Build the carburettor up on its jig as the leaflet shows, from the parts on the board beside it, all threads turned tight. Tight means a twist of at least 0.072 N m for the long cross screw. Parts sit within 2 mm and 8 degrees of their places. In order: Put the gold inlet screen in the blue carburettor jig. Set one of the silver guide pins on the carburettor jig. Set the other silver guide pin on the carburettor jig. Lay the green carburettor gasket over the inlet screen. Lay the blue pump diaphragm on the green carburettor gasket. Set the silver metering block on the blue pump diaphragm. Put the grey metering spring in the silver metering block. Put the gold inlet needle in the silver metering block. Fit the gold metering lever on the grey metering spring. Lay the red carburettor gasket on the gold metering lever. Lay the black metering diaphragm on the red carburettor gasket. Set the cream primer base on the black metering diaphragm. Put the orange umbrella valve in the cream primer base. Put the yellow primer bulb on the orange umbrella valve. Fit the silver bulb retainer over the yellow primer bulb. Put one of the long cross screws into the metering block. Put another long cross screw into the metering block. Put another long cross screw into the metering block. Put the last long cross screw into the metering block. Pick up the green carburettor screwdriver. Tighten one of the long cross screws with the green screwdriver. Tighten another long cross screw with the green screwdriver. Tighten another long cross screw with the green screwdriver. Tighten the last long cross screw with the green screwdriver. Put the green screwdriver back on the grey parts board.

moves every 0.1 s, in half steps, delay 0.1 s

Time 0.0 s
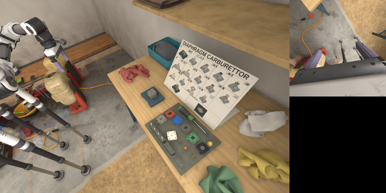C550 R358612417499600500516500401110e275567449

hold
B503499500
B510497500
B520495500
B530492500
B539489500
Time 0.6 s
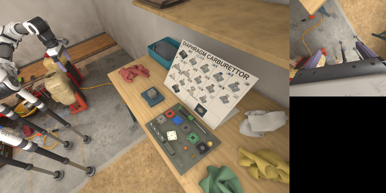C550 R365612416500600500516500401110e283567448

B547487500
B553485500
B558484500
B562483500
B565482500
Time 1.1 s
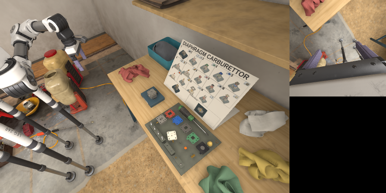C550 R392612413499600500516500401110e306567446

B566482500
B564482500
B562483500
B558484500
B553486500
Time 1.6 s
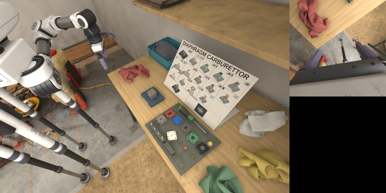C550 R432612409499600500516500401110e349567442

B546487500
B538489500
B529492500
B520495500
B510497500
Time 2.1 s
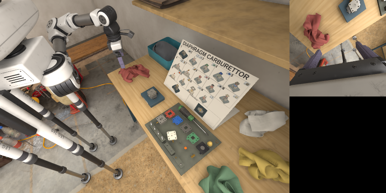C550 R451612407499600500516500401110e366567440

hold
hold
hold
hold
hold
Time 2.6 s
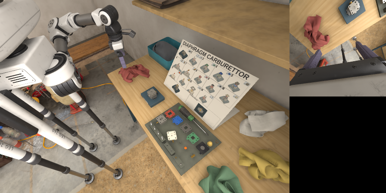C550 R452612407499600500516500401110e369567439

hold
R501500498
R509500481500498500500
R518500458500496500500
R530498432500492500500
R539498411500490500500
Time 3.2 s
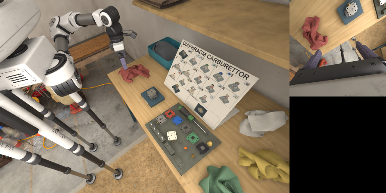C550 R455612401499600500518500402110e376564440

R544500401500490500500e602476508
R544500399499490498500e620502510
R546498399498490499500e626502500
R546498399498488501500e629498489
R544498399498488501500e631500478
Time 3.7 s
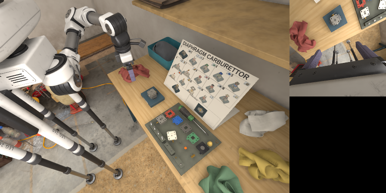C550 R466611374499600500528500404110e409560439

R544500399499490498500e633512469
R544500399499490498500e625506457
R544498399498490501500e623510447
R544498399498490501500e610500438
R544500399499488498500e597492429
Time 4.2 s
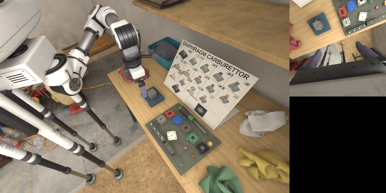C550 R477611350499600500537501407110e437561430

R544498399499488498500e596506423
R544498399498490499500e588510419
R544500401498490499500
R540498409499490498500
R532498427499492498500
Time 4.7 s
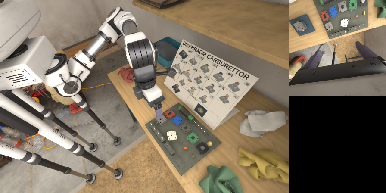C550 R489611322499600500546500411110e462561408

R524498450e533508452
R515498471500498500500e526522472
R509500485500498500500e517520485
Re507512496
hold
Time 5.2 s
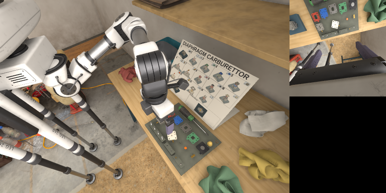C550 R495611309500600500551500414110e471563395

hold
R500500500
hold
hold
R510492499500500500460
R525488500500500500460
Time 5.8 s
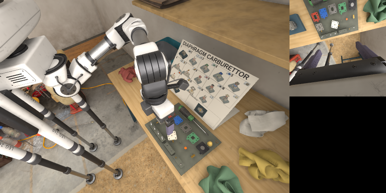C550 R495611309500600500550500414110e470563396

R547512498500498500460
R568544499
R578562498500500500460
R580564497500500500460
R580566497499498498460
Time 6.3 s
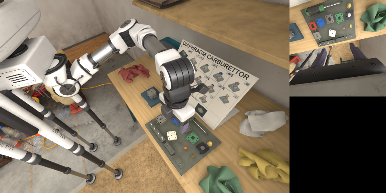C550 R511619309499600500551501414067e474568392

R578568498499498498460
R576568498499500498473
R576568497499500498500
R576570497
R576572497
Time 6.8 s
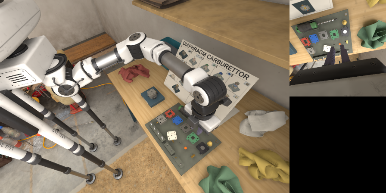C550 R531637308499600500552501414019e480579383

R574574497
R572574498499498498500
R570570498
R564566498
R547554498
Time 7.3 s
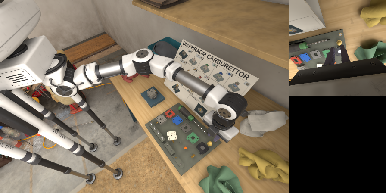C550 R552658307499600500553500415019e485593367

R531538498
R516522500
R506512498
R502506499
hold
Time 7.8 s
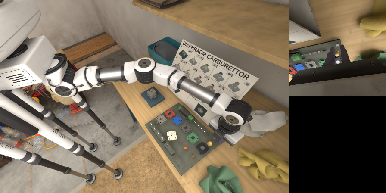C550 R556664307500600500552500415019e485596362

hold
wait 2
R500510500
R501520502
R501524502
R500520500
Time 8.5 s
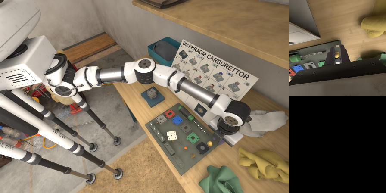C550 R557667307500600500553500415019e485598362

R500514500
R500508500
hold
hold
hold
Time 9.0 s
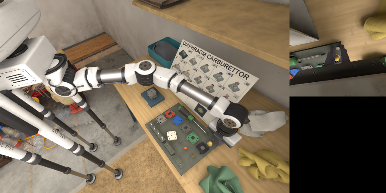C550 R557669307500600500553500415019e485599361

R500500500502500501497
hold
R500500500500500500500
R500500500500500500497
R500500500500500500500
R500500500500500500497
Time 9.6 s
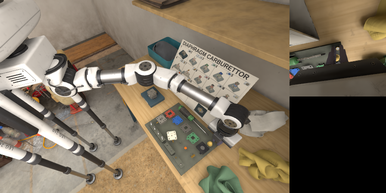C550 R557669307500600501553501415013e485599361

hold
R500500500
hold
R500496500
R497482503
R490458511
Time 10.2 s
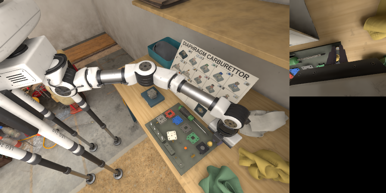C550 R557669307500600501553501415011e485598361

R472452528
R450464553
R436478571
R433484576
R431486574
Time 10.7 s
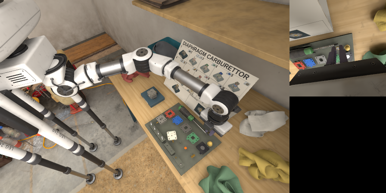C550 R547660318500600501553501415011e482592380

R429486575
R429488575
R429490575
R431492574
R431492576499502502500
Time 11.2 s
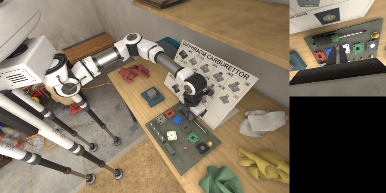C550 R526656340500600501553500415011e467587411

R429494577
R429496575
R431496574
R431496576
R429498577
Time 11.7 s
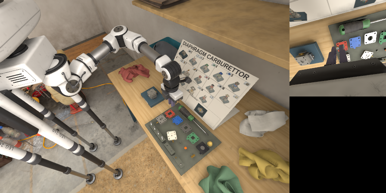C550 R507655360500600500552500415011e447584430

R429500575
R432502572e409500547
R434502571e405500542
R444502560e416500533
R460502544
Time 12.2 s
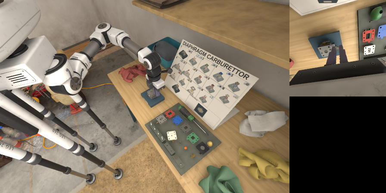C550 R490655378500600500552500415011e426584441

R478504525
R489508513
R495508503502502499500
hold
R502500499500500500500
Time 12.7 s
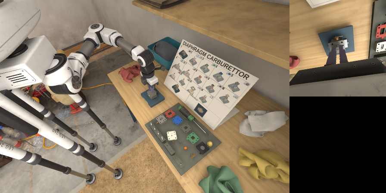C550 R484656385500600500551500414011e417584444

hold
hold
hold
R498500499
R498502499
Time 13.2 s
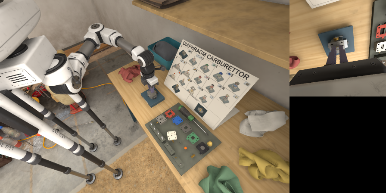C550 R484656385499600500551500414011e417584444

R499506498
R500508500
R500506500
R500504500
hold
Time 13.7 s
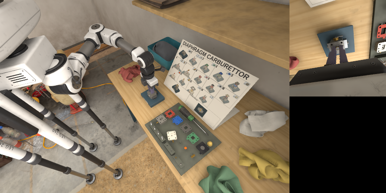C550 R484657384500600500551500414011e418585444

hold
hold
R500500500500500500506
hold
hold
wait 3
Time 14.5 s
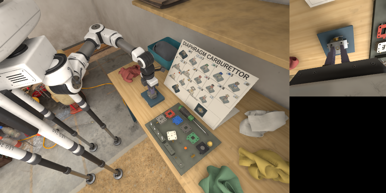C550 R484657384500600500551500414017e418585444

hold
R500496500
R501486489
R506474469
R511472441
R517480415
R521490399
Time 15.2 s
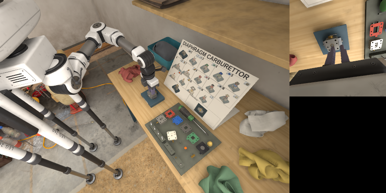C550 R486652375500600500551500414017e428582440

R522494395500498500500
R522498395
R522500395
R522502395
R520504395
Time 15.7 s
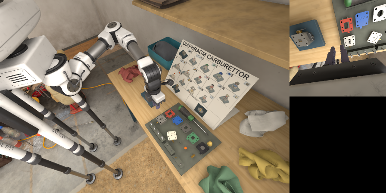C550 R492652347499600501552501415017e454581424

R520506395
R520508395
R520512397e565518419
R521514399500498500500
R519512414
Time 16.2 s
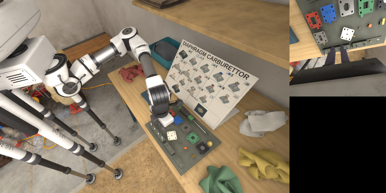C550 R496654321499600501552501415017e470583406

R512508437
R508506461
R505504478
R501502489
hold
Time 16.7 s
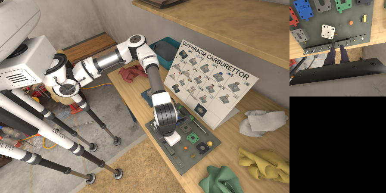C550 R500656306499600501553501415017e478585392

R500500500
hold
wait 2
R500514500
R500528500
R500532500
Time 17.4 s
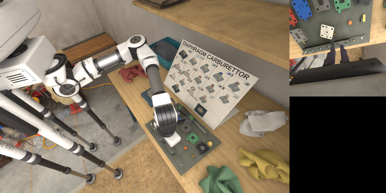C550 R500658306500600501553501415017e478587392

R500528500
R500520500
R500512500
hold
hold
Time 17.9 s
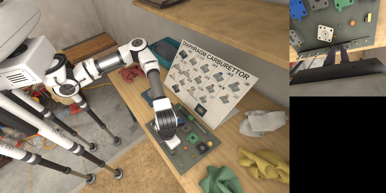C550 R500664306499600501553501415017e478589391

R500500500
hold
R500500500498500501496
hold
R500500500500500500500
hold
R500500500500500500496
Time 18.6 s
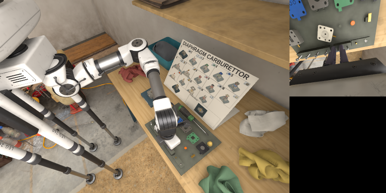C550 R500664306499600500553501415013e478589392

hold
R500500500500500500497
hold
R500498500
R500480500
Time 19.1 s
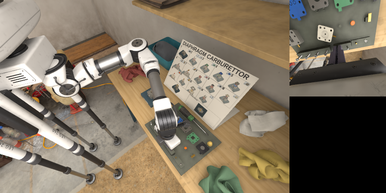C550 R500664306499600500553501415003e478589392

R499460504500500500497
R494446524
R490442548
R486456572500500500505
R480476588
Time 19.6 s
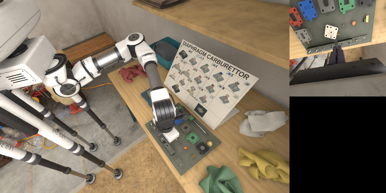C550 R498652313500600500553500415003e473582401

R480486596
R480486596
R478488597
R478488597501502502500
R480488596
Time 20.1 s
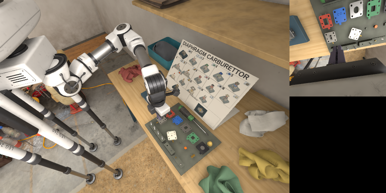C550 R493648336500600500553500415003e459580419

R480488598
R479492599
R479496599e412508552
R478500597
R480504596
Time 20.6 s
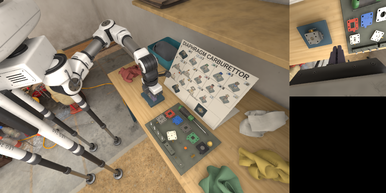C550 R487645365499600500552500415003e431580439

R481510592
R481518586
R486518564502502499500
R492514541
R497510519
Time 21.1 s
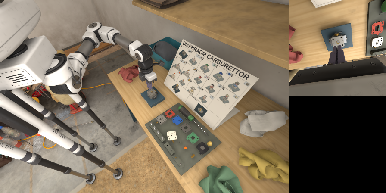C550 R483648386499600500551500414003e415583444

R498510509
hold
hold
hold
hold
hold
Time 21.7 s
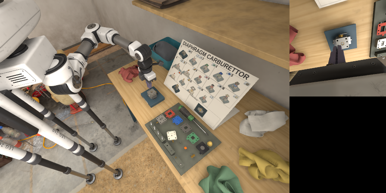C550 R482650388499600500551501414003e412583445

R499502498
R499504498
R499510498
R500516500
R500516500
R500512500
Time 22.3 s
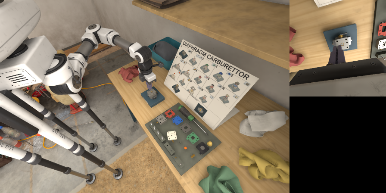C550 R482653388499600500551501414003e413585445

hold
hold
R500500500500500500514
hold
hold
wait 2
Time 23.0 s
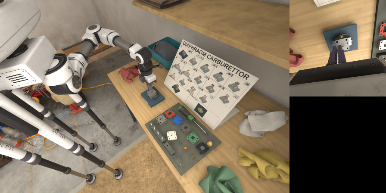C550 R482654388499600500551501414017e413585445

hold
R500498500
R500488500
R501478496
R507470471
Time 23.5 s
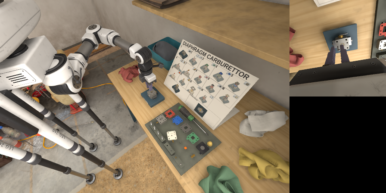C550 R482653388499600500551501414017e413585445

R515470440
R521480416
R524494405500498500500
R525500400
R525504398
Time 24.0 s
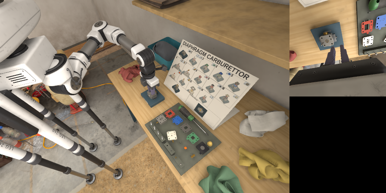C550 R487647369499600501552501415017e434580437

R525506398
R525506398
R525508400
R525510400
R525512398
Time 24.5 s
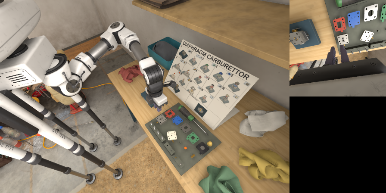C550 R493649341499600501552501415017e458581420

R525514398e571518423
R523514401
R523516401
R524516403499498498500
R522518411
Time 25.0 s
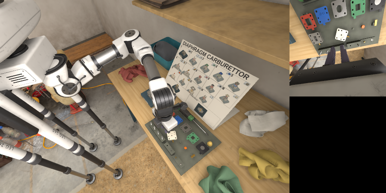C550 R499652317499600501552501415017e473584402

R517514431
R512510453
R507506473
R504504484
hold
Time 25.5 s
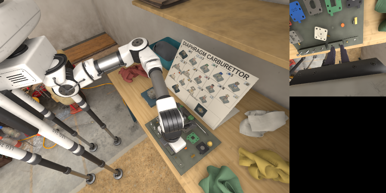C550 R503656300500600501553501415017e480586386

hold
hold
hold
hold
R500514500
R498528501
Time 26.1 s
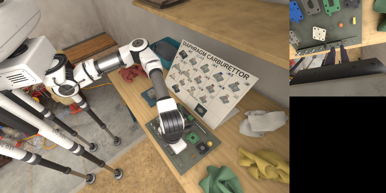C550 R504656299500600501553501415017e480587385

R498532501
R500528500
R500520500
R500512500
hold
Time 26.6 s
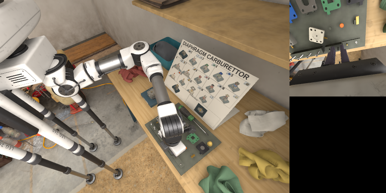C550 R503663299500600501553501415017e481590385

hold
hold
R500500500498500501496
hold
R500500500500500500500
R500500500500500500497
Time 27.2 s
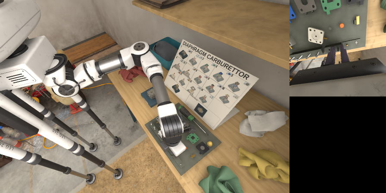C550 R504664299500600500553500415013e481591385

hold
R500500500500500500497
hold
R500500500500500500497
hold
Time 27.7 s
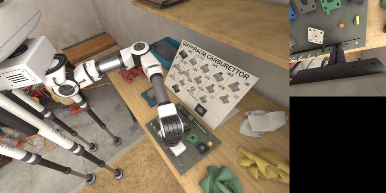C550 R504664299500600500553500415003e481591385

hold
R500490500
R500470500
R496456518502502499505
R491450546502504499500
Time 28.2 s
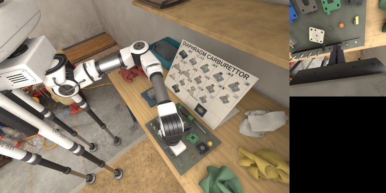C550 R503660300500600500553500415003e480587387

R486452574500508500500
R483464591501510502500
R480474598501510502500
R480478598500510500500
R481478600500510500500
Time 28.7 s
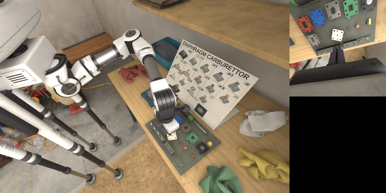C550 R499649322500600500546500411003e468581409

R481482600501510502500
R481484600501510502500e429498575
R481486602501510502500e424504572
R480486603500510500500
R479488601502510499500
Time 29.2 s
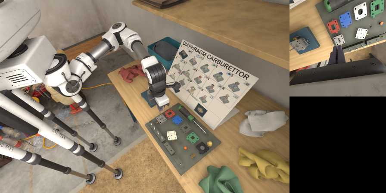C550 R495645346499600500538500407003e452581426

R481492600502510501500
R481494602501510502500
R482500596500510500500
R483510585500508500500
R487524561502506499500
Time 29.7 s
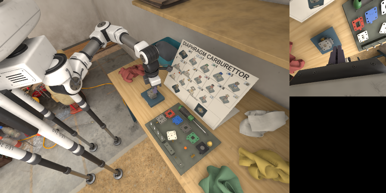C550 R489643373499600499529500404003e428582440

R496534530
R500532506
R500522500
R500510500
R500504500
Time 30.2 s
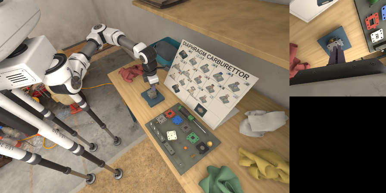C550 R488650382500600500526500403003e422585443

hold
hold
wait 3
R500504500
R498512501
R500516500
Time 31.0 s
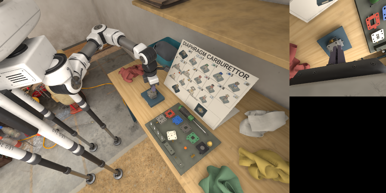C550 R488651382500600500526500403003e422586443

R500514500
R499510498
R500506500
R500502500
hold
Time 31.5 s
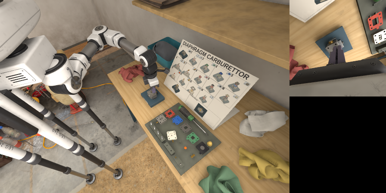C550 R488654381500600500526500403003e422587443

R500500500
R500500500500500500540
R500500500500500500540
R500500500500500500540
R500500500500500500540
R500500500500500500529
hold
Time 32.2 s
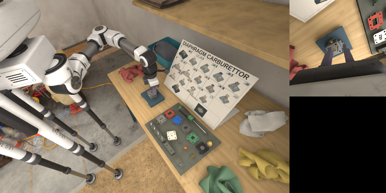C550 R488654381500600500526500403043e422587443

hold
hold
R500498500
R500488500
R503478495
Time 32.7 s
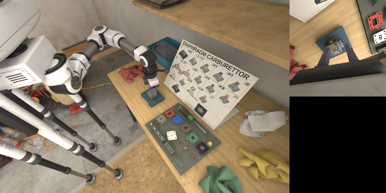C550 R488653381500600500526500403048e422587443

R518472473500498500500
R534474448500494500500
R547490426501490502500
R554504415500490500500
R555510411500490500500
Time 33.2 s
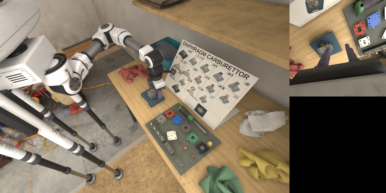C550 R497649367499600501532501405048e439584435

R555514411500488500500
R556516413499488498500
R556518413498490499500
R556520413498490501500e574524429
R555522411500490500500
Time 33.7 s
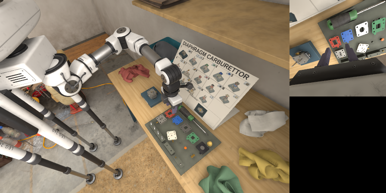C550 R512653343499600500541501409048e462587417

R556524413499490498500
R556526415499490498500
R552528416499490498500
R549528421499490498500
R540522440499492498500
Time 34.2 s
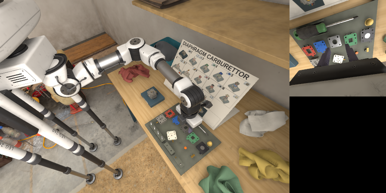C550 R527660319499600501550501413048e477592394

R527516460499494498500
R515510477
R510504489
R505502497
hold
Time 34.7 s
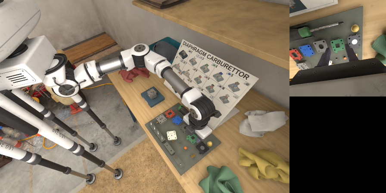C550 R531663313500600500552501415048e480594387

R500500500
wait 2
R498512501
R498524501
R498528501
R500524500
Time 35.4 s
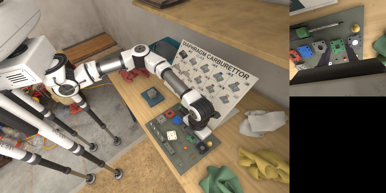C550 R530666313500600500552500415048e480595387

R500518500
R500510500
R500504500
hold
hold
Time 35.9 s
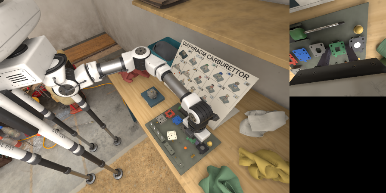C550 R530670313500600500552500415048e480597387

R500500500500500500497
hold
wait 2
R500500500500500500497
hold
R500500500500500500497
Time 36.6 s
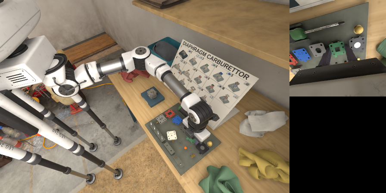C550 R530670313500600500552500415043e480597387

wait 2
R500496500500500500497
R499488502
R492470517
R481454536
R469456562
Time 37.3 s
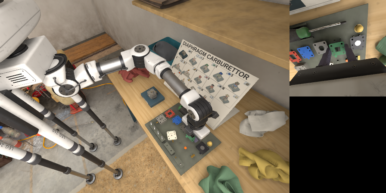C550 R529665316500600500552500415043e480595389

R459464579
R453472587
R453474589
R454474591
R452476591e434488578
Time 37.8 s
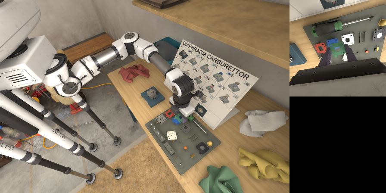C550 R518656338500600500552500415043e468589409

R452478591e430490572
R454480591e425492569
R453480589501502502500
R451484589
R452484591
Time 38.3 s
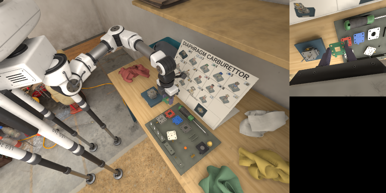C550 R504650365500600500552500414043e444585432

R454484591
R453490589
R456498582
R468506560
R483514538
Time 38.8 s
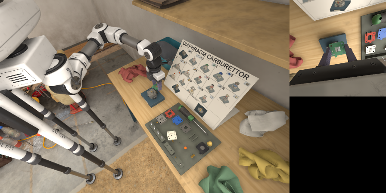C550 R492648386500600500552500414043e422584443

R492516517
R497514505
hold
hold
hold
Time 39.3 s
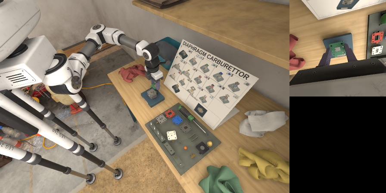C550 R491651389499600500552500414043e420585443

R500500500
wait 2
R485500491
R473500482
R468500482
R473500482
R482502488
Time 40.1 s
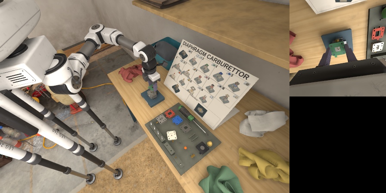C550 R486651385499600500552500414043e417585444

R493506496
R498508499
R500506500
R500506500
R500510500
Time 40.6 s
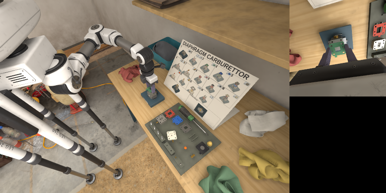C550 R484652384499600500552500414043e417585444

R500514500
R500516500
R500516500
R500516500
R500512500
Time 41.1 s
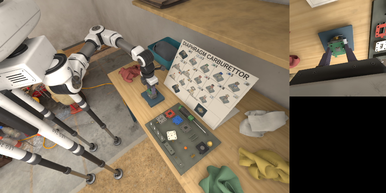C550 R484656384499600500552500414043e417588444

R500508500
hold
hold
hold
R500500500500502500505
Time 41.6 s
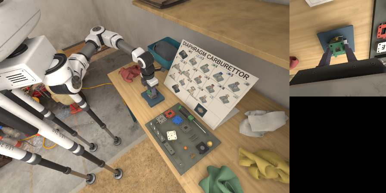C550 R484658384499600500552500414043e418588444

hold
hold
hold
hold
hold
R500486500
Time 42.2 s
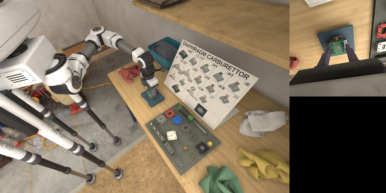C550 R484658384499600500551500414048e418588444

R500462500
R508452490500488500500
R523460469500470500500
R535478452500454500500
R540496442500446500500
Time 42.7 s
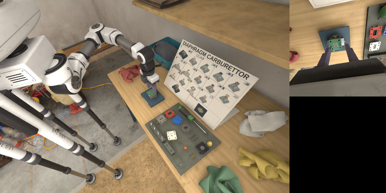C550 R487648380499600500563500423048e424583442

R542506439500444500500
R542512439500442500500
R542516439500442500500e569510465
R542518439499442498500
R542520441499444498500
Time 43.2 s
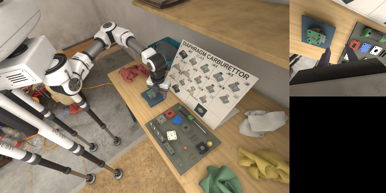C550 R497651365499600500592501461048e440583434

R544520441500444500500
R544524439500442500500
R542526439499442498500
R540526440499444498500
R540528442499444498500
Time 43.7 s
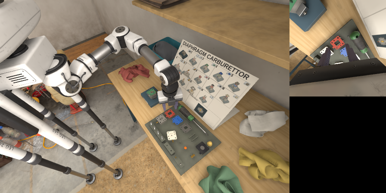C550 R510657347499600501598501519048e460586419

R536526449499452498500
R526520464500466500500
R517512477500478500500
R509506487499486498500
R505502495
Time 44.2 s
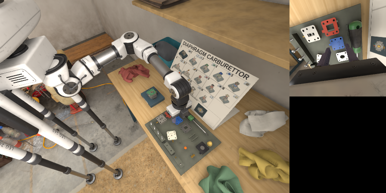C550 R517663337499600501586500550048e468589410

hold
R502500499500500500500
hold
hold
hold
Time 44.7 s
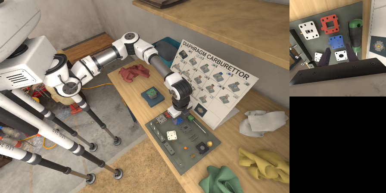C550 R518663336500600501585500553048e468589410

R500512500
R500524500
R500528500
R500524500
R500516500
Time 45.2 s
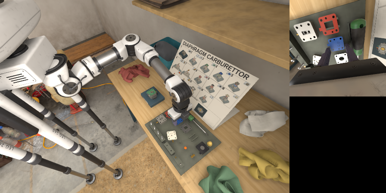C550 R518668336500600501585500553048e468591409

R500510500
hold
hold
hold
R500500500500500500497
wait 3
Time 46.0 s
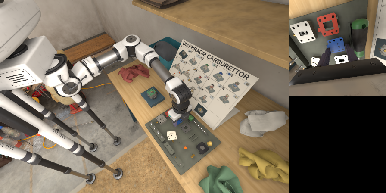C550 R518670336500600501585500553048e468592409

R500500500500500500497
hold
R500500500500500500497
hold
R500498500500500500497
R500494500
R498478501
R499452502
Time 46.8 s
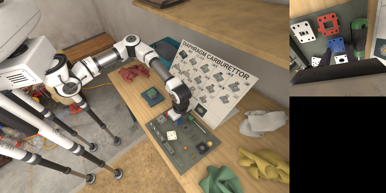C550 R518669336500600501585500553043e468592409

R488438518
R468442544e462476545
R453452566e444480562
R446464578e430478570
R445474581
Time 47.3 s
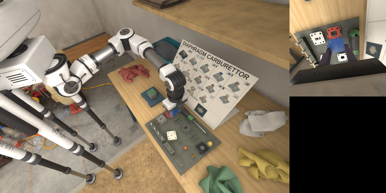C550 R512655345500600500585500553043e461585418

R445476581501502502500
R443478581
R443480583
R443486583
R441492584
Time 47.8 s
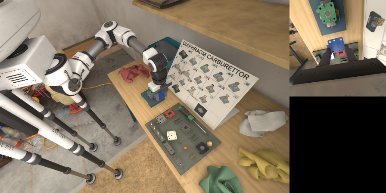C550 R497649367500600500585500552043e438580435

R443496581
R446498578500502500500
R455504564
R470514541
R485518523
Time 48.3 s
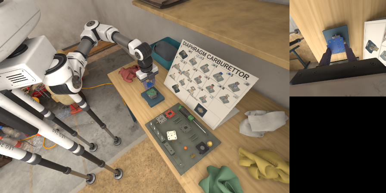C550 R482648388500600500586500551043e412580444

R496514509
R501508502
R500504500
hold
hold
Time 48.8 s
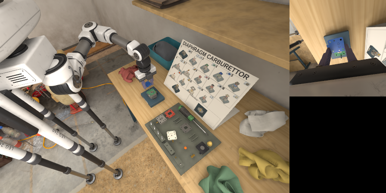C550 R480651391500600500586500551043e409581445

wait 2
R510500483
R520500466
R524500458
R521500461
R514504474
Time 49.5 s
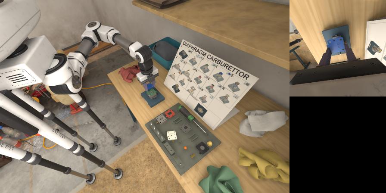C550 R484651384500600500586500551043e419581443

R507506488
R503506497
R500506500
R500508500
R500508500
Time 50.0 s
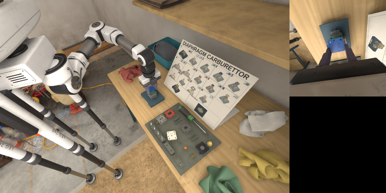C550 R485652381500600500586500551043e421582443

R501508502
R501508502
R501512502
R501518502
R500516500
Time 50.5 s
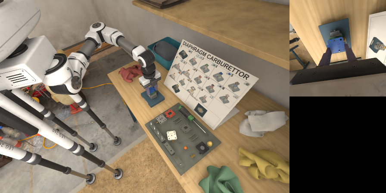C550 R486655382500600500586500551043e421583443

R500510500
R500506500
hold
hold
hold
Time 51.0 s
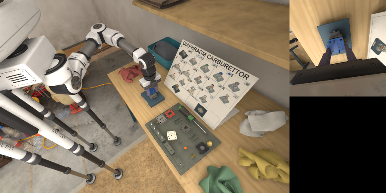C550 R486657382500600500586500551043e421584443

R500500500500500500507
hold
hold
hold
R500486500
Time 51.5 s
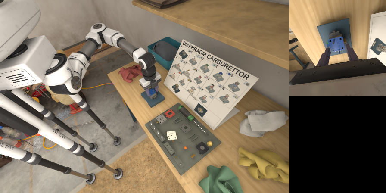C550 R486657382500600500586500551050e421584443

R500462500
R501452489500510500500e503486497
R505460472500530500500e519490493
R510478458501546502500
R512494453500552500500
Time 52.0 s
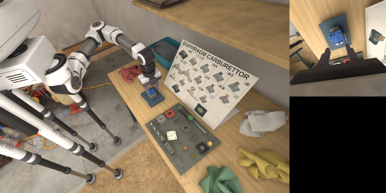C550 R487648377500600500594500533050e425581441

R511504449500554500500
R511510447500556500500
R511514449500556500500
R511518449500556500500
R513518449500556500500
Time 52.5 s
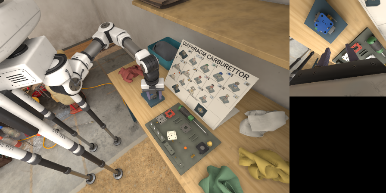C550 R490651363500600501598501481050e438583436

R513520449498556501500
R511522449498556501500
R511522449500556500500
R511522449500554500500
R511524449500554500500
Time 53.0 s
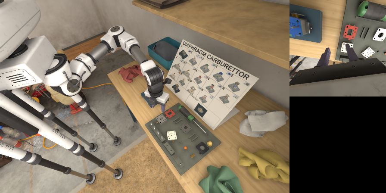C550 R493656350499600500578501438050e448586429

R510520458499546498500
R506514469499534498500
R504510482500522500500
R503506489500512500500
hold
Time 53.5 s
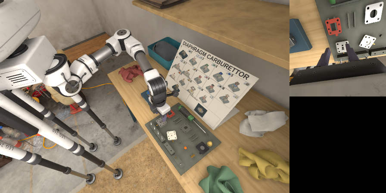C550 R495661342499600500554501416050e457589423

hold
R500500500500500500500
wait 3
R499490490
R499484480
R497494472500502500500e517506485
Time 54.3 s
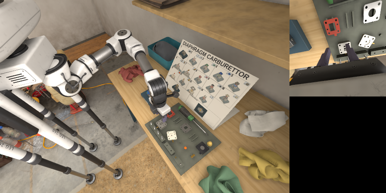C550 R495659340499600500553501415050e458588421

R496508470
R498512476
R500510485
hold
hold
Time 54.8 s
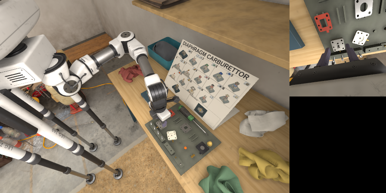C550 R494661334499600500552501415050e462591417

hold
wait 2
R500512500
R500522500
R500526500
R498522501
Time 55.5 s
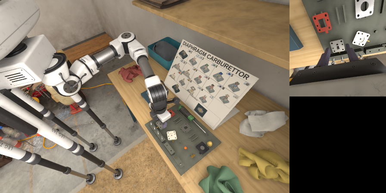C550 R494663334499600500552501415050e462592417

R500516500
R500508500
R500504500
hold
hold
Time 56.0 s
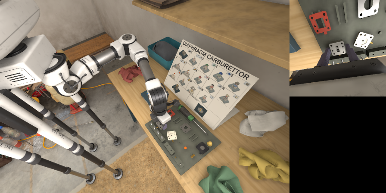C550 R494667334499600500552501415050e462594417

hold
R500500500500500500497
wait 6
R500500500500500500497
hold
R500500500500500500497
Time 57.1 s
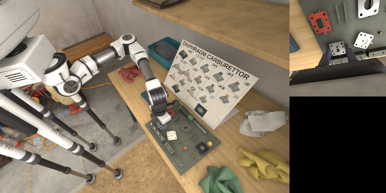C550 R494667334499600500552501415043e462594417

hold
R500500500500500500497
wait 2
R500496500
R500488500
R501468510
R499442527
R497434552
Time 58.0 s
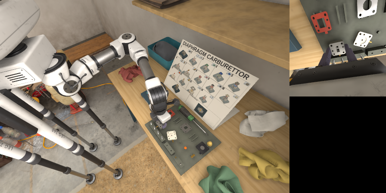C550 R494664335499600500552501415043e462592418

R496446580
R495458597
R494464603e416486559
R495468605e415492554
R495470605
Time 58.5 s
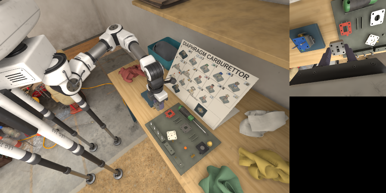C550 R493649359500600500552500415043e440584435

R495476607
R495486605500502500500
R495496590
R497504567
R498508540
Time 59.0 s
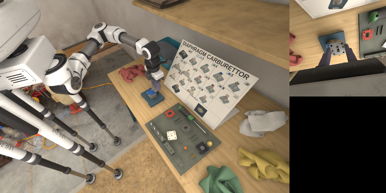C550 R492645385500600499551500414043e421584443

R498510517
R499508504
R500504500
hold
hold
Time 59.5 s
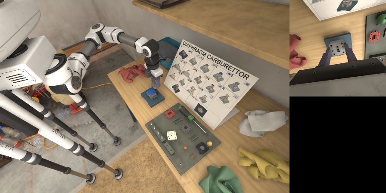C550 R492647389499600500551500414043e419584443

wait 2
R485500491
R471500483
R468500480
R470500481
R480500487
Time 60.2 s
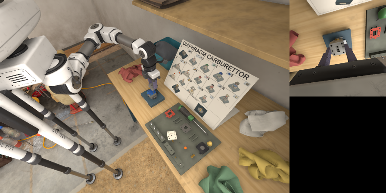C550 R487647386500600500551500414043e417584444

R490502494
R495504497
R498506499
R500506500
R502508499
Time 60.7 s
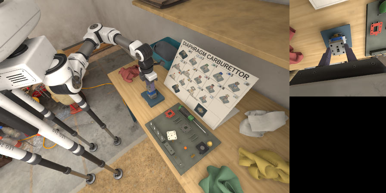C550 R484648384500600500551500414043e416584444

R502508501
R501506502
R498510501
R500516500
R500520500
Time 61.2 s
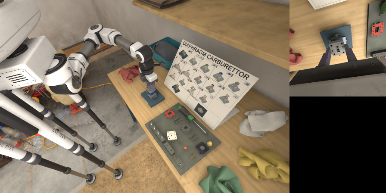C550 R484651384500600500551500414043e417586444

R500518500
R500512500
R500508500
hold
hold
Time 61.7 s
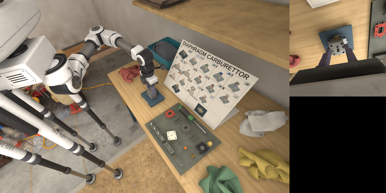C550 R484654384499600500551500414043e417587444

hold
R500500500500500500504
hold
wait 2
R500492500
R500480500
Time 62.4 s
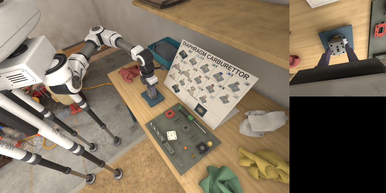C550 R484654384499600500551500414047e417587444

R504472484500496500500
R512470453500490500500
R522478426501484502500
R525494408501478502500
R528504402500476500500e595500458
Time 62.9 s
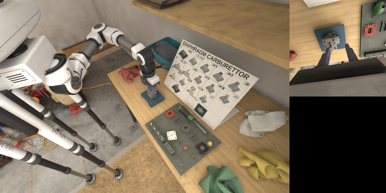C550 R486648375499600500557500418047e425584441

R527508400499476498500e593506453
R529508399500478500500e595508444
R529510399500478500500e589504439
R528512402500476500500
R528512402499476498500
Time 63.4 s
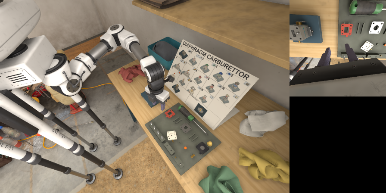C550 R495650346499600501575501434047e456584423

R527514400498478499500
R527516400498478499500
R528516402500478500500
R528516402500478500500
R528520402499478498500
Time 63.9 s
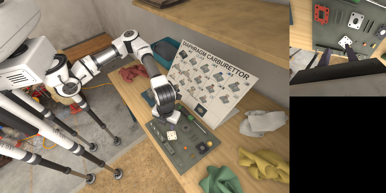C550 R502654319499600501588501452047e474586400

R528522402499478498500
R526522404499478498500
R525522408498478499500
R523518422498482499500
R516514444500486500500
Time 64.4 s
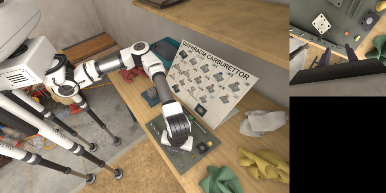C550 R509660295500600501595501470047e482590380

R511508464500492500500
R507504480499496498500
R504502491
hold
hold
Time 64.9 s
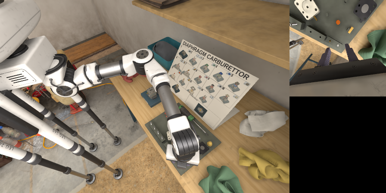C550 R512662286500600501597500477047e484591371

hold
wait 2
R500512500500500500467
R498522501
R498524501
R500520500
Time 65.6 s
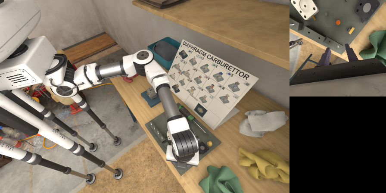C550 R511666286500600501597500477033e484593371

R500514500
R500510500
hold
hold
hold
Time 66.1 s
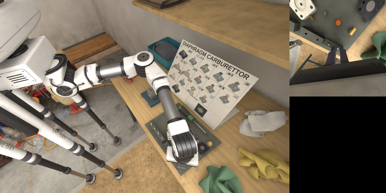C550 R511668286500600501597500477014e484594370

R500500500500500500497
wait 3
R500500500500500500497
hold
R500500500500500500497
hold
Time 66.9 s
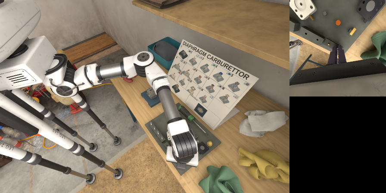C550 R511668286500600501597500477006e484594370

R500494500
R500486500500500500507
R495474514500496500500e498494515
R488462540500492500500
R481460567498486501500
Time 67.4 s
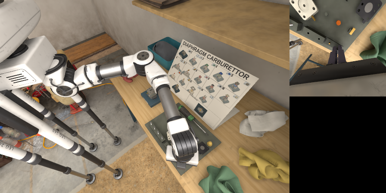C550 R511664288500600501598500479005e483592375

R475466587501482502500
R472472596501480502500
R471476601501480502500
R471478603501480502500
R471480601501480502500
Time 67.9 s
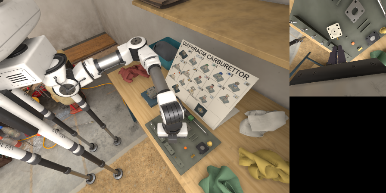C550 R504656310500600500600500494005e476587395

R469482601500480500500
R469482603500480500500
R471484603501480502500
R471486601501480502500
R471486601502480501500
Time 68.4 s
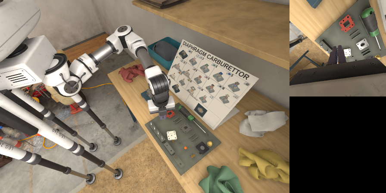C550 R496651338500600500599500513005e459583419

R471488603502480501500e412494567
R469488603500480500500e403498563
R469490603500480500500e401498555
R471492601501480502500
R472494598501480502500
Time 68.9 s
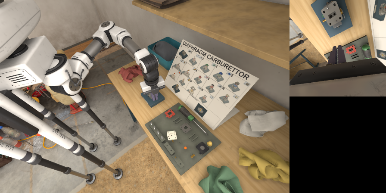C550 R488647365500600500595500531005e434581437

R477500585502482499500
R482512558502488499500
R491518529
R497516511500498500500
R501510504
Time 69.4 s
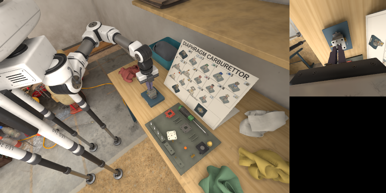C550 R483649384500600500590500543005e416581444

hold
hold
R499500498
hold
hold
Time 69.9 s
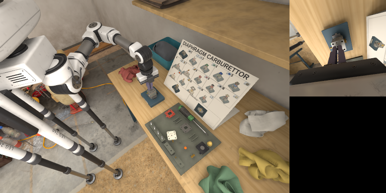C550 R483650384500600500590500544005e416582444

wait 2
R499502498
R498508499501498502500
R498512501
R500512500500500500500
R500510500
hold
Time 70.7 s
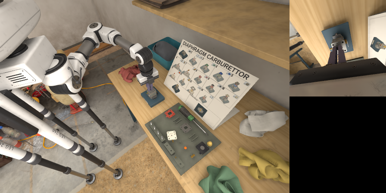C550 R483652384499600500590501544005e416583444

hold
hold
R500500500500500500510
R500500500500500500509
hold
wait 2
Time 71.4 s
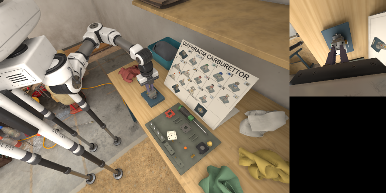C550 R483653384499600500590501544014e416583444

hold
R500496500
R500488500
R504480484
R511476456
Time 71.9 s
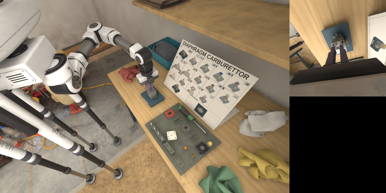C550 R483651384499600500590501544014e416583444

R520480428
R525494408
R527506398
R528510395
R528510395
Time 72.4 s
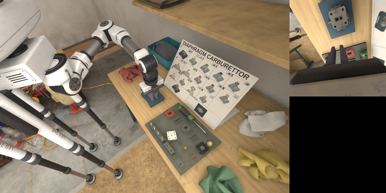C550 R489649362499600501590501544014e435580437

R528510395e595514436
R528514395
R526516396
R526516396
R529518397499498498500
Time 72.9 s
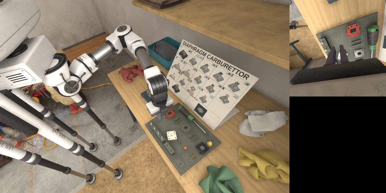C550 R496652333499600501590500544014e460583418

R529522397
R527522398
R527522400
R526524402
R523522415
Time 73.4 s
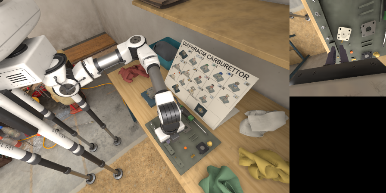C550 R504659303500600501589500545014e479587388

R517516438
R510510460
R506506478
R504504491
hold
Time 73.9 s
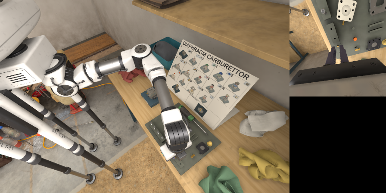C550 R507662293500600501589500545014e483589378

hold
hold
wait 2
R500510500
R500522500
R500524500
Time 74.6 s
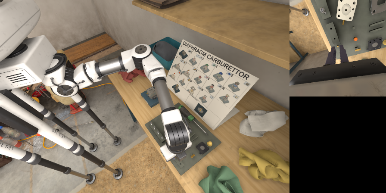C550 R507664293500600501589500545014e483591378

R500520500
R500514500
R500510500
hold
hold
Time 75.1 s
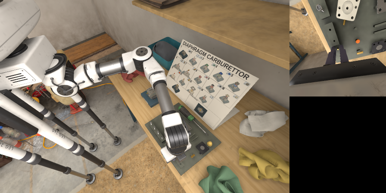C550 R507668293500600501589500545014e483592378

hold
R500500500500500500497
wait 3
R500500500500500500497
hold
R500500500500500500497
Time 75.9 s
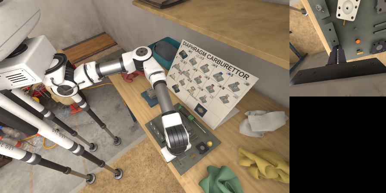C550 R507668293500600501589500545006e483592378

hold
hold
hold
R500496500
R500486500500500500507
R497472511
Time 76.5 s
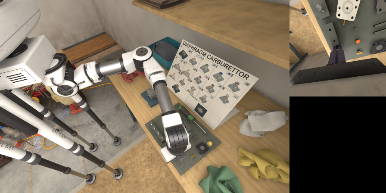C550 R507667293500600501589500545004e483592378

R492456533
R487454559
R482464581e471482578
R477474593e463488586
R476478595
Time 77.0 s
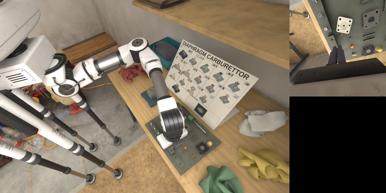C550 R504658304501600501589499545004e479587390

R476478597501500502500
R477480599
R477482599
R476484597
R478484597
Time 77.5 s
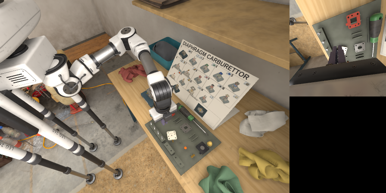C550 R498652331500600500589500545004e464583414

R479486599500502500500
R477488599
R477488599
R476488597
R476490597
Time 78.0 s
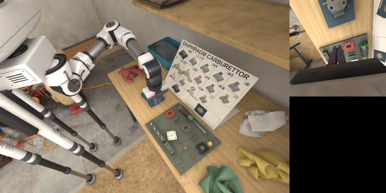C550 R491648360500600500590500544004e437580436

R478494597e413506539
R478496595
R481502577
R489512551
R495518526
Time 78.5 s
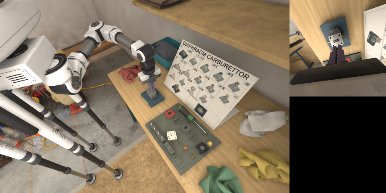C550 R485647384500600499590500544004e417581444

R499516511
R501510502
hold
hold
hold
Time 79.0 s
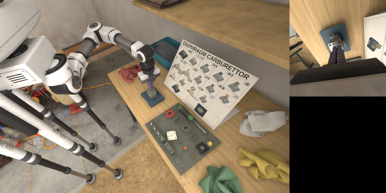C550 R485650386500600500590500544004e416582444

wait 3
R499504498
R499508498
R500512500
R498512501
R498510501
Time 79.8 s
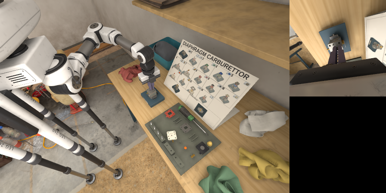C550 R485652386500600500590500544004e417583444

hold
hold
hold
R502500499500502500522
hold
R500500500
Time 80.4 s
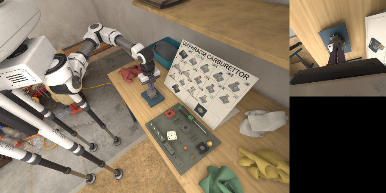C550 R485653386500600500590500543004e417584444

hold
hold
hold
R500496500
R500490500
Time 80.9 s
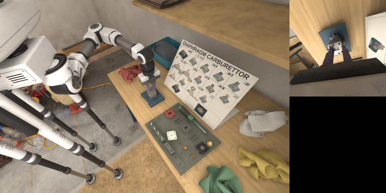C550 R485652386500600500590501543026e417584444

R507482486500498500500
R516474460
R529480437501498502500
R538494418
R541504406500498500500
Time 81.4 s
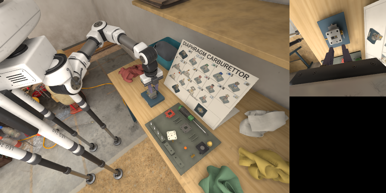C550 R489648376499600500589501545026e425581441

R541508404499496498500
R541508404
R543510406500498500500
R543512406500496500500e586516434
R541514404
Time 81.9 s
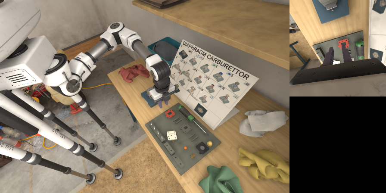C550 R502651347499600501588501547026e455582423

R541514406499498498500
R541516406499498498500
R541518406500496500500
R541520406
R541520406498498499500
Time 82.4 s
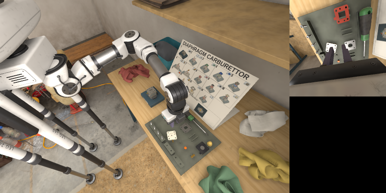C550 R513655322499600501587501550026e473586401

R542520408498496499500
R541522411499496498500
R541524411
R534520425499498498500
R525514446
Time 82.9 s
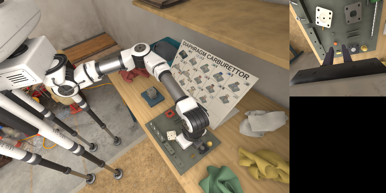C550 R523661299499600501586500552026e482590381

R517508469
R510504483
R506502492
R501502496
hold
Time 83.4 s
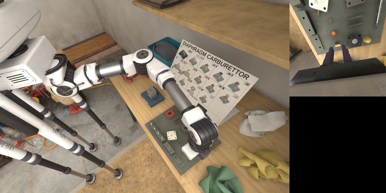C550 R526663293500600501585500552026e484592371

hold
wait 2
R500510500
R500520500
R500522500
R500518500
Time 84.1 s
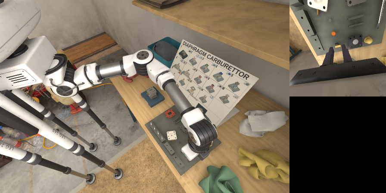C550 R526666293500600501585500552026e484594371

R500514500
R500508500
hold
hold
R500500500500500500497
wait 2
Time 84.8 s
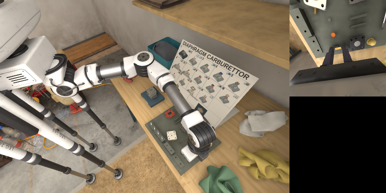C550 R526668293500600500585500552026e484595371

hold
R500500500500500500497
hold
R500500500500500500497
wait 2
R500498500
R499492504
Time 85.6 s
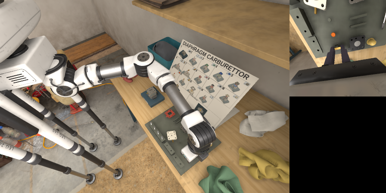C550 R526668293500600500585500552020e484595371

R492476519
R483464538
R469464564
R460470585
R457474594
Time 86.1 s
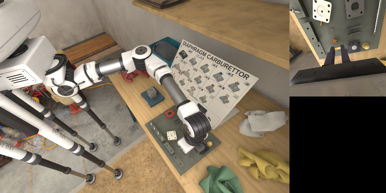C550 R522662301500600500585500552020e482590381

R455478597e457484596
R455478597e452486591
R455480597e447490589
R455482597e440486586
R457482596e435486581
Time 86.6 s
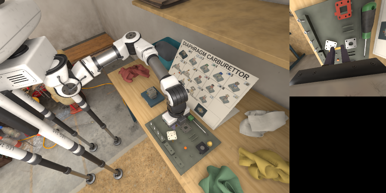C550 R510655327500600500585500552020e470586407

R457484596
R455486597501502502500
R453488597
R455488597
R457488596
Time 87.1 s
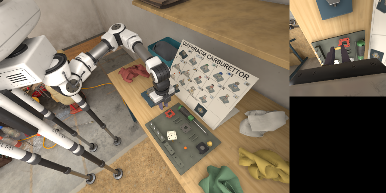C550 R498651353500600500586500552020e449582428

R455490597
R457492596
R459496589
R468504566
R480512542
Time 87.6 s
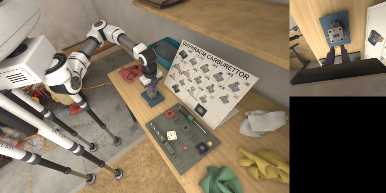C550 R486649381500600500586500552020e419581443

R491514521
R498512507
hold
hold
hold
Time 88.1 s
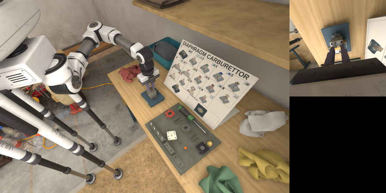C550 R484651384499600500586501551020e417582444

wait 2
R500502500
R500504500
R499508498
R499508498
R500506500
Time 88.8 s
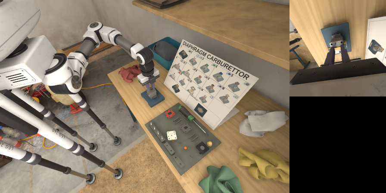C550 R484653384499600500586501552020e417582444

hold
hold
hold
R500500500500500500527
hold
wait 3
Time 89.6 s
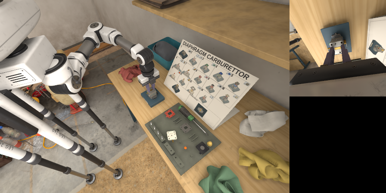C550 R484653384499600500586501552030e417582444

hold
R500496500
R500488500
R504480493500508500500
R511474480500524500500
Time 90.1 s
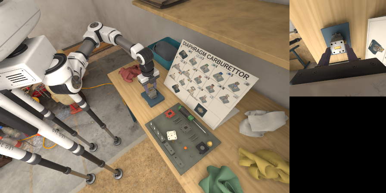C550 R484651384499600500586501551047e418581443

R521480470500540500500
R529492461500550500500
R530504457500556500500e557516481
R529508455500558500500
R529514455500558500500
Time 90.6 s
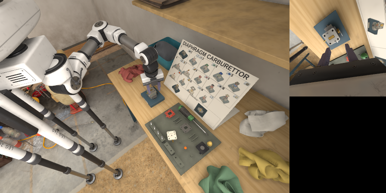C550 R490649375499600500599501511047e430583439

R532520456500556500500
R531524454500556500500
R529526455499558498500
R530528457499558498500
R530528457500556500500
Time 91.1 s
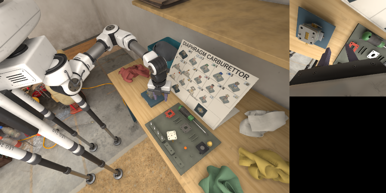C550 R498654364499600500593501462047e442586434

R530528457500556500500
R530528457500556500500
R525524462500548500500
R518518473500536500500
R512512482499522498500
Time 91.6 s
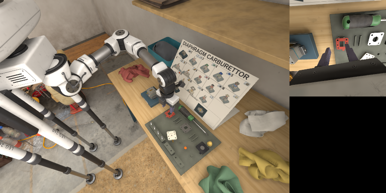C550 R506661352499600501562501422047e454591425

R508506490499512498500
R503502495500506500500
hold
hold
R501500502
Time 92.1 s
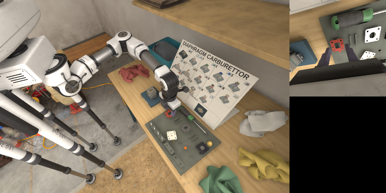C550 R507663350499600501552501415047e457592423

hold
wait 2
R500514500
R501526502
R501528502
R500522500
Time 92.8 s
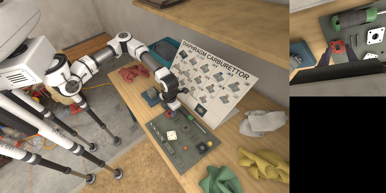C550 R507667350499600501553501415047e457594423

R499516498
R500510500
hold
R500502500
hold
hold
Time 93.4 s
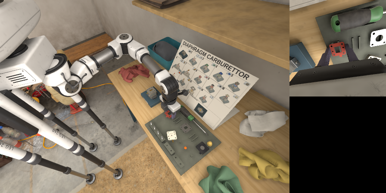C550 R507670350499600501553501415047e457595422

R500500500500500500497
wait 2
R500500500500500500497
hold
R500500500500500500497
hold
R500496500500500500497
R499488502
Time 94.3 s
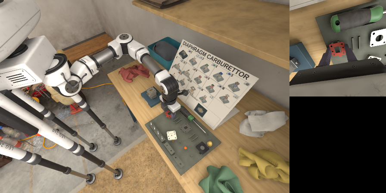C550 R507670350499600501553501415043e457595422

R495470512e487494514
R488454526
R479448547
R472448567
R468450575
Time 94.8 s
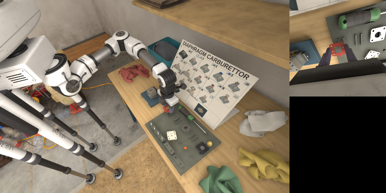C550 R504659358499600501553501415043e448589430

R469452577500502500500
R467458579
R465464580
R465478580
R468494573
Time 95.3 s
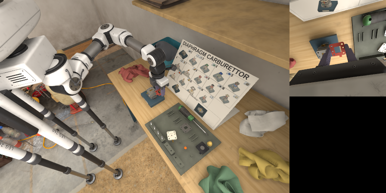C550 R495648379500600500552500415043e427584441

R478508551
R489516528
R497518511501502502500
R499512504
R500506500500500500500
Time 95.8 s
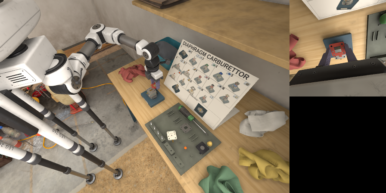C550 R491650389499600500551501414043e420585443

R500502500
hold
hold
hold
R485500491
R473500482
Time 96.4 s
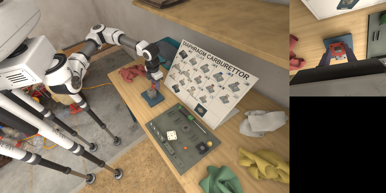C550 R491651389499600500551501414043e420585443

R470500481
R473500482
R482502488
R492504494
R498506499
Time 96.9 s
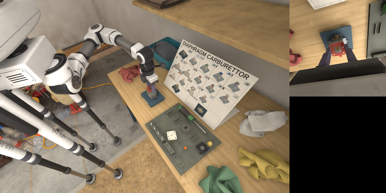C550 R484651384499600500551501414043e417585444

R498506501
R500506500
R500506500
hold
hold
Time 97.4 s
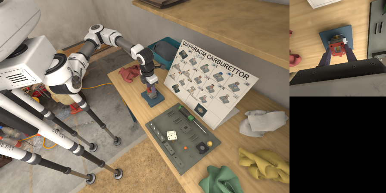C550 R484653384499600500551501414043e417586444

hold
R500500500500500500505
hold
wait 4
R500496500
R500490500
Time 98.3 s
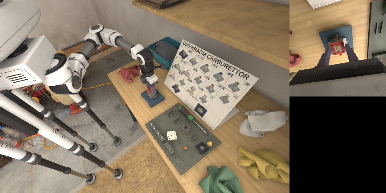C550 R484653384499600500551501414048e417586444

R507482488
R522474465
R539478442
R548494425
R555504417
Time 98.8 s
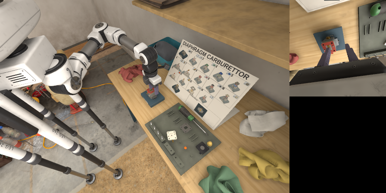C550 R491648373499600500551501414048e431583439

R556508415
R556510415
R556510415499498498500
R556512415e581516437
R556514415
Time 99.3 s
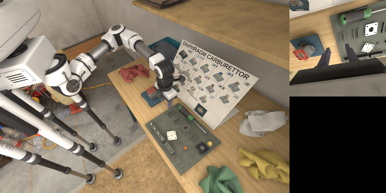C550 R506651350499600501552501415048e455585423

R556516415
R556516415
R556516415
R554518415
R555520417
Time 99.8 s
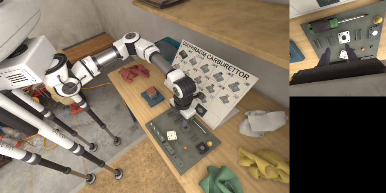C550 R520655329499600501552501415048e470588406

R557522417
R555522417499498498500
R552524422
R545520434
R531516453
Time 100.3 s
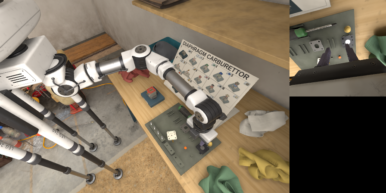C550 R534661307499600501553501415048e482592382

R520510472
R513506486
R507502494
hold
R502500499
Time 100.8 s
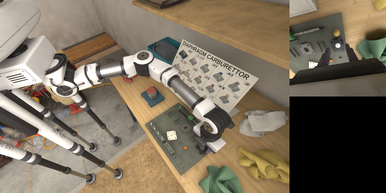C550 R538663301500600501553501415048e484594372

hold
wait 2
R500512500
R500524500500502500500
R500528500
R500524500
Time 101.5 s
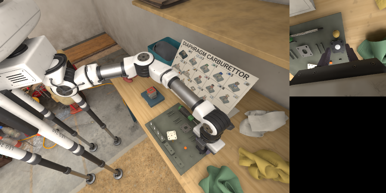C550 R539667301500600501552501415048e484596372

R500518500
R500510500
R500504500
hold
hold
R500500500500500500497
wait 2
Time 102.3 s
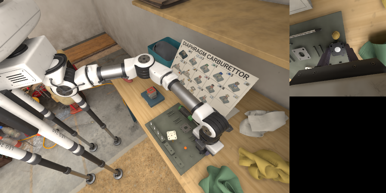C550 R539670301500600501552501415048e484598371

hold
R500500500500500500497
hold
R500500500500500500497
hold
R500492500
R500478500
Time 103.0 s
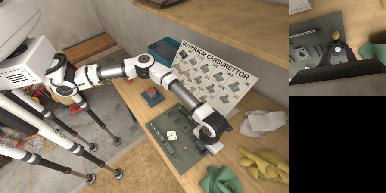C550 R539670301500600501552501415043e484597371

R493462514
R479452539
R466454561
R458464577
R453474587
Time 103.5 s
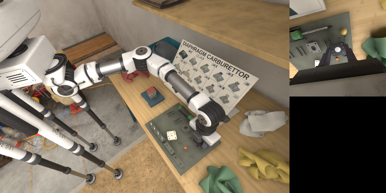C550 R533659310500600501552500415043e480591386

R450478592
R450480592e454494591
R449482590e447492589
R449484590e445490581
R452484591
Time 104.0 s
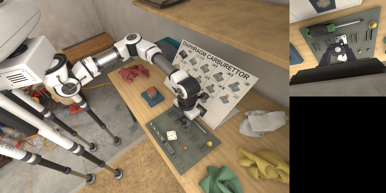C550 R521654332500600500552500415043e470588406

R452484591
R450486592
R450488592501502502500
R450490592
R450490592
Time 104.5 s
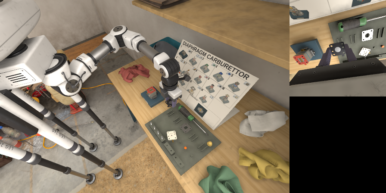C550 R508650357500600500552500414043e451585427

R450490592
R451492589
R453496587
R461504572
R473512548
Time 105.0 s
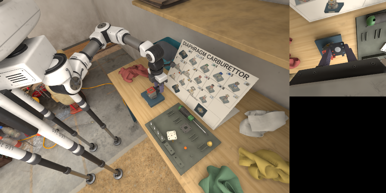C550 R495647382500600500551500414043e427583441

R486516526
R494514510
R499510502
hold
hold
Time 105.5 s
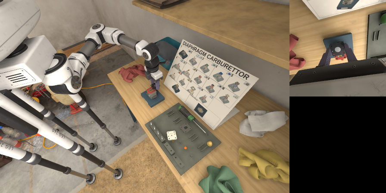C550 R491651389499600500551501414043e420585443

hold
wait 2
R487500491
R473500482
R470500481
R473500482
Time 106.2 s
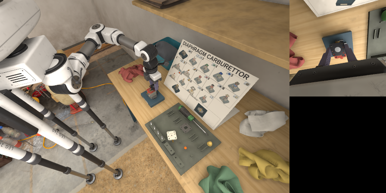C550 R488651387499600500551501414043e419584444

R482502488
R493506496
R498506499
R498506501
R500504500
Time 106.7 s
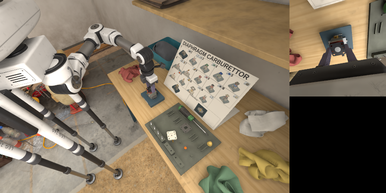C550 R484652384500600500551501414043e417585444

R500504500
R500504500
hold
hold
hold
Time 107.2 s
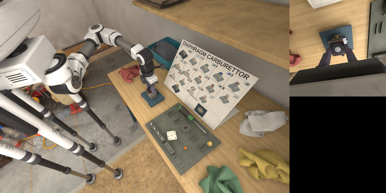C550 R484653384499600500551501414043e417585444

R500500500498498501507
hold
R500500500500500500500
hold
hold
hold
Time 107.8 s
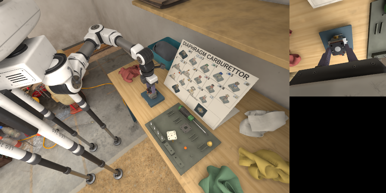C550 R484653384499600500552500415050e417585444

R500496500
R500490500
R503482489500494500500
R511476470500486500500
R518480450500478500500
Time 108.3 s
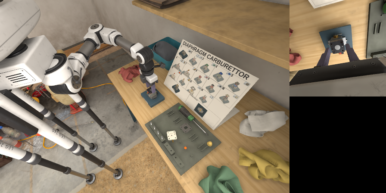C550 R484650383499600500555500416050e420583443

R522494434500470500500
R524504425500466500500e573504472
R525510423500464500500
R526512425500464500500
R526512425500464500500
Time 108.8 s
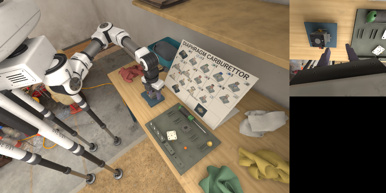C550 R490649366499600500575501433050e435583437

R526512425500464500500
R526516425499464498500
R526518425499466498500
R525518423498466501500
R523520424498464501500
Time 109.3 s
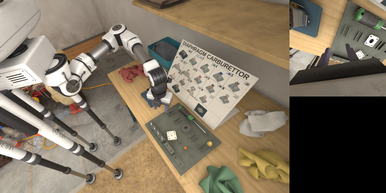C550 R498654344499600501594501465050e458584421

R524524425499464498500
R526524427499466498500
R524526427500466500500
R520524437500470500500
R515518455499478498500
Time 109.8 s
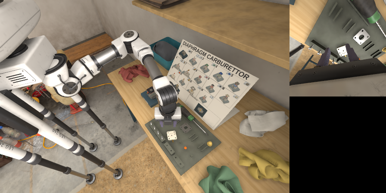C550 R503660326499600501600501494050e469587407

R509510473499486498500
R506506484
R502502491500498500500
R501500498500498500500
hold
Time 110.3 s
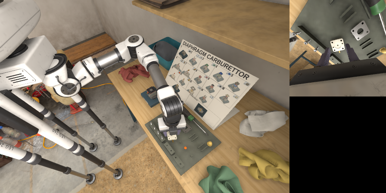C550 R506663318499600501600500506050e474589400

hold
hold
hold
R500512500
R501524502
R501528502
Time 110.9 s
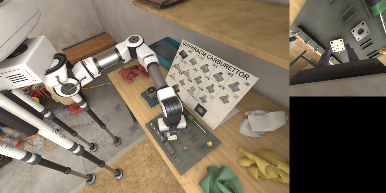C550 R506664318500600501600500507050e474589400

R500524500
R498516499
R498510501
hold
hold
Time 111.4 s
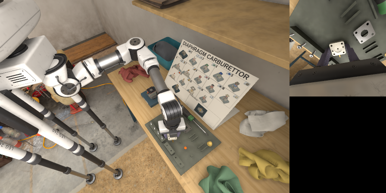C550 R506669318500600501600500507050e474592400

hold
R500500500500500500497
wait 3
R500500500500500500497
hold
R500500500500500500497
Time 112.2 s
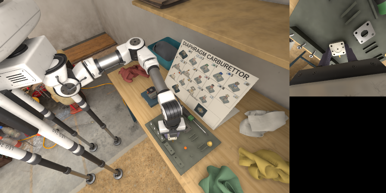C550 R506669318500600501600500507043e474592400

hold
R500500500500500500497
hold
R500492500
R500476500
R497460513500506500500
R493450537500518500500e477480537
R489454561498528501500
R485464574500532500500
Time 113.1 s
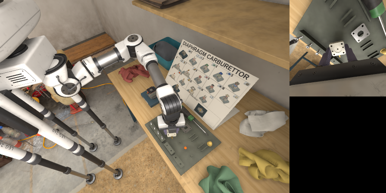C550 R505661322500600501600500501043e472588404

R484472579500534500500
R484476579501536502500
R484478581501536502500
R484480581500536500500
R482482581500536500500
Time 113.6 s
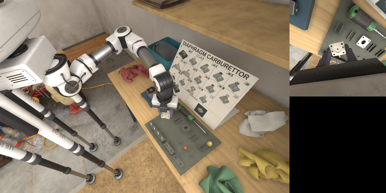C550 R501653345499600500594500466043e454584424

R484482581500534500500
R484482581500534500500
R484484579502536501500
R484486579502536501500
R484488581500536500500
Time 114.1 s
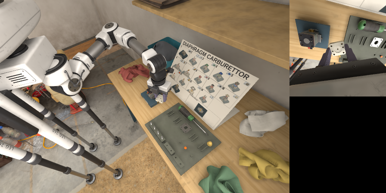C550 R496648367499600500577501437043e436582436

R484492581500536500500
R484496579500534500500
R486502566500528500500
R490506548502522501500
R495510528502514501500
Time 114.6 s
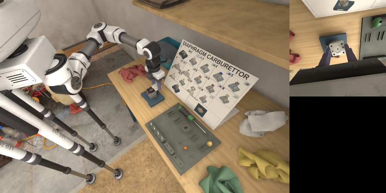C550 R492647385500600499557500418043e422583442

R499510513
R499508504
hold
R500502500
hold
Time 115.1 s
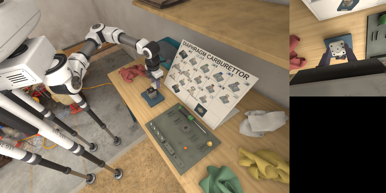C550 R492649389499600500551501414043e420584443

hold
hold
R485500490
R472500480
R468498480
R471500483500498500500
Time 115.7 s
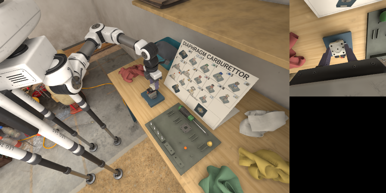C550 R488649387499600500552501414043e418584444

R480502487
R490504492
R495504497498500501500
R498506501
R500506500
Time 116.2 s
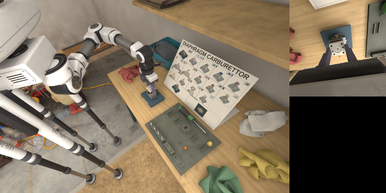C550 R484650384499600500552500415043e417584444

R502508499
R500508500
R500508500
hold
hold
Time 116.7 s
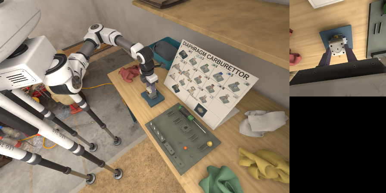C550 R484652384499600500552500415043e417585444

hold
R500500500500500500504
hold
hold
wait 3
R500496500
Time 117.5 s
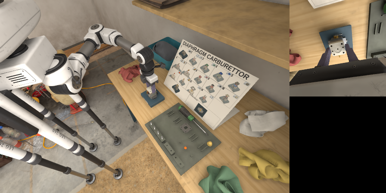C550 R484652384499600500552500415047e417585444

R500490500
R505482486
R515476463e538492488
R529480437e569498478
R538494418e587498469
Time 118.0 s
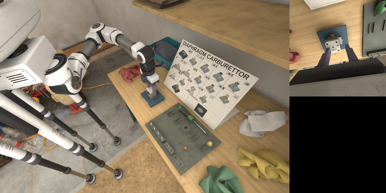C550 R486648379499600500552500415047e421583443

R539506407e596498458
R541512404e598504449
R541512404
R541514404
R541516404
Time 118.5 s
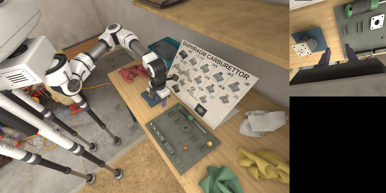C550 R498650351499600500552501415047e451584427

R541516404
R539518407
R539520407
R541522406
R539524407
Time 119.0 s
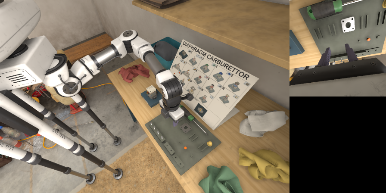C550 R508654328499600500552501415047e467586411

R538526409
R539526413
R534522425
R523518446
R514510467
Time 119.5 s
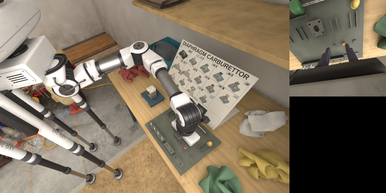C550 R518661305499600501552501415047e480591388

R509504481
R506502490
hold
hold
hold
hold
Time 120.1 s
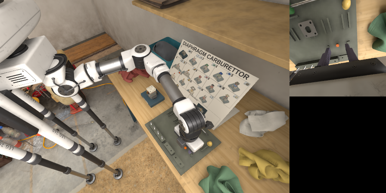C550 R520662302499600500552501415047e481592383

hold
R500512500500500500472
R498522501
R498524501
R501520502
R502514499
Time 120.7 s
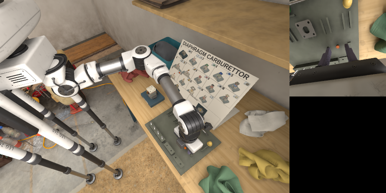C550 R519666302499600500552501415030e482594383

R500510500
hold
hold
hold
R500500500502500499497
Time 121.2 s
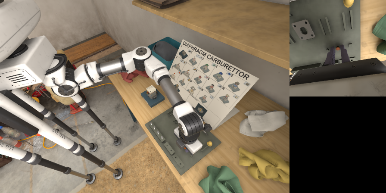C550 R519668302499600500552500415019e482595382

hold
hold
hold
R500500500498500501497
hold
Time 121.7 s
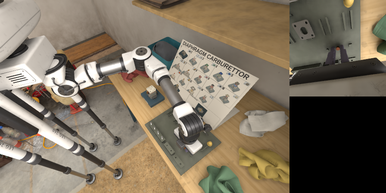C550 R519668302499600501552501415013e482595382

R500500500500500500497
hold
hold
hold
R500496500
R500490500
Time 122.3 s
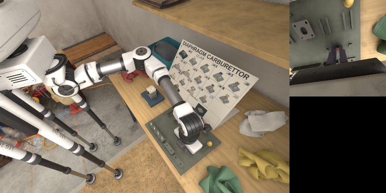C550 R519668302499600501552501415011e482595382

R495478512
R486464533e487488538
R476458558
R467464579
R462470591
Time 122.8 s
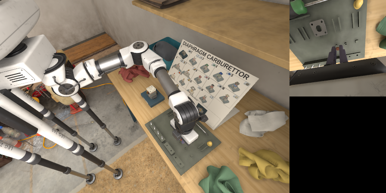C550 R515659313500600500552500415011e477591395

R459474594
R457476596
R457476596
R459478596
R459480596
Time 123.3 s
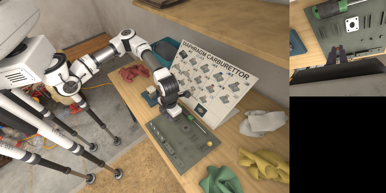C550 R505653337500600500552500415011e465586414

R459482596
R459484596
R457486596501502502500
R458486598
R459486596
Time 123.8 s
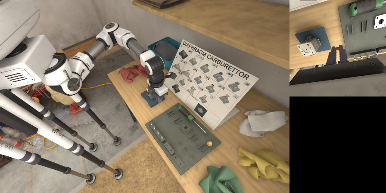C550 R493648363499600500552500414011e442583433

R461490593e402502543
R465496580
R474500559
R484504535
R493508514
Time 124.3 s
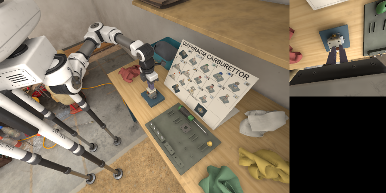C550 R484647384499600500552500414011e417583444

R499508504
hold
hold
R500500500
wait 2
R500502500
R499504498500498500500
R501506498
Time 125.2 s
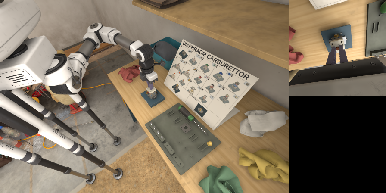C550 R484648385499600500552501414011e417583444

R502506499
R500506500
R498506501
hold
hold
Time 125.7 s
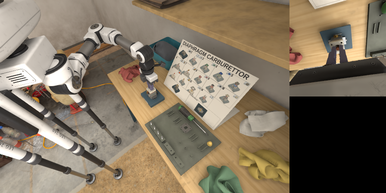C550 R484650384499600500552501415011e417584444

hold
R500500500499500498516
hold
R500500500500500500500
hold
hold
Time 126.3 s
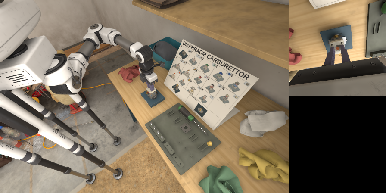C550 R484650384499600500552500415027e417584444

hold
R500498500
R500496500
R508488492
R522478475
R539480452
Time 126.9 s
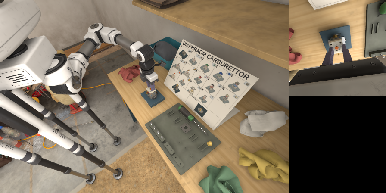C550 R486647382499600500552500415027e420583443

R554492432
R564504421
R565508419
R565508419
R565510419
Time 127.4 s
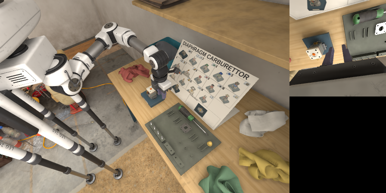C550 R501647364499600500552501415027e441582434

R567512418
R567512418
R565514419
R565516419
R565518419
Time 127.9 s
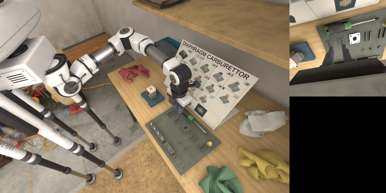C550 R520651339499600500552501415027e467585411

R566518421
R566520421
R566520421
R566522421
R564522423
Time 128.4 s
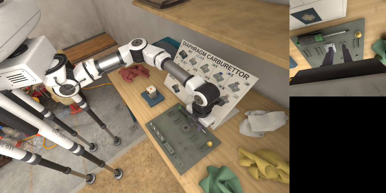C550 R538656317499600501552501415027e480590385

R555520436
R540516454
R526510472
R515506486
R509502494
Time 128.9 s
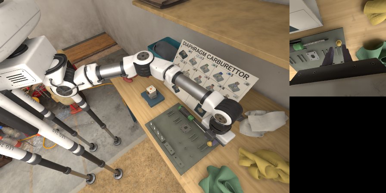C550 R548660306499600500552501415027e484593369

hold
R500500500
hold
hold
hold
R500514500
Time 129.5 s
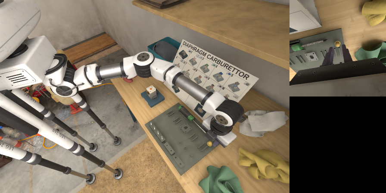C550 R548660305500600500552500415027e484593369

R498530501
R498536501
R500532500
R500524500
R500514500
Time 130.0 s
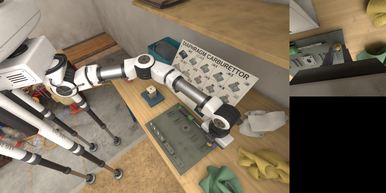C550 R548668305500600500552500415027e484597368

hold
hold
R500500500
hold
R500500500500500500497
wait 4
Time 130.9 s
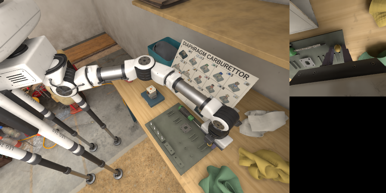C550 R548669305500600500552500415024e484598368

R500500500500500500497
hold
R500500500500500500497
hold
R500500500500500500497
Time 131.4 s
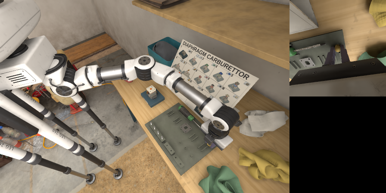C550 R548669305500600500552500415018e484598368

hold
R500500500500500500497
hold
R500498500
R499492502
R488476516
R473462532
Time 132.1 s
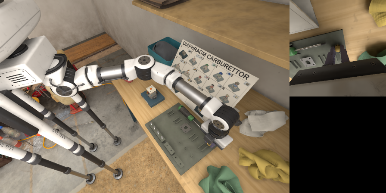C550 R547667307500600500552500415017e484596371

R457460555
R443468573
R437472581e462484607
R433474582
R433476582
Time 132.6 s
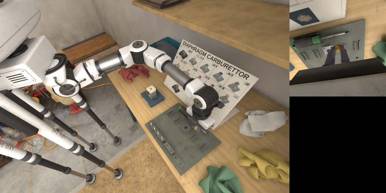C550 R532658325500600500552500415017e476590396

R433478582
R433478582
R435480581
R435482583
R433482584
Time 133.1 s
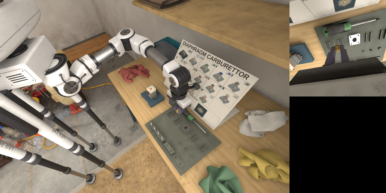C550 R516652345500600500552500415017e463586415

R433484584501502502500
R433484584
R433486584
R433486582
R435488581
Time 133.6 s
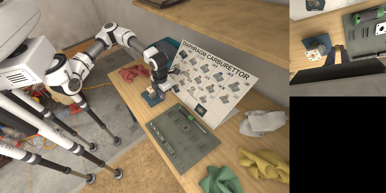C550 R497648368500600500552500414017e441582434

R437492577
R452496560
R468500542
R483506521
R494510508
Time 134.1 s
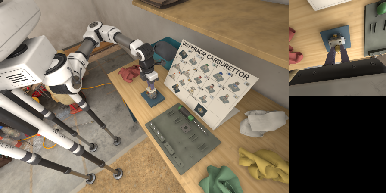C550 R484647384499600500552500414017e417582444

hold
hold
R500500500
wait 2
R499502498509498487500e492498502
R499502498516498475500
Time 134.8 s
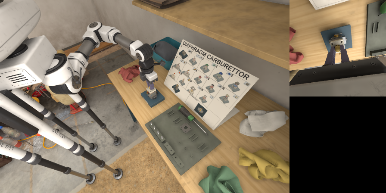C550 R484648384503600503552501415017e416582444

R499502498513498478500
R500504500507500488500
R498506501503500495500
R496504499500500500500
R498502499494500510500
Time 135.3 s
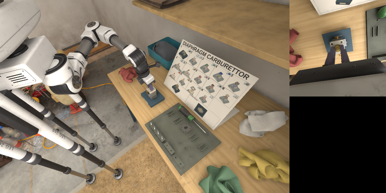C550 R484649384514599509553500415017e414581444

R500502500488500518500
R502502499487500520500
R502502501490500517500
R502502501494500510500
R501502502
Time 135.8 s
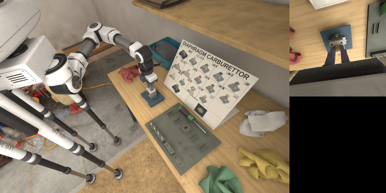C550 R484649384499600500552500415017e417583444

hold
hold
R501502502500500500530
hold
hold
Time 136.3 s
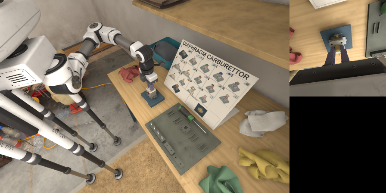C550 R484649384499600500552500415017e417583444

hold
hold
hold
hold
R500490500
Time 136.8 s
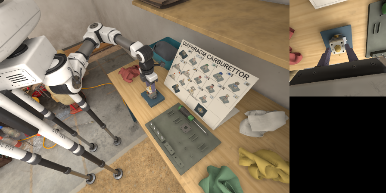C550 R484650385499600500553500415047e417583444

R501476498
R517468477
R536472449
R551490428
R559510416
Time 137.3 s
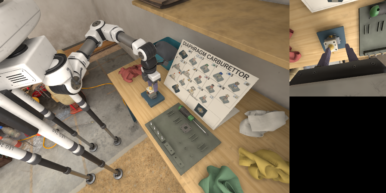C550 R491644375499600500552501415047e428580440

R562522413
R560528414
R560530416
R560532416
R560534416
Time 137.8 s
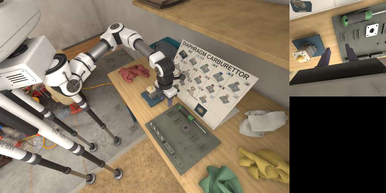C550 R507651352499600500553501415047e454583424

R560534416
R559536418
R556538421
R545534436
R532524456
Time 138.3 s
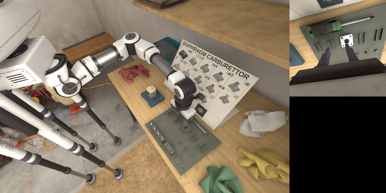C550 R521660332499600500552501415047e470588407

R520514474
R511508487
R505502495
R502500499
hold
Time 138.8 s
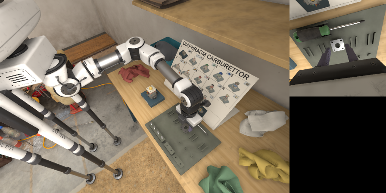C550 R525663327499600500552501415047e474591400

hold
hold
R500512500
R500526500
R500530500
R500524500
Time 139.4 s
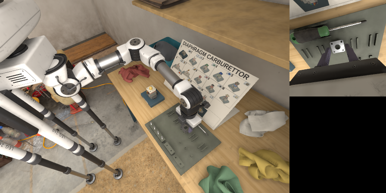C550 R525667327499600500552501415047e474593400

R500516500
R500510500
hold
R500502500
R500500500
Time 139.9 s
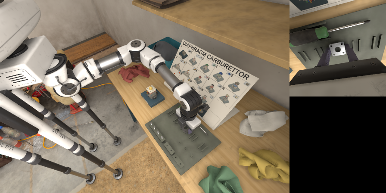C550 R525670327499600500552501415047e474594400

hold
R500500500500500500497
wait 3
R500500500500500500497
hold
R500500500500500500497
hold
R500498500500500500497
R500496500
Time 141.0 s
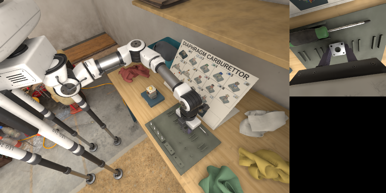C550 R525670327499600500552501415043e474594400

R501488502
R496464507e493488512
R488440518
R475436546
R463446570
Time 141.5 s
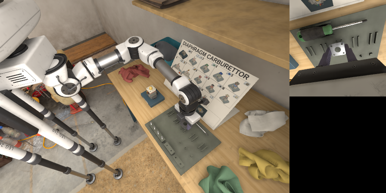C550 R522659332500600500552500415043e471589405

R454454585
R451460587
R451462587
R451462587
R451462589
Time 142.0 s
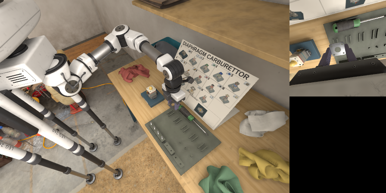C550 R511648353500600500552500415043e457583422

R451462589500502500500
R451464589
R451472589
R451492589
R454512585
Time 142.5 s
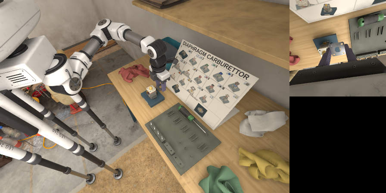C550 R498640377500600500552500414043e433578437

R466524561
R480528534
R492524517
R498516507502500501500
hold
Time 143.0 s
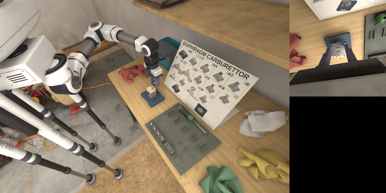C550 R491646389500600500552500414043e419582443

hold
hold
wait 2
R485500491
R471500483
R468500480
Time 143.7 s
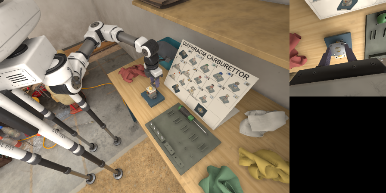C550 R489646388499600501552501414043e418581443

R473502482
R483504490
R493506496
R498508499498500501500
R499510498
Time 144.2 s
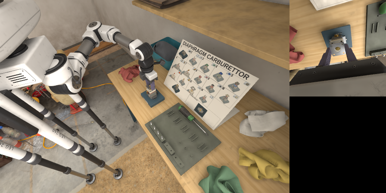C550 R484647385499600501552501414043e416582444

R500510500
R500508500
R500508500
R500508500
R500506500
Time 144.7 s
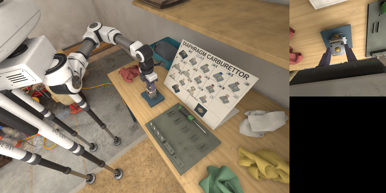C550 R484649384499600500552500414043e417583444

hold
hold
hold
R500500500500500500505
hold
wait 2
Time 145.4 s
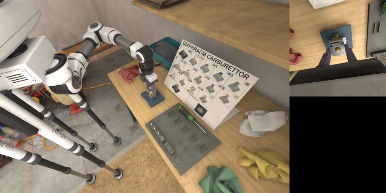C550 R484650384499600500552500414048e417583444

hold
hold
R500496500
R500490500
R503480487
R506466461
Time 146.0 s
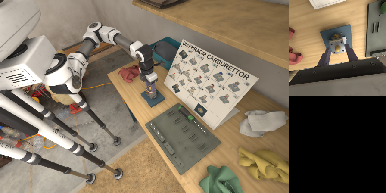C550 R484648383499600500552500414048e417582444

R511468433
R515486409e581494470
R516502395
R517510392
R517514392
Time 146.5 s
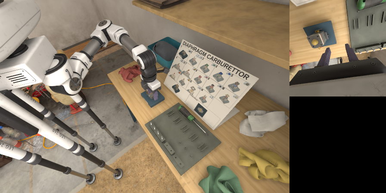C550 R487644362499600500552501414048e433580437

R517516392
R517518392
R517520394
R516524396500498500500
R517526398
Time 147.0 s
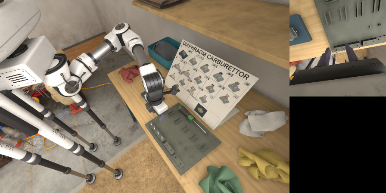C550 R492650331499600501552501415048e463581415

R514524412
R510518435
R506512459
R504506476
R501504489
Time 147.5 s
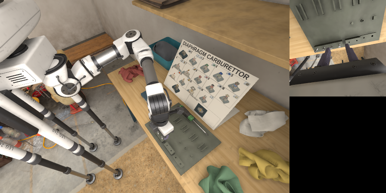C550 R495654315499600501553501415048e473583402

hold
R500500500
hold
hold
hold
R500500500500500500469
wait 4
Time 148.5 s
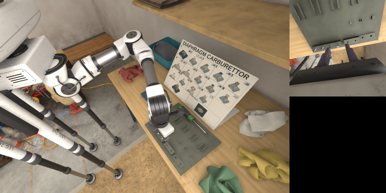C550 R495655314499600501553501415045e473584401

hold
hold
hold
R500506500
R500518500
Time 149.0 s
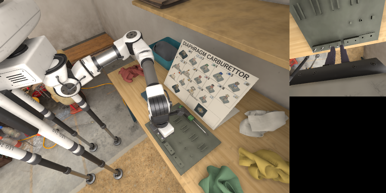C550 R495655314499600501553501415017e473584401

R500526500
R500526500
R500520500
R501514502
R501508502
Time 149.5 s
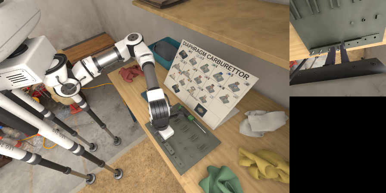C550 R495661314499600501553501415017e474587400

hold
hold
R500500500499500498496
hold
R500500500500500500500
hold
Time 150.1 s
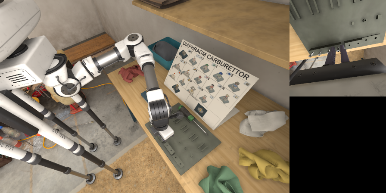C550 R495661314500600500553500415016e474587401

R499500498500500500497
hold
R500500500500500500497
hold
R500496500
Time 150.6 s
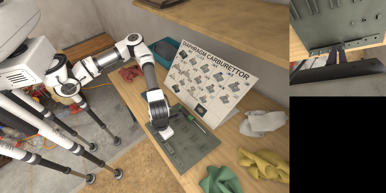C550 R495661314500600501553500415008e474587400

R500478500
R499456504
R497440528e480476528
R493434553
R492448579
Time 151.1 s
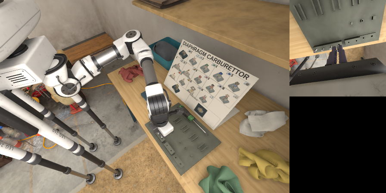C550 R494651318500600500553500415008e469581406

R490464596
R488472603501502502500
R488472604
R490472602
R488472603
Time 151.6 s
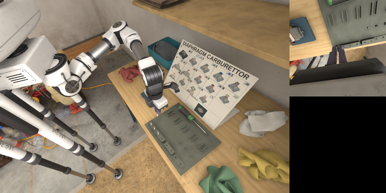C550 R492641344500600500552500415008e449578427

R488474603
R490474602
R488476603
R488480604
R488494603
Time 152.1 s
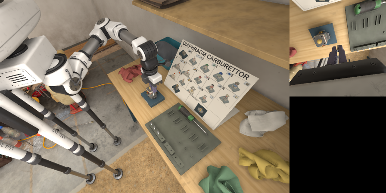C550 R488634372499600500552500415008e426577440

R490510596500502500500
R493524568
R497530536
R499524513
R499516504
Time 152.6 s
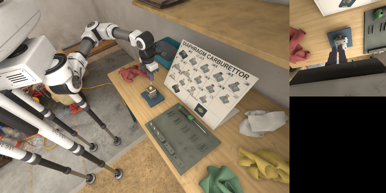C550 R487638390499600499551500414008e414582444

hold
hold
hold
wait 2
R500502500
R500506500
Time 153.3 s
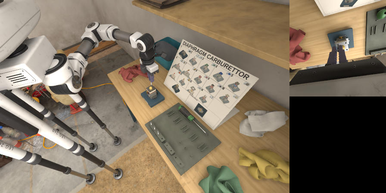C550 R486640391499600500551500414008e414582444

R500506500
R500506500
R499508498
R499508498
R500504500
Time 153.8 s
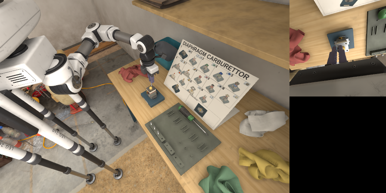C550 R486642390499600500551500414008e414583444

hold
hold
R500512500
R500522500
R500516500
R500506500
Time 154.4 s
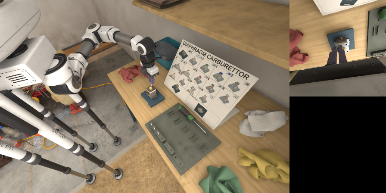C550 R486645390499600500551500414008e414585445

hold
hold
R500508500
R500516500
R500520500
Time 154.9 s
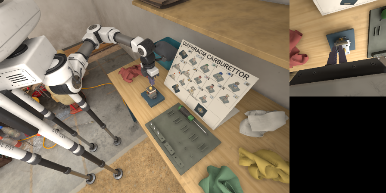C550 R486647390499600500551500414008e414585445

R501518502
R500512500
hold
R500500500
hold
R500500500500500500508
hold
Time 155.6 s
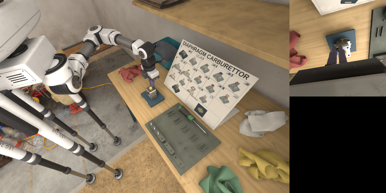C550 R486649390499600500551500414008e414587445

hold
hold
R500496500
R500486500
R501474496
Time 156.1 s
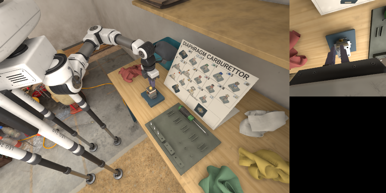C550 R486649390499600500551500414016e414587445

R502470468
R504472437
R506486412
R506502399500498500500
R507510395500498500500
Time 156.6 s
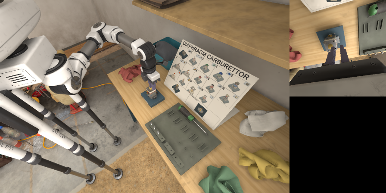C550 R488643373500600500552500414016e428582440

R507512395
R505516395e589506452
R505518395e587510446
R508522397e587512438
R506524397e584514432
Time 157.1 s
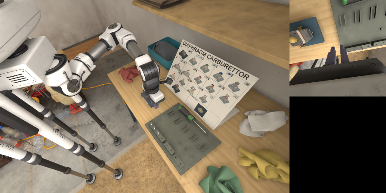C550 R489648344499600501552501415016e452583426

R507526401
R507526407500498500500
R504520429
R502514452
R503508472
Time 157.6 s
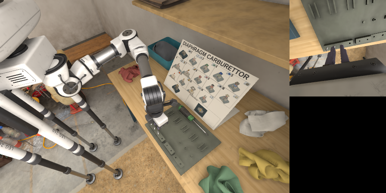C550 R490654324499600501553501415016e467586411

R502506485
R500502494
R499500498
hold
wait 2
R500512500
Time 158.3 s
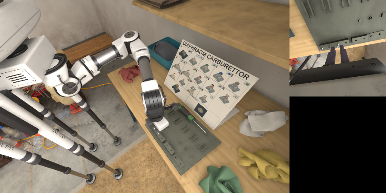C550 R491654321500600501553501415016e469587408

R500524500
R500528500
R500524500
R500516500
R500510500
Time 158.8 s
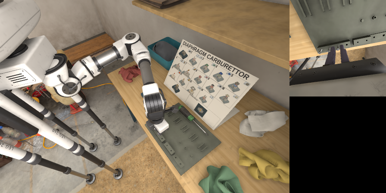C550 R491660321499600501553501415016e470589407

hold
R500502500
hold
hold
R500500500500500500496
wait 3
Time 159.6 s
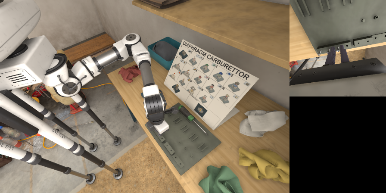C550 R491661321500600501553501415016e470590407

R500500500500500500497
hold
R500500500500500500497
hold
R500496500
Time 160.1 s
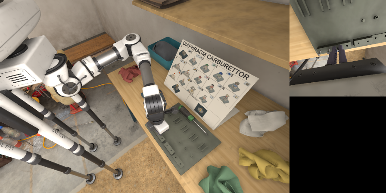C550 R491661321500600501553501415008e470590407

R500478500
R499456504
R499440529
R500436554
R500444577
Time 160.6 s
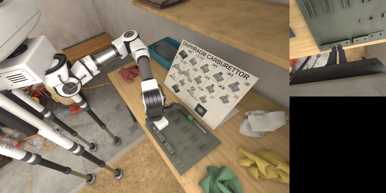C550 R491653323500600501553501415008e468585410

R499456591500502500500
R499464599
R499466599
R499468599
R500472601e423502551
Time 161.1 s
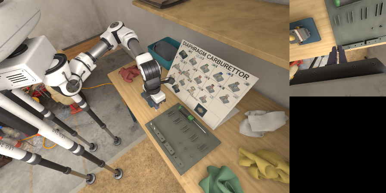C550 R491640350500600500552500415008e445579431

R500478601
R500482601
R500488601
R500498593500502500500
R500516562
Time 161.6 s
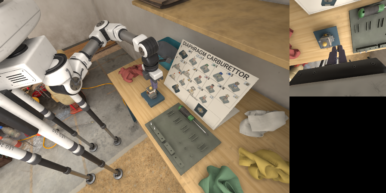C550 R491635375500600500552500415008e428581440

R500528531
R501524510
R501516502
hold
hold
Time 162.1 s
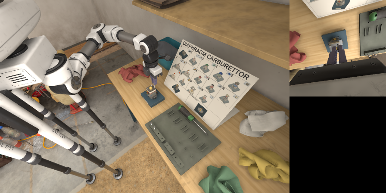C550 R491640384500600500551500414008e422584443

hold
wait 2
R498502501
R498504501
R500506500
R500508500
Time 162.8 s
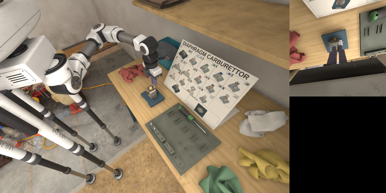C550 R490640384500600500551500414008e422584443

R500508500
R500508500
hold
hold
hold
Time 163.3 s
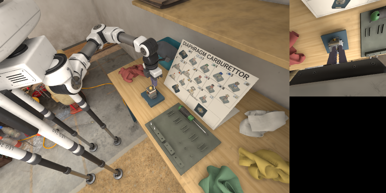C550 R490642384500600500551500414008e422585443

R500512500
R500522500
R500516500
hold
R500500500
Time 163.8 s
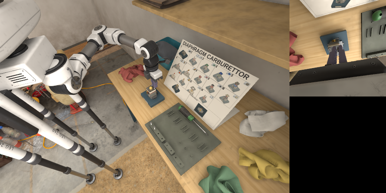C550 R490645384500600500551500414008e422587443

hold
R500502500
R500508500
R500516500
R500520500
R500518500
R500510500
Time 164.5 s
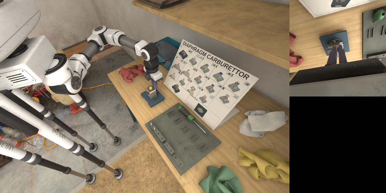C550 R490648384500600500551500414008e422588443

R500504500
hold
hold
R500500500500500500508
hold
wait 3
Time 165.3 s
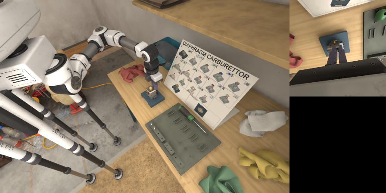C550 R490649384500600500551500414008e422589443

hold
R500498500
R500486500
R499474496500498500500
R497470474500488500500
R496472447500478500500
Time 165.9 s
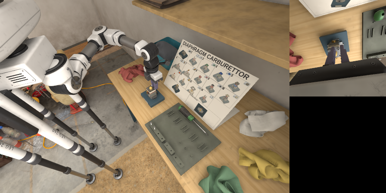C550 R490647384500600500552500414016e422587443

R494486429501472502500
R493500419501468502500
R495508417500466500500
R495512417499466498500
R492516415500466500500
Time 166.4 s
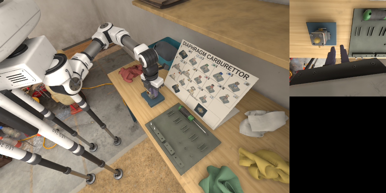C550 R489644363499600501575501433016e438583435

R492518415500466500500
R492522415498466501500e565510456
R493524417498466501500e564514452
R493526419500466500500e563510448
R495526425499468498500e558510445
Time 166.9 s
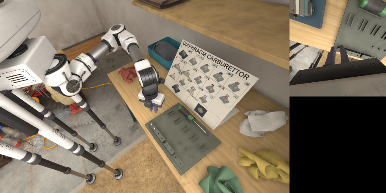C550 R487649342499600501590501457016e453584425

R495522441499476498500
R496516460498484501500
R498510478498492501500
R499504488500496500500
R498500494500498500500
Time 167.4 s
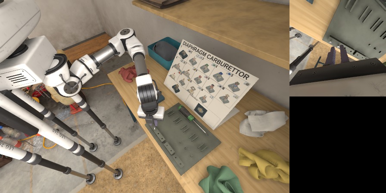C550 R485654328500600501597501476016e464586415

hold
hold
hold
hold
R501514502
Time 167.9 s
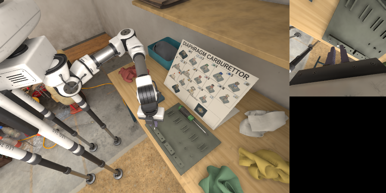C550 R485654328499600501597501477016e464586414

R501526502
R500528500
R500522500
R500516500
R500510500
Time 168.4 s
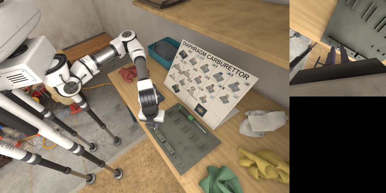C550 R485660328499600501597501477016e464589414

R500504500
hold
hold
R500500500500500500496
hold
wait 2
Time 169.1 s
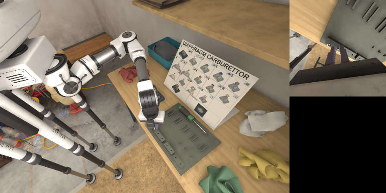C550 R485661328499600501597501477015e464589414

R500500500500500500497
hold
R500500500500500500497
hold
hold
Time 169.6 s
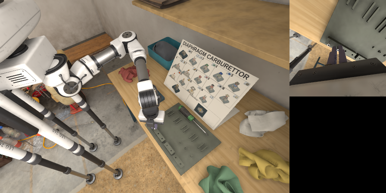C550 R485661328499600501597501477008e464589414

hold
R500488500
R500468500
R500446515
R500430537
R496432563
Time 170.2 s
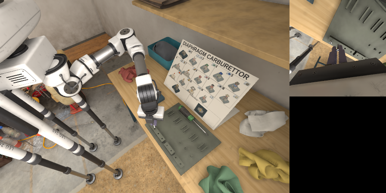C550 R485650331500600501597500477008e461583418

R493444584
R495454597
R496460600500502500500
R496464600e411500556
R494468601
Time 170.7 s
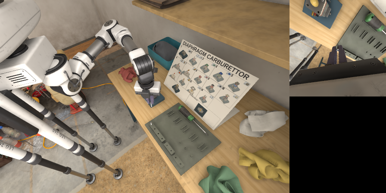C550 R484638354500600500597500476008e443579432

R496476600
R496488600
R497506582
R496524549
R499530521
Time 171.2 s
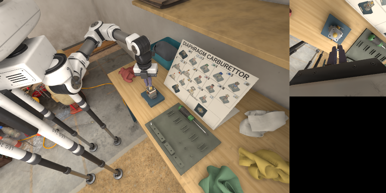C550 R483636379500600500597500476008e419582443

R500522506
R500510500
R500504500
hold
hold
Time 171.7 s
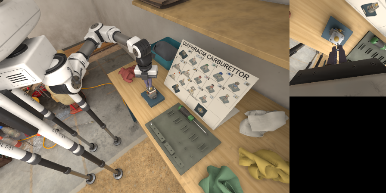C550 R483640380500600500597500476008e419583443

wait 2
R500502500502502501500
R500504500
R500506500502500501500
R500506500
R500506500
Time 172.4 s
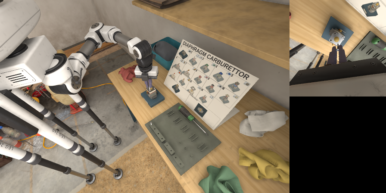C550 R483641380499600502597502475008e420583443

R500508500
hold
hold
hold
R500512500
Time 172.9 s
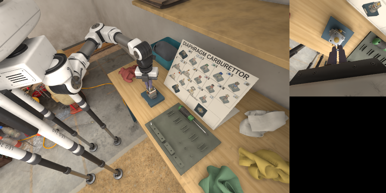C550 R483642380499600502597502476008e420584443

R500522500
R500518500
hold
hold
hold
R500508500
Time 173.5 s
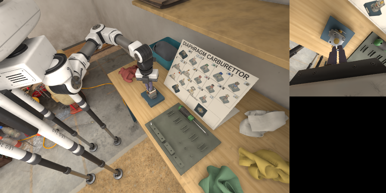C550 R483645380499600502597502475008e420585443

R500516500
R500520500
R500518500
R500512500
hold
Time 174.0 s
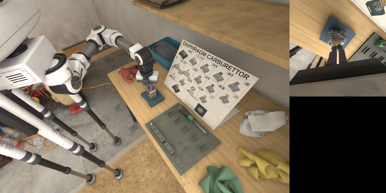C550 R483649380498600502597502475008e420587443

hold
hold
R500500500500500500508
hold
hold
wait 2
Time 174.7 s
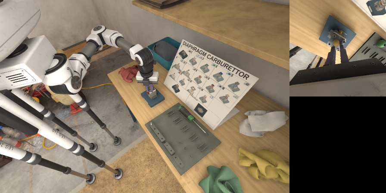C550 R483649380499600502597502475016e420587443

hold
R500492500
R500480500
R499472490500494500500
R498470468500484500500
R497480449500474500500
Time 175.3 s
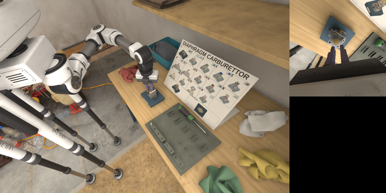C550 R483645378499600502598502479016e422584442

R498496438500468500500
R497506435500468500500
R497512433498468501500
R497514433498466499500
R497516433499464498500
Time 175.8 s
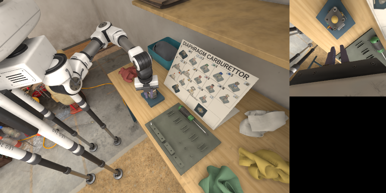C550 R482645363498600501600502505016e434582438

R497520433499466498500e558510468
R497524433498466501500
R495526435498466501500
R498526436499468498500
R496522445499472498500
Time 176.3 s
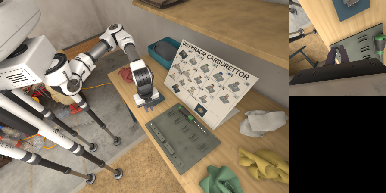C550 R481651343499600501592501540016e452584426

R498516461499480498500
R498510476500488500500
R500506485498494501500
R500502494498496501500
hold
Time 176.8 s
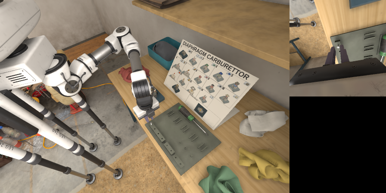C550 R480654335499600500585500552016e457585422

hold
hold
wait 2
R500514500
R500526500
R500528500
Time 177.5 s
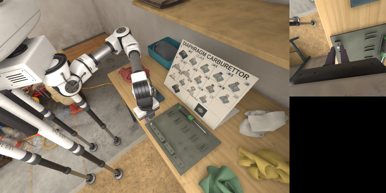C550 R480656335499600500585500553016e457586422

R500522500
R500516500
R500510500
hold
hold
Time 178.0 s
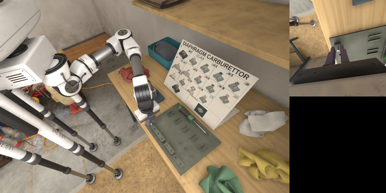C550 R480661335499600500585501553016e458589421

R500500500
hold
R500500500500500500496
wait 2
R500500500500500500497
hold
R500500500502500499497
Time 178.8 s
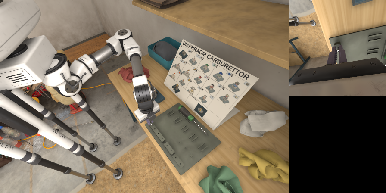C550 R480661335499600500585501553009e458589421

hold
R500500500500500500500
R500496500
R500478500
R499458504
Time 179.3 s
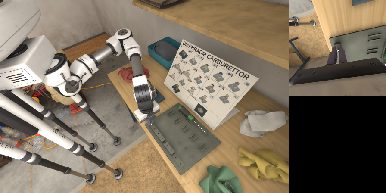C550 R480659335499600501585500553008e458587421

R499442529
R498436556
R496442580
R495454590500502500500
R495460597e405494556
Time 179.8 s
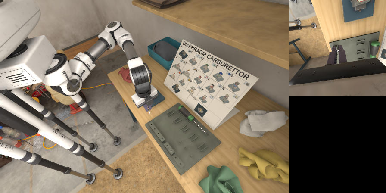C550 R480644351500600500585500552008e442580433

R495462597
R495464599
R495468599
R497480598
R495494592
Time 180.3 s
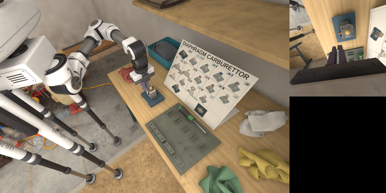C550 R478635377500600500586500552008e417580443

R497512565
R499524535
R499522513
R501514504
R500506500500502500500
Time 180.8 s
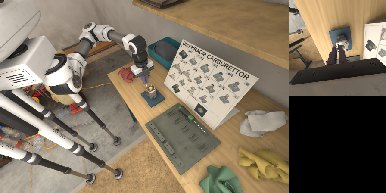C550 R478639387499600500586500552008e409582445

hold
hold
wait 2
R500504500
R500506500
R500506500
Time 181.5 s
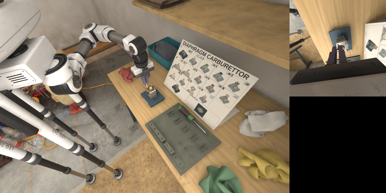C550 R478640387499600500586501551008e409583445

R500506500
R500506500
R500506500
hold
R498502501
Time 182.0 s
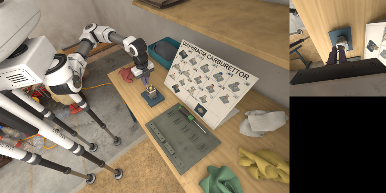C550 R478642387499600500586500551008e409584445

hold
R500500500
R500502500
R500512500
R500520500
R500516500
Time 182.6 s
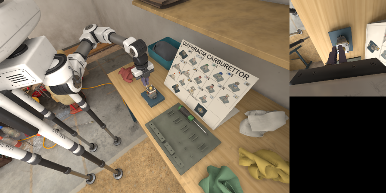C550 R478644387499600500586501551008e409585446

hold
hold
hold
R500508500
R500518500
R500522500
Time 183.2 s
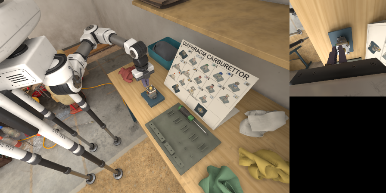C550 R478645387499600500586500551008e409586446

R502518499
R500510500
R500504500
hold
hold
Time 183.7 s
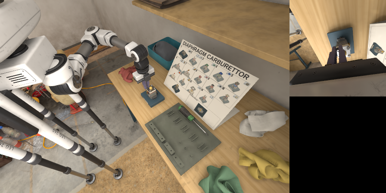C550 R478649387499600500586500551008e410587446

R500500500500500500508
hold
hold
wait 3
R500498500
R500486500
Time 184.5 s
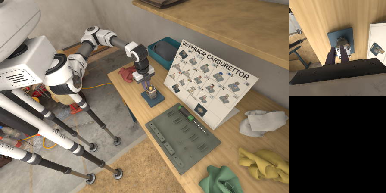C550 R478649387499600500586501551016e410587446

R503474497
R526470481
R554474461
R575492447e600498471
R586508440500498500500e608504463
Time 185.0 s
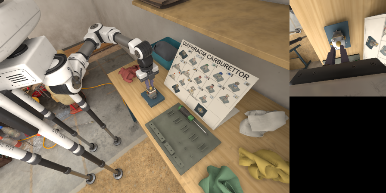C550 R488643380499600500586501551016e423584442

R587520438e605510458
R585526438e597516454
R583530439
R584534441
R582536441
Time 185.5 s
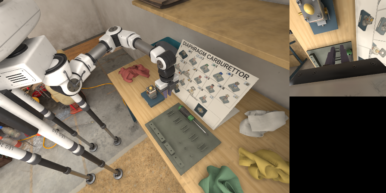C550 R511650363499600500586501552016e450588428

R576538445501498498500
R561532457
R542522470
R525512483
R514508492
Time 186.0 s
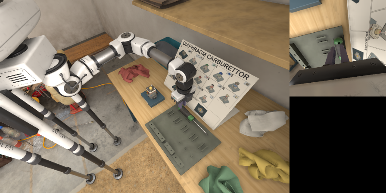C550 R525657353499600501585500553016e462591417

hold
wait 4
R500500500500500500527
hold
hold
hold
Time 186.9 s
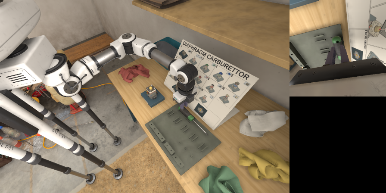C550 R526658352500600501585500553016e463592416

hold
hold
hold
hold
R500510500
R500526500
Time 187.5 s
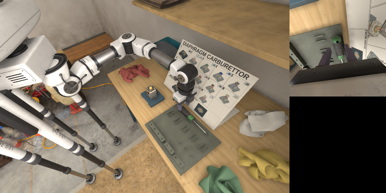C550 R526658352500600501585500553043e463592416

R499538498
R500540500
R500534500
R500522500
R502510499
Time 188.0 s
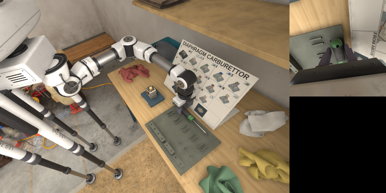C550 R526667352500600501585500553043e463596416

R500504500
hold
hold
hold
R500500500498500501497
R500500500498500501496
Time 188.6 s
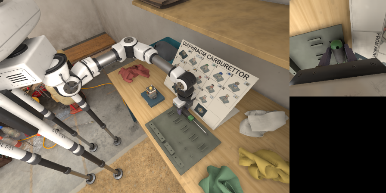C550 R526668352500600501585500553043e463597416

R500500500500500500500
hold
hold
R500500500500500500497
hold
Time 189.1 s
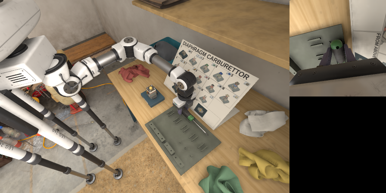C550 R526668352500600500585500552039e463597416

R500500500500500500497
hold
R500500500500500500497
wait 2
R500490500500500500496
R500470500500500500508
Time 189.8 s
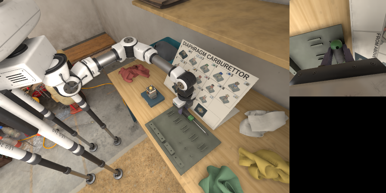C550 R526668352500600500585500552033e463597416

R500442500502504499500
R498416499506512498500
R493416496514524496500
R490438492524538496500
R490462492528548495500e513460478
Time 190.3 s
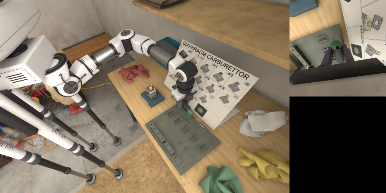C550 R525651352502600508591495541033e464587415

R492474492528550495500
R492478492527550493500
R489478490529550492500
R489480490530550494500
R491480490530550494500
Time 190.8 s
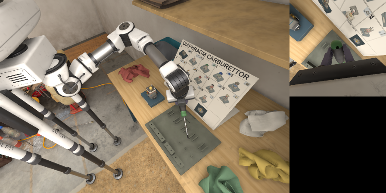C550 R522644350517594530598485491033e466576409

R493478489527550493500
R493478487527550493500
R492478486528548495500
R492478486530548494500
R493478487529550492500e497488497
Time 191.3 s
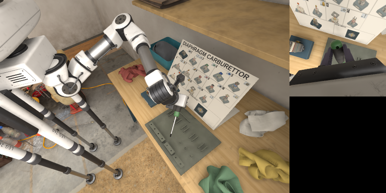C550 R520638346540582540582488444033e466566405

R492478486527550493500e496504507
R494482487524542496500e495496503
R496486491518530497500
R496490493510518497500
R497496497504508499500
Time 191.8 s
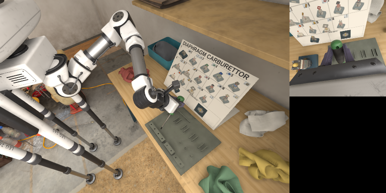C550 R519633343559571538555500416033e465563404

R500500500
hold
hold
R495508495
R488514493
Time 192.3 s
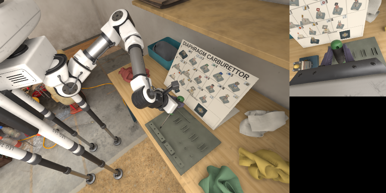C550 R518633343560571538553501415033e465562404

R485514491
R485510491497500505500
R482498488493500512500
R480486487490500517500
R475480484485500523500
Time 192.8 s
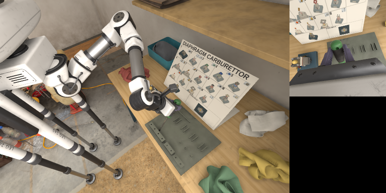C550 R514635340555575535553501415034e466563404

R468482482484500525500
R463484477481500530500
R458484474480500532500
R455488471478500535500
R453492469478500535508
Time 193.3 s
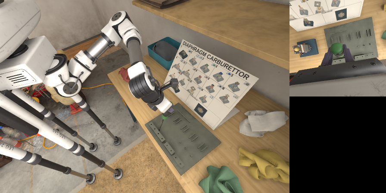C550 R504630334533592521553501415032e463565408

R453494469478500535500
R453496471478500535500
R461500477481500530500
R473500482487500522500
R482502488491500515500
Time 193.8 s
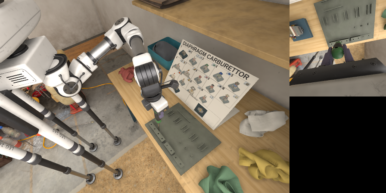C550 R492628327503600503552501415032e464573411

R490502494496500507500
R495502497
hold
hold
hold
R500502500500500500490
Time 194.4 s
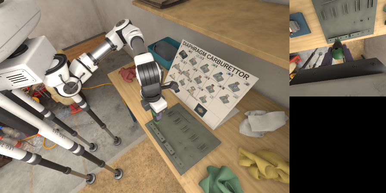C550 R491628326500600501552501415032e464574411

hold
hold
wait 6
R501496502
R501488502499494502500
R501466502500468500500
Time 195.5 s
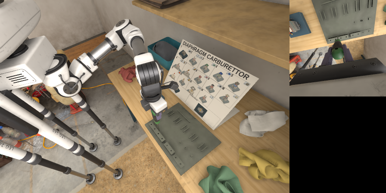C550 R491628326500600501552501415031e464574411

R500448506500438500500
R498446532500414500500
R494456557500400500500
R493464574500394500500
R494466578500394500500e437484552
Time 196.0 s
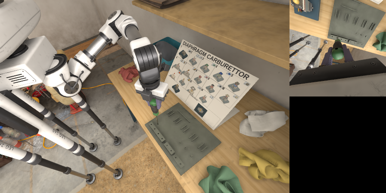C550 R490616334500600501595501470031e452561418

R492470581500394500500e441502551
R493472583500394500500
R493474583501394502500e434494540
R493474583501394502500e435496536
R493476583500396500500e427482530
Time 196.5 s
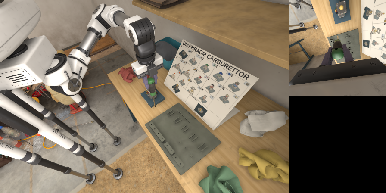C550 R488609354499600500582500557031e438560429

R493476583502396499500e433490528
R493478583502394499500e436494523
R493482584500394500500e430482516
R493488583500398500500e441498518
R493494574500406500500e450506515
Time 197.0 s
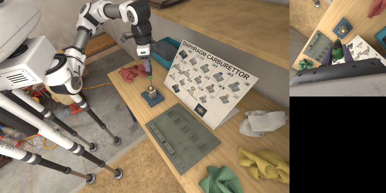C550 R486602379500600500488500599031e416558437

R496508555501430502500e463500508
R498516532501454502500
R499516513502476499500
R499512504502490499500
hold
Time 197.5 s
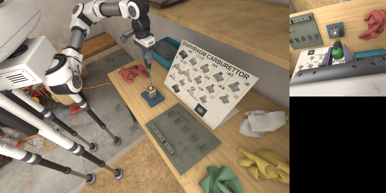C550 R485605390499600500443499582031e410557438

hold
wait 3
R500500500
R502502499
R502504499
R500506500
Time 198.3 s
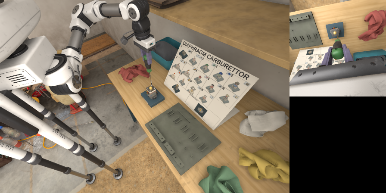C550 R486606390499600500442499582031e411558438

R500506500
R500506500
R500504500
R500504500
hold
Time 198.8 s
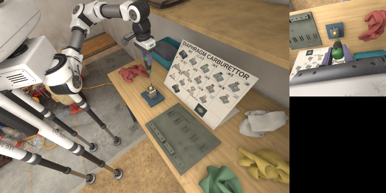C550 R485607390499600501442499582031e411558438

hold
R500502500499520498500
R500502500499544498500
R500502500500570500500
R502502501498592501500
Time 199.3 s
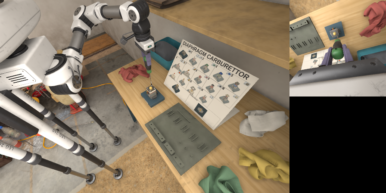C550 R485607390499600501461499592031e411560439

R502502501498606501500
R500502500498612499500e506524507
R500502500499616498500e497504503
R500502500499618498500e498502501
R502502501498616501500e501508502
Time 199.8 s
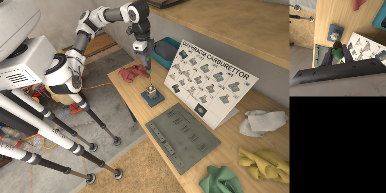C550 R485607390499600501567500574031e414567441

R502502501498616501500e502508501
R502502499498616501500e498498501
R501502498500616500500e501504502
R501502498500616500500e498498501
R502502499498618501500e498500501
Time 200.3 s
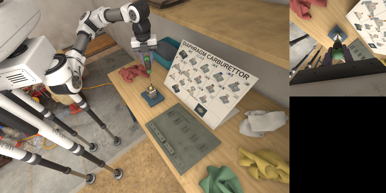C550 R486607390499600501597501475031e414567441

R502502499498618501500e500500500
R502502499498616501500e501510504
R499502498500616500500e502506501
R499502498500616500500e498498501
R500502500500610500500e500500500
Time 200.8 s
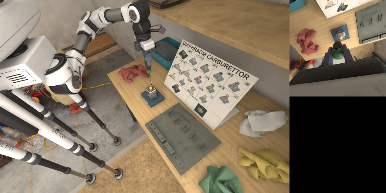C550 R486608390499600501533501405031e415568441

R500502500498598501500
R500502500500578500500
R499502498500556500500
R500502500500530500500
R500502500500510500500
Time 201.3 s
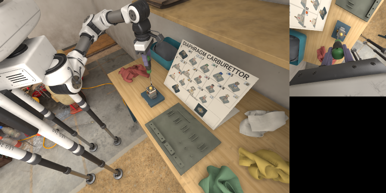C550 R486608390499600500461500408031e416572442

hold
hold
R502498499
R502494499500496500500
R500494500500480500500
R500498500499458498500e490476494
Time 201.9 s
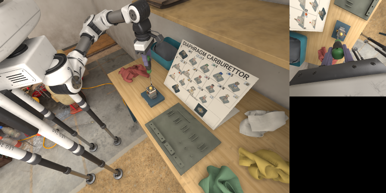C550 R486607390499600500460500408031e417572442

R500500500500432500500
R501498502500410500500
R501498502500396500500
R498500501500388500500e477448485
R498500501500386500500e485468491
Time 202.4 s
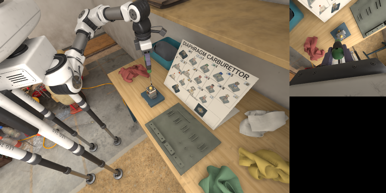C550 R486607390499600500537501407031e412560439

R500498500499386498500e491486496
R501500502499384498500e498502501
R498500501500384500500e501508504
R500500500498384501500e500500500
R500500500500384500500e500500500
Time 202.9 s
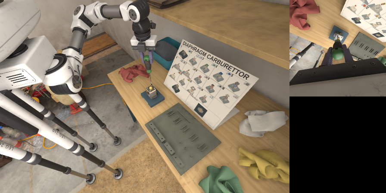C550 R486607390499600500599501489031e411559439

R499500498500386500500e498496499
R498500499500386500500e498500501
R500498500499384498500e498500501
R500500500499384498500e499498498
R500500500500384500500e501506502
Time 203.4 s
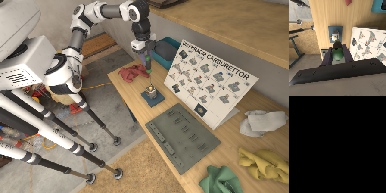C550 R486607390499600501556500583031e411559438

R499500498500384500500e500500500
R499500498500384500500e500498500
R499500498499384498500e500500500
R500500500500386500500e500500500
R502500499500386500500e502504501
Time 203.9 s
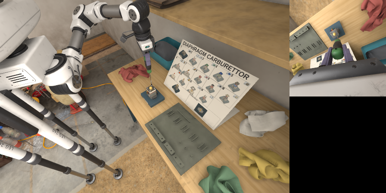C550 R485607390499600500453499588031e411559439

R502498499500392500500e500498500
R500498500500402500500e501504502
R500500500500420500500
R502502499500442500500
R500502500500470500500
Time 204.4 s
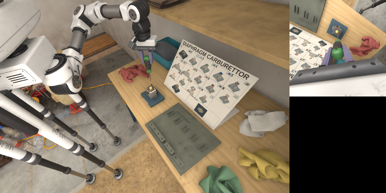C550 R486607390499600500403499524031e411559438

R500506500500494500500
R500506500500520500500
R500504500499544498500e507528511
R500504500499570498500
R500502500499592498500e511536511
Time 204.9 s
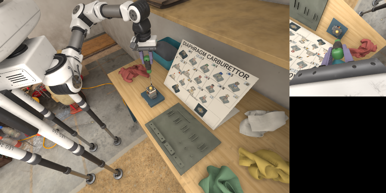C550 R485608389499600501406499533031e412561439

R500502500500606500500
R500502500500614500500
R501502502498618499500e503520505
R501502502498618499500e496502501
R500502500499618498500e498498499
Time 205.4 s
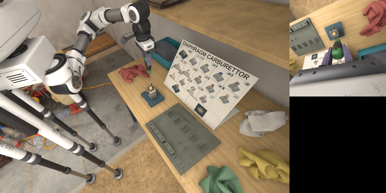C550 R485608390499600501468499595031e414567441

R502502499500618500500e502508501
R502502501498618501500e501506502
R502502501498618499500e496500501
R502502499499618498500e499504502
R501502498499618498500e498500501
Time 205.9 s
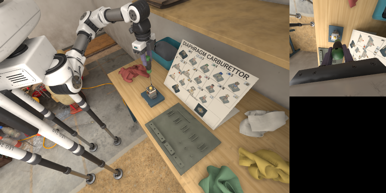C550 R485608390499600501578500562031e414568441

R502502499498618501500e500502500
R502502499498616501500e498500501
R502502499498616501500e503512503
R502502499500618500500e501506502
R501502498500618500500e498500501
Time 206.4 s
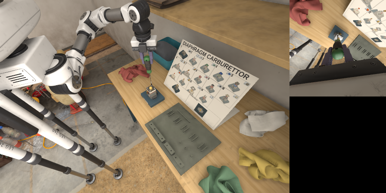C550 R486608390499600501595501469031e415568441

R501502498500618500500e498498501
R502502499498618501500e498498501
R500502500498616501500e501506502
R499502498500610500500
R499502498500600500500e512534507
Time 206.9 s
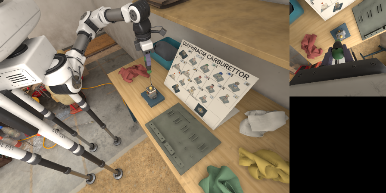C550 R486608390499600500505500400031e416570441

R500502500500580500500e501506502
R500502500500558500500e494492500
R500502500500530500500
R500502500500510500500
hold
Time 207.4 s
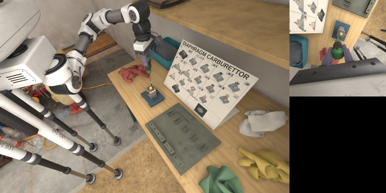C550 R486608390499600501452500412031e416570442

hold
R500498500
R502496499500496500500
R500494500500478500500
R500496500499456498500
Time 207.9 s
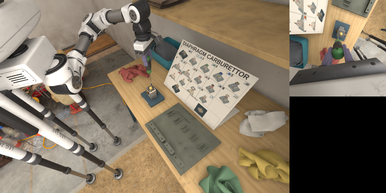C550 R486607389499600501457500410031e416570441

R501498502499430498500e484468494
R501500502500410500500
R500500500500396500500
R500500500498390501500e485470491
R499498502498386501500e490480492
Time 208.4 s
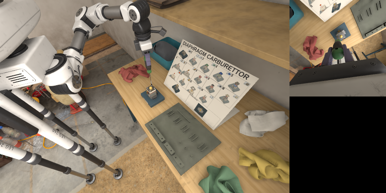C550 R486607390499600501530501405031e412562439

R501498502500384500500e498496499
R500500500500384500500e498496499
R500500500500386500500e500500500
R498500501500386500500e498500501
R498500501500384500500e498498501
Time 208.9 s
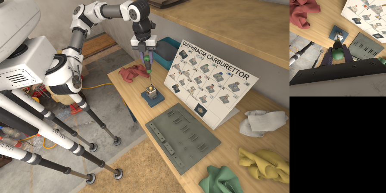C550 R486607390499600500600501492031e411559439

R498500501500384500500e501508504
R499500498500384500500e501504502
R499500498500384500500e499498498
R499500498499384498500e498500501
R500500500499384498500e496496499
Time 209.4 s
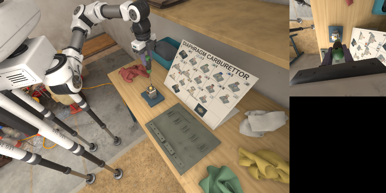C550 R485607390499600501553500585031e411559439

R500500500499386498500e500500500
R499500498500386500500e502506501
R501500498500384500500e502500499
R502498499498384501500e502502499
R500498500498386499500e499494496
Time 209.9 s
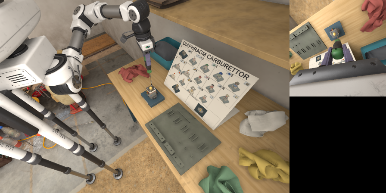C550 R486607390499600500460499592031e411559439

R500500500500392500500e500500500
R499500498500400500500e502498499
R502500499500420500500e507510502
R500500500500444500500e505512503
R500504500500470500500
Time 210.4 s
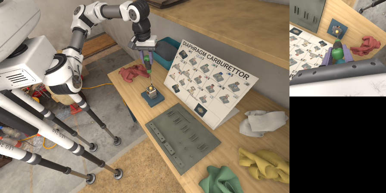C550 R486607389499600500403499523031e411560439

R500506500500494500500
R500506500500520500500
R502504499500542500500
R502504499500568500500e506522509
R500504500499590498500
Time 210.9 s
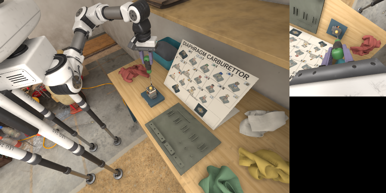C550 R486608390499600501408498540031e412562439

R498502501499606498500
R500502500498614499500e503518505
R502502501498616501500
R500502500499616498500e498504501
R500502500499614498500e496502501
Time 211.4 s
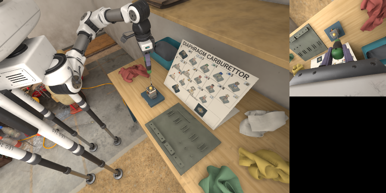C550 R485608390499600501485499599031e415568441

R500502500498614499500e498498499
R502502499498616501500e498498501
R502502499498616501500e498500501
R502502499498616501500e501506502
R502502499498616501500e501512504
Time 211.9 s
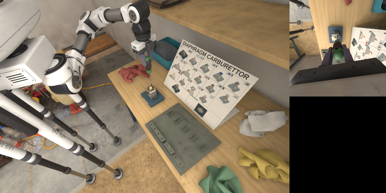C550 R486608390499600501586500551031e414567441

R502502499498616501500e496500501
R502502499498614501500e500500500
R500502500498614501500e496498501
R500502500498616501500e501510504
R500502500498616501500e500502500
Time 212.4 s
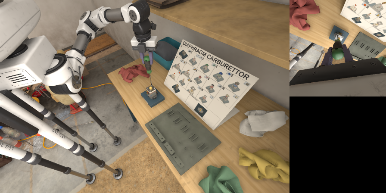C550 R486608390499600500585501447031e414568441

R501502498500616500500e502500499
R501502498500614500500e500500500
R501502498500614500500e502506501
R500502500498608501500e498502501
R500502500500598500500
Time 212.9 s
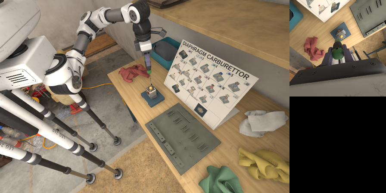C550 R486608390499600501505501400031e415568441

R500502500500578500500e509520504
R500502500500556500500
R500502500500530500500
hold
hold
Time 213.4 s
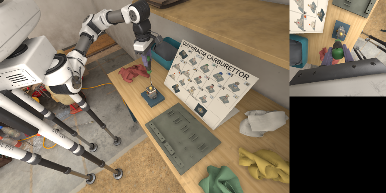C550 R486608390499600501453500412031e416572442

R500498500
R500496500500496500500
R500494500500480500500
R500496500499456498500
R501500502499430498500
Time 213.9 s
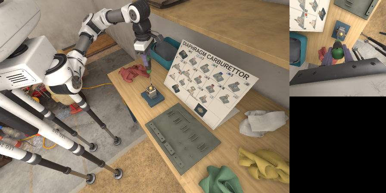C550 R486607389499600500468500405031e416570441

R501500502500410500500
R500500500500396500500e480450487
R500498500500390500500
R499498502500386500500e492476492
R500498500498384499500e496494499
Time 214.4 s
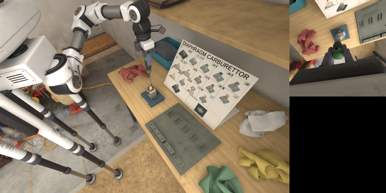C550 R486607390499600501560501420031e411560439

R500500500499384498500e496500501
R498500501500386500500e500502500
R498500501500386500500e498496499
R500500500500384500500e500500500
R500500500500384500500e501504502
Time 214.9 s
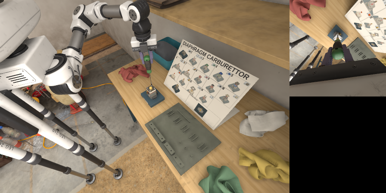C550 R486607390499600501600501504031e411559439

R500500500500384500500e500500500
R500500500500384500500e499504502
R498500501499384498500e496496499
R499500498499386498500e498500501
R499498498500386500500e498498501
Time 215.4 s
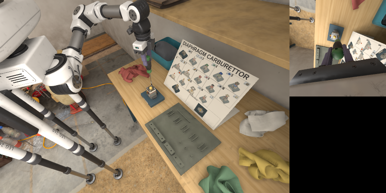C550 R485607390499600501542500591031e411559439

R499500498500384500500e501498498
R500500500500384500500e503508503
R500500500500384500500e500500500
R502500499500386500500e500498500
R501500498500392500500e499496498
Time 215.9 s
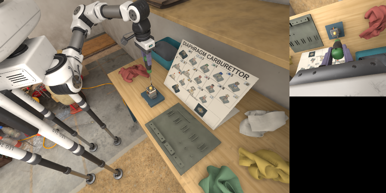C550 R485607390499600500440499580031e411559439

R501498498500400500500e501502502
R500500500500420500500
R500500500500444500500e499502502
R500504500500470500500
R500506500500494500500
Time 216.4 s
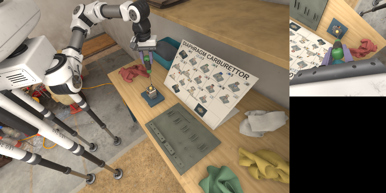C550 R486607389499600500402499519031e411559438

R500506500500520500500
R500504500499544498500
R500504500499570498500e510542514
R500502500500590500500
R500502500500604500500e511534510
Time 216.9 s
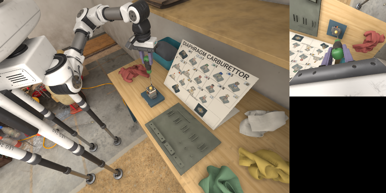C550 R485608389499600501421499561031e414566441

R501502502498612501500e502516506
R501502502498616501500e496500501
R500502500500618500500e499506502
R500502500499618498500e498504501
R502502499498616501500e501506502
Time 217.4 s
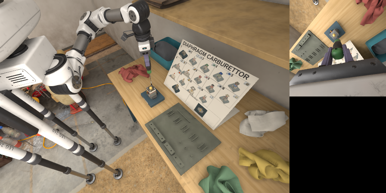C550 R485608390499600501517499599031e414568441

R502502499498616501500e498498501
R502502499498616501500e498498501
R500502500498616499500e496502501
R500502500498616499500e501510502
R502502499498616501500e501506502
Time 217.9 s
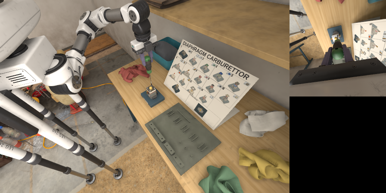C550 R485608390499600501591500541031e414567441

R502502499500616500500e500498500
R502502499500616500500e501504502
R502502499498616501500e498496499
R502502499498616501500e502506501
R501502498500614500500e499502502
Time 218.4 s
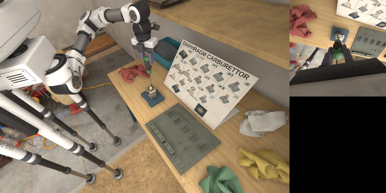C550 R486608390499600500572501430031e414568441

R501502498500616500500e502504501
R499502498500614500500e498500501
R500502500500608500500e502508501
R500502500500600500500
R500502500500580500500
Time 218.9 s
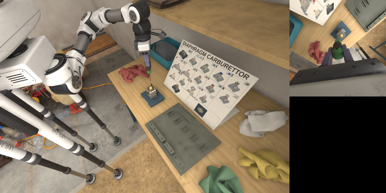C550 R486608390499600501477500403031e416570442

R500502500500556500500
R500502500500530500500
hold
hold
R500498500
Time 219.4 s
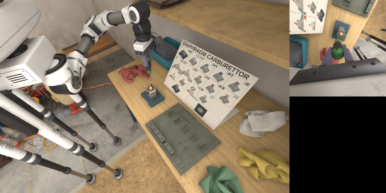C550 R486608390499600501452500412031e417574442

R500496500500496500500
R500496500500478500500
R500498500500456500500
R501498502500432500500e484468496
R501498502499412498500
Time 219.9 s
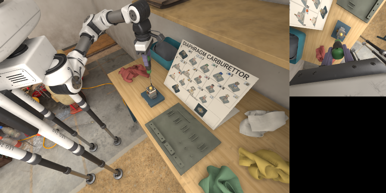C550 R486608390499600501474500404031e417572442

R500498500499396498500
R500500500500388500500e480450487
R501500502500386500500
R501500502500384500500e490478492
R498498501500384500500e496500501
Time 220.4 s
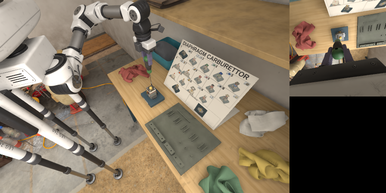C550 R486607390499600501567501426031e411559439

R500500500500384500500e497502503
R500500500500384500500e502504501
R498500501500386500500e498502501
R498498501499386498500e496500501
R498498501499384498500e500502500
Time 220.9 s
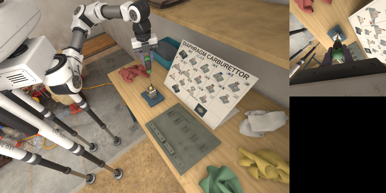C550 R486608390499600500597501525031e411559439

R499500498500384500500e498496499
R499500498500384500500e502500499
R499500498500384500500e502504501
R500500500500386500500e500500500
R500500500500386500500e501504502
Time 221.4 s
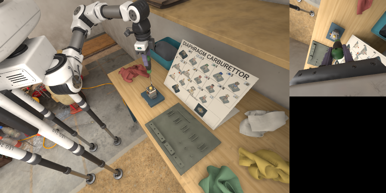C550 R485607390499600500512500599031e411559439

R499500498499384498500e498496499
R499500498500384500500e500498500
R502500499500386500500e499496498
R502500499500392500500e502500499
R502500499500400500500e502504501
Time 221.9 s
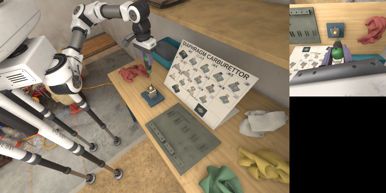C550 R486607390499600500419499559031e411559438

R500500500499420498500e502514506
R500500500499444498500
R500502500500470500500
R500506500500494500500
R500506500500520500500
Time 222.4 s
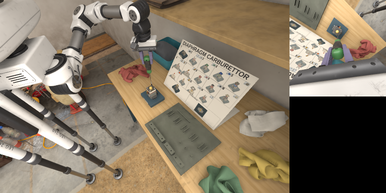C550 R485608390499600500402499519031e411559439

R502504499500542500500
R502504499500568500500
R500504500499592498500e509532510
R500502500498606499500
R500502500498614499500e506526507
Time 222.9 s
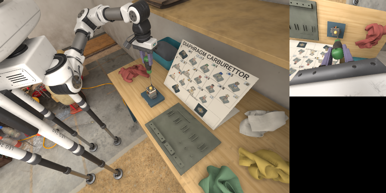C550 R485608390499600501435499576031e414566441

R500502500498616499500e503516503
R500502500498616499500e499508502
R500502500499618498500e501508502
R502502499500618500500e498500501
R502502499498616501500e500502500
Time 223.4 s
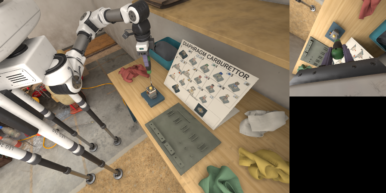C550 R485608390499600501528499596031e414568441

R502502499498616501500e496498501
R500502500498616499500e501508502
R500502500498616499500e499508502
R502502499498616501500e500500500
R502502499500616500500e500500500
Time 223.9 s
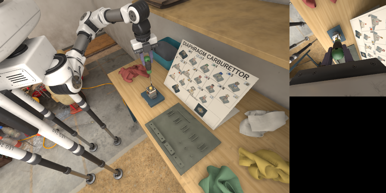C550 R486608390499600501598501520031e414568441

R502502499500616500500e498494499
R502502499498616501500e502506501
R502502499498616501500e501504502
R501502498500616500500e502506501
R499502498500616500500e499496498
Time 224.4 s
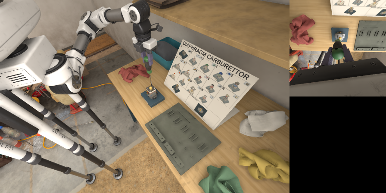C550 R486608390499600500554501416031e415568441

R501502498500614500500e501510504
R500502500498608501500
R502502499500600500500e503510503
R500502500499580498500e496494499
R500502500499556498500
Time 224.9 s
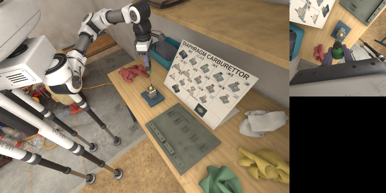C550 R486608390499600500469500405031e416570441

R502502499500530500500
hold
hold
hold
R500498500
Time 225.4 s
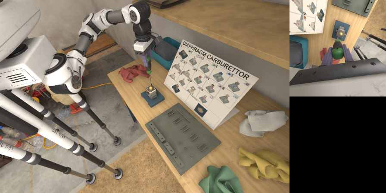C550 R486608390499600500452500413031e416571442

R500496500499496498500
R500494500499480498500
R500496500499460498500
R500500500500436500500
R500500500500418500500e485460490
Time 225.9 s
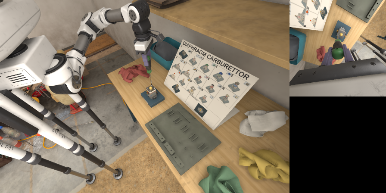C550 R486608390500600500471500404031e415569441

R501498502500404500500
R501498502500396500500
R500500500500394500500e492480494
R500500500500394500500
R500500500500394500500e498498501
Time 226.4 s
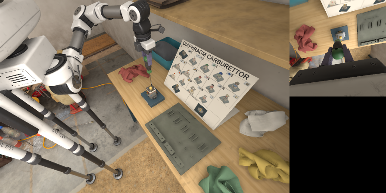C550 R486608390499600501568501426031e411558438

R498498501499392498500e499504502
R498500501499392498500e499506502
R498500501500392500500e501506502
R500500500498394501500e500502500
R500500500500394500500e499496498
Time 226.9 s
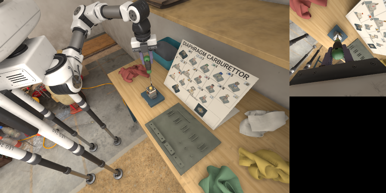C550 R486608390499600500598501518031e411559439

R500500500500392500500e498494499
R500500500500394500500e501504502
R500498500499400498500e498500501
R499500498500408500500e499508504
R499500498500426500500e501506502
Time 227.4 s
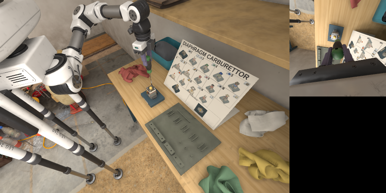C550 R485608390499600500542500591031e411560439

R500500500500448500500
R500502500500472500500
R500506500500494500500
R500506500500518500500
R500504500498538499500
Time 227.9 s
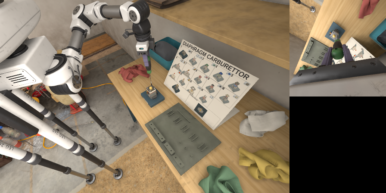C550 R485608390499600501521499598031e411559438

R500504500498562499500
R502504499500582500500e509526510
R502502499500594500500
R502502499498602501500
R502502499498604501500e504522507
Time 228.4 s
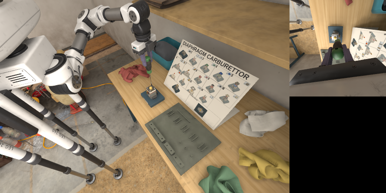C550 R485608390499600501578500562031e413565440

R500502500498604499500e502506499
R500502500499606498500e496502501
R502502499500606500500e499504502
R502502499498604501500e500500500
R502502499500604500500e502502499
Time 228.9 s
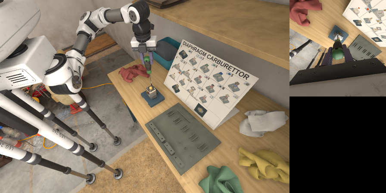C550 R486608390499600500595501469031e414568441

R501502498500604500500e500498500
R502502499500602500500e500500500
R502502499500598500500e501504502
R502502499500590500500e498498501
R499502498500572500500
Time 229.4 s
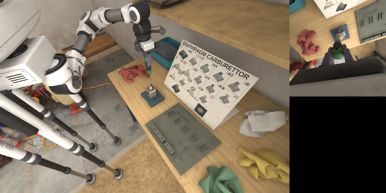C550 R486608390499600500532501405031e415568441

R500502500499552498500
R500502500500528500500
R502502499500510500500
hold
hold
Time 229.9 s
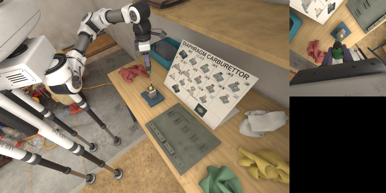C550 R486608390499600500501500400031e415569441

R500498500
R500492500499496498500
R500486500499468498500e490476494
R500482500499434498500e487458489
R500484500500410500500e482450486
R500484500500398500500
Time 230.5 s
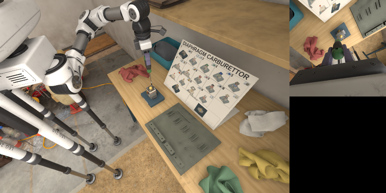C550 R486606390500600500533500406031e413562439

R499486498500392500500e491472490
R498490494500392500500e498486494
R497496488498392501500e501496498
R496498486500392500500e504500499
R496498485500392500500e504502501
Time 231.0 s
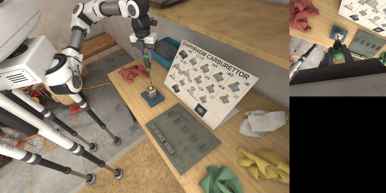C550 R485603388499600500598501478031e412557438

R496500485500390500500e504500501
R494500485500390500500e504502501
R494500485500392500500e504500499
R496500485500392500500e504500499
R496500485500390500500e506500498
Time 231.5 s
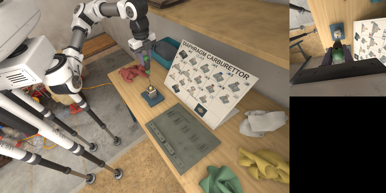C550 R484603384499600500577501564031e413557437

R496498485500390500500e506498498
R496498485500392500500e506500498
R496500485500394500500e506500498
R494502487500402500500e504500499
R496506491500424500500e507512504
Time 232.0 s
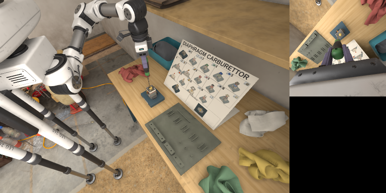C550 R483603380499600500485500599031e415557437

R499512496500446500500e508518506
R500512500500468500500e503508503
R500508500500484500500
R500504500500492500500
hold
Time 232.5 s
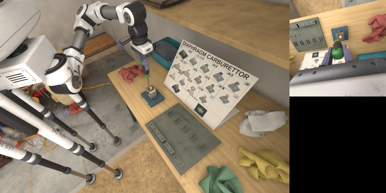C550 R483605379499600500443499582031e416559438

hold
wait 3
R501500502
R501502502
R500506500
R500506500
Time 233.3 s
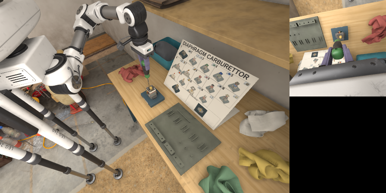C550 R483606379499600500442499582031e415559438

R500506500
R500504500
R500504500
hold
hold
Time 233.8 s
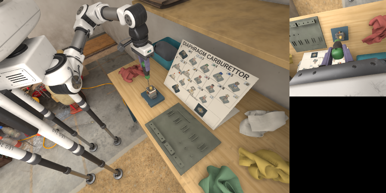C550 R483607379499600500442499582031e416560438

R500502500500520500500
R500502500500542500500
R500502500500564500500
R500502500500584500500
R500502500500598500500e512530507
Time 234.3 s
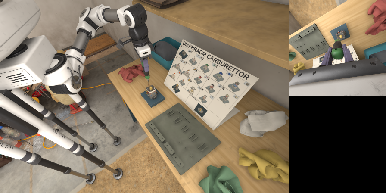C550 R483607379499600500484499599031e418566439

R501502502500606500500e505518505
R501502502500608500500e496500501
R501502502500608500500e501508502
R500502500500608500500e501506502
R502502499500610500500e502500499
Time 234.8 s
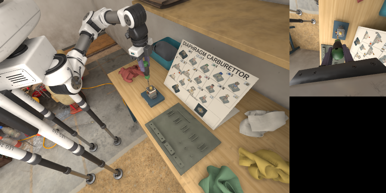C550 R483607380499600500568500573031e419568440

R502502499500610500500e498496501
R502502499500608500500e498494499
R501502502500608500500e500502500
R500502500500608500500e498500501
R502502499500608500500e504506501
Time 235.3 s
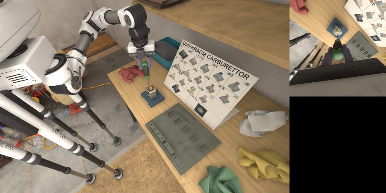C550 R483607380500600500596500470031e419567440

R502502499500608500500e502500499
R502502499500610500500e502500499
R500502500500610500500e498500501
R500502500500608500500e498494499
R500502500500606500500e501498498
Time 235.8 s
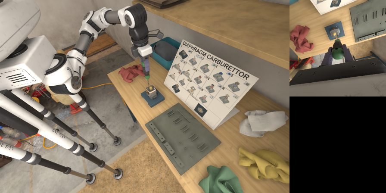C550 R483608379499600500525500403031e419567440

R500502500500602500500
R500502500500594500500
R500502500500574500500
R500502500502552499500e504502499
R500502500502528499500
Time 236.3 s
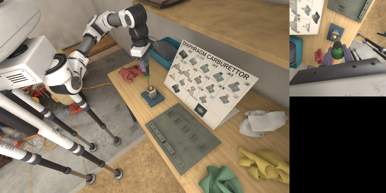C550 R483608379499600500451500413031e422573441

hold
hold
R502498499500500500500
R502494499500496500500
R500494500500478500500
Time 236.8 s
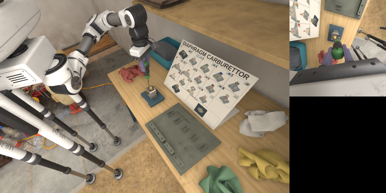C550 R483607379499600500448500415031e422572440

R500498500500458500500
R500500500500432500500e484464494
R500498500500410500500
R500498500500396500500
R501500502500390500500
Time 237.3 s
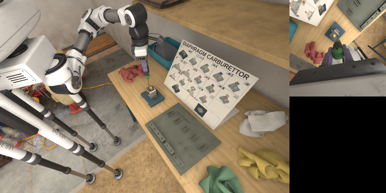C550 R483607379499600500514500401031e417563439

R501500502500386500500e485472491
R498498501500384500500e496494499
R500498500500384500500e498500501
R500500500500386500500e499502502
R498500501500386500500e498500501
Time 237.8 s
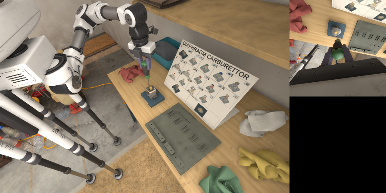C550 R483607379499600500594501465031e415559438

R498500501499384498500e496496499
R498500501500384500500e497504503
R500500500500384500500e505510503
R501500498500384500500e499496498
R499498498500386500500e499496498
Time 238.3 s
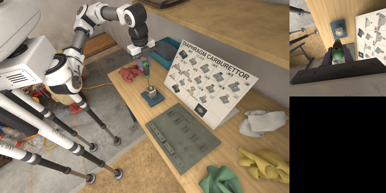C550 R483607379499600500574500567031e415559438

R498498499500386500500e500500500
R500500500500384500500e500500500
R500500500500384500500e502504501
R500500500500384500500e500500500
R499500498500384500500e499496498
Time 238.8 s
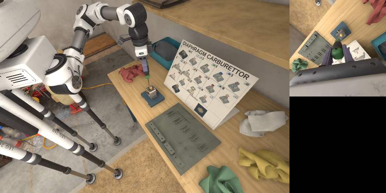C550 R483607379499600500476500597031e415559438

R499500498502386499500e502500499
R502500499502392499500e502500499
R502500499500400500500e502504501
R500498500500420500500
R500500500500444500500e493484496
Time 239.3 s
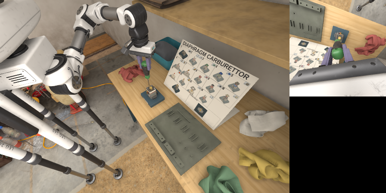C550 R483607379499600501407499537031e415558437

R500502500500470500500
R500506500500494500500
R500506500500520500500
R500504500500544500500
R500504500500570500500
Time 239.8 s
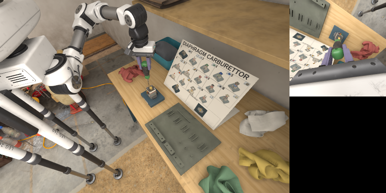C550 R483608379499600501408499540031e416559438

R501502502500592500500e511534511
R501502502500606500500
R501502502500614500500e513540511
R500502500500618500500e506522507
R501502502499618498500e500504500
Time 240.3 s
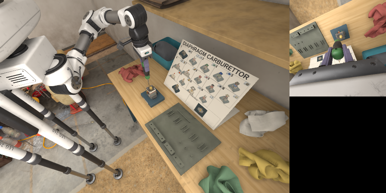C550 R483608379499600501482499598031e419568440

R501502502500618500500e497502503
R501502502500618500500e496498501
R500502500500618500500e496498501
R500502500500616500500e501506502
R502502499500616500500e500500500
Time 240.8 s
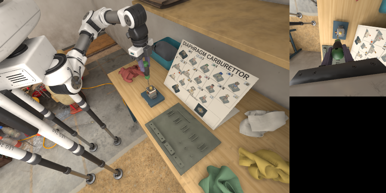C550 R483608379500600501580500561031e419568440

R502502501500618500500e502506501
R501502502500618500500e498500501
R502502499500618500500e496492499
R502502499500618500500e500500500
R502502499500616500500e500498500
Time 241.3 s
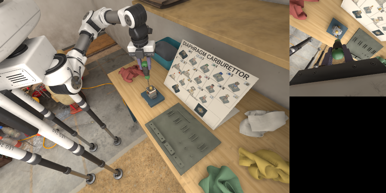C550 R483608379499600500590501456031e419568440

R502502499500616500500e502506501
R500502500500618500500e500502500
R500502500500618500500e500500500
R499502498500616500500e502504501
R499502498500610500500
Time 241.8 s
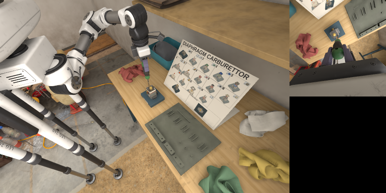C550 R483608379499600500502500400031e419568440

R500502500500600500500e519536503
R500502500500580500500
R500502500500558500500
R500502500500530500500
R500502500500510500500
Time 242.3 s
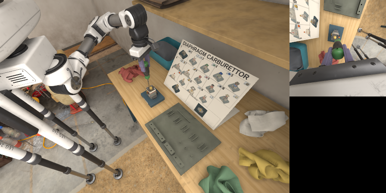C550 R483608379499600500441500419031e423576441

hold
hold
R502498499
R502494499500496500500e497484497
R500494500502478499500e480454495
R500496500501456498500e473444493
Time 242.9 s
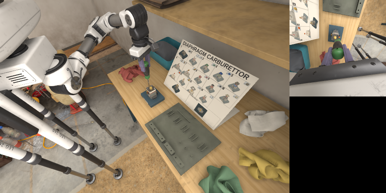C550 R483607379499600500441499419031e423574440

R500498500499432498500
R500500500498410501500
R501500502498396501500e483466492
R500498500500388500500
R500500500500386500500e487470491
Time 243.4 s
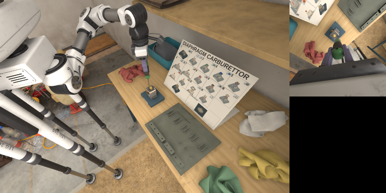C550 R483607379499600500506500400031e417562439

R498500501500386500500e496496499
R499500502500384500500e501512504
R501500502500384500500e498496499
R500498500500384500500e498496501
R498498499499384498500e501506502
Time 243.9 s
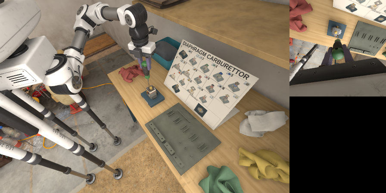C550 R483607380499600500591501459031e415559437

R500500500499386498500e499504502
R500500500500386500500e500500500
R498500499500384500500e500500500
R498500499500384500500e498496499
R500498500500384500500e499502502
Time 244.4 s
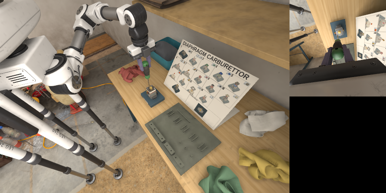C550 R483607379500600501572500569031e415559438

R500500500500384500500e503508503
R499500498500384500500e499496498
R499500498500386500500e499496498
R500498500500386500500e500500500
R502500499500386500500e500498500
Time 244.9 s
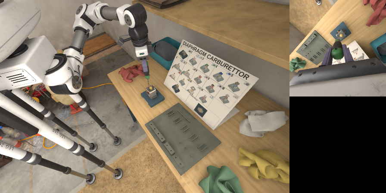C550 R483607379499600500473499596031e415559438

R502500499500390500500e500498500
R499500498500400500500e499496498
R500500500500422500500e499498498
R500500500502444499500e507510502
R500502500500470500500
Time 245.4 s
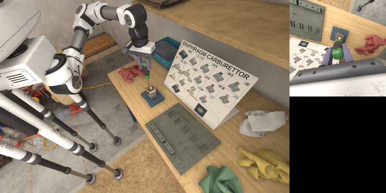C550 R483607379499600500410499544031e415558437

R500506500500494500500
R500504500500520500500
R500504500500542500500
R500504500500568500500
R500502500500590500500e513534509
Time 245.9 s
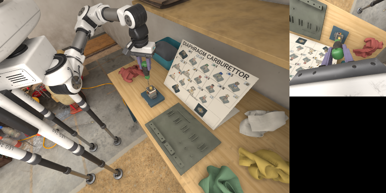C550 R483608379499600501414499551031e418564439

R501502502500606500500
R501502502500614500500e503516505
R501502502500616500500e497502503
R501502502499616498500e498502501
R501502502500616500500e492496502
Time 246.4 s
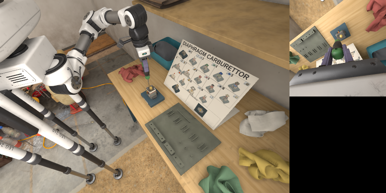C550 R483608379499600501498499600031e419568440

R501502502500616500500e496498501
R500502500500616500500e499504502
R502502499500616500500e500500500
R502502501500616500500e502502499
R502502499500616500500e498498501
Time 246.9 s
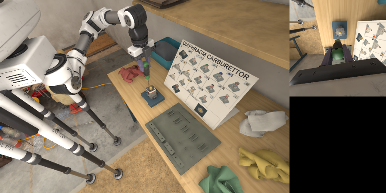C550 R483608379499600500588500548031e419568440

R500502500500616500500e502506501
R500502500500616500500e500502500
R502502499500616500500e500500500
R502502499500616500500e502504501
R502502499500616500500e500498500
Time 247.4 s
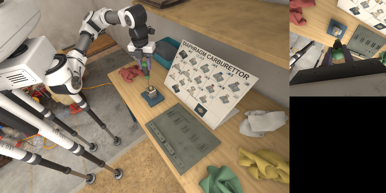C550 R483608379499600500583501444031e420568440

R502502499500616500500e498494499
R500502500500616500500e498500501
R500502500500614500500e502508501
R500502500500608500500e502502499
R500502500500598500500
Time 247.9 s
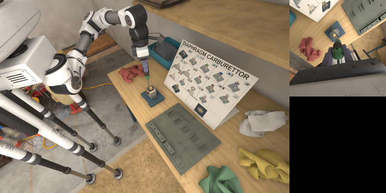C550 R483608379499600500500500400031e420568440

R500502500500578500500e511522503
R500502500500556500500
R500502500500530500500
hold
R500502500500502500500
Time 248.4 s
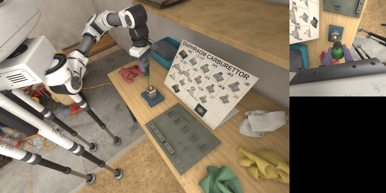C550 R483608379499600500441500420031e422572440

hold
hold
R500498500
R500496500500494500500
R500494500500478500500
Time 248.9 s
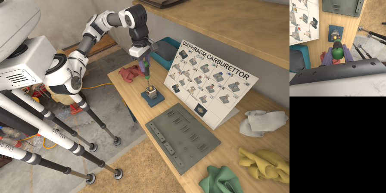C550 R483608379499600500441500420031e422572440

R500496500500456500500
R500498500500432500500
R500500500500410500500e479454491
R500500500500396500500
R501498502500390500500
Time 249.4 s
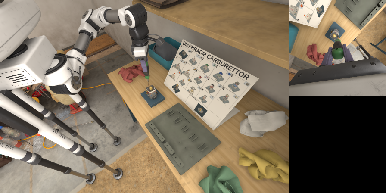C550 R483607379499600500495500400031e419566439

R501500502500386500500e488474493
R500500500500384500500e498498501
R500500500500384500500e496496499
R500498500500384500500e498500501
R498498501500384500500e499504502
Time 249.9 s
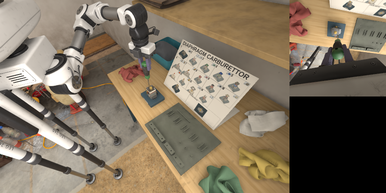C550 R483607379499600500591501458031e415559438

R498500501500386500500e496498501
R498500501500386500500e498500501
R500500500500384500500e498500501
R500500500500384500500e501498498
R500498500500384500500e502506501
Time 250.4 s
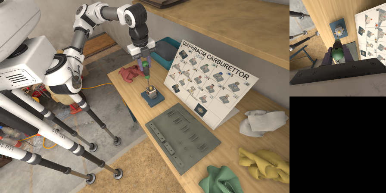C550 R483607380499600500586501552031e415559438

R499498498499384498500e498498499
R499500498502384499500e499494498
R499500498500386500500e504504501
R499500498500386500500e502504501
R500500500500384500500e500500500
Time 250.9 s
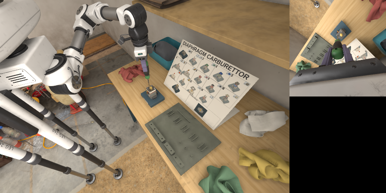C550 R483607379500600500495500600031e415559438

R500500500500384500500e500500500
R500500500500392500500e499496498
R500500500500402500500e504506501
R502498499500422500500e502500499
R502500499500444500500
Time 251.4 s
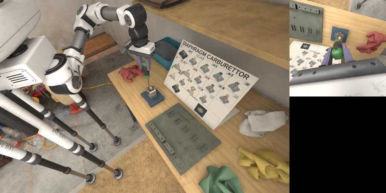C550 R483607379499600500413499550031e415560438

R500502500500470500500
R498506501500492500500
R500506500500518500500
R500504500500542500500e511528510
R500504500500570500500
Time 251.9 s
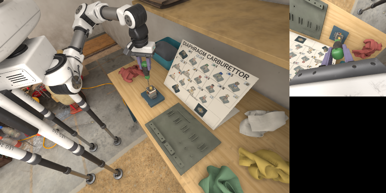C550 R483608379499600500411499546031e416560438

R500502500500590500500e511530510
R500502500500604500500
R500502500500612500500e513538511
R501502502500616500500e505518505
R501502502500616500500e494496502
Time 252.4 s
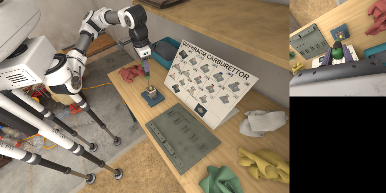C550 R483608379499600501488499599031e419568440

R501502502500616500500e495502503
R501502502500616500500e498502501
R501502502500614500500e498500501
R500502500500614500500e500500500
R502502499500616500500e500498500
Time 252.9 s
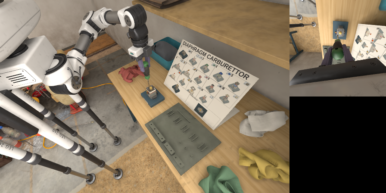C550 R483608379499600500575500566031e419568440

R502502501500616500500e504504499
R502502501500614500500e500502500
R502502499500614500500e502506501
R502502499500616500500e501502502
R502502499500616500500e498496501
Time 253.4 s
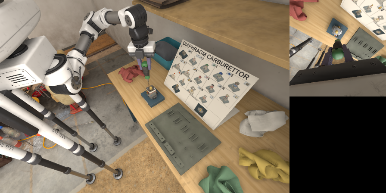C550 R483608379499600500593501464031e419568440

R500502500500614500500e502502499
R500502500500614500500e499496498
R502502499500616500500e501504502
R499502498500614500500e500500500
R499502498500608500500
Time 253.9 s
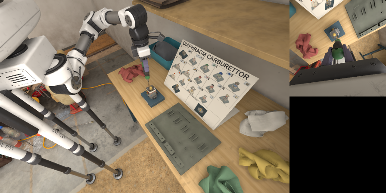C550 R483608379499600500512500401031e419568440

R500502500500598500500e514530505
R500502500500578500500
R500502500500556500500
R500502500500530500500
R500502500500510500500
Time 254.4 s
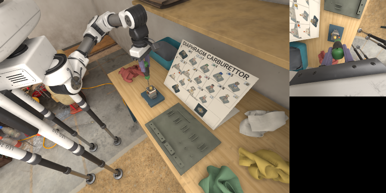C550 R483608379499600500443500418031e422574441

hold
hold
R502498499
R502496499500496500500
R500494500500478500500
R500496500499456498500
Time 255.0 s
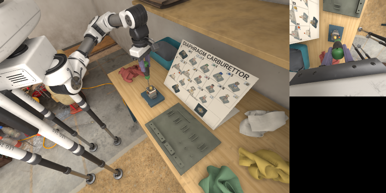C550 R483608379499600500442500418031e423574440

R500500500500432500500
R501500502500412500500e480456493
R501498502500396500500
R500498500500388500500
R500500500500386500500
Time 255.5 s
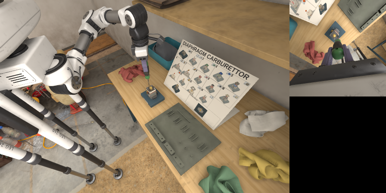C550 R483607379499600500507500400031e418565439

R498500501500386500500e485472491
R498498501500384500500e496498501
R501498502499384498500e499504502
R501500502500384500500e497502503
R498500501500384500500e498502501
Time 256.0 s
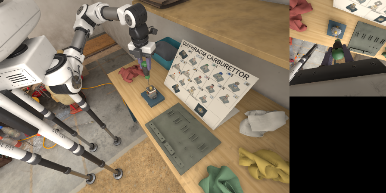C550 R483607380500600500595501470031e415559438

R499500498500386500500e499496498
R499500498500386500500e500500500
R498500501500384500500e498500501
R498500501500384500500e496496499
R500498500500384500500e501502502
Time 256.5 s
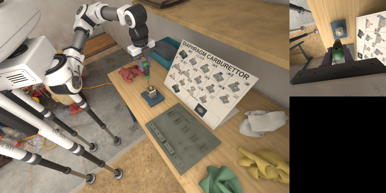C550 R483607380499600500571500570031e415559437

R499498498500384500500e505508503
R499500498500384500500e499496498
R499500498502386499500e501496498
R500500500502386499500e502500499
R502500499499386498500e500500500
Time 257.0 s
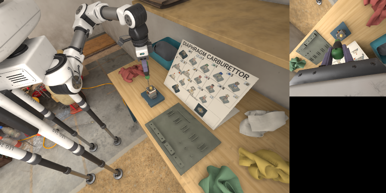C550 R483607379499600501472499596031e415559438

R500500500500390500500e502506501
R499498498500400500500e499496498
R502500499500422500500e497490497
R500500500500444500500e503508503
R500504500500470500500
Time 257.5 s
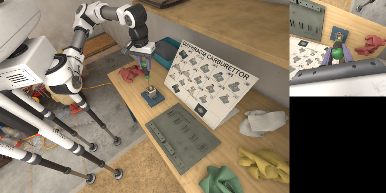C550 R483607379499600501408499539031e416559438

R500506500500494500500
R500504500500520500500
R500504500500542500500
R500504500500568500500
R500502500500592500500e513532509
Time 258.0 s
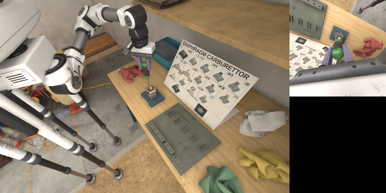C550 R483608379499600501411499545031e417562438

R500502500500606500500
R501502502500614500500e505518505
R501502502498616501500e497506503
R501502502500616500500e497508505
R500502500500616500500e498498501
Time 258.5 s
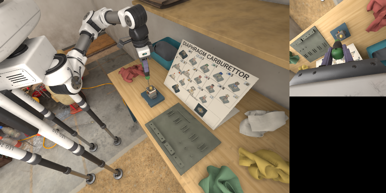C550 R483608379499600500487500599031e419568440

R501502502500616500500e496498501
R501502502500616500500e496498501
R501502502500616500500e496494499
R502502499500616500500e501504502
R502502499500616500500e500500500
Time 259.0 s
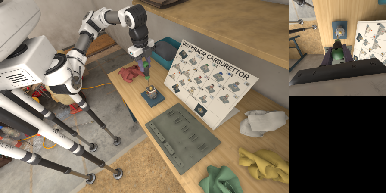C550 R483608380499600500588501548031e419568440

R502502499500616500500e502504501
R500502500500616500500e500500500
R502502499500616500500e500500500
R502502499500616500500e501506502
R502502499500616500500e500500500
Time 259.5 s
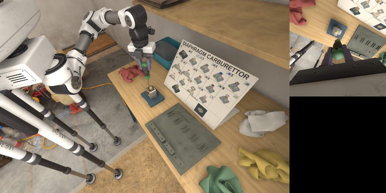C550 R483608379499600500589501454031e419568440

R502502499500616500500e504506501
R500502500500616500500e499502502
R500502500500616500500e504508501
R499502498500610500500e500500500
R499502498500598500500e504506501
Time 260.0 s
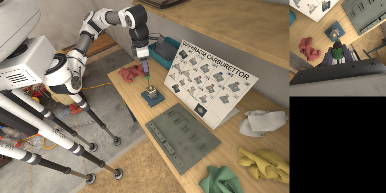C550 R483608379499600500490500401031e420569440

R500502500500578500500
R500502500500556500500
R500502500500530500500
R500502500500510500500
hold
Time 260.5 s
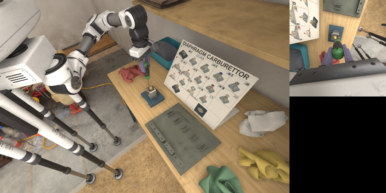C550 R483608379499600500440500420031e422572440

hold
R500498500
R500496500500496500500
R500494500500480500500
R500496500500460500500
R501498502500436500500e482466494
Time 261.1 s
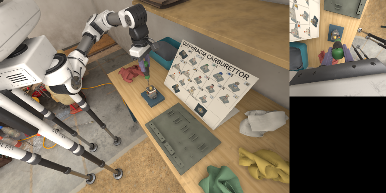C550 R483607379499600501452500412031e421571440

R501500502500416500500
R500500500500404500500
R500498500499398498500e476450488
R500498500499394498500e483466492
R500500500500392500500e493482496
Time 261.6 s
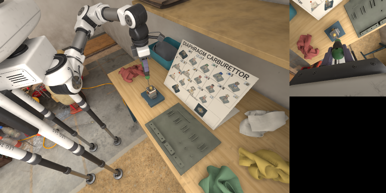C550 R483607379500600501539501408031e416559438

R501500502498392501500e501500498
R501500502500394500500e498500501
R498500501500394500500e498502501
R498500499500394500500e501504502
R500500500500392500500e498498501
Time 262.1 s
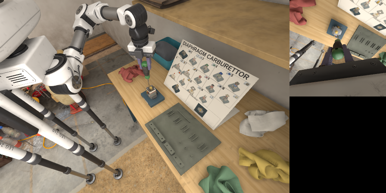C550 R483608380499600500599501484031e415559438

R500498500500392500500e500500500
R498498501499394498500e496498499
R500500500499394498500e498502501
R500500500500398500500e503512505
R499500498500408500500e504504501
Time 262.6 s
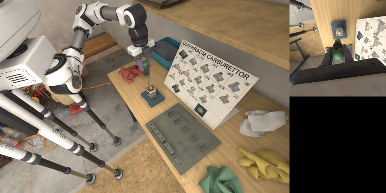C550 R483608380500600500567500574031e415560438

R499500498500428500500
R499500498500448500500e497492497
R500502500500472500500
R501506502500494500500
R500506500500520500500
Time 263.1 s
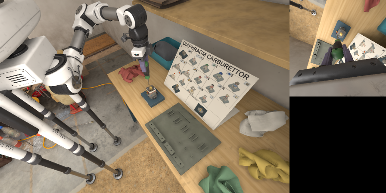C550 R483608379499600500533500594031e415559437

R500504500500542500500
R501504502500568500500
R501502502500590500500
R500502500500604500500e517538510
R502502499500610500500e510522506
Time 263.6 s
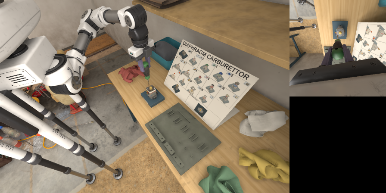C550 R483608379499600500579500561031e418565439

R502502501500614500500e500500500
R502502499500614500500e501506502
R500502500500614500500e498500501
R502502499500614500500e500500500
R502502499500614500500e500498500
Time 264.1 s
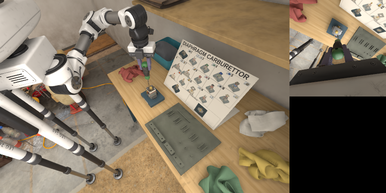C550 R483608379499600500587501451031e419568440

R502502499500612500500e500498500
R500502500500606500500e501504502
R500502500500598500500e500500500
R502502499500580500500e498492499
R500502500500558500500
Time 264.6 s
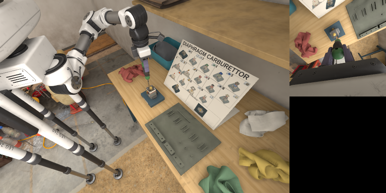C550 R483608379499600500520500402031e419568440

R500502500500530500500
R500502500500510500500
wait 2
R500498500
R500492500500496500500
R500488500500470500500
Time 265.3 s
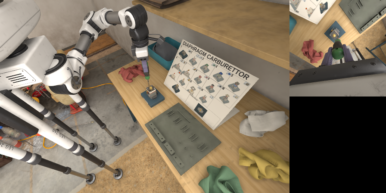C550 R483608379499600500502500400031e419568440

R500484500500436500500e485458490
R500486500500410500500e477446485
R500488500500396500500e486462487
R500488500500392500500e492478492
R502488499500392500500e497490497
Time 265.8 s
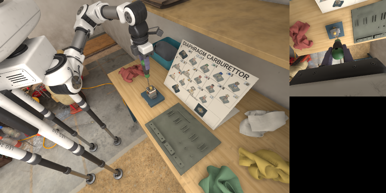C550 R483605379499600500560501420031e416559437

R502492501500392500500e499494498
R505494503500392500500e500498500
R508498506500392500500e502500499
R510498506500392500500e504502499
R510500506500390500500e506504500
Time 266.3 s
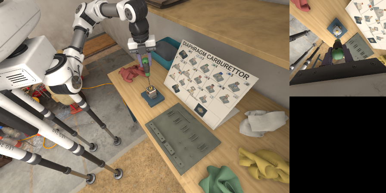C550 R484603380499600500600501508031e416557437

R510500506500390500500e506506500
R510500506502392499500e504498499
R510500508502392499500e506504500
R510498506499392498500e505498497
R510500506499392498500e502500499
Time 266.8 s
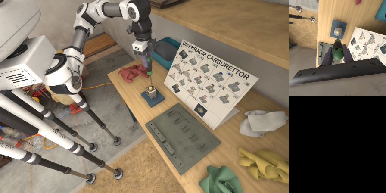C550 R487603382499600501544500590031e417558437

R510500506500394500500e499494498
R508504506500400500500e504500499
R505508503500422500500e502500499
R502512501500448500500e498494499
R500510500500470500500e498500501
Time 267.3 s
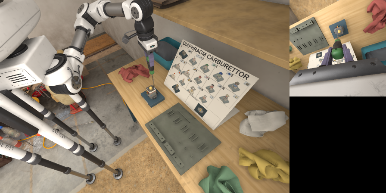C550 R489604383499600500456500590031e418558436

R498504501500484500500e503510503
R500502500500492500500
hold
hold
hold
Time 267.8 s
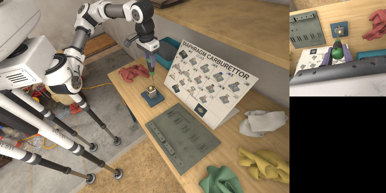C550 R489606383499600500442499582031e418558437

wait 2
R500502500
R500504500
R500506500
R500506500
R498504501
R498504501
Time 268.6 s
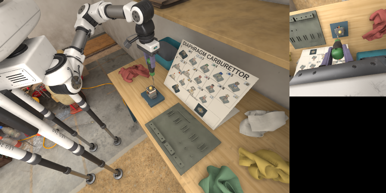C550 R489607383499600500442499582031e418559437

R500504500
hold
hold
R500500500500520500500
R500502500500546500500
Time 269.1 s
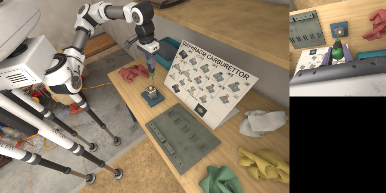C550 R489607383500600500444499583031e418560437

R500502500500572500500
R500502500500592500500
R501502502500606500500e512534507
R501502502500614500500e507520504
R501502502500618500500e503512503
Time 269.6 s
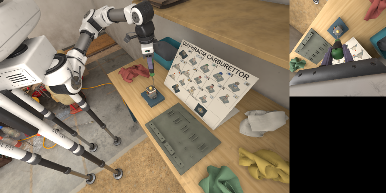C550 R489607383500600501509500600031e421567439

R500502500500618500500e502506501
R500502500500618500500e498496499
R500502500500618500500e500500500
R501502502500618500500e499496498
R502502501501618502500e504506501
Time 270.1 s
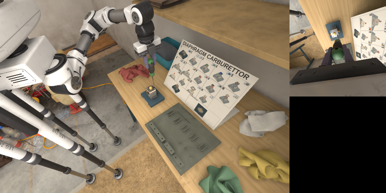C550 R489607383500600500597500526031e421567439

R502502499500618500500e502502499
R502502499500618500500e502500499
R500502500500618500500e500500500
R500502500500618500500e498496499
R500502500500618500500e502502499
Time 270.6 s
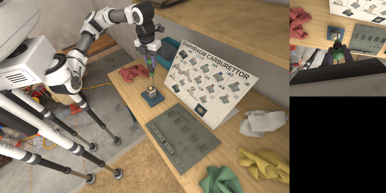C550 R490608383499600500574501433031e422568439

R502502499500616500500e502500499
R501502498500612500500e504500499
R499502498500602500500
R499502498500580500500
R500502500500556500500
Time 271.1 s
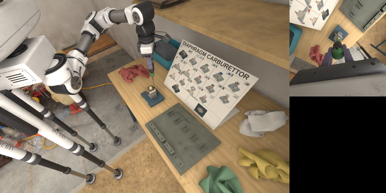C550 R490608383499600501471500404031e423571439

R500502500500530500500
R500502500500510500500
hold
hold
R500498500
R500494500500496500500
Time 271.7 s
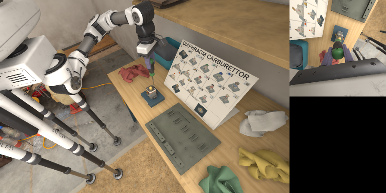C550 R490608383499600501453500412031e424573440

R500494500500480500500
R500498500500458500500
R500500500500430500500e484468496
R500500500500410500500
R500498500500396500500
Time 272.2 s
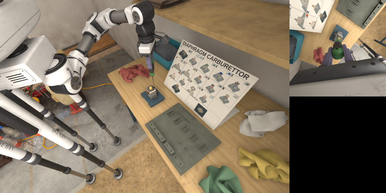C550 R490607383499600501482501402031e423569439

R501498502499390498500
R501500502499386498500
R500500500500384500500e490478494
R498498501498384501500e500502500
R500500500498386501500e496498501
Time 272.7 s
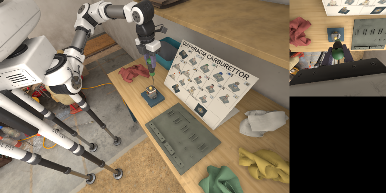C550 R490607383499600501575501434031e418558437

R499500502500386500500e498500501
R498500501500384500500e503510503
R499500498500384500500e500502500
R500500500500384500500e500502500
R500498500500384500500e498496499
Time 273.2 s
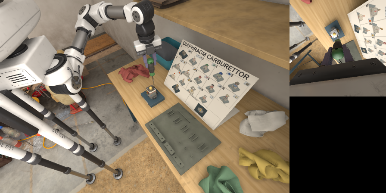C550 R489607383499600500593501536031e418559437

R500498500500384500500e500500500
R499500498502384499500e500498500
R499500498500386500500e500498500
R500500500500386500500e503508503
R500500500500384500500e501504502
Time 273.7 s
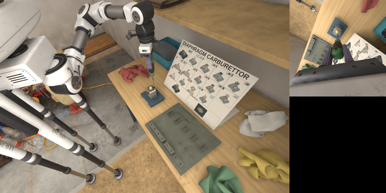C550 R489607383499600500501500600031e418560437

R499500498500384500500e499498498
R499498498502386499500e500498500
R500500500500392500500e501496498
R500500500500400500500e500498500
R500500500500420500500e502506501
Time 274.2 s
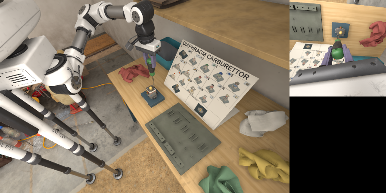C550 R489607383499600500419499559031e418559437

R500500500500444500500
R500502500500470500500
R500504500500494500500
R500506500500520500500
R500504500500544500500
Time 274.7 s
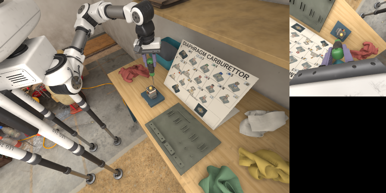C550 R489607383500600501402499521031e418559437

R500504500500570500500
R500502500500592500500e511530510
R500502500500606500500
R500502500500614500500e513536509
R501502502500616500500e505516503
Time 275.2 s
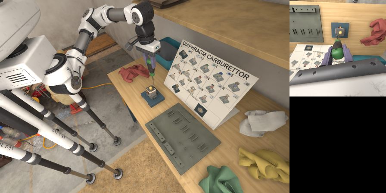C550 R489608383500600501436499577031e421566439

R501502502500618500500e496500501
R501502502500618500500e499506502
R501502502500618500500e498496499
R501502502500618500500e500502500
R500502500500616500500e498500501
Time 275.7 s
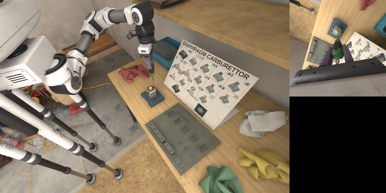C550 R489608383499600500540500592031e421567439

R502502499500616500500e502504501
R502502499500618500500e500498500
R502502499500618500500e498498501
R500502500500618500500e498500501
R502502499500618500500e499504502
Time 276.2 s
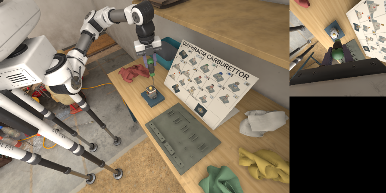C550 R489608383499600500600501495031e421567439

R502502499500616500500e502506501
R502502499500616500500e500500500
R502502499500618500500e502502499
R500502500500618500500e500500500
R500502500500616500500e502506501
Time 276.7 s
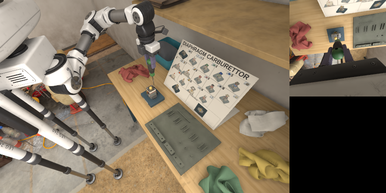C550 R490608383499600501540501408031e422568439

R499502498500610500500
R499502498500600500500e509518502
R500502500500580500500e498496499
R500502500500558500500
R500502500500530500500
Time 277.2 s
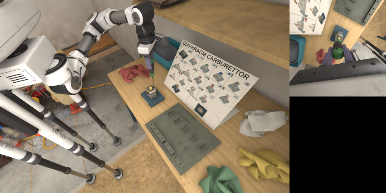C550 R490608383500600501458500409031e423570439

R502502499501510502500
hold
R500502500500500500500
hold
R500498500
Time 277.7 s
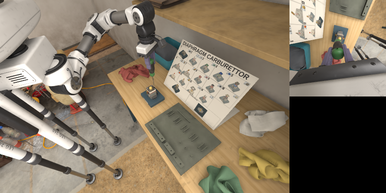C550 R490608383499600501446500416031e423571439

R500496500500496500500
R500494500500478500500
R500496500500456500500e491476496
R500500500500430500500
R500500500500410500500
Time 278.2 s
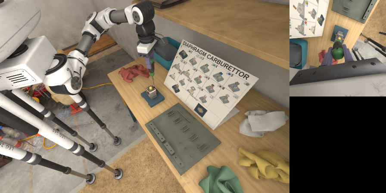C550 R490607383499600501467500406031e422566439

R500498500500398500500e479454489
R501498502500390500500e480456489
R501498502499384498500e491484496
R498500501499384498500e497502503
R498500501500386500500e496496499
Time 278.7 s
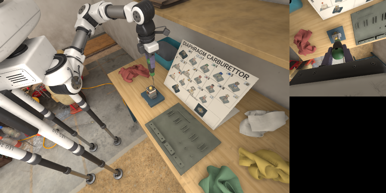C550 R490607383499600500553501415031e418559437

R498500501500384500500e500500500
R500500500500384500500e499496498
R500500500498386501500e498500501
R498500501500384500500e501510504
R500498500500384500500e497502503
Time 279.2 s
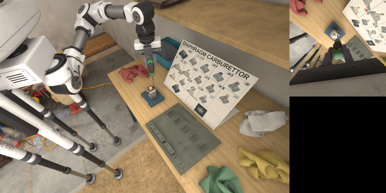C550 R489607383499600500598501518031e418560437

R500500500500384500500e500500500
R500500500500384500500e498498501
R499500498500386500500e500500500
R499498498500386500500e500500500
R499500498502384499500e500500500
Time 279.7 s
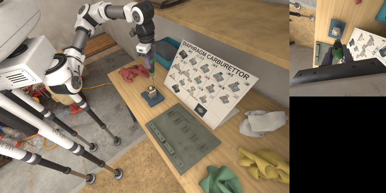C550 R489607383499600500530500595031e418559437

R500500500502384499500e502504501
R500500500500384500500e501504502
R499500498500386500500e500498500
R500500500500392500500e500500500
R500498500500400500500e500500500
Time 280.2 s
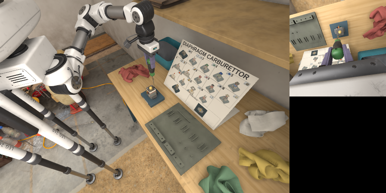C550 R489607383499600500438499578031e418559437

R500498500500420500500
R500500500500444500500e499494498
R500504500500470500500
R502506499500494500500
R500504500500520500500
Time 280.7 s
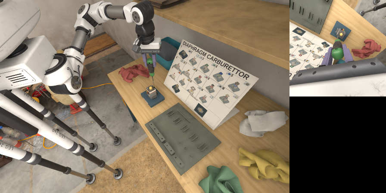C550 R489607383499600500403499525031e418559437

R500504500500542500500
R500504500500568500500e513538511
R498502501500590500500
R500502500500606500500
R500502500500614500500e505518505
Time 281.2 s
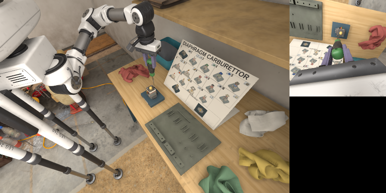C550 R489608383500600501433499574031e422568439

R501502502500616500500e498496499
R501502502500616500500e496500501
R501502502500616500500e501506502
R501502502500616500500e504504499
R500502500500614500500e498496499
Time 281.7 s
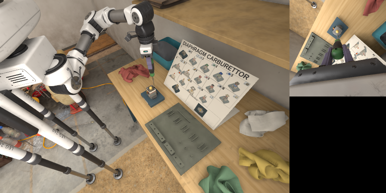C550 R489608383500600500534500594031e421568439

R500502500500614500500e500502500
R500502500500616500500e500500500
R502502499500616500500e502504501
R502502499500616500500e499494498
R502502499500616500500
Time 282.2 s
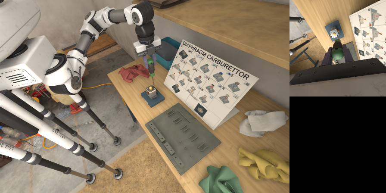C550 R489608383500600500597500525031e421568439

R502502499500614500500e500502500
R502502499500614500500e499496498
R500502500500616500500e498498501
R502502499500616500500e502504501
R502502499500616500500e500500500
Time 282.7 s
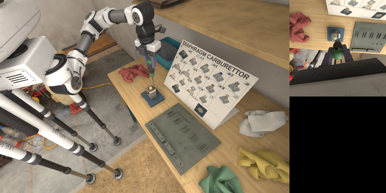C550 R490608383499600501559501419031e422568439

R501502498500614500500e502506501
R499502498500608500500e500500500
R500502500500598500500
R500502500498578501500e507522504
R500502500500556500500
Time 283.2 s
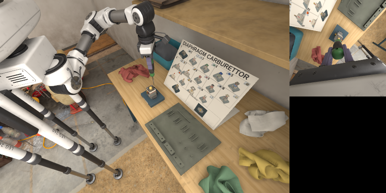C550 R490608383499600501472500404031e422569439

R499502498500530500500
R499502498500510500500
hold
hold
R500498500
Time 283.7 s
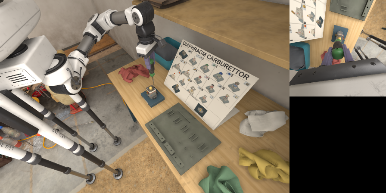C550 R490608383500600501447500415031e423572440

R500496500498496501500
R500494500498478501500
R500496500500456500500
R500500500500432500500
R500500500500412500500e483460492
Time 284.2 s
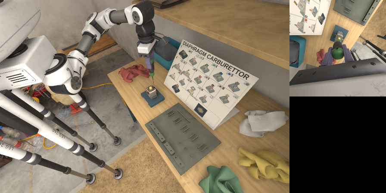C550 R490607383499600500476500403031e422568439

R500498500500396500500
R501498502500388500500
R501500502500386500500e488474493
R500500500500386500500e493484496
R500500500500384500500e498498501
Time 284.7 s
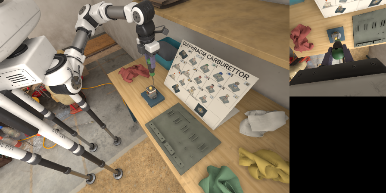C550 R490607383499600500563501422031e419560437

R498498501500384500500e501510504
R498500501499384498500e498502501
R500500500500384500500e499502502
R500500500500386500500e498494499
R500500500500386500500e498500501
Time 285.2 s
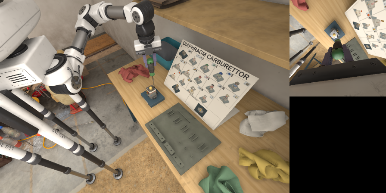C550 R489607383499600500598501520031e418560437

R498498501500384500500e498502501
R499498498499384498500e498498501
R499500498500384500500e499502502
R499500498500384500500e499494498
R500500500500384500500e500500500
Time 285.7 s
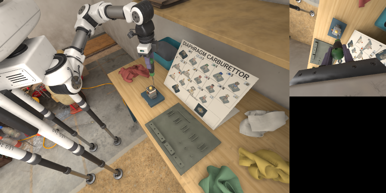C550 R489607383499600500518500598031e418559437

R500500500500384500500e503508503
R500500500500386500500e500502500
R500500500500386500500e502502499
R499498498500390500500e499494498
R501500498500402500500e504504501
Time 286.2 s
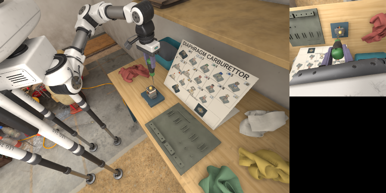C550 R489607383499600500422499563031e418559437

R500500500500422500500e502502499
R500500500500444500500
R500502500500470500500
R500506500500492500500
R500506500500518500500
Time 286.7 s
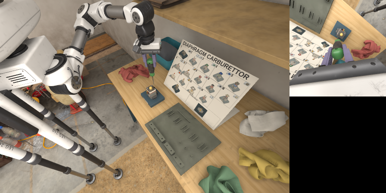C550 R489608383500600501403499524031e418558437

R500504500500544500500
R500504500500570500500
R500502500500590500500
R500502500500604500500e513536509
R501502502500614500500
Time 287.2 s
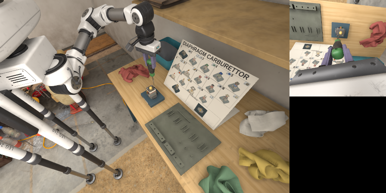C550 R489608383500600501432499573031e420564438

R501502502500616500500e505518505
R501502502500616500500e499504502
R501502502500616500500e496498501
R501502502500616500500e500502500
R501502502500616500500e500502500
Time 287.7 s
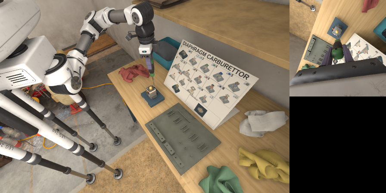C550 R489608383499600500543500590031e421568439

R500502500500616500500e498494499
R500502500500616500500e500500500
R502502499500616500500e502502499
R502502499500616500500e504506501
R502502499500616500500e500498500
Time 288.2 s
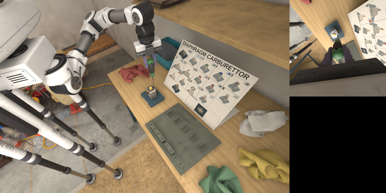C550 R489608383499600500600501504031e421568439

R502502499500616500500e502506501
R502502499500616500500e500500500
R502502499500616500500e500500500
R500502500500616500500e498498501
R500502500500616500500e502508501
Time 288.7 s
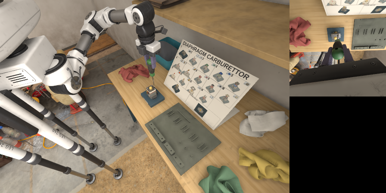C550 R490608383499600501549501413031e422568439

R501502498500614500500e500500500
R501502498500608500500
R499502498500600500500e511524503
R500502500498580501500
R500502500498556501500
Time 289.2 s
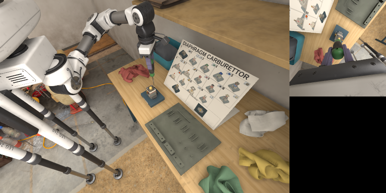C550 R490608383499600501459500409031e424572440

R500502500500530500500
hold
hold
R500498500
R500496500500496500500
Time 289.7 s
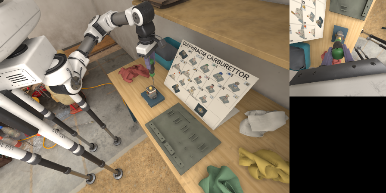C550 R490608383499600501447500415031e424573440

R500494500500478500500
R500496500500456500500
R500500500500432500500
R500500500500412500500
R500498500500396500500e479452491
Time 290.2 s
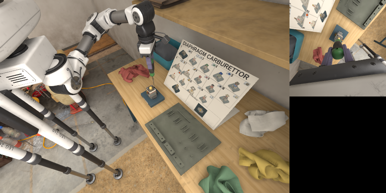C550 R490608383499600501484501401031e423570439

R500498500500388500500
R501500502499386498500
R501500502499384498500e488478495
R498500501498384501500e498500501
R500500500500386500500e500500500
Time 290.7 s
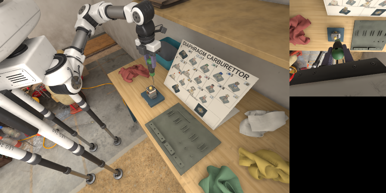C550 R490607383499600500578501437031e418559437

R498500501500386500500e500502500
R498498501500384500500e496496499
R498498501500384500500e498500501
R500500500500384500500e498500501
R499500498499384498500e500500500
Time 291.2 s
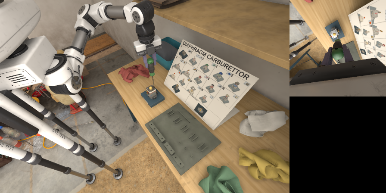C550 R489607383499600500592501539031e418559437

R500500500500384500500e501502502
R500500500500386500500e498496499
R499500498500386500500e500500500
R499498498500384500500e502506501
R499500498500384500500e502500499
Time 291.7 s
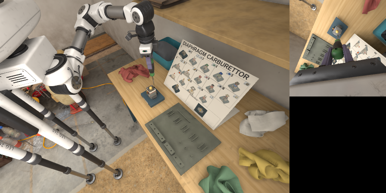C550 R489607383499600500497500600031e418559437

R500500500500384500500e502504501
R500498500502386499500e499494498
R500500500500392500500e502502499
R500500500500400500500e499496498
R502500499500420500500e499494498
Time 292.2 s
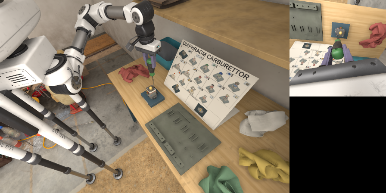C550 R489607383499600500418499557031e418559437

R500500500500444500500e505510503
R499504498500470500500
R500506500500494500500
R500504500500520500500
R500504500500542500500
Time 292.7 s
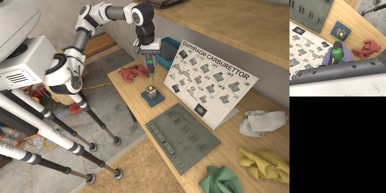C550 R489608383500600501404499527031e419560437

R500504500500570500500
R500502500500592500500e510530508
R500502500500606500500
R500502500500612500500e505518505
R501502502500616500500e503514503
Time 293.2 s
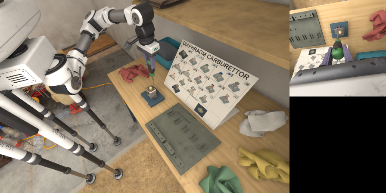C550 R489608383500600501459499591031e422568439

R501502502500618500500e498500501
R501502502500616500500e498500501
R501502502500616500500e496498501
R501502502500616500500e502508501
R501502502500616500500e500502500
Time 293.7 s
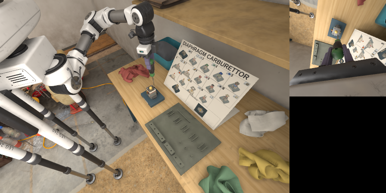C550 R489608383500600500554500584031e421568439

R502502499500616500500e498498501
R502502499500616500500e500498500
R502502499500616500500e502502499
R502502499500616500500e499504502
R500502500500616500500e498494499
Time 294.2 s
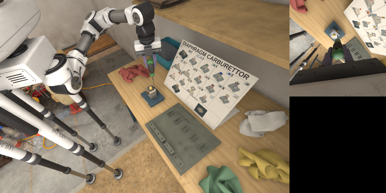C550 R490608383499600500598501481031e422568439

R500502500500616500500e501504502
R502502499500614500500e500500500
R502502499500616500500e504504499
R501502498500616500500e498498501
R499502498500614500500e502506501
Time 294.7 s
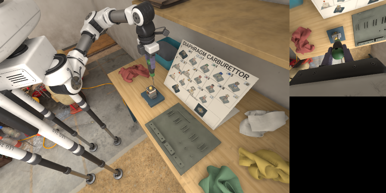C550 R490608383499600501529501404031e422568439

R499502498500608500500
R500502500498600501500e504510501
R500502500498580501500e499496498
R499502498500556500500
R499502498500530500500
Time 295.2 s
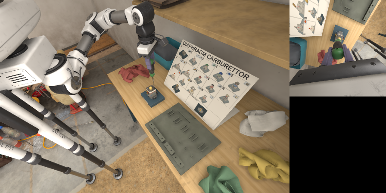C550 R490608383500600500454500411031e422570439

hold
hold
hold
R500498500
R500494500501496502500
R500494500500480500500
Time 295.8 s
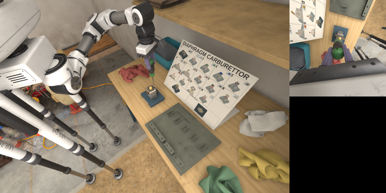C550 R490608383500600501446500416031e423571440

R500498500500460500500
R500500500500436500500
R502500499500418500500e484464494
R500498500500404500500
R501498502500396500500
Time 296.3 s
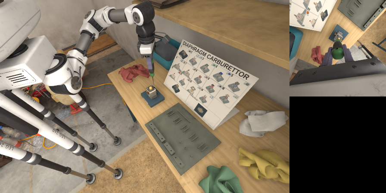C550 R490608383499600501498501400031e420563438

R501498502499394498500e488480495
R500500500499394498500
R498500501498394501500e496498501
R498500501498392501500e501504502
R500500500500392500500e501508504
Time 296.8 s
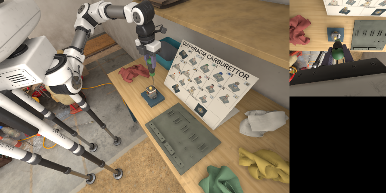C550 R490607383499600500583501445031e418559437

R500500500500394500500e498496499
R500498500500394500500e498498501
R498500501500392500500e501506502
R500500500500392500500e500502500
R500500500500394500500e502506501
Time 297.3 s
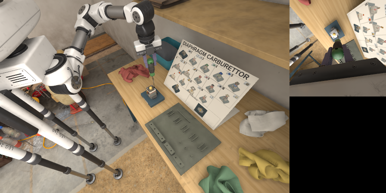C550 R489608383499600500591501541031e418559437

R498498499500400500500e498496499
R498500499500408500500e498494499
R500500500502426499500e502504501
R500500500500448500500
R500504500500472500500
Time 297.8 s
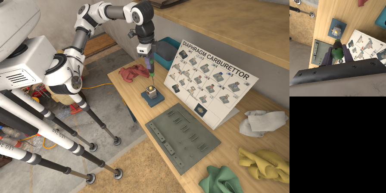C550 R489608383499600500536500593031e418560437

R500506500500494500500
R500504500500520500500
R500504500500544500500
R501504502500570500500
R501502502500592500500e510528508
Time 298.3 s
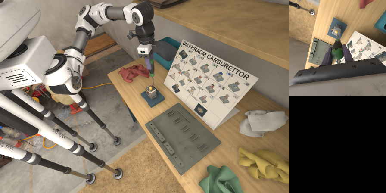C550 R489608383500600500546500589031e419563438

R502502501500606500500
R502502499500614500500e514530507
R502502499500618500500e507514502
R500502500500618500500e498498501
R500502500500618500500e500502500
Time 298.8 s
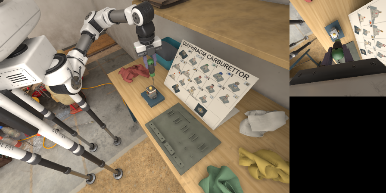C550 R489608383499600500600501508031e421568439

R502502499500618500500e500500500
R502502499500618500500e504508501
R502502499500616500500e499494498
R502502499500610500500e502502499
R502502499500600500500e502506501
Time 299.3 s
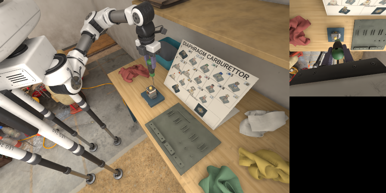C550 R490608383499600500552501415031e422568439

R499502498500580500500e498498501
R499502498500558500500
R500502500500532500500e501506502
hold
R500502500
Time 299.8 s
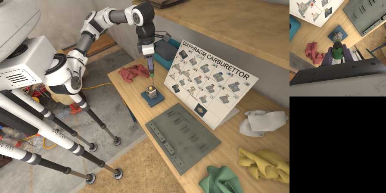C550 R490608383499600501501501400031e422568439

R499502498500502500500
R499502498500504500500
R500502500500518500500
R500502500500532500500
R500502500500540500500
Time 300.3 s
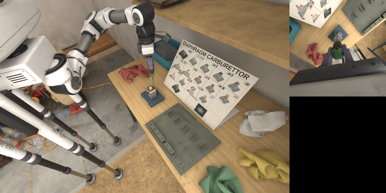C550 R490608383499600501495501400031e422569439

R500502500500540500500
R500502500500528500500
hold
hold
R499498498
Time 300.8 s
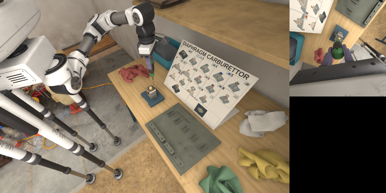C550 R490608383499600500470500405031e423572440

R499492498500496500500
R500486500500470500500
R500482500500438500500e488462493
R500484500500412500500e481450491
R500486500498398501500e478448487
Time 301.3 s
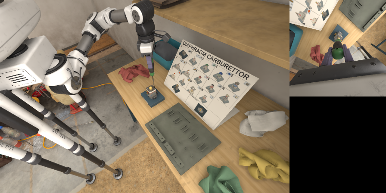C550 R490606383499600501501501400031e421565438

R498486501498394501500
R496488501500394500500e483468492
R492494502500394500500e487484497
R488498503500394500500e489502505
R486500504500394500500e486502504
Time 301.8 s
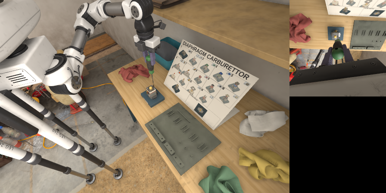C550 R489603383499600500579501439031e417558436

R486500504500394500500e486502504
R486500502500394500500e484492500
R486498504500392500500e484494502
R485498504500392500500e486502504
R485500504500394500500e484498502
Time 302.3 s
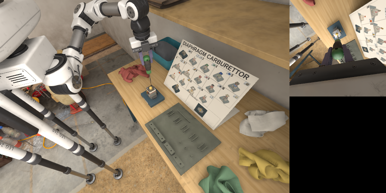C550 R485603384499600500594501534031e413557437

R486500504500394500500e486502504
R486500502500394500500e486498502
R486500502500394500500e486498502
R486500504500394500500e486502504
R486500504500396500500e486498502
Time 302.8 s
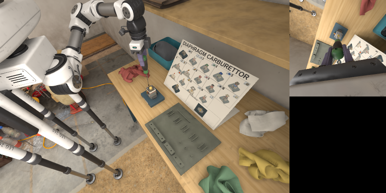C550 R481603385500600500513500599031e409557438

R488502503500404500500e491506504
R492506502500426500500e495506503
R496512501500450500500e496498499
R498512501500470500500
R500506500500484500500
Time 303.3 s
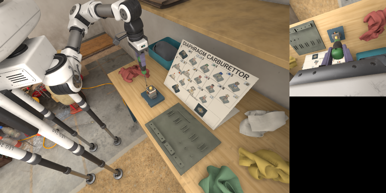C550 R479605386499600500446499584031e406557439

hold
R500500500500498500500
hold
R500500500
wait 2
R500500500
R500502500
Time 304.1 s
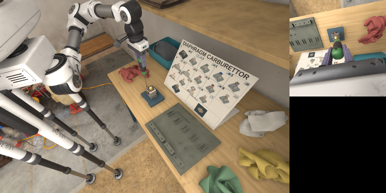C550 R479606386500600500442500582031e406557438

R500504500
R500504500
R500506500
R500506500
R500504500
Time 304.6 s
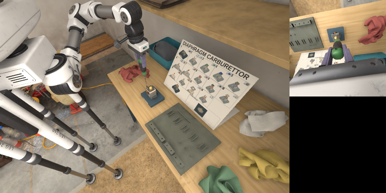C550 R479607386499600500442499582031e406557439

R500502500
hold
hold
R500502500500520500500
R500502500500546500500
R500500500500572500500
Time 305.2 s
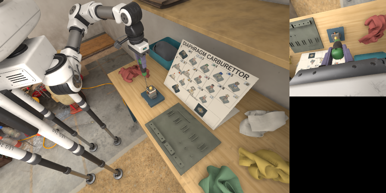C550 R479607386500600500447500585031e407558439

R500502500500590500500
R501502502500604500500
R501502502500614500500e510528508
R501502502500618500500e499498498
R501502502500618500500e500502500
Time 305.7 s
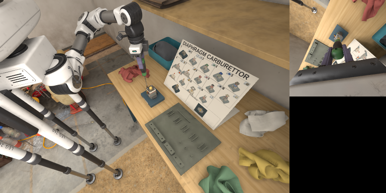C550 R479607386499600500541500591031e411567442

R501502502500616500500e500502500
R502502501500616500500e498494499
R500502500500618500500e500500500
R502502499500618500500e500500500
R502502499500618500500e498498501
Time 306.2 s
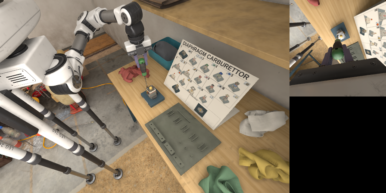C550 R479607386499600500600501505031e411567442

R502502499500618500500e501502502
R502502499500618500500e500498500
R502502499500618500500e502506501
R500502500500618500500e501506502
R499502498500616500500e498494499
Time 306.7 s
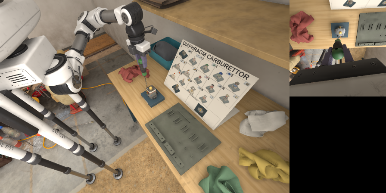C550 R479608386499600500549501413031e411568442

R499502498500610500500e500500500
R500502500498600501500
R502502499498580501500e514532507
R500502500498558501500
R499502498500532500500
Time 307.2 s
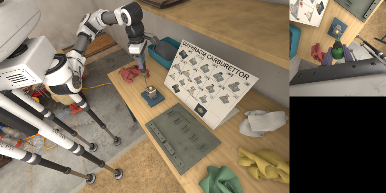C550 R479608386499600500462500407031e413572443

hold
hold
hold
R500498500
R500494500498496501500
R500494500498478501500
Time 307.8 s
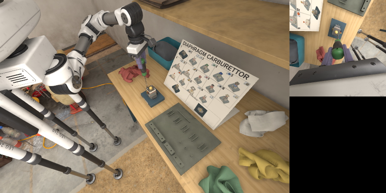C550 R479607386499600500455500411031e414572443

R500498500500456500500
R500500500500432500500
R500500500500412500500e479454489
R500498500500396500500
R500498500500388500500
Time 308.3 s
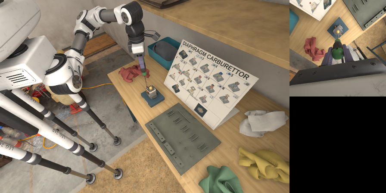C550 R479607386499600500522500402031e409563440

R500498500500386500500e487472491
R501500502500386500500e496498501
R501500502500384500500e496496499
R498500501500384500500e496496499
R498498501500384500500e498500501
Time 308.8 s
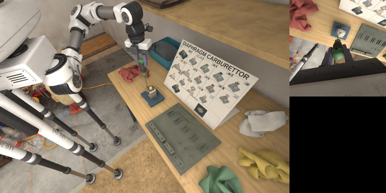C550 R479607386499600500596501473031e407559439

R500500500499386498500e498500501
R500500500500386500500e501504502
R498500499500384500500e502508501
R499500498500384500500e500500500
R500500500500384500500e500500500
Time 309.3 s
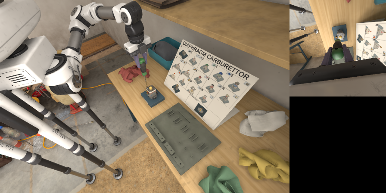C550 R479607386499600500576500565031e407559439

R500498500500384500500e499496498
R500500500500384500500e499494496
R499500498500384500500e502500499
R499500498500386500500e505506503
R500500500500386500500e502500499
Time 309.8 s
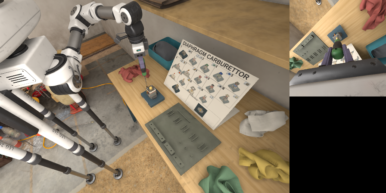C550 R479607386499600500468500595031e407559439

R500500500500386500500e502500499
R500498500500390500500e499494496
R502498499500400500500e501496498
R502500499500422500500e499492496
R499500498500444500500e502500499
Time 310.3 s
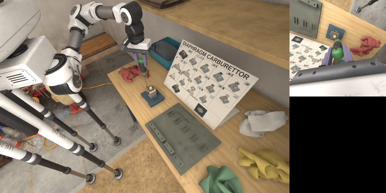C550 R479607386499600500406499535031e407558439

R498502501500470500500
R500506500500494500500
R500506500500520500500
R500504500500544500500
R500504500501570502500e518542514
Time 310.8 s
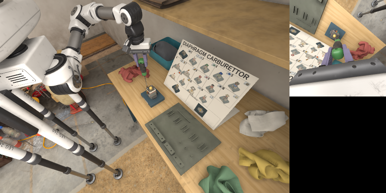C550 R479607386500600501404499527031e407559439

R500502500500592500500
R498502501500606500500e511532510
R499502502500614500500e505518505
R499502502500618500500e498502501
R501502502501618502500e498494499
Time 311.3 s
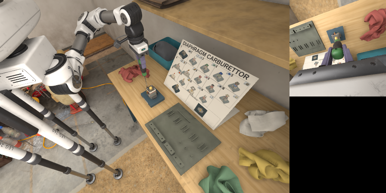C550 R479608386500600500463500593031e411568442

R501502502500618500500e502502499
R500502500500618500500e500500500
R500502500500618500500e498496499
R501502502500618500500e500502500
R502502501500618500500e500500500
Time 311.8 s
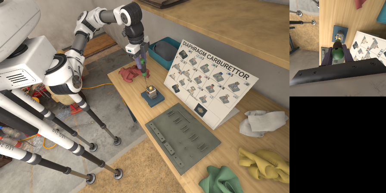C550 R479608386499600500575500566031e411568442

R502502499500618500500e505510503
R502502499500616500500e502500499
R502502499500616500500e498492499
R502502499500618500500e501504502
R502502499500618500500e501504502
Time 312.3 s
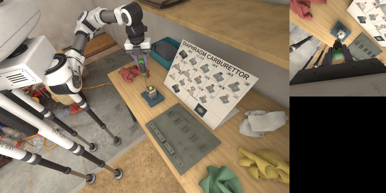C550 R479608386499600501593501463031e411568442

R502502499500618500500e502506501
R500502500500618500500e499504502
R502502499500618500500e496492499
R502502499498616501500e501504502
R499502498500610500500
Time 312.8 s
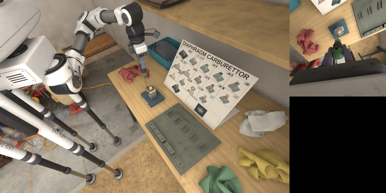C550 R479608386499600500520501402031e411567442

R499502498500602500500e505512503
R500502500498580501500e498502501
R500502500498556501500
R499502498500532500500
hold
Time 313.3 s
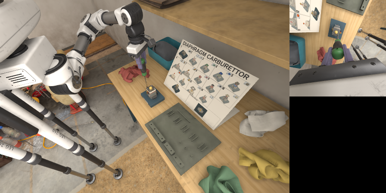C550 R479608386499600501448500415031e413571442

hold
hold
R500498500
R500494500498496501500
R500494500498478501500
R500498500500456500500
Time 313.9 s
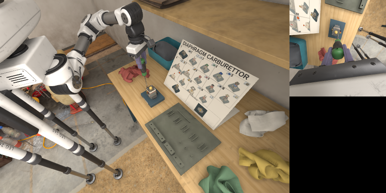C550 R479607386499600501447500415031e413571442

R500500500500432500500e483462492
R500500500500412500500
R500498500500396500500
R501500502500388500500e482464488
R501500502500386500500e487476491
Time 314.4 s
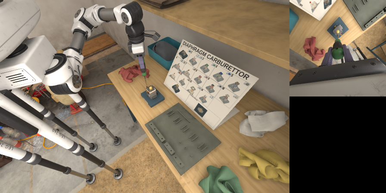C550 R479607386499600500523500403031e408560440

R500500500500384500500e497492497
R500498500500384500500e502500499
R500498500500386500500e498500501
R498500501500386500500e499506502
R498500501500384500500e501508504
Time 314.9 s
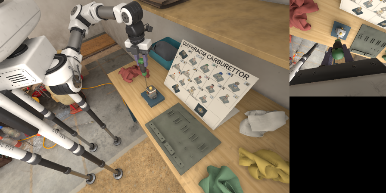C550 R479607386499600500597501475031e407559439

R500500500500384500500e498496499
R500500500500384500500e498496499
R498498501502384499500e498500501
R499498498502384499500e498498501
R499500498500384500500e501502502
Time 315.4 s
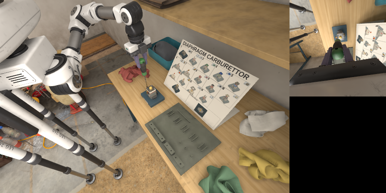C550 R479607386499600500575500567031e407559439

R499500498499386498500e503508503
R500500500500386500500e498496499
R500500500500384500500e499496498
R500500500500384500500e502500499
R501500498500386500500e499494498
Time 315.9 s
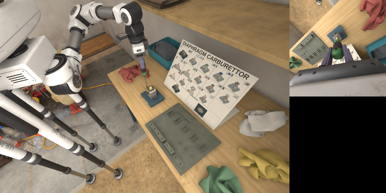C550 R479607386499600500476499597031e407559439

R502500499500392500500e504504501
R500498500500400500500e500500500
R500498500500420500500e503508503
R500500500500444500500e505508503
R500504500500470500500
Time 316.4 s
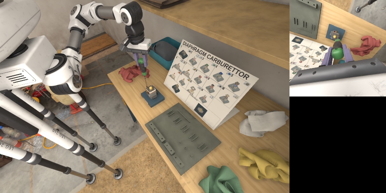C550 R479607386499600500407499538031e407559439

R500506500500494500500
R499504498500520500500
R500504500500542500500
R500504500500568500500
R498502501500590500500e513534509
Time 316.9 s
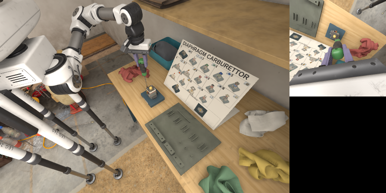C550 R479608386499600501408499539031e409561440

R498502501500606500500
R500502500500614500500e505518505
R501502502501616502500e500500500
R501502502500616500500e498502501
R501502502500616500500e496494499
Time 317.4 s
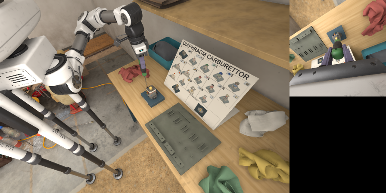C550 R479608386499600500491500600031e411568442

R501502502500616500500e498500501
R500502500500614500500e501504502
R500502500500616500500e500500500
R500502500500616500500e502506501
R502502501500616500500e500500500
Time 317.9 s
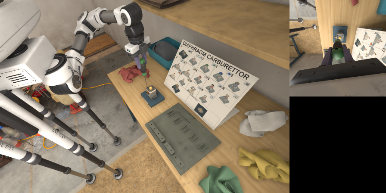C550 R479608386499600500578500563031e411567442

R502502501500616500500e499496498
R502502499500614500500e502500499
R502502499500614500500e500498500
R502502499500616500500e501508504
R500502500499616498500e500504500
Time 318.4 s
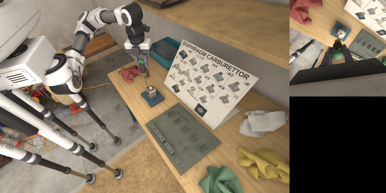C550 R479608386499600500592501461031e411567442

R502502499500616500500e501504502
R502502499500616500500e502500499
R501502498500614500500e498492499
R499502498500608500500e501504502
R499502498500598500500
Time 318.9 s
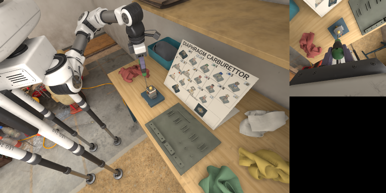C550 R479608386499600501498501400031e412568442

R500502500498578501500
R500502500498556501500
R500502500498530501500
R499502498500510500500
hold
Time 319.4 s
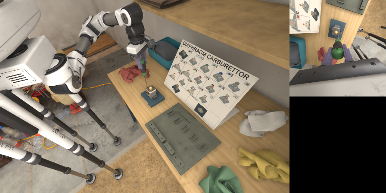C550 R479608386499600501448500415031e414574443

hold
R500498500
R500496500498496501500
R500494500498480501500e491484498
R500496500498458501500
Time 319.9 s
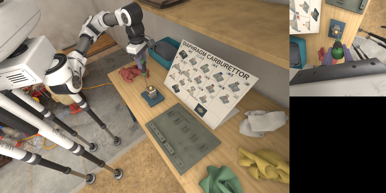C550 R479608386499600501449500414031e414574443

R500498500500430500500
R500500500500410500500
R500500500500396500500e476450488
R500500500500388500500
R500500500500386500500e484464488
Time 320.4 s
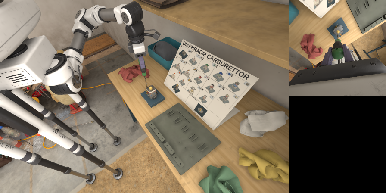C550 R479607386499600500524500403031e410564441

R500498500500386500500e493486496
R501498502500384500500e494498502
R501500502500384500500e501508504
R500500500500386500500e498496499
R500500500500386500500e496494499
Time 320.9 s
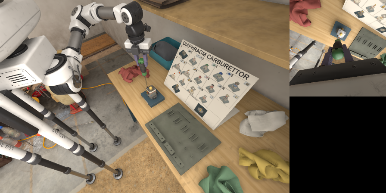C550 R479607386499600500599501486031e407559439

R498500501500384500500e499504502
R498500499499384498500e500504500
R499498498502384499500e500500500
R500498500500384500500e504506501
R500500500500384500500e498496499
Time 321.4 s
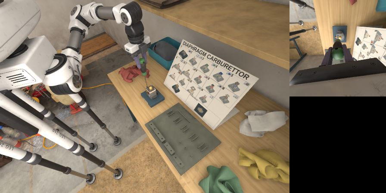C550 R479607386499600500566500575031e407559439

R500500500500384500500e498494499
R499500498500386500500e502502501
R499500498500386500500e502502501
R500500500500384500500e499498498
R500498500500384500500e502506501
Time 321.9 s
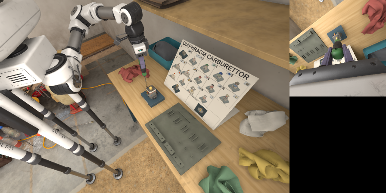C550 R479607386499600500455499589031e407559439

R500498500500392500500e499496498
R502500499500402500500e502498499
R500500500500420500500e503498497
R499500498500444500500
R500504500500470500500
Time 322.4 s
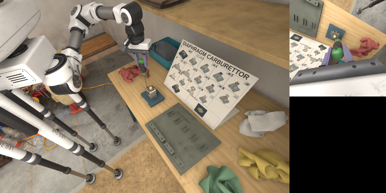C550 R479607386499600500404499528031e407558439

R500506500500494500500
R500504500500520500500
R500504500500542500500
R500504500500568500500
R498502501500592500500e513534511
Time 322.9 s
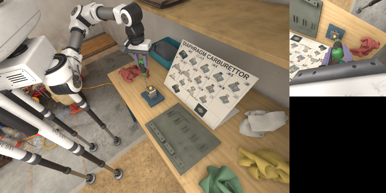C550 R479608386499600501414499552031e408561440

R498502501500606500500
R498502501500614500500e515540510
R501502502501616502500e510522506
R501502502501616502500e498498501
R501502502500616500500e498500501
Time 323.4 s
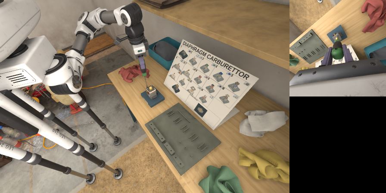C550 R479608386499600500491500600031e411568442

R501502502500616500500e498500501
R501502502500616500500e500502500
R501502502500616500500e500502500
R500502500500616500500e498494499
R502502499500616500500e500498500
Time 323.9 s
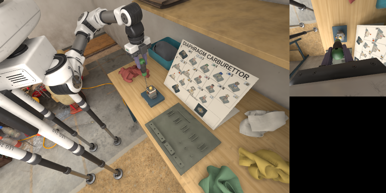C550 R479608386499600500590501544031e411568442

R502502499500616500500e502504501
R502502499500616500500e501504502
R502502499500616500500e503510503
R502502499500616500500e500500500
R502502499500616500500e496494499
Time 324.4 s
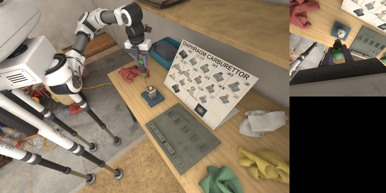C550 R479608386499600501587501450031e411568442

R502502499500616500500e498498501
R502502499500616500500e500498500
R502502499498614501500e503510503
R499502498498608501500
R499502498500600500500e510524506
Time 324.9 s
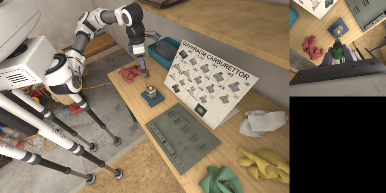C550 R479608386499600500497500400031e412568442

R499502498500580500500e498500501
R500502500498556501500
R500502500498530501500
hold
hold
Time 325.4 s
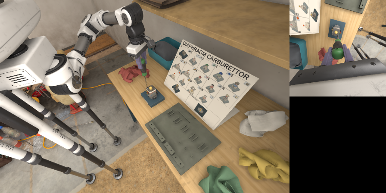C550 R479608386499600501446500416031e413572442

R499498498
R499494498500496500500
R500494500500480500500
R500498500498458501500e487476497
R500500500500430500500
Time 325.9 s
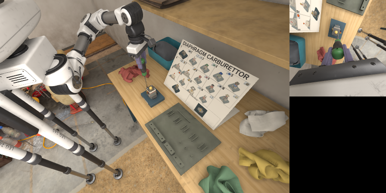C550 R479607386499600500459500409031e412569442

R500498500500410500500
R500500500499396498500
R501500502499388498500e480464489
R501500502500386500500e490478492
R500500500500386500500e498496499
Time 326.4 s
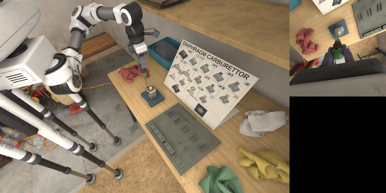C550 R479607386500600500543500410031e408560440

R500498500500386500500e498500501
R500498500500384500500e498496499
R498500501500384500500e498502501
R498500501500384500500e501508504
R500500500499384498500e496496499
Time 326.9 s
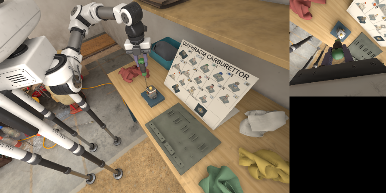C550 R479607386499600500600501496031e407559439

R500500500500384500500e498496499
R498500501500384500500e500502500
R500500500499386498500e498500501
R499498498500386500500e501502502
R499498498500384500500e505506503
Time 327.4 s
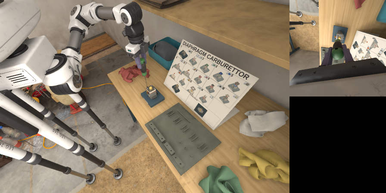C550 R479607386499600500541500591031e407559439

R500500500500384500500e499496498
R500500500500384500500e499496498
R499500498500384500500e502500499
R501500498500386500500e501496498
R502500499500392500500e504504501
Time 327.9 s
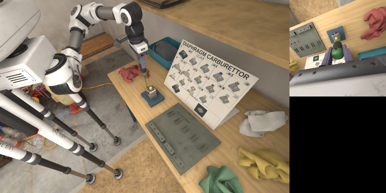C550 R479608386499600500438499579031e407559439

R500498500500402500500e500500500
R500500500500422500500e502506501
R500500500502442499500e505508503
R500502500500470500500
R500506500500494500500
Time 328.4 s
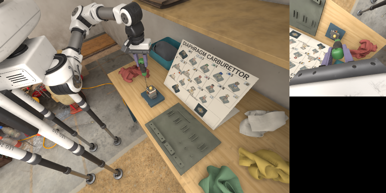C550 R479608386500600500404499527031e408560440

R500506500500518500500
R500504500500542500500
R500504500500570500500e506522507
R498502501500590500500
R498502501500604500500
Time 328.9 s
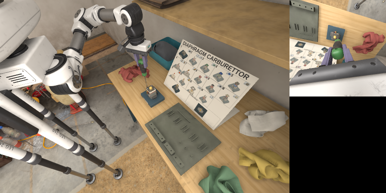C550 R479608386500600501426499568031e410565441

R501502502500612500500e508522506
R501502502501616502500e501502502
R501502502500616500500e498500501
R501502502500616500500e496494499
R501502502500614500500e498496499
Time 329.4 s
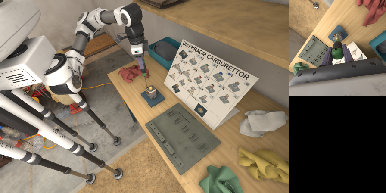C550 R479608386499600500524500597031e411568442

R500502500500614500500e500502500
R500502500500616500500e500502500
R502502499500616500500e501508504
R502502499500616500500e500498500
R502502499500616500500e498494499
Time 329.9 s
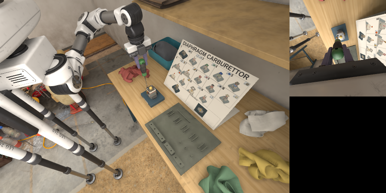C550 R479608386499600500594501534031e411568442

R502502499500614500500e499502502
R502502499500614500500e499502502
R502502499500616500500e504506501
R502502499500616500500e500500500
R502502499498616501500e501504502
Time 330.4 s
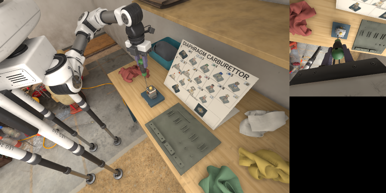C550 R479608386499600501574501433031e411568442

R500502500498614501500e499504502
R499502498500614500500e498500501
R499502498500608500500e501506502
R501502498498598501500
R500502500498578501500e514530505
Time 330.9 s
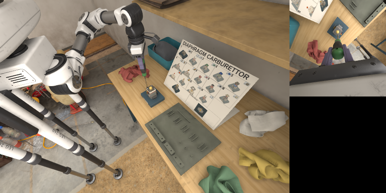C550 R479608386499600501472500404031e413570442

R500502500498556501500
R499502498500530500500
R499502498500510500500
hold
hold
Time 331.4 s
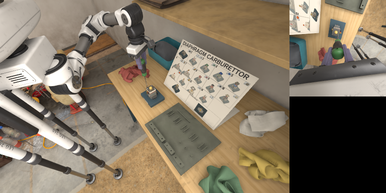C550 R479608386499600501447500415031e414573443

R500498500
R500494500498496501500
R500494500498480501500
R500498500500460500500
R500500500500436500500
R500500500500418500500e479456491
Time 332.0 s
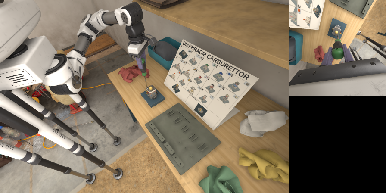C550 R479608386499600500473500404031e412570442

R500498500500404500500
R500498500500396500500
R501500502500394500500e485468490
R501500502500394500500e490482494
R500500500500394500500e498500501
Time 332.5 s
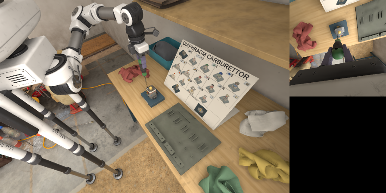C550 R479608386499600500555501417031e408560440

R500498500499392498500e498500501
R498498501500392500500e498500501
R498500501500394500500e498500501
R500500500500394500500e498496499
R500500500500392500500e500500500
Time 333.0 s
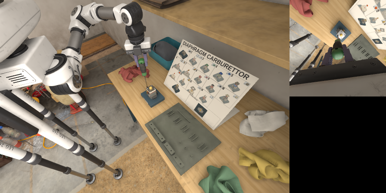C550 R479608386499600500599501512031e407559439

R500500500500392500500e498500501
R499500498499394498500e498500501
R499498498500400500500e498498501
R500498500500408500500e500500500
R500500500500428500500
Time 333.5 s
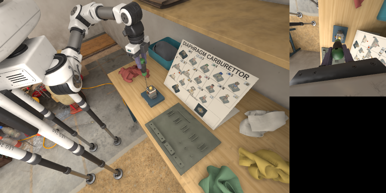C550 R479607386499600500547500588031e407559439

R500500500500448500500e500500500
R498504501500472500500
R500506500500494500500
R500504500500520500500
R500504500500544500500
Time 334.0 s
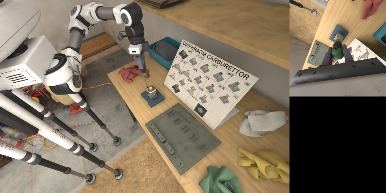C550 R479608386499600500527500596031e407559439

R500504500500570500500
R500502500500592500500
R501502502500606500500e513532509
R501502502500614500500e508522506
R502502501500616500500e501504502
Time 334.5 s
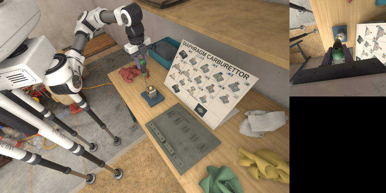C550 R479608386499600500592501539031e411568442

R502502499500618500500e502502499
R502502499500618500500e501504502
R502502499500618500500e498494499
R502502499500618500500e499502502
R500502500499616498500e498502501
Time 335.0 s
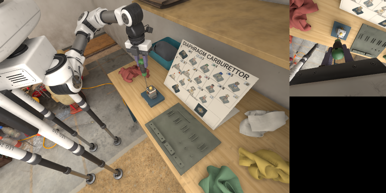C550 R479608386499600500583501444031e411568442

R502502499500610500500e501504502
R501502498500600500500e500500500
R501502498500580500500e502504501
R500502500500558500500
R500502500498532501500
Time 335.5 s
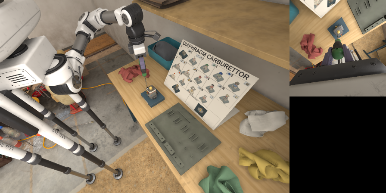C550 R479608386499600501505501400031e412569442

hold
hold
R499498498500502500500
R501490498
R507466494496496501500
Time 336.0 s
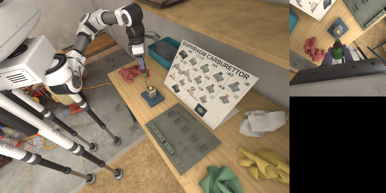C550 R479608386499600501501501400031e413570442

R513442486494486502500
R527454470489468505500
R545488457484450508500
R553502451480442511500e542482481
R553504449480442509500e539484482
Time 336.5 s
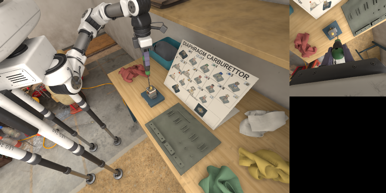C550 R487600379495599490529492405031e419564439

R553510449480442509500e537494484
R555520450480442509500e534500487
R555530450478442510500
R555538450480442509500
R555542450480442509500
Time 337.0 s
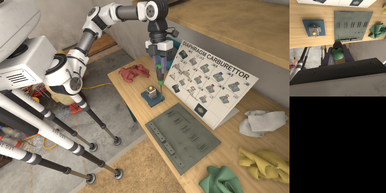C550 R503607363497594467578482441031e431564434

R557544450480442509500
R558546452478442510500
R558546452478442510500
R558546452480442509500
R558546454480442509500
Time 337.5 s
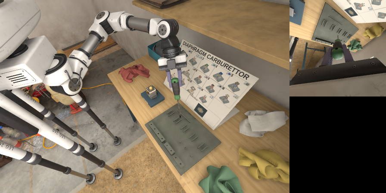C550 R518619350510587452599485494031e439569431

R558546454480442509500e528498482
R558544454480442509500
R557544456480444509500
R550544462482450509500
R533540477489466505500
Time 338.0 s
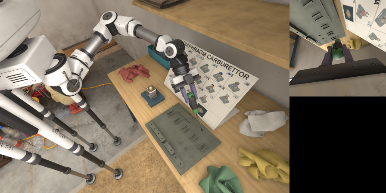C550 R532630339527580447591497542031e446568427

R516536490494484502500
R503522497
hold
hold
hold
R493516512509498504508
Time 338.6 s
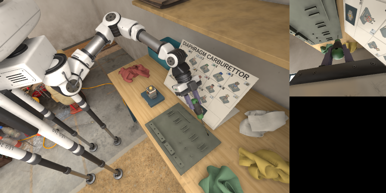C550 R536636336532579447586500552031e450569424

R484536527518498512500
R475554540527500518500e512484482
R471570545538500525508e524494475
R474578542543500528500e538496463
R477574537542500526500e544506462
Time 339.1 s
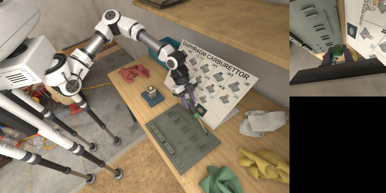C550 R530648345520592466585500552032e454566419

R479568530537500521500e543520466
R485564523532500518500
R490554517527500516500
R492542510522500513500
R495528505515500509500
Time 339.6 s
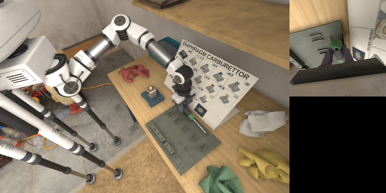C550 R526664352504600493585500552032e462569411

R499516502508500506500
hold
R500502500
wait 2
R500502500500500500513
hold
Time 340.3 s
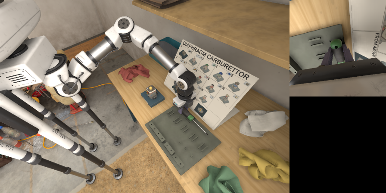C550 R526667352500600500585500552032e466571408

hold
hold
hold
hold
R500488500
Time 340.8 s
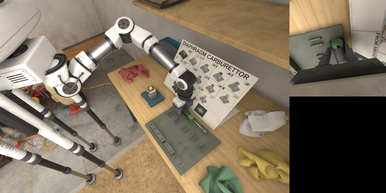C550 R526668352500600500585500552045e466571408

R500464500
R495438497
R488416493e481476513
R473412484e478492525
R454420473e480508528
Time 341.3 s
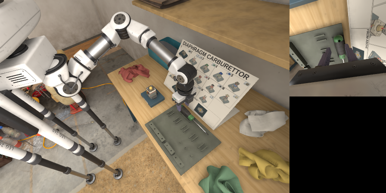C550 R525655352500600500585500552045e463566409

R440430462e481504524
R432438456e488504516
R431442456e490500511
R431446458501500502500e493492504
R441454464e499502502
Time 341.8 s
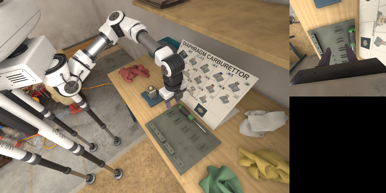C550 R507635341500600500585500552045e457565415

R458466474e503514503
R473480484
R485490490
R492494494
hold
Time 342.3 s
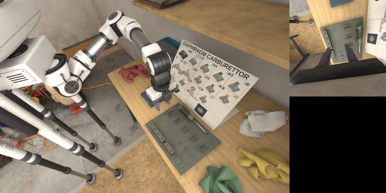C550 R499628336500600500585500552045e458566416

hold
hold
hold
hold
hold
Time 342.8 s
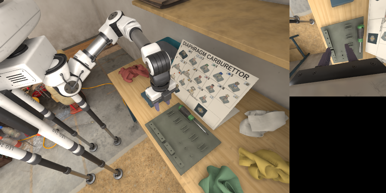C550 R498628335500600500585500552045e458566415

hold
hold
hold
hold
hold
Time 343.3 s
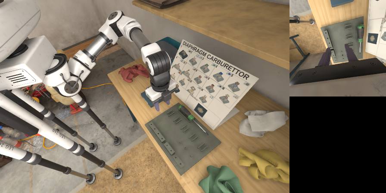C550 R498628335499600500585500552045e458566415

done
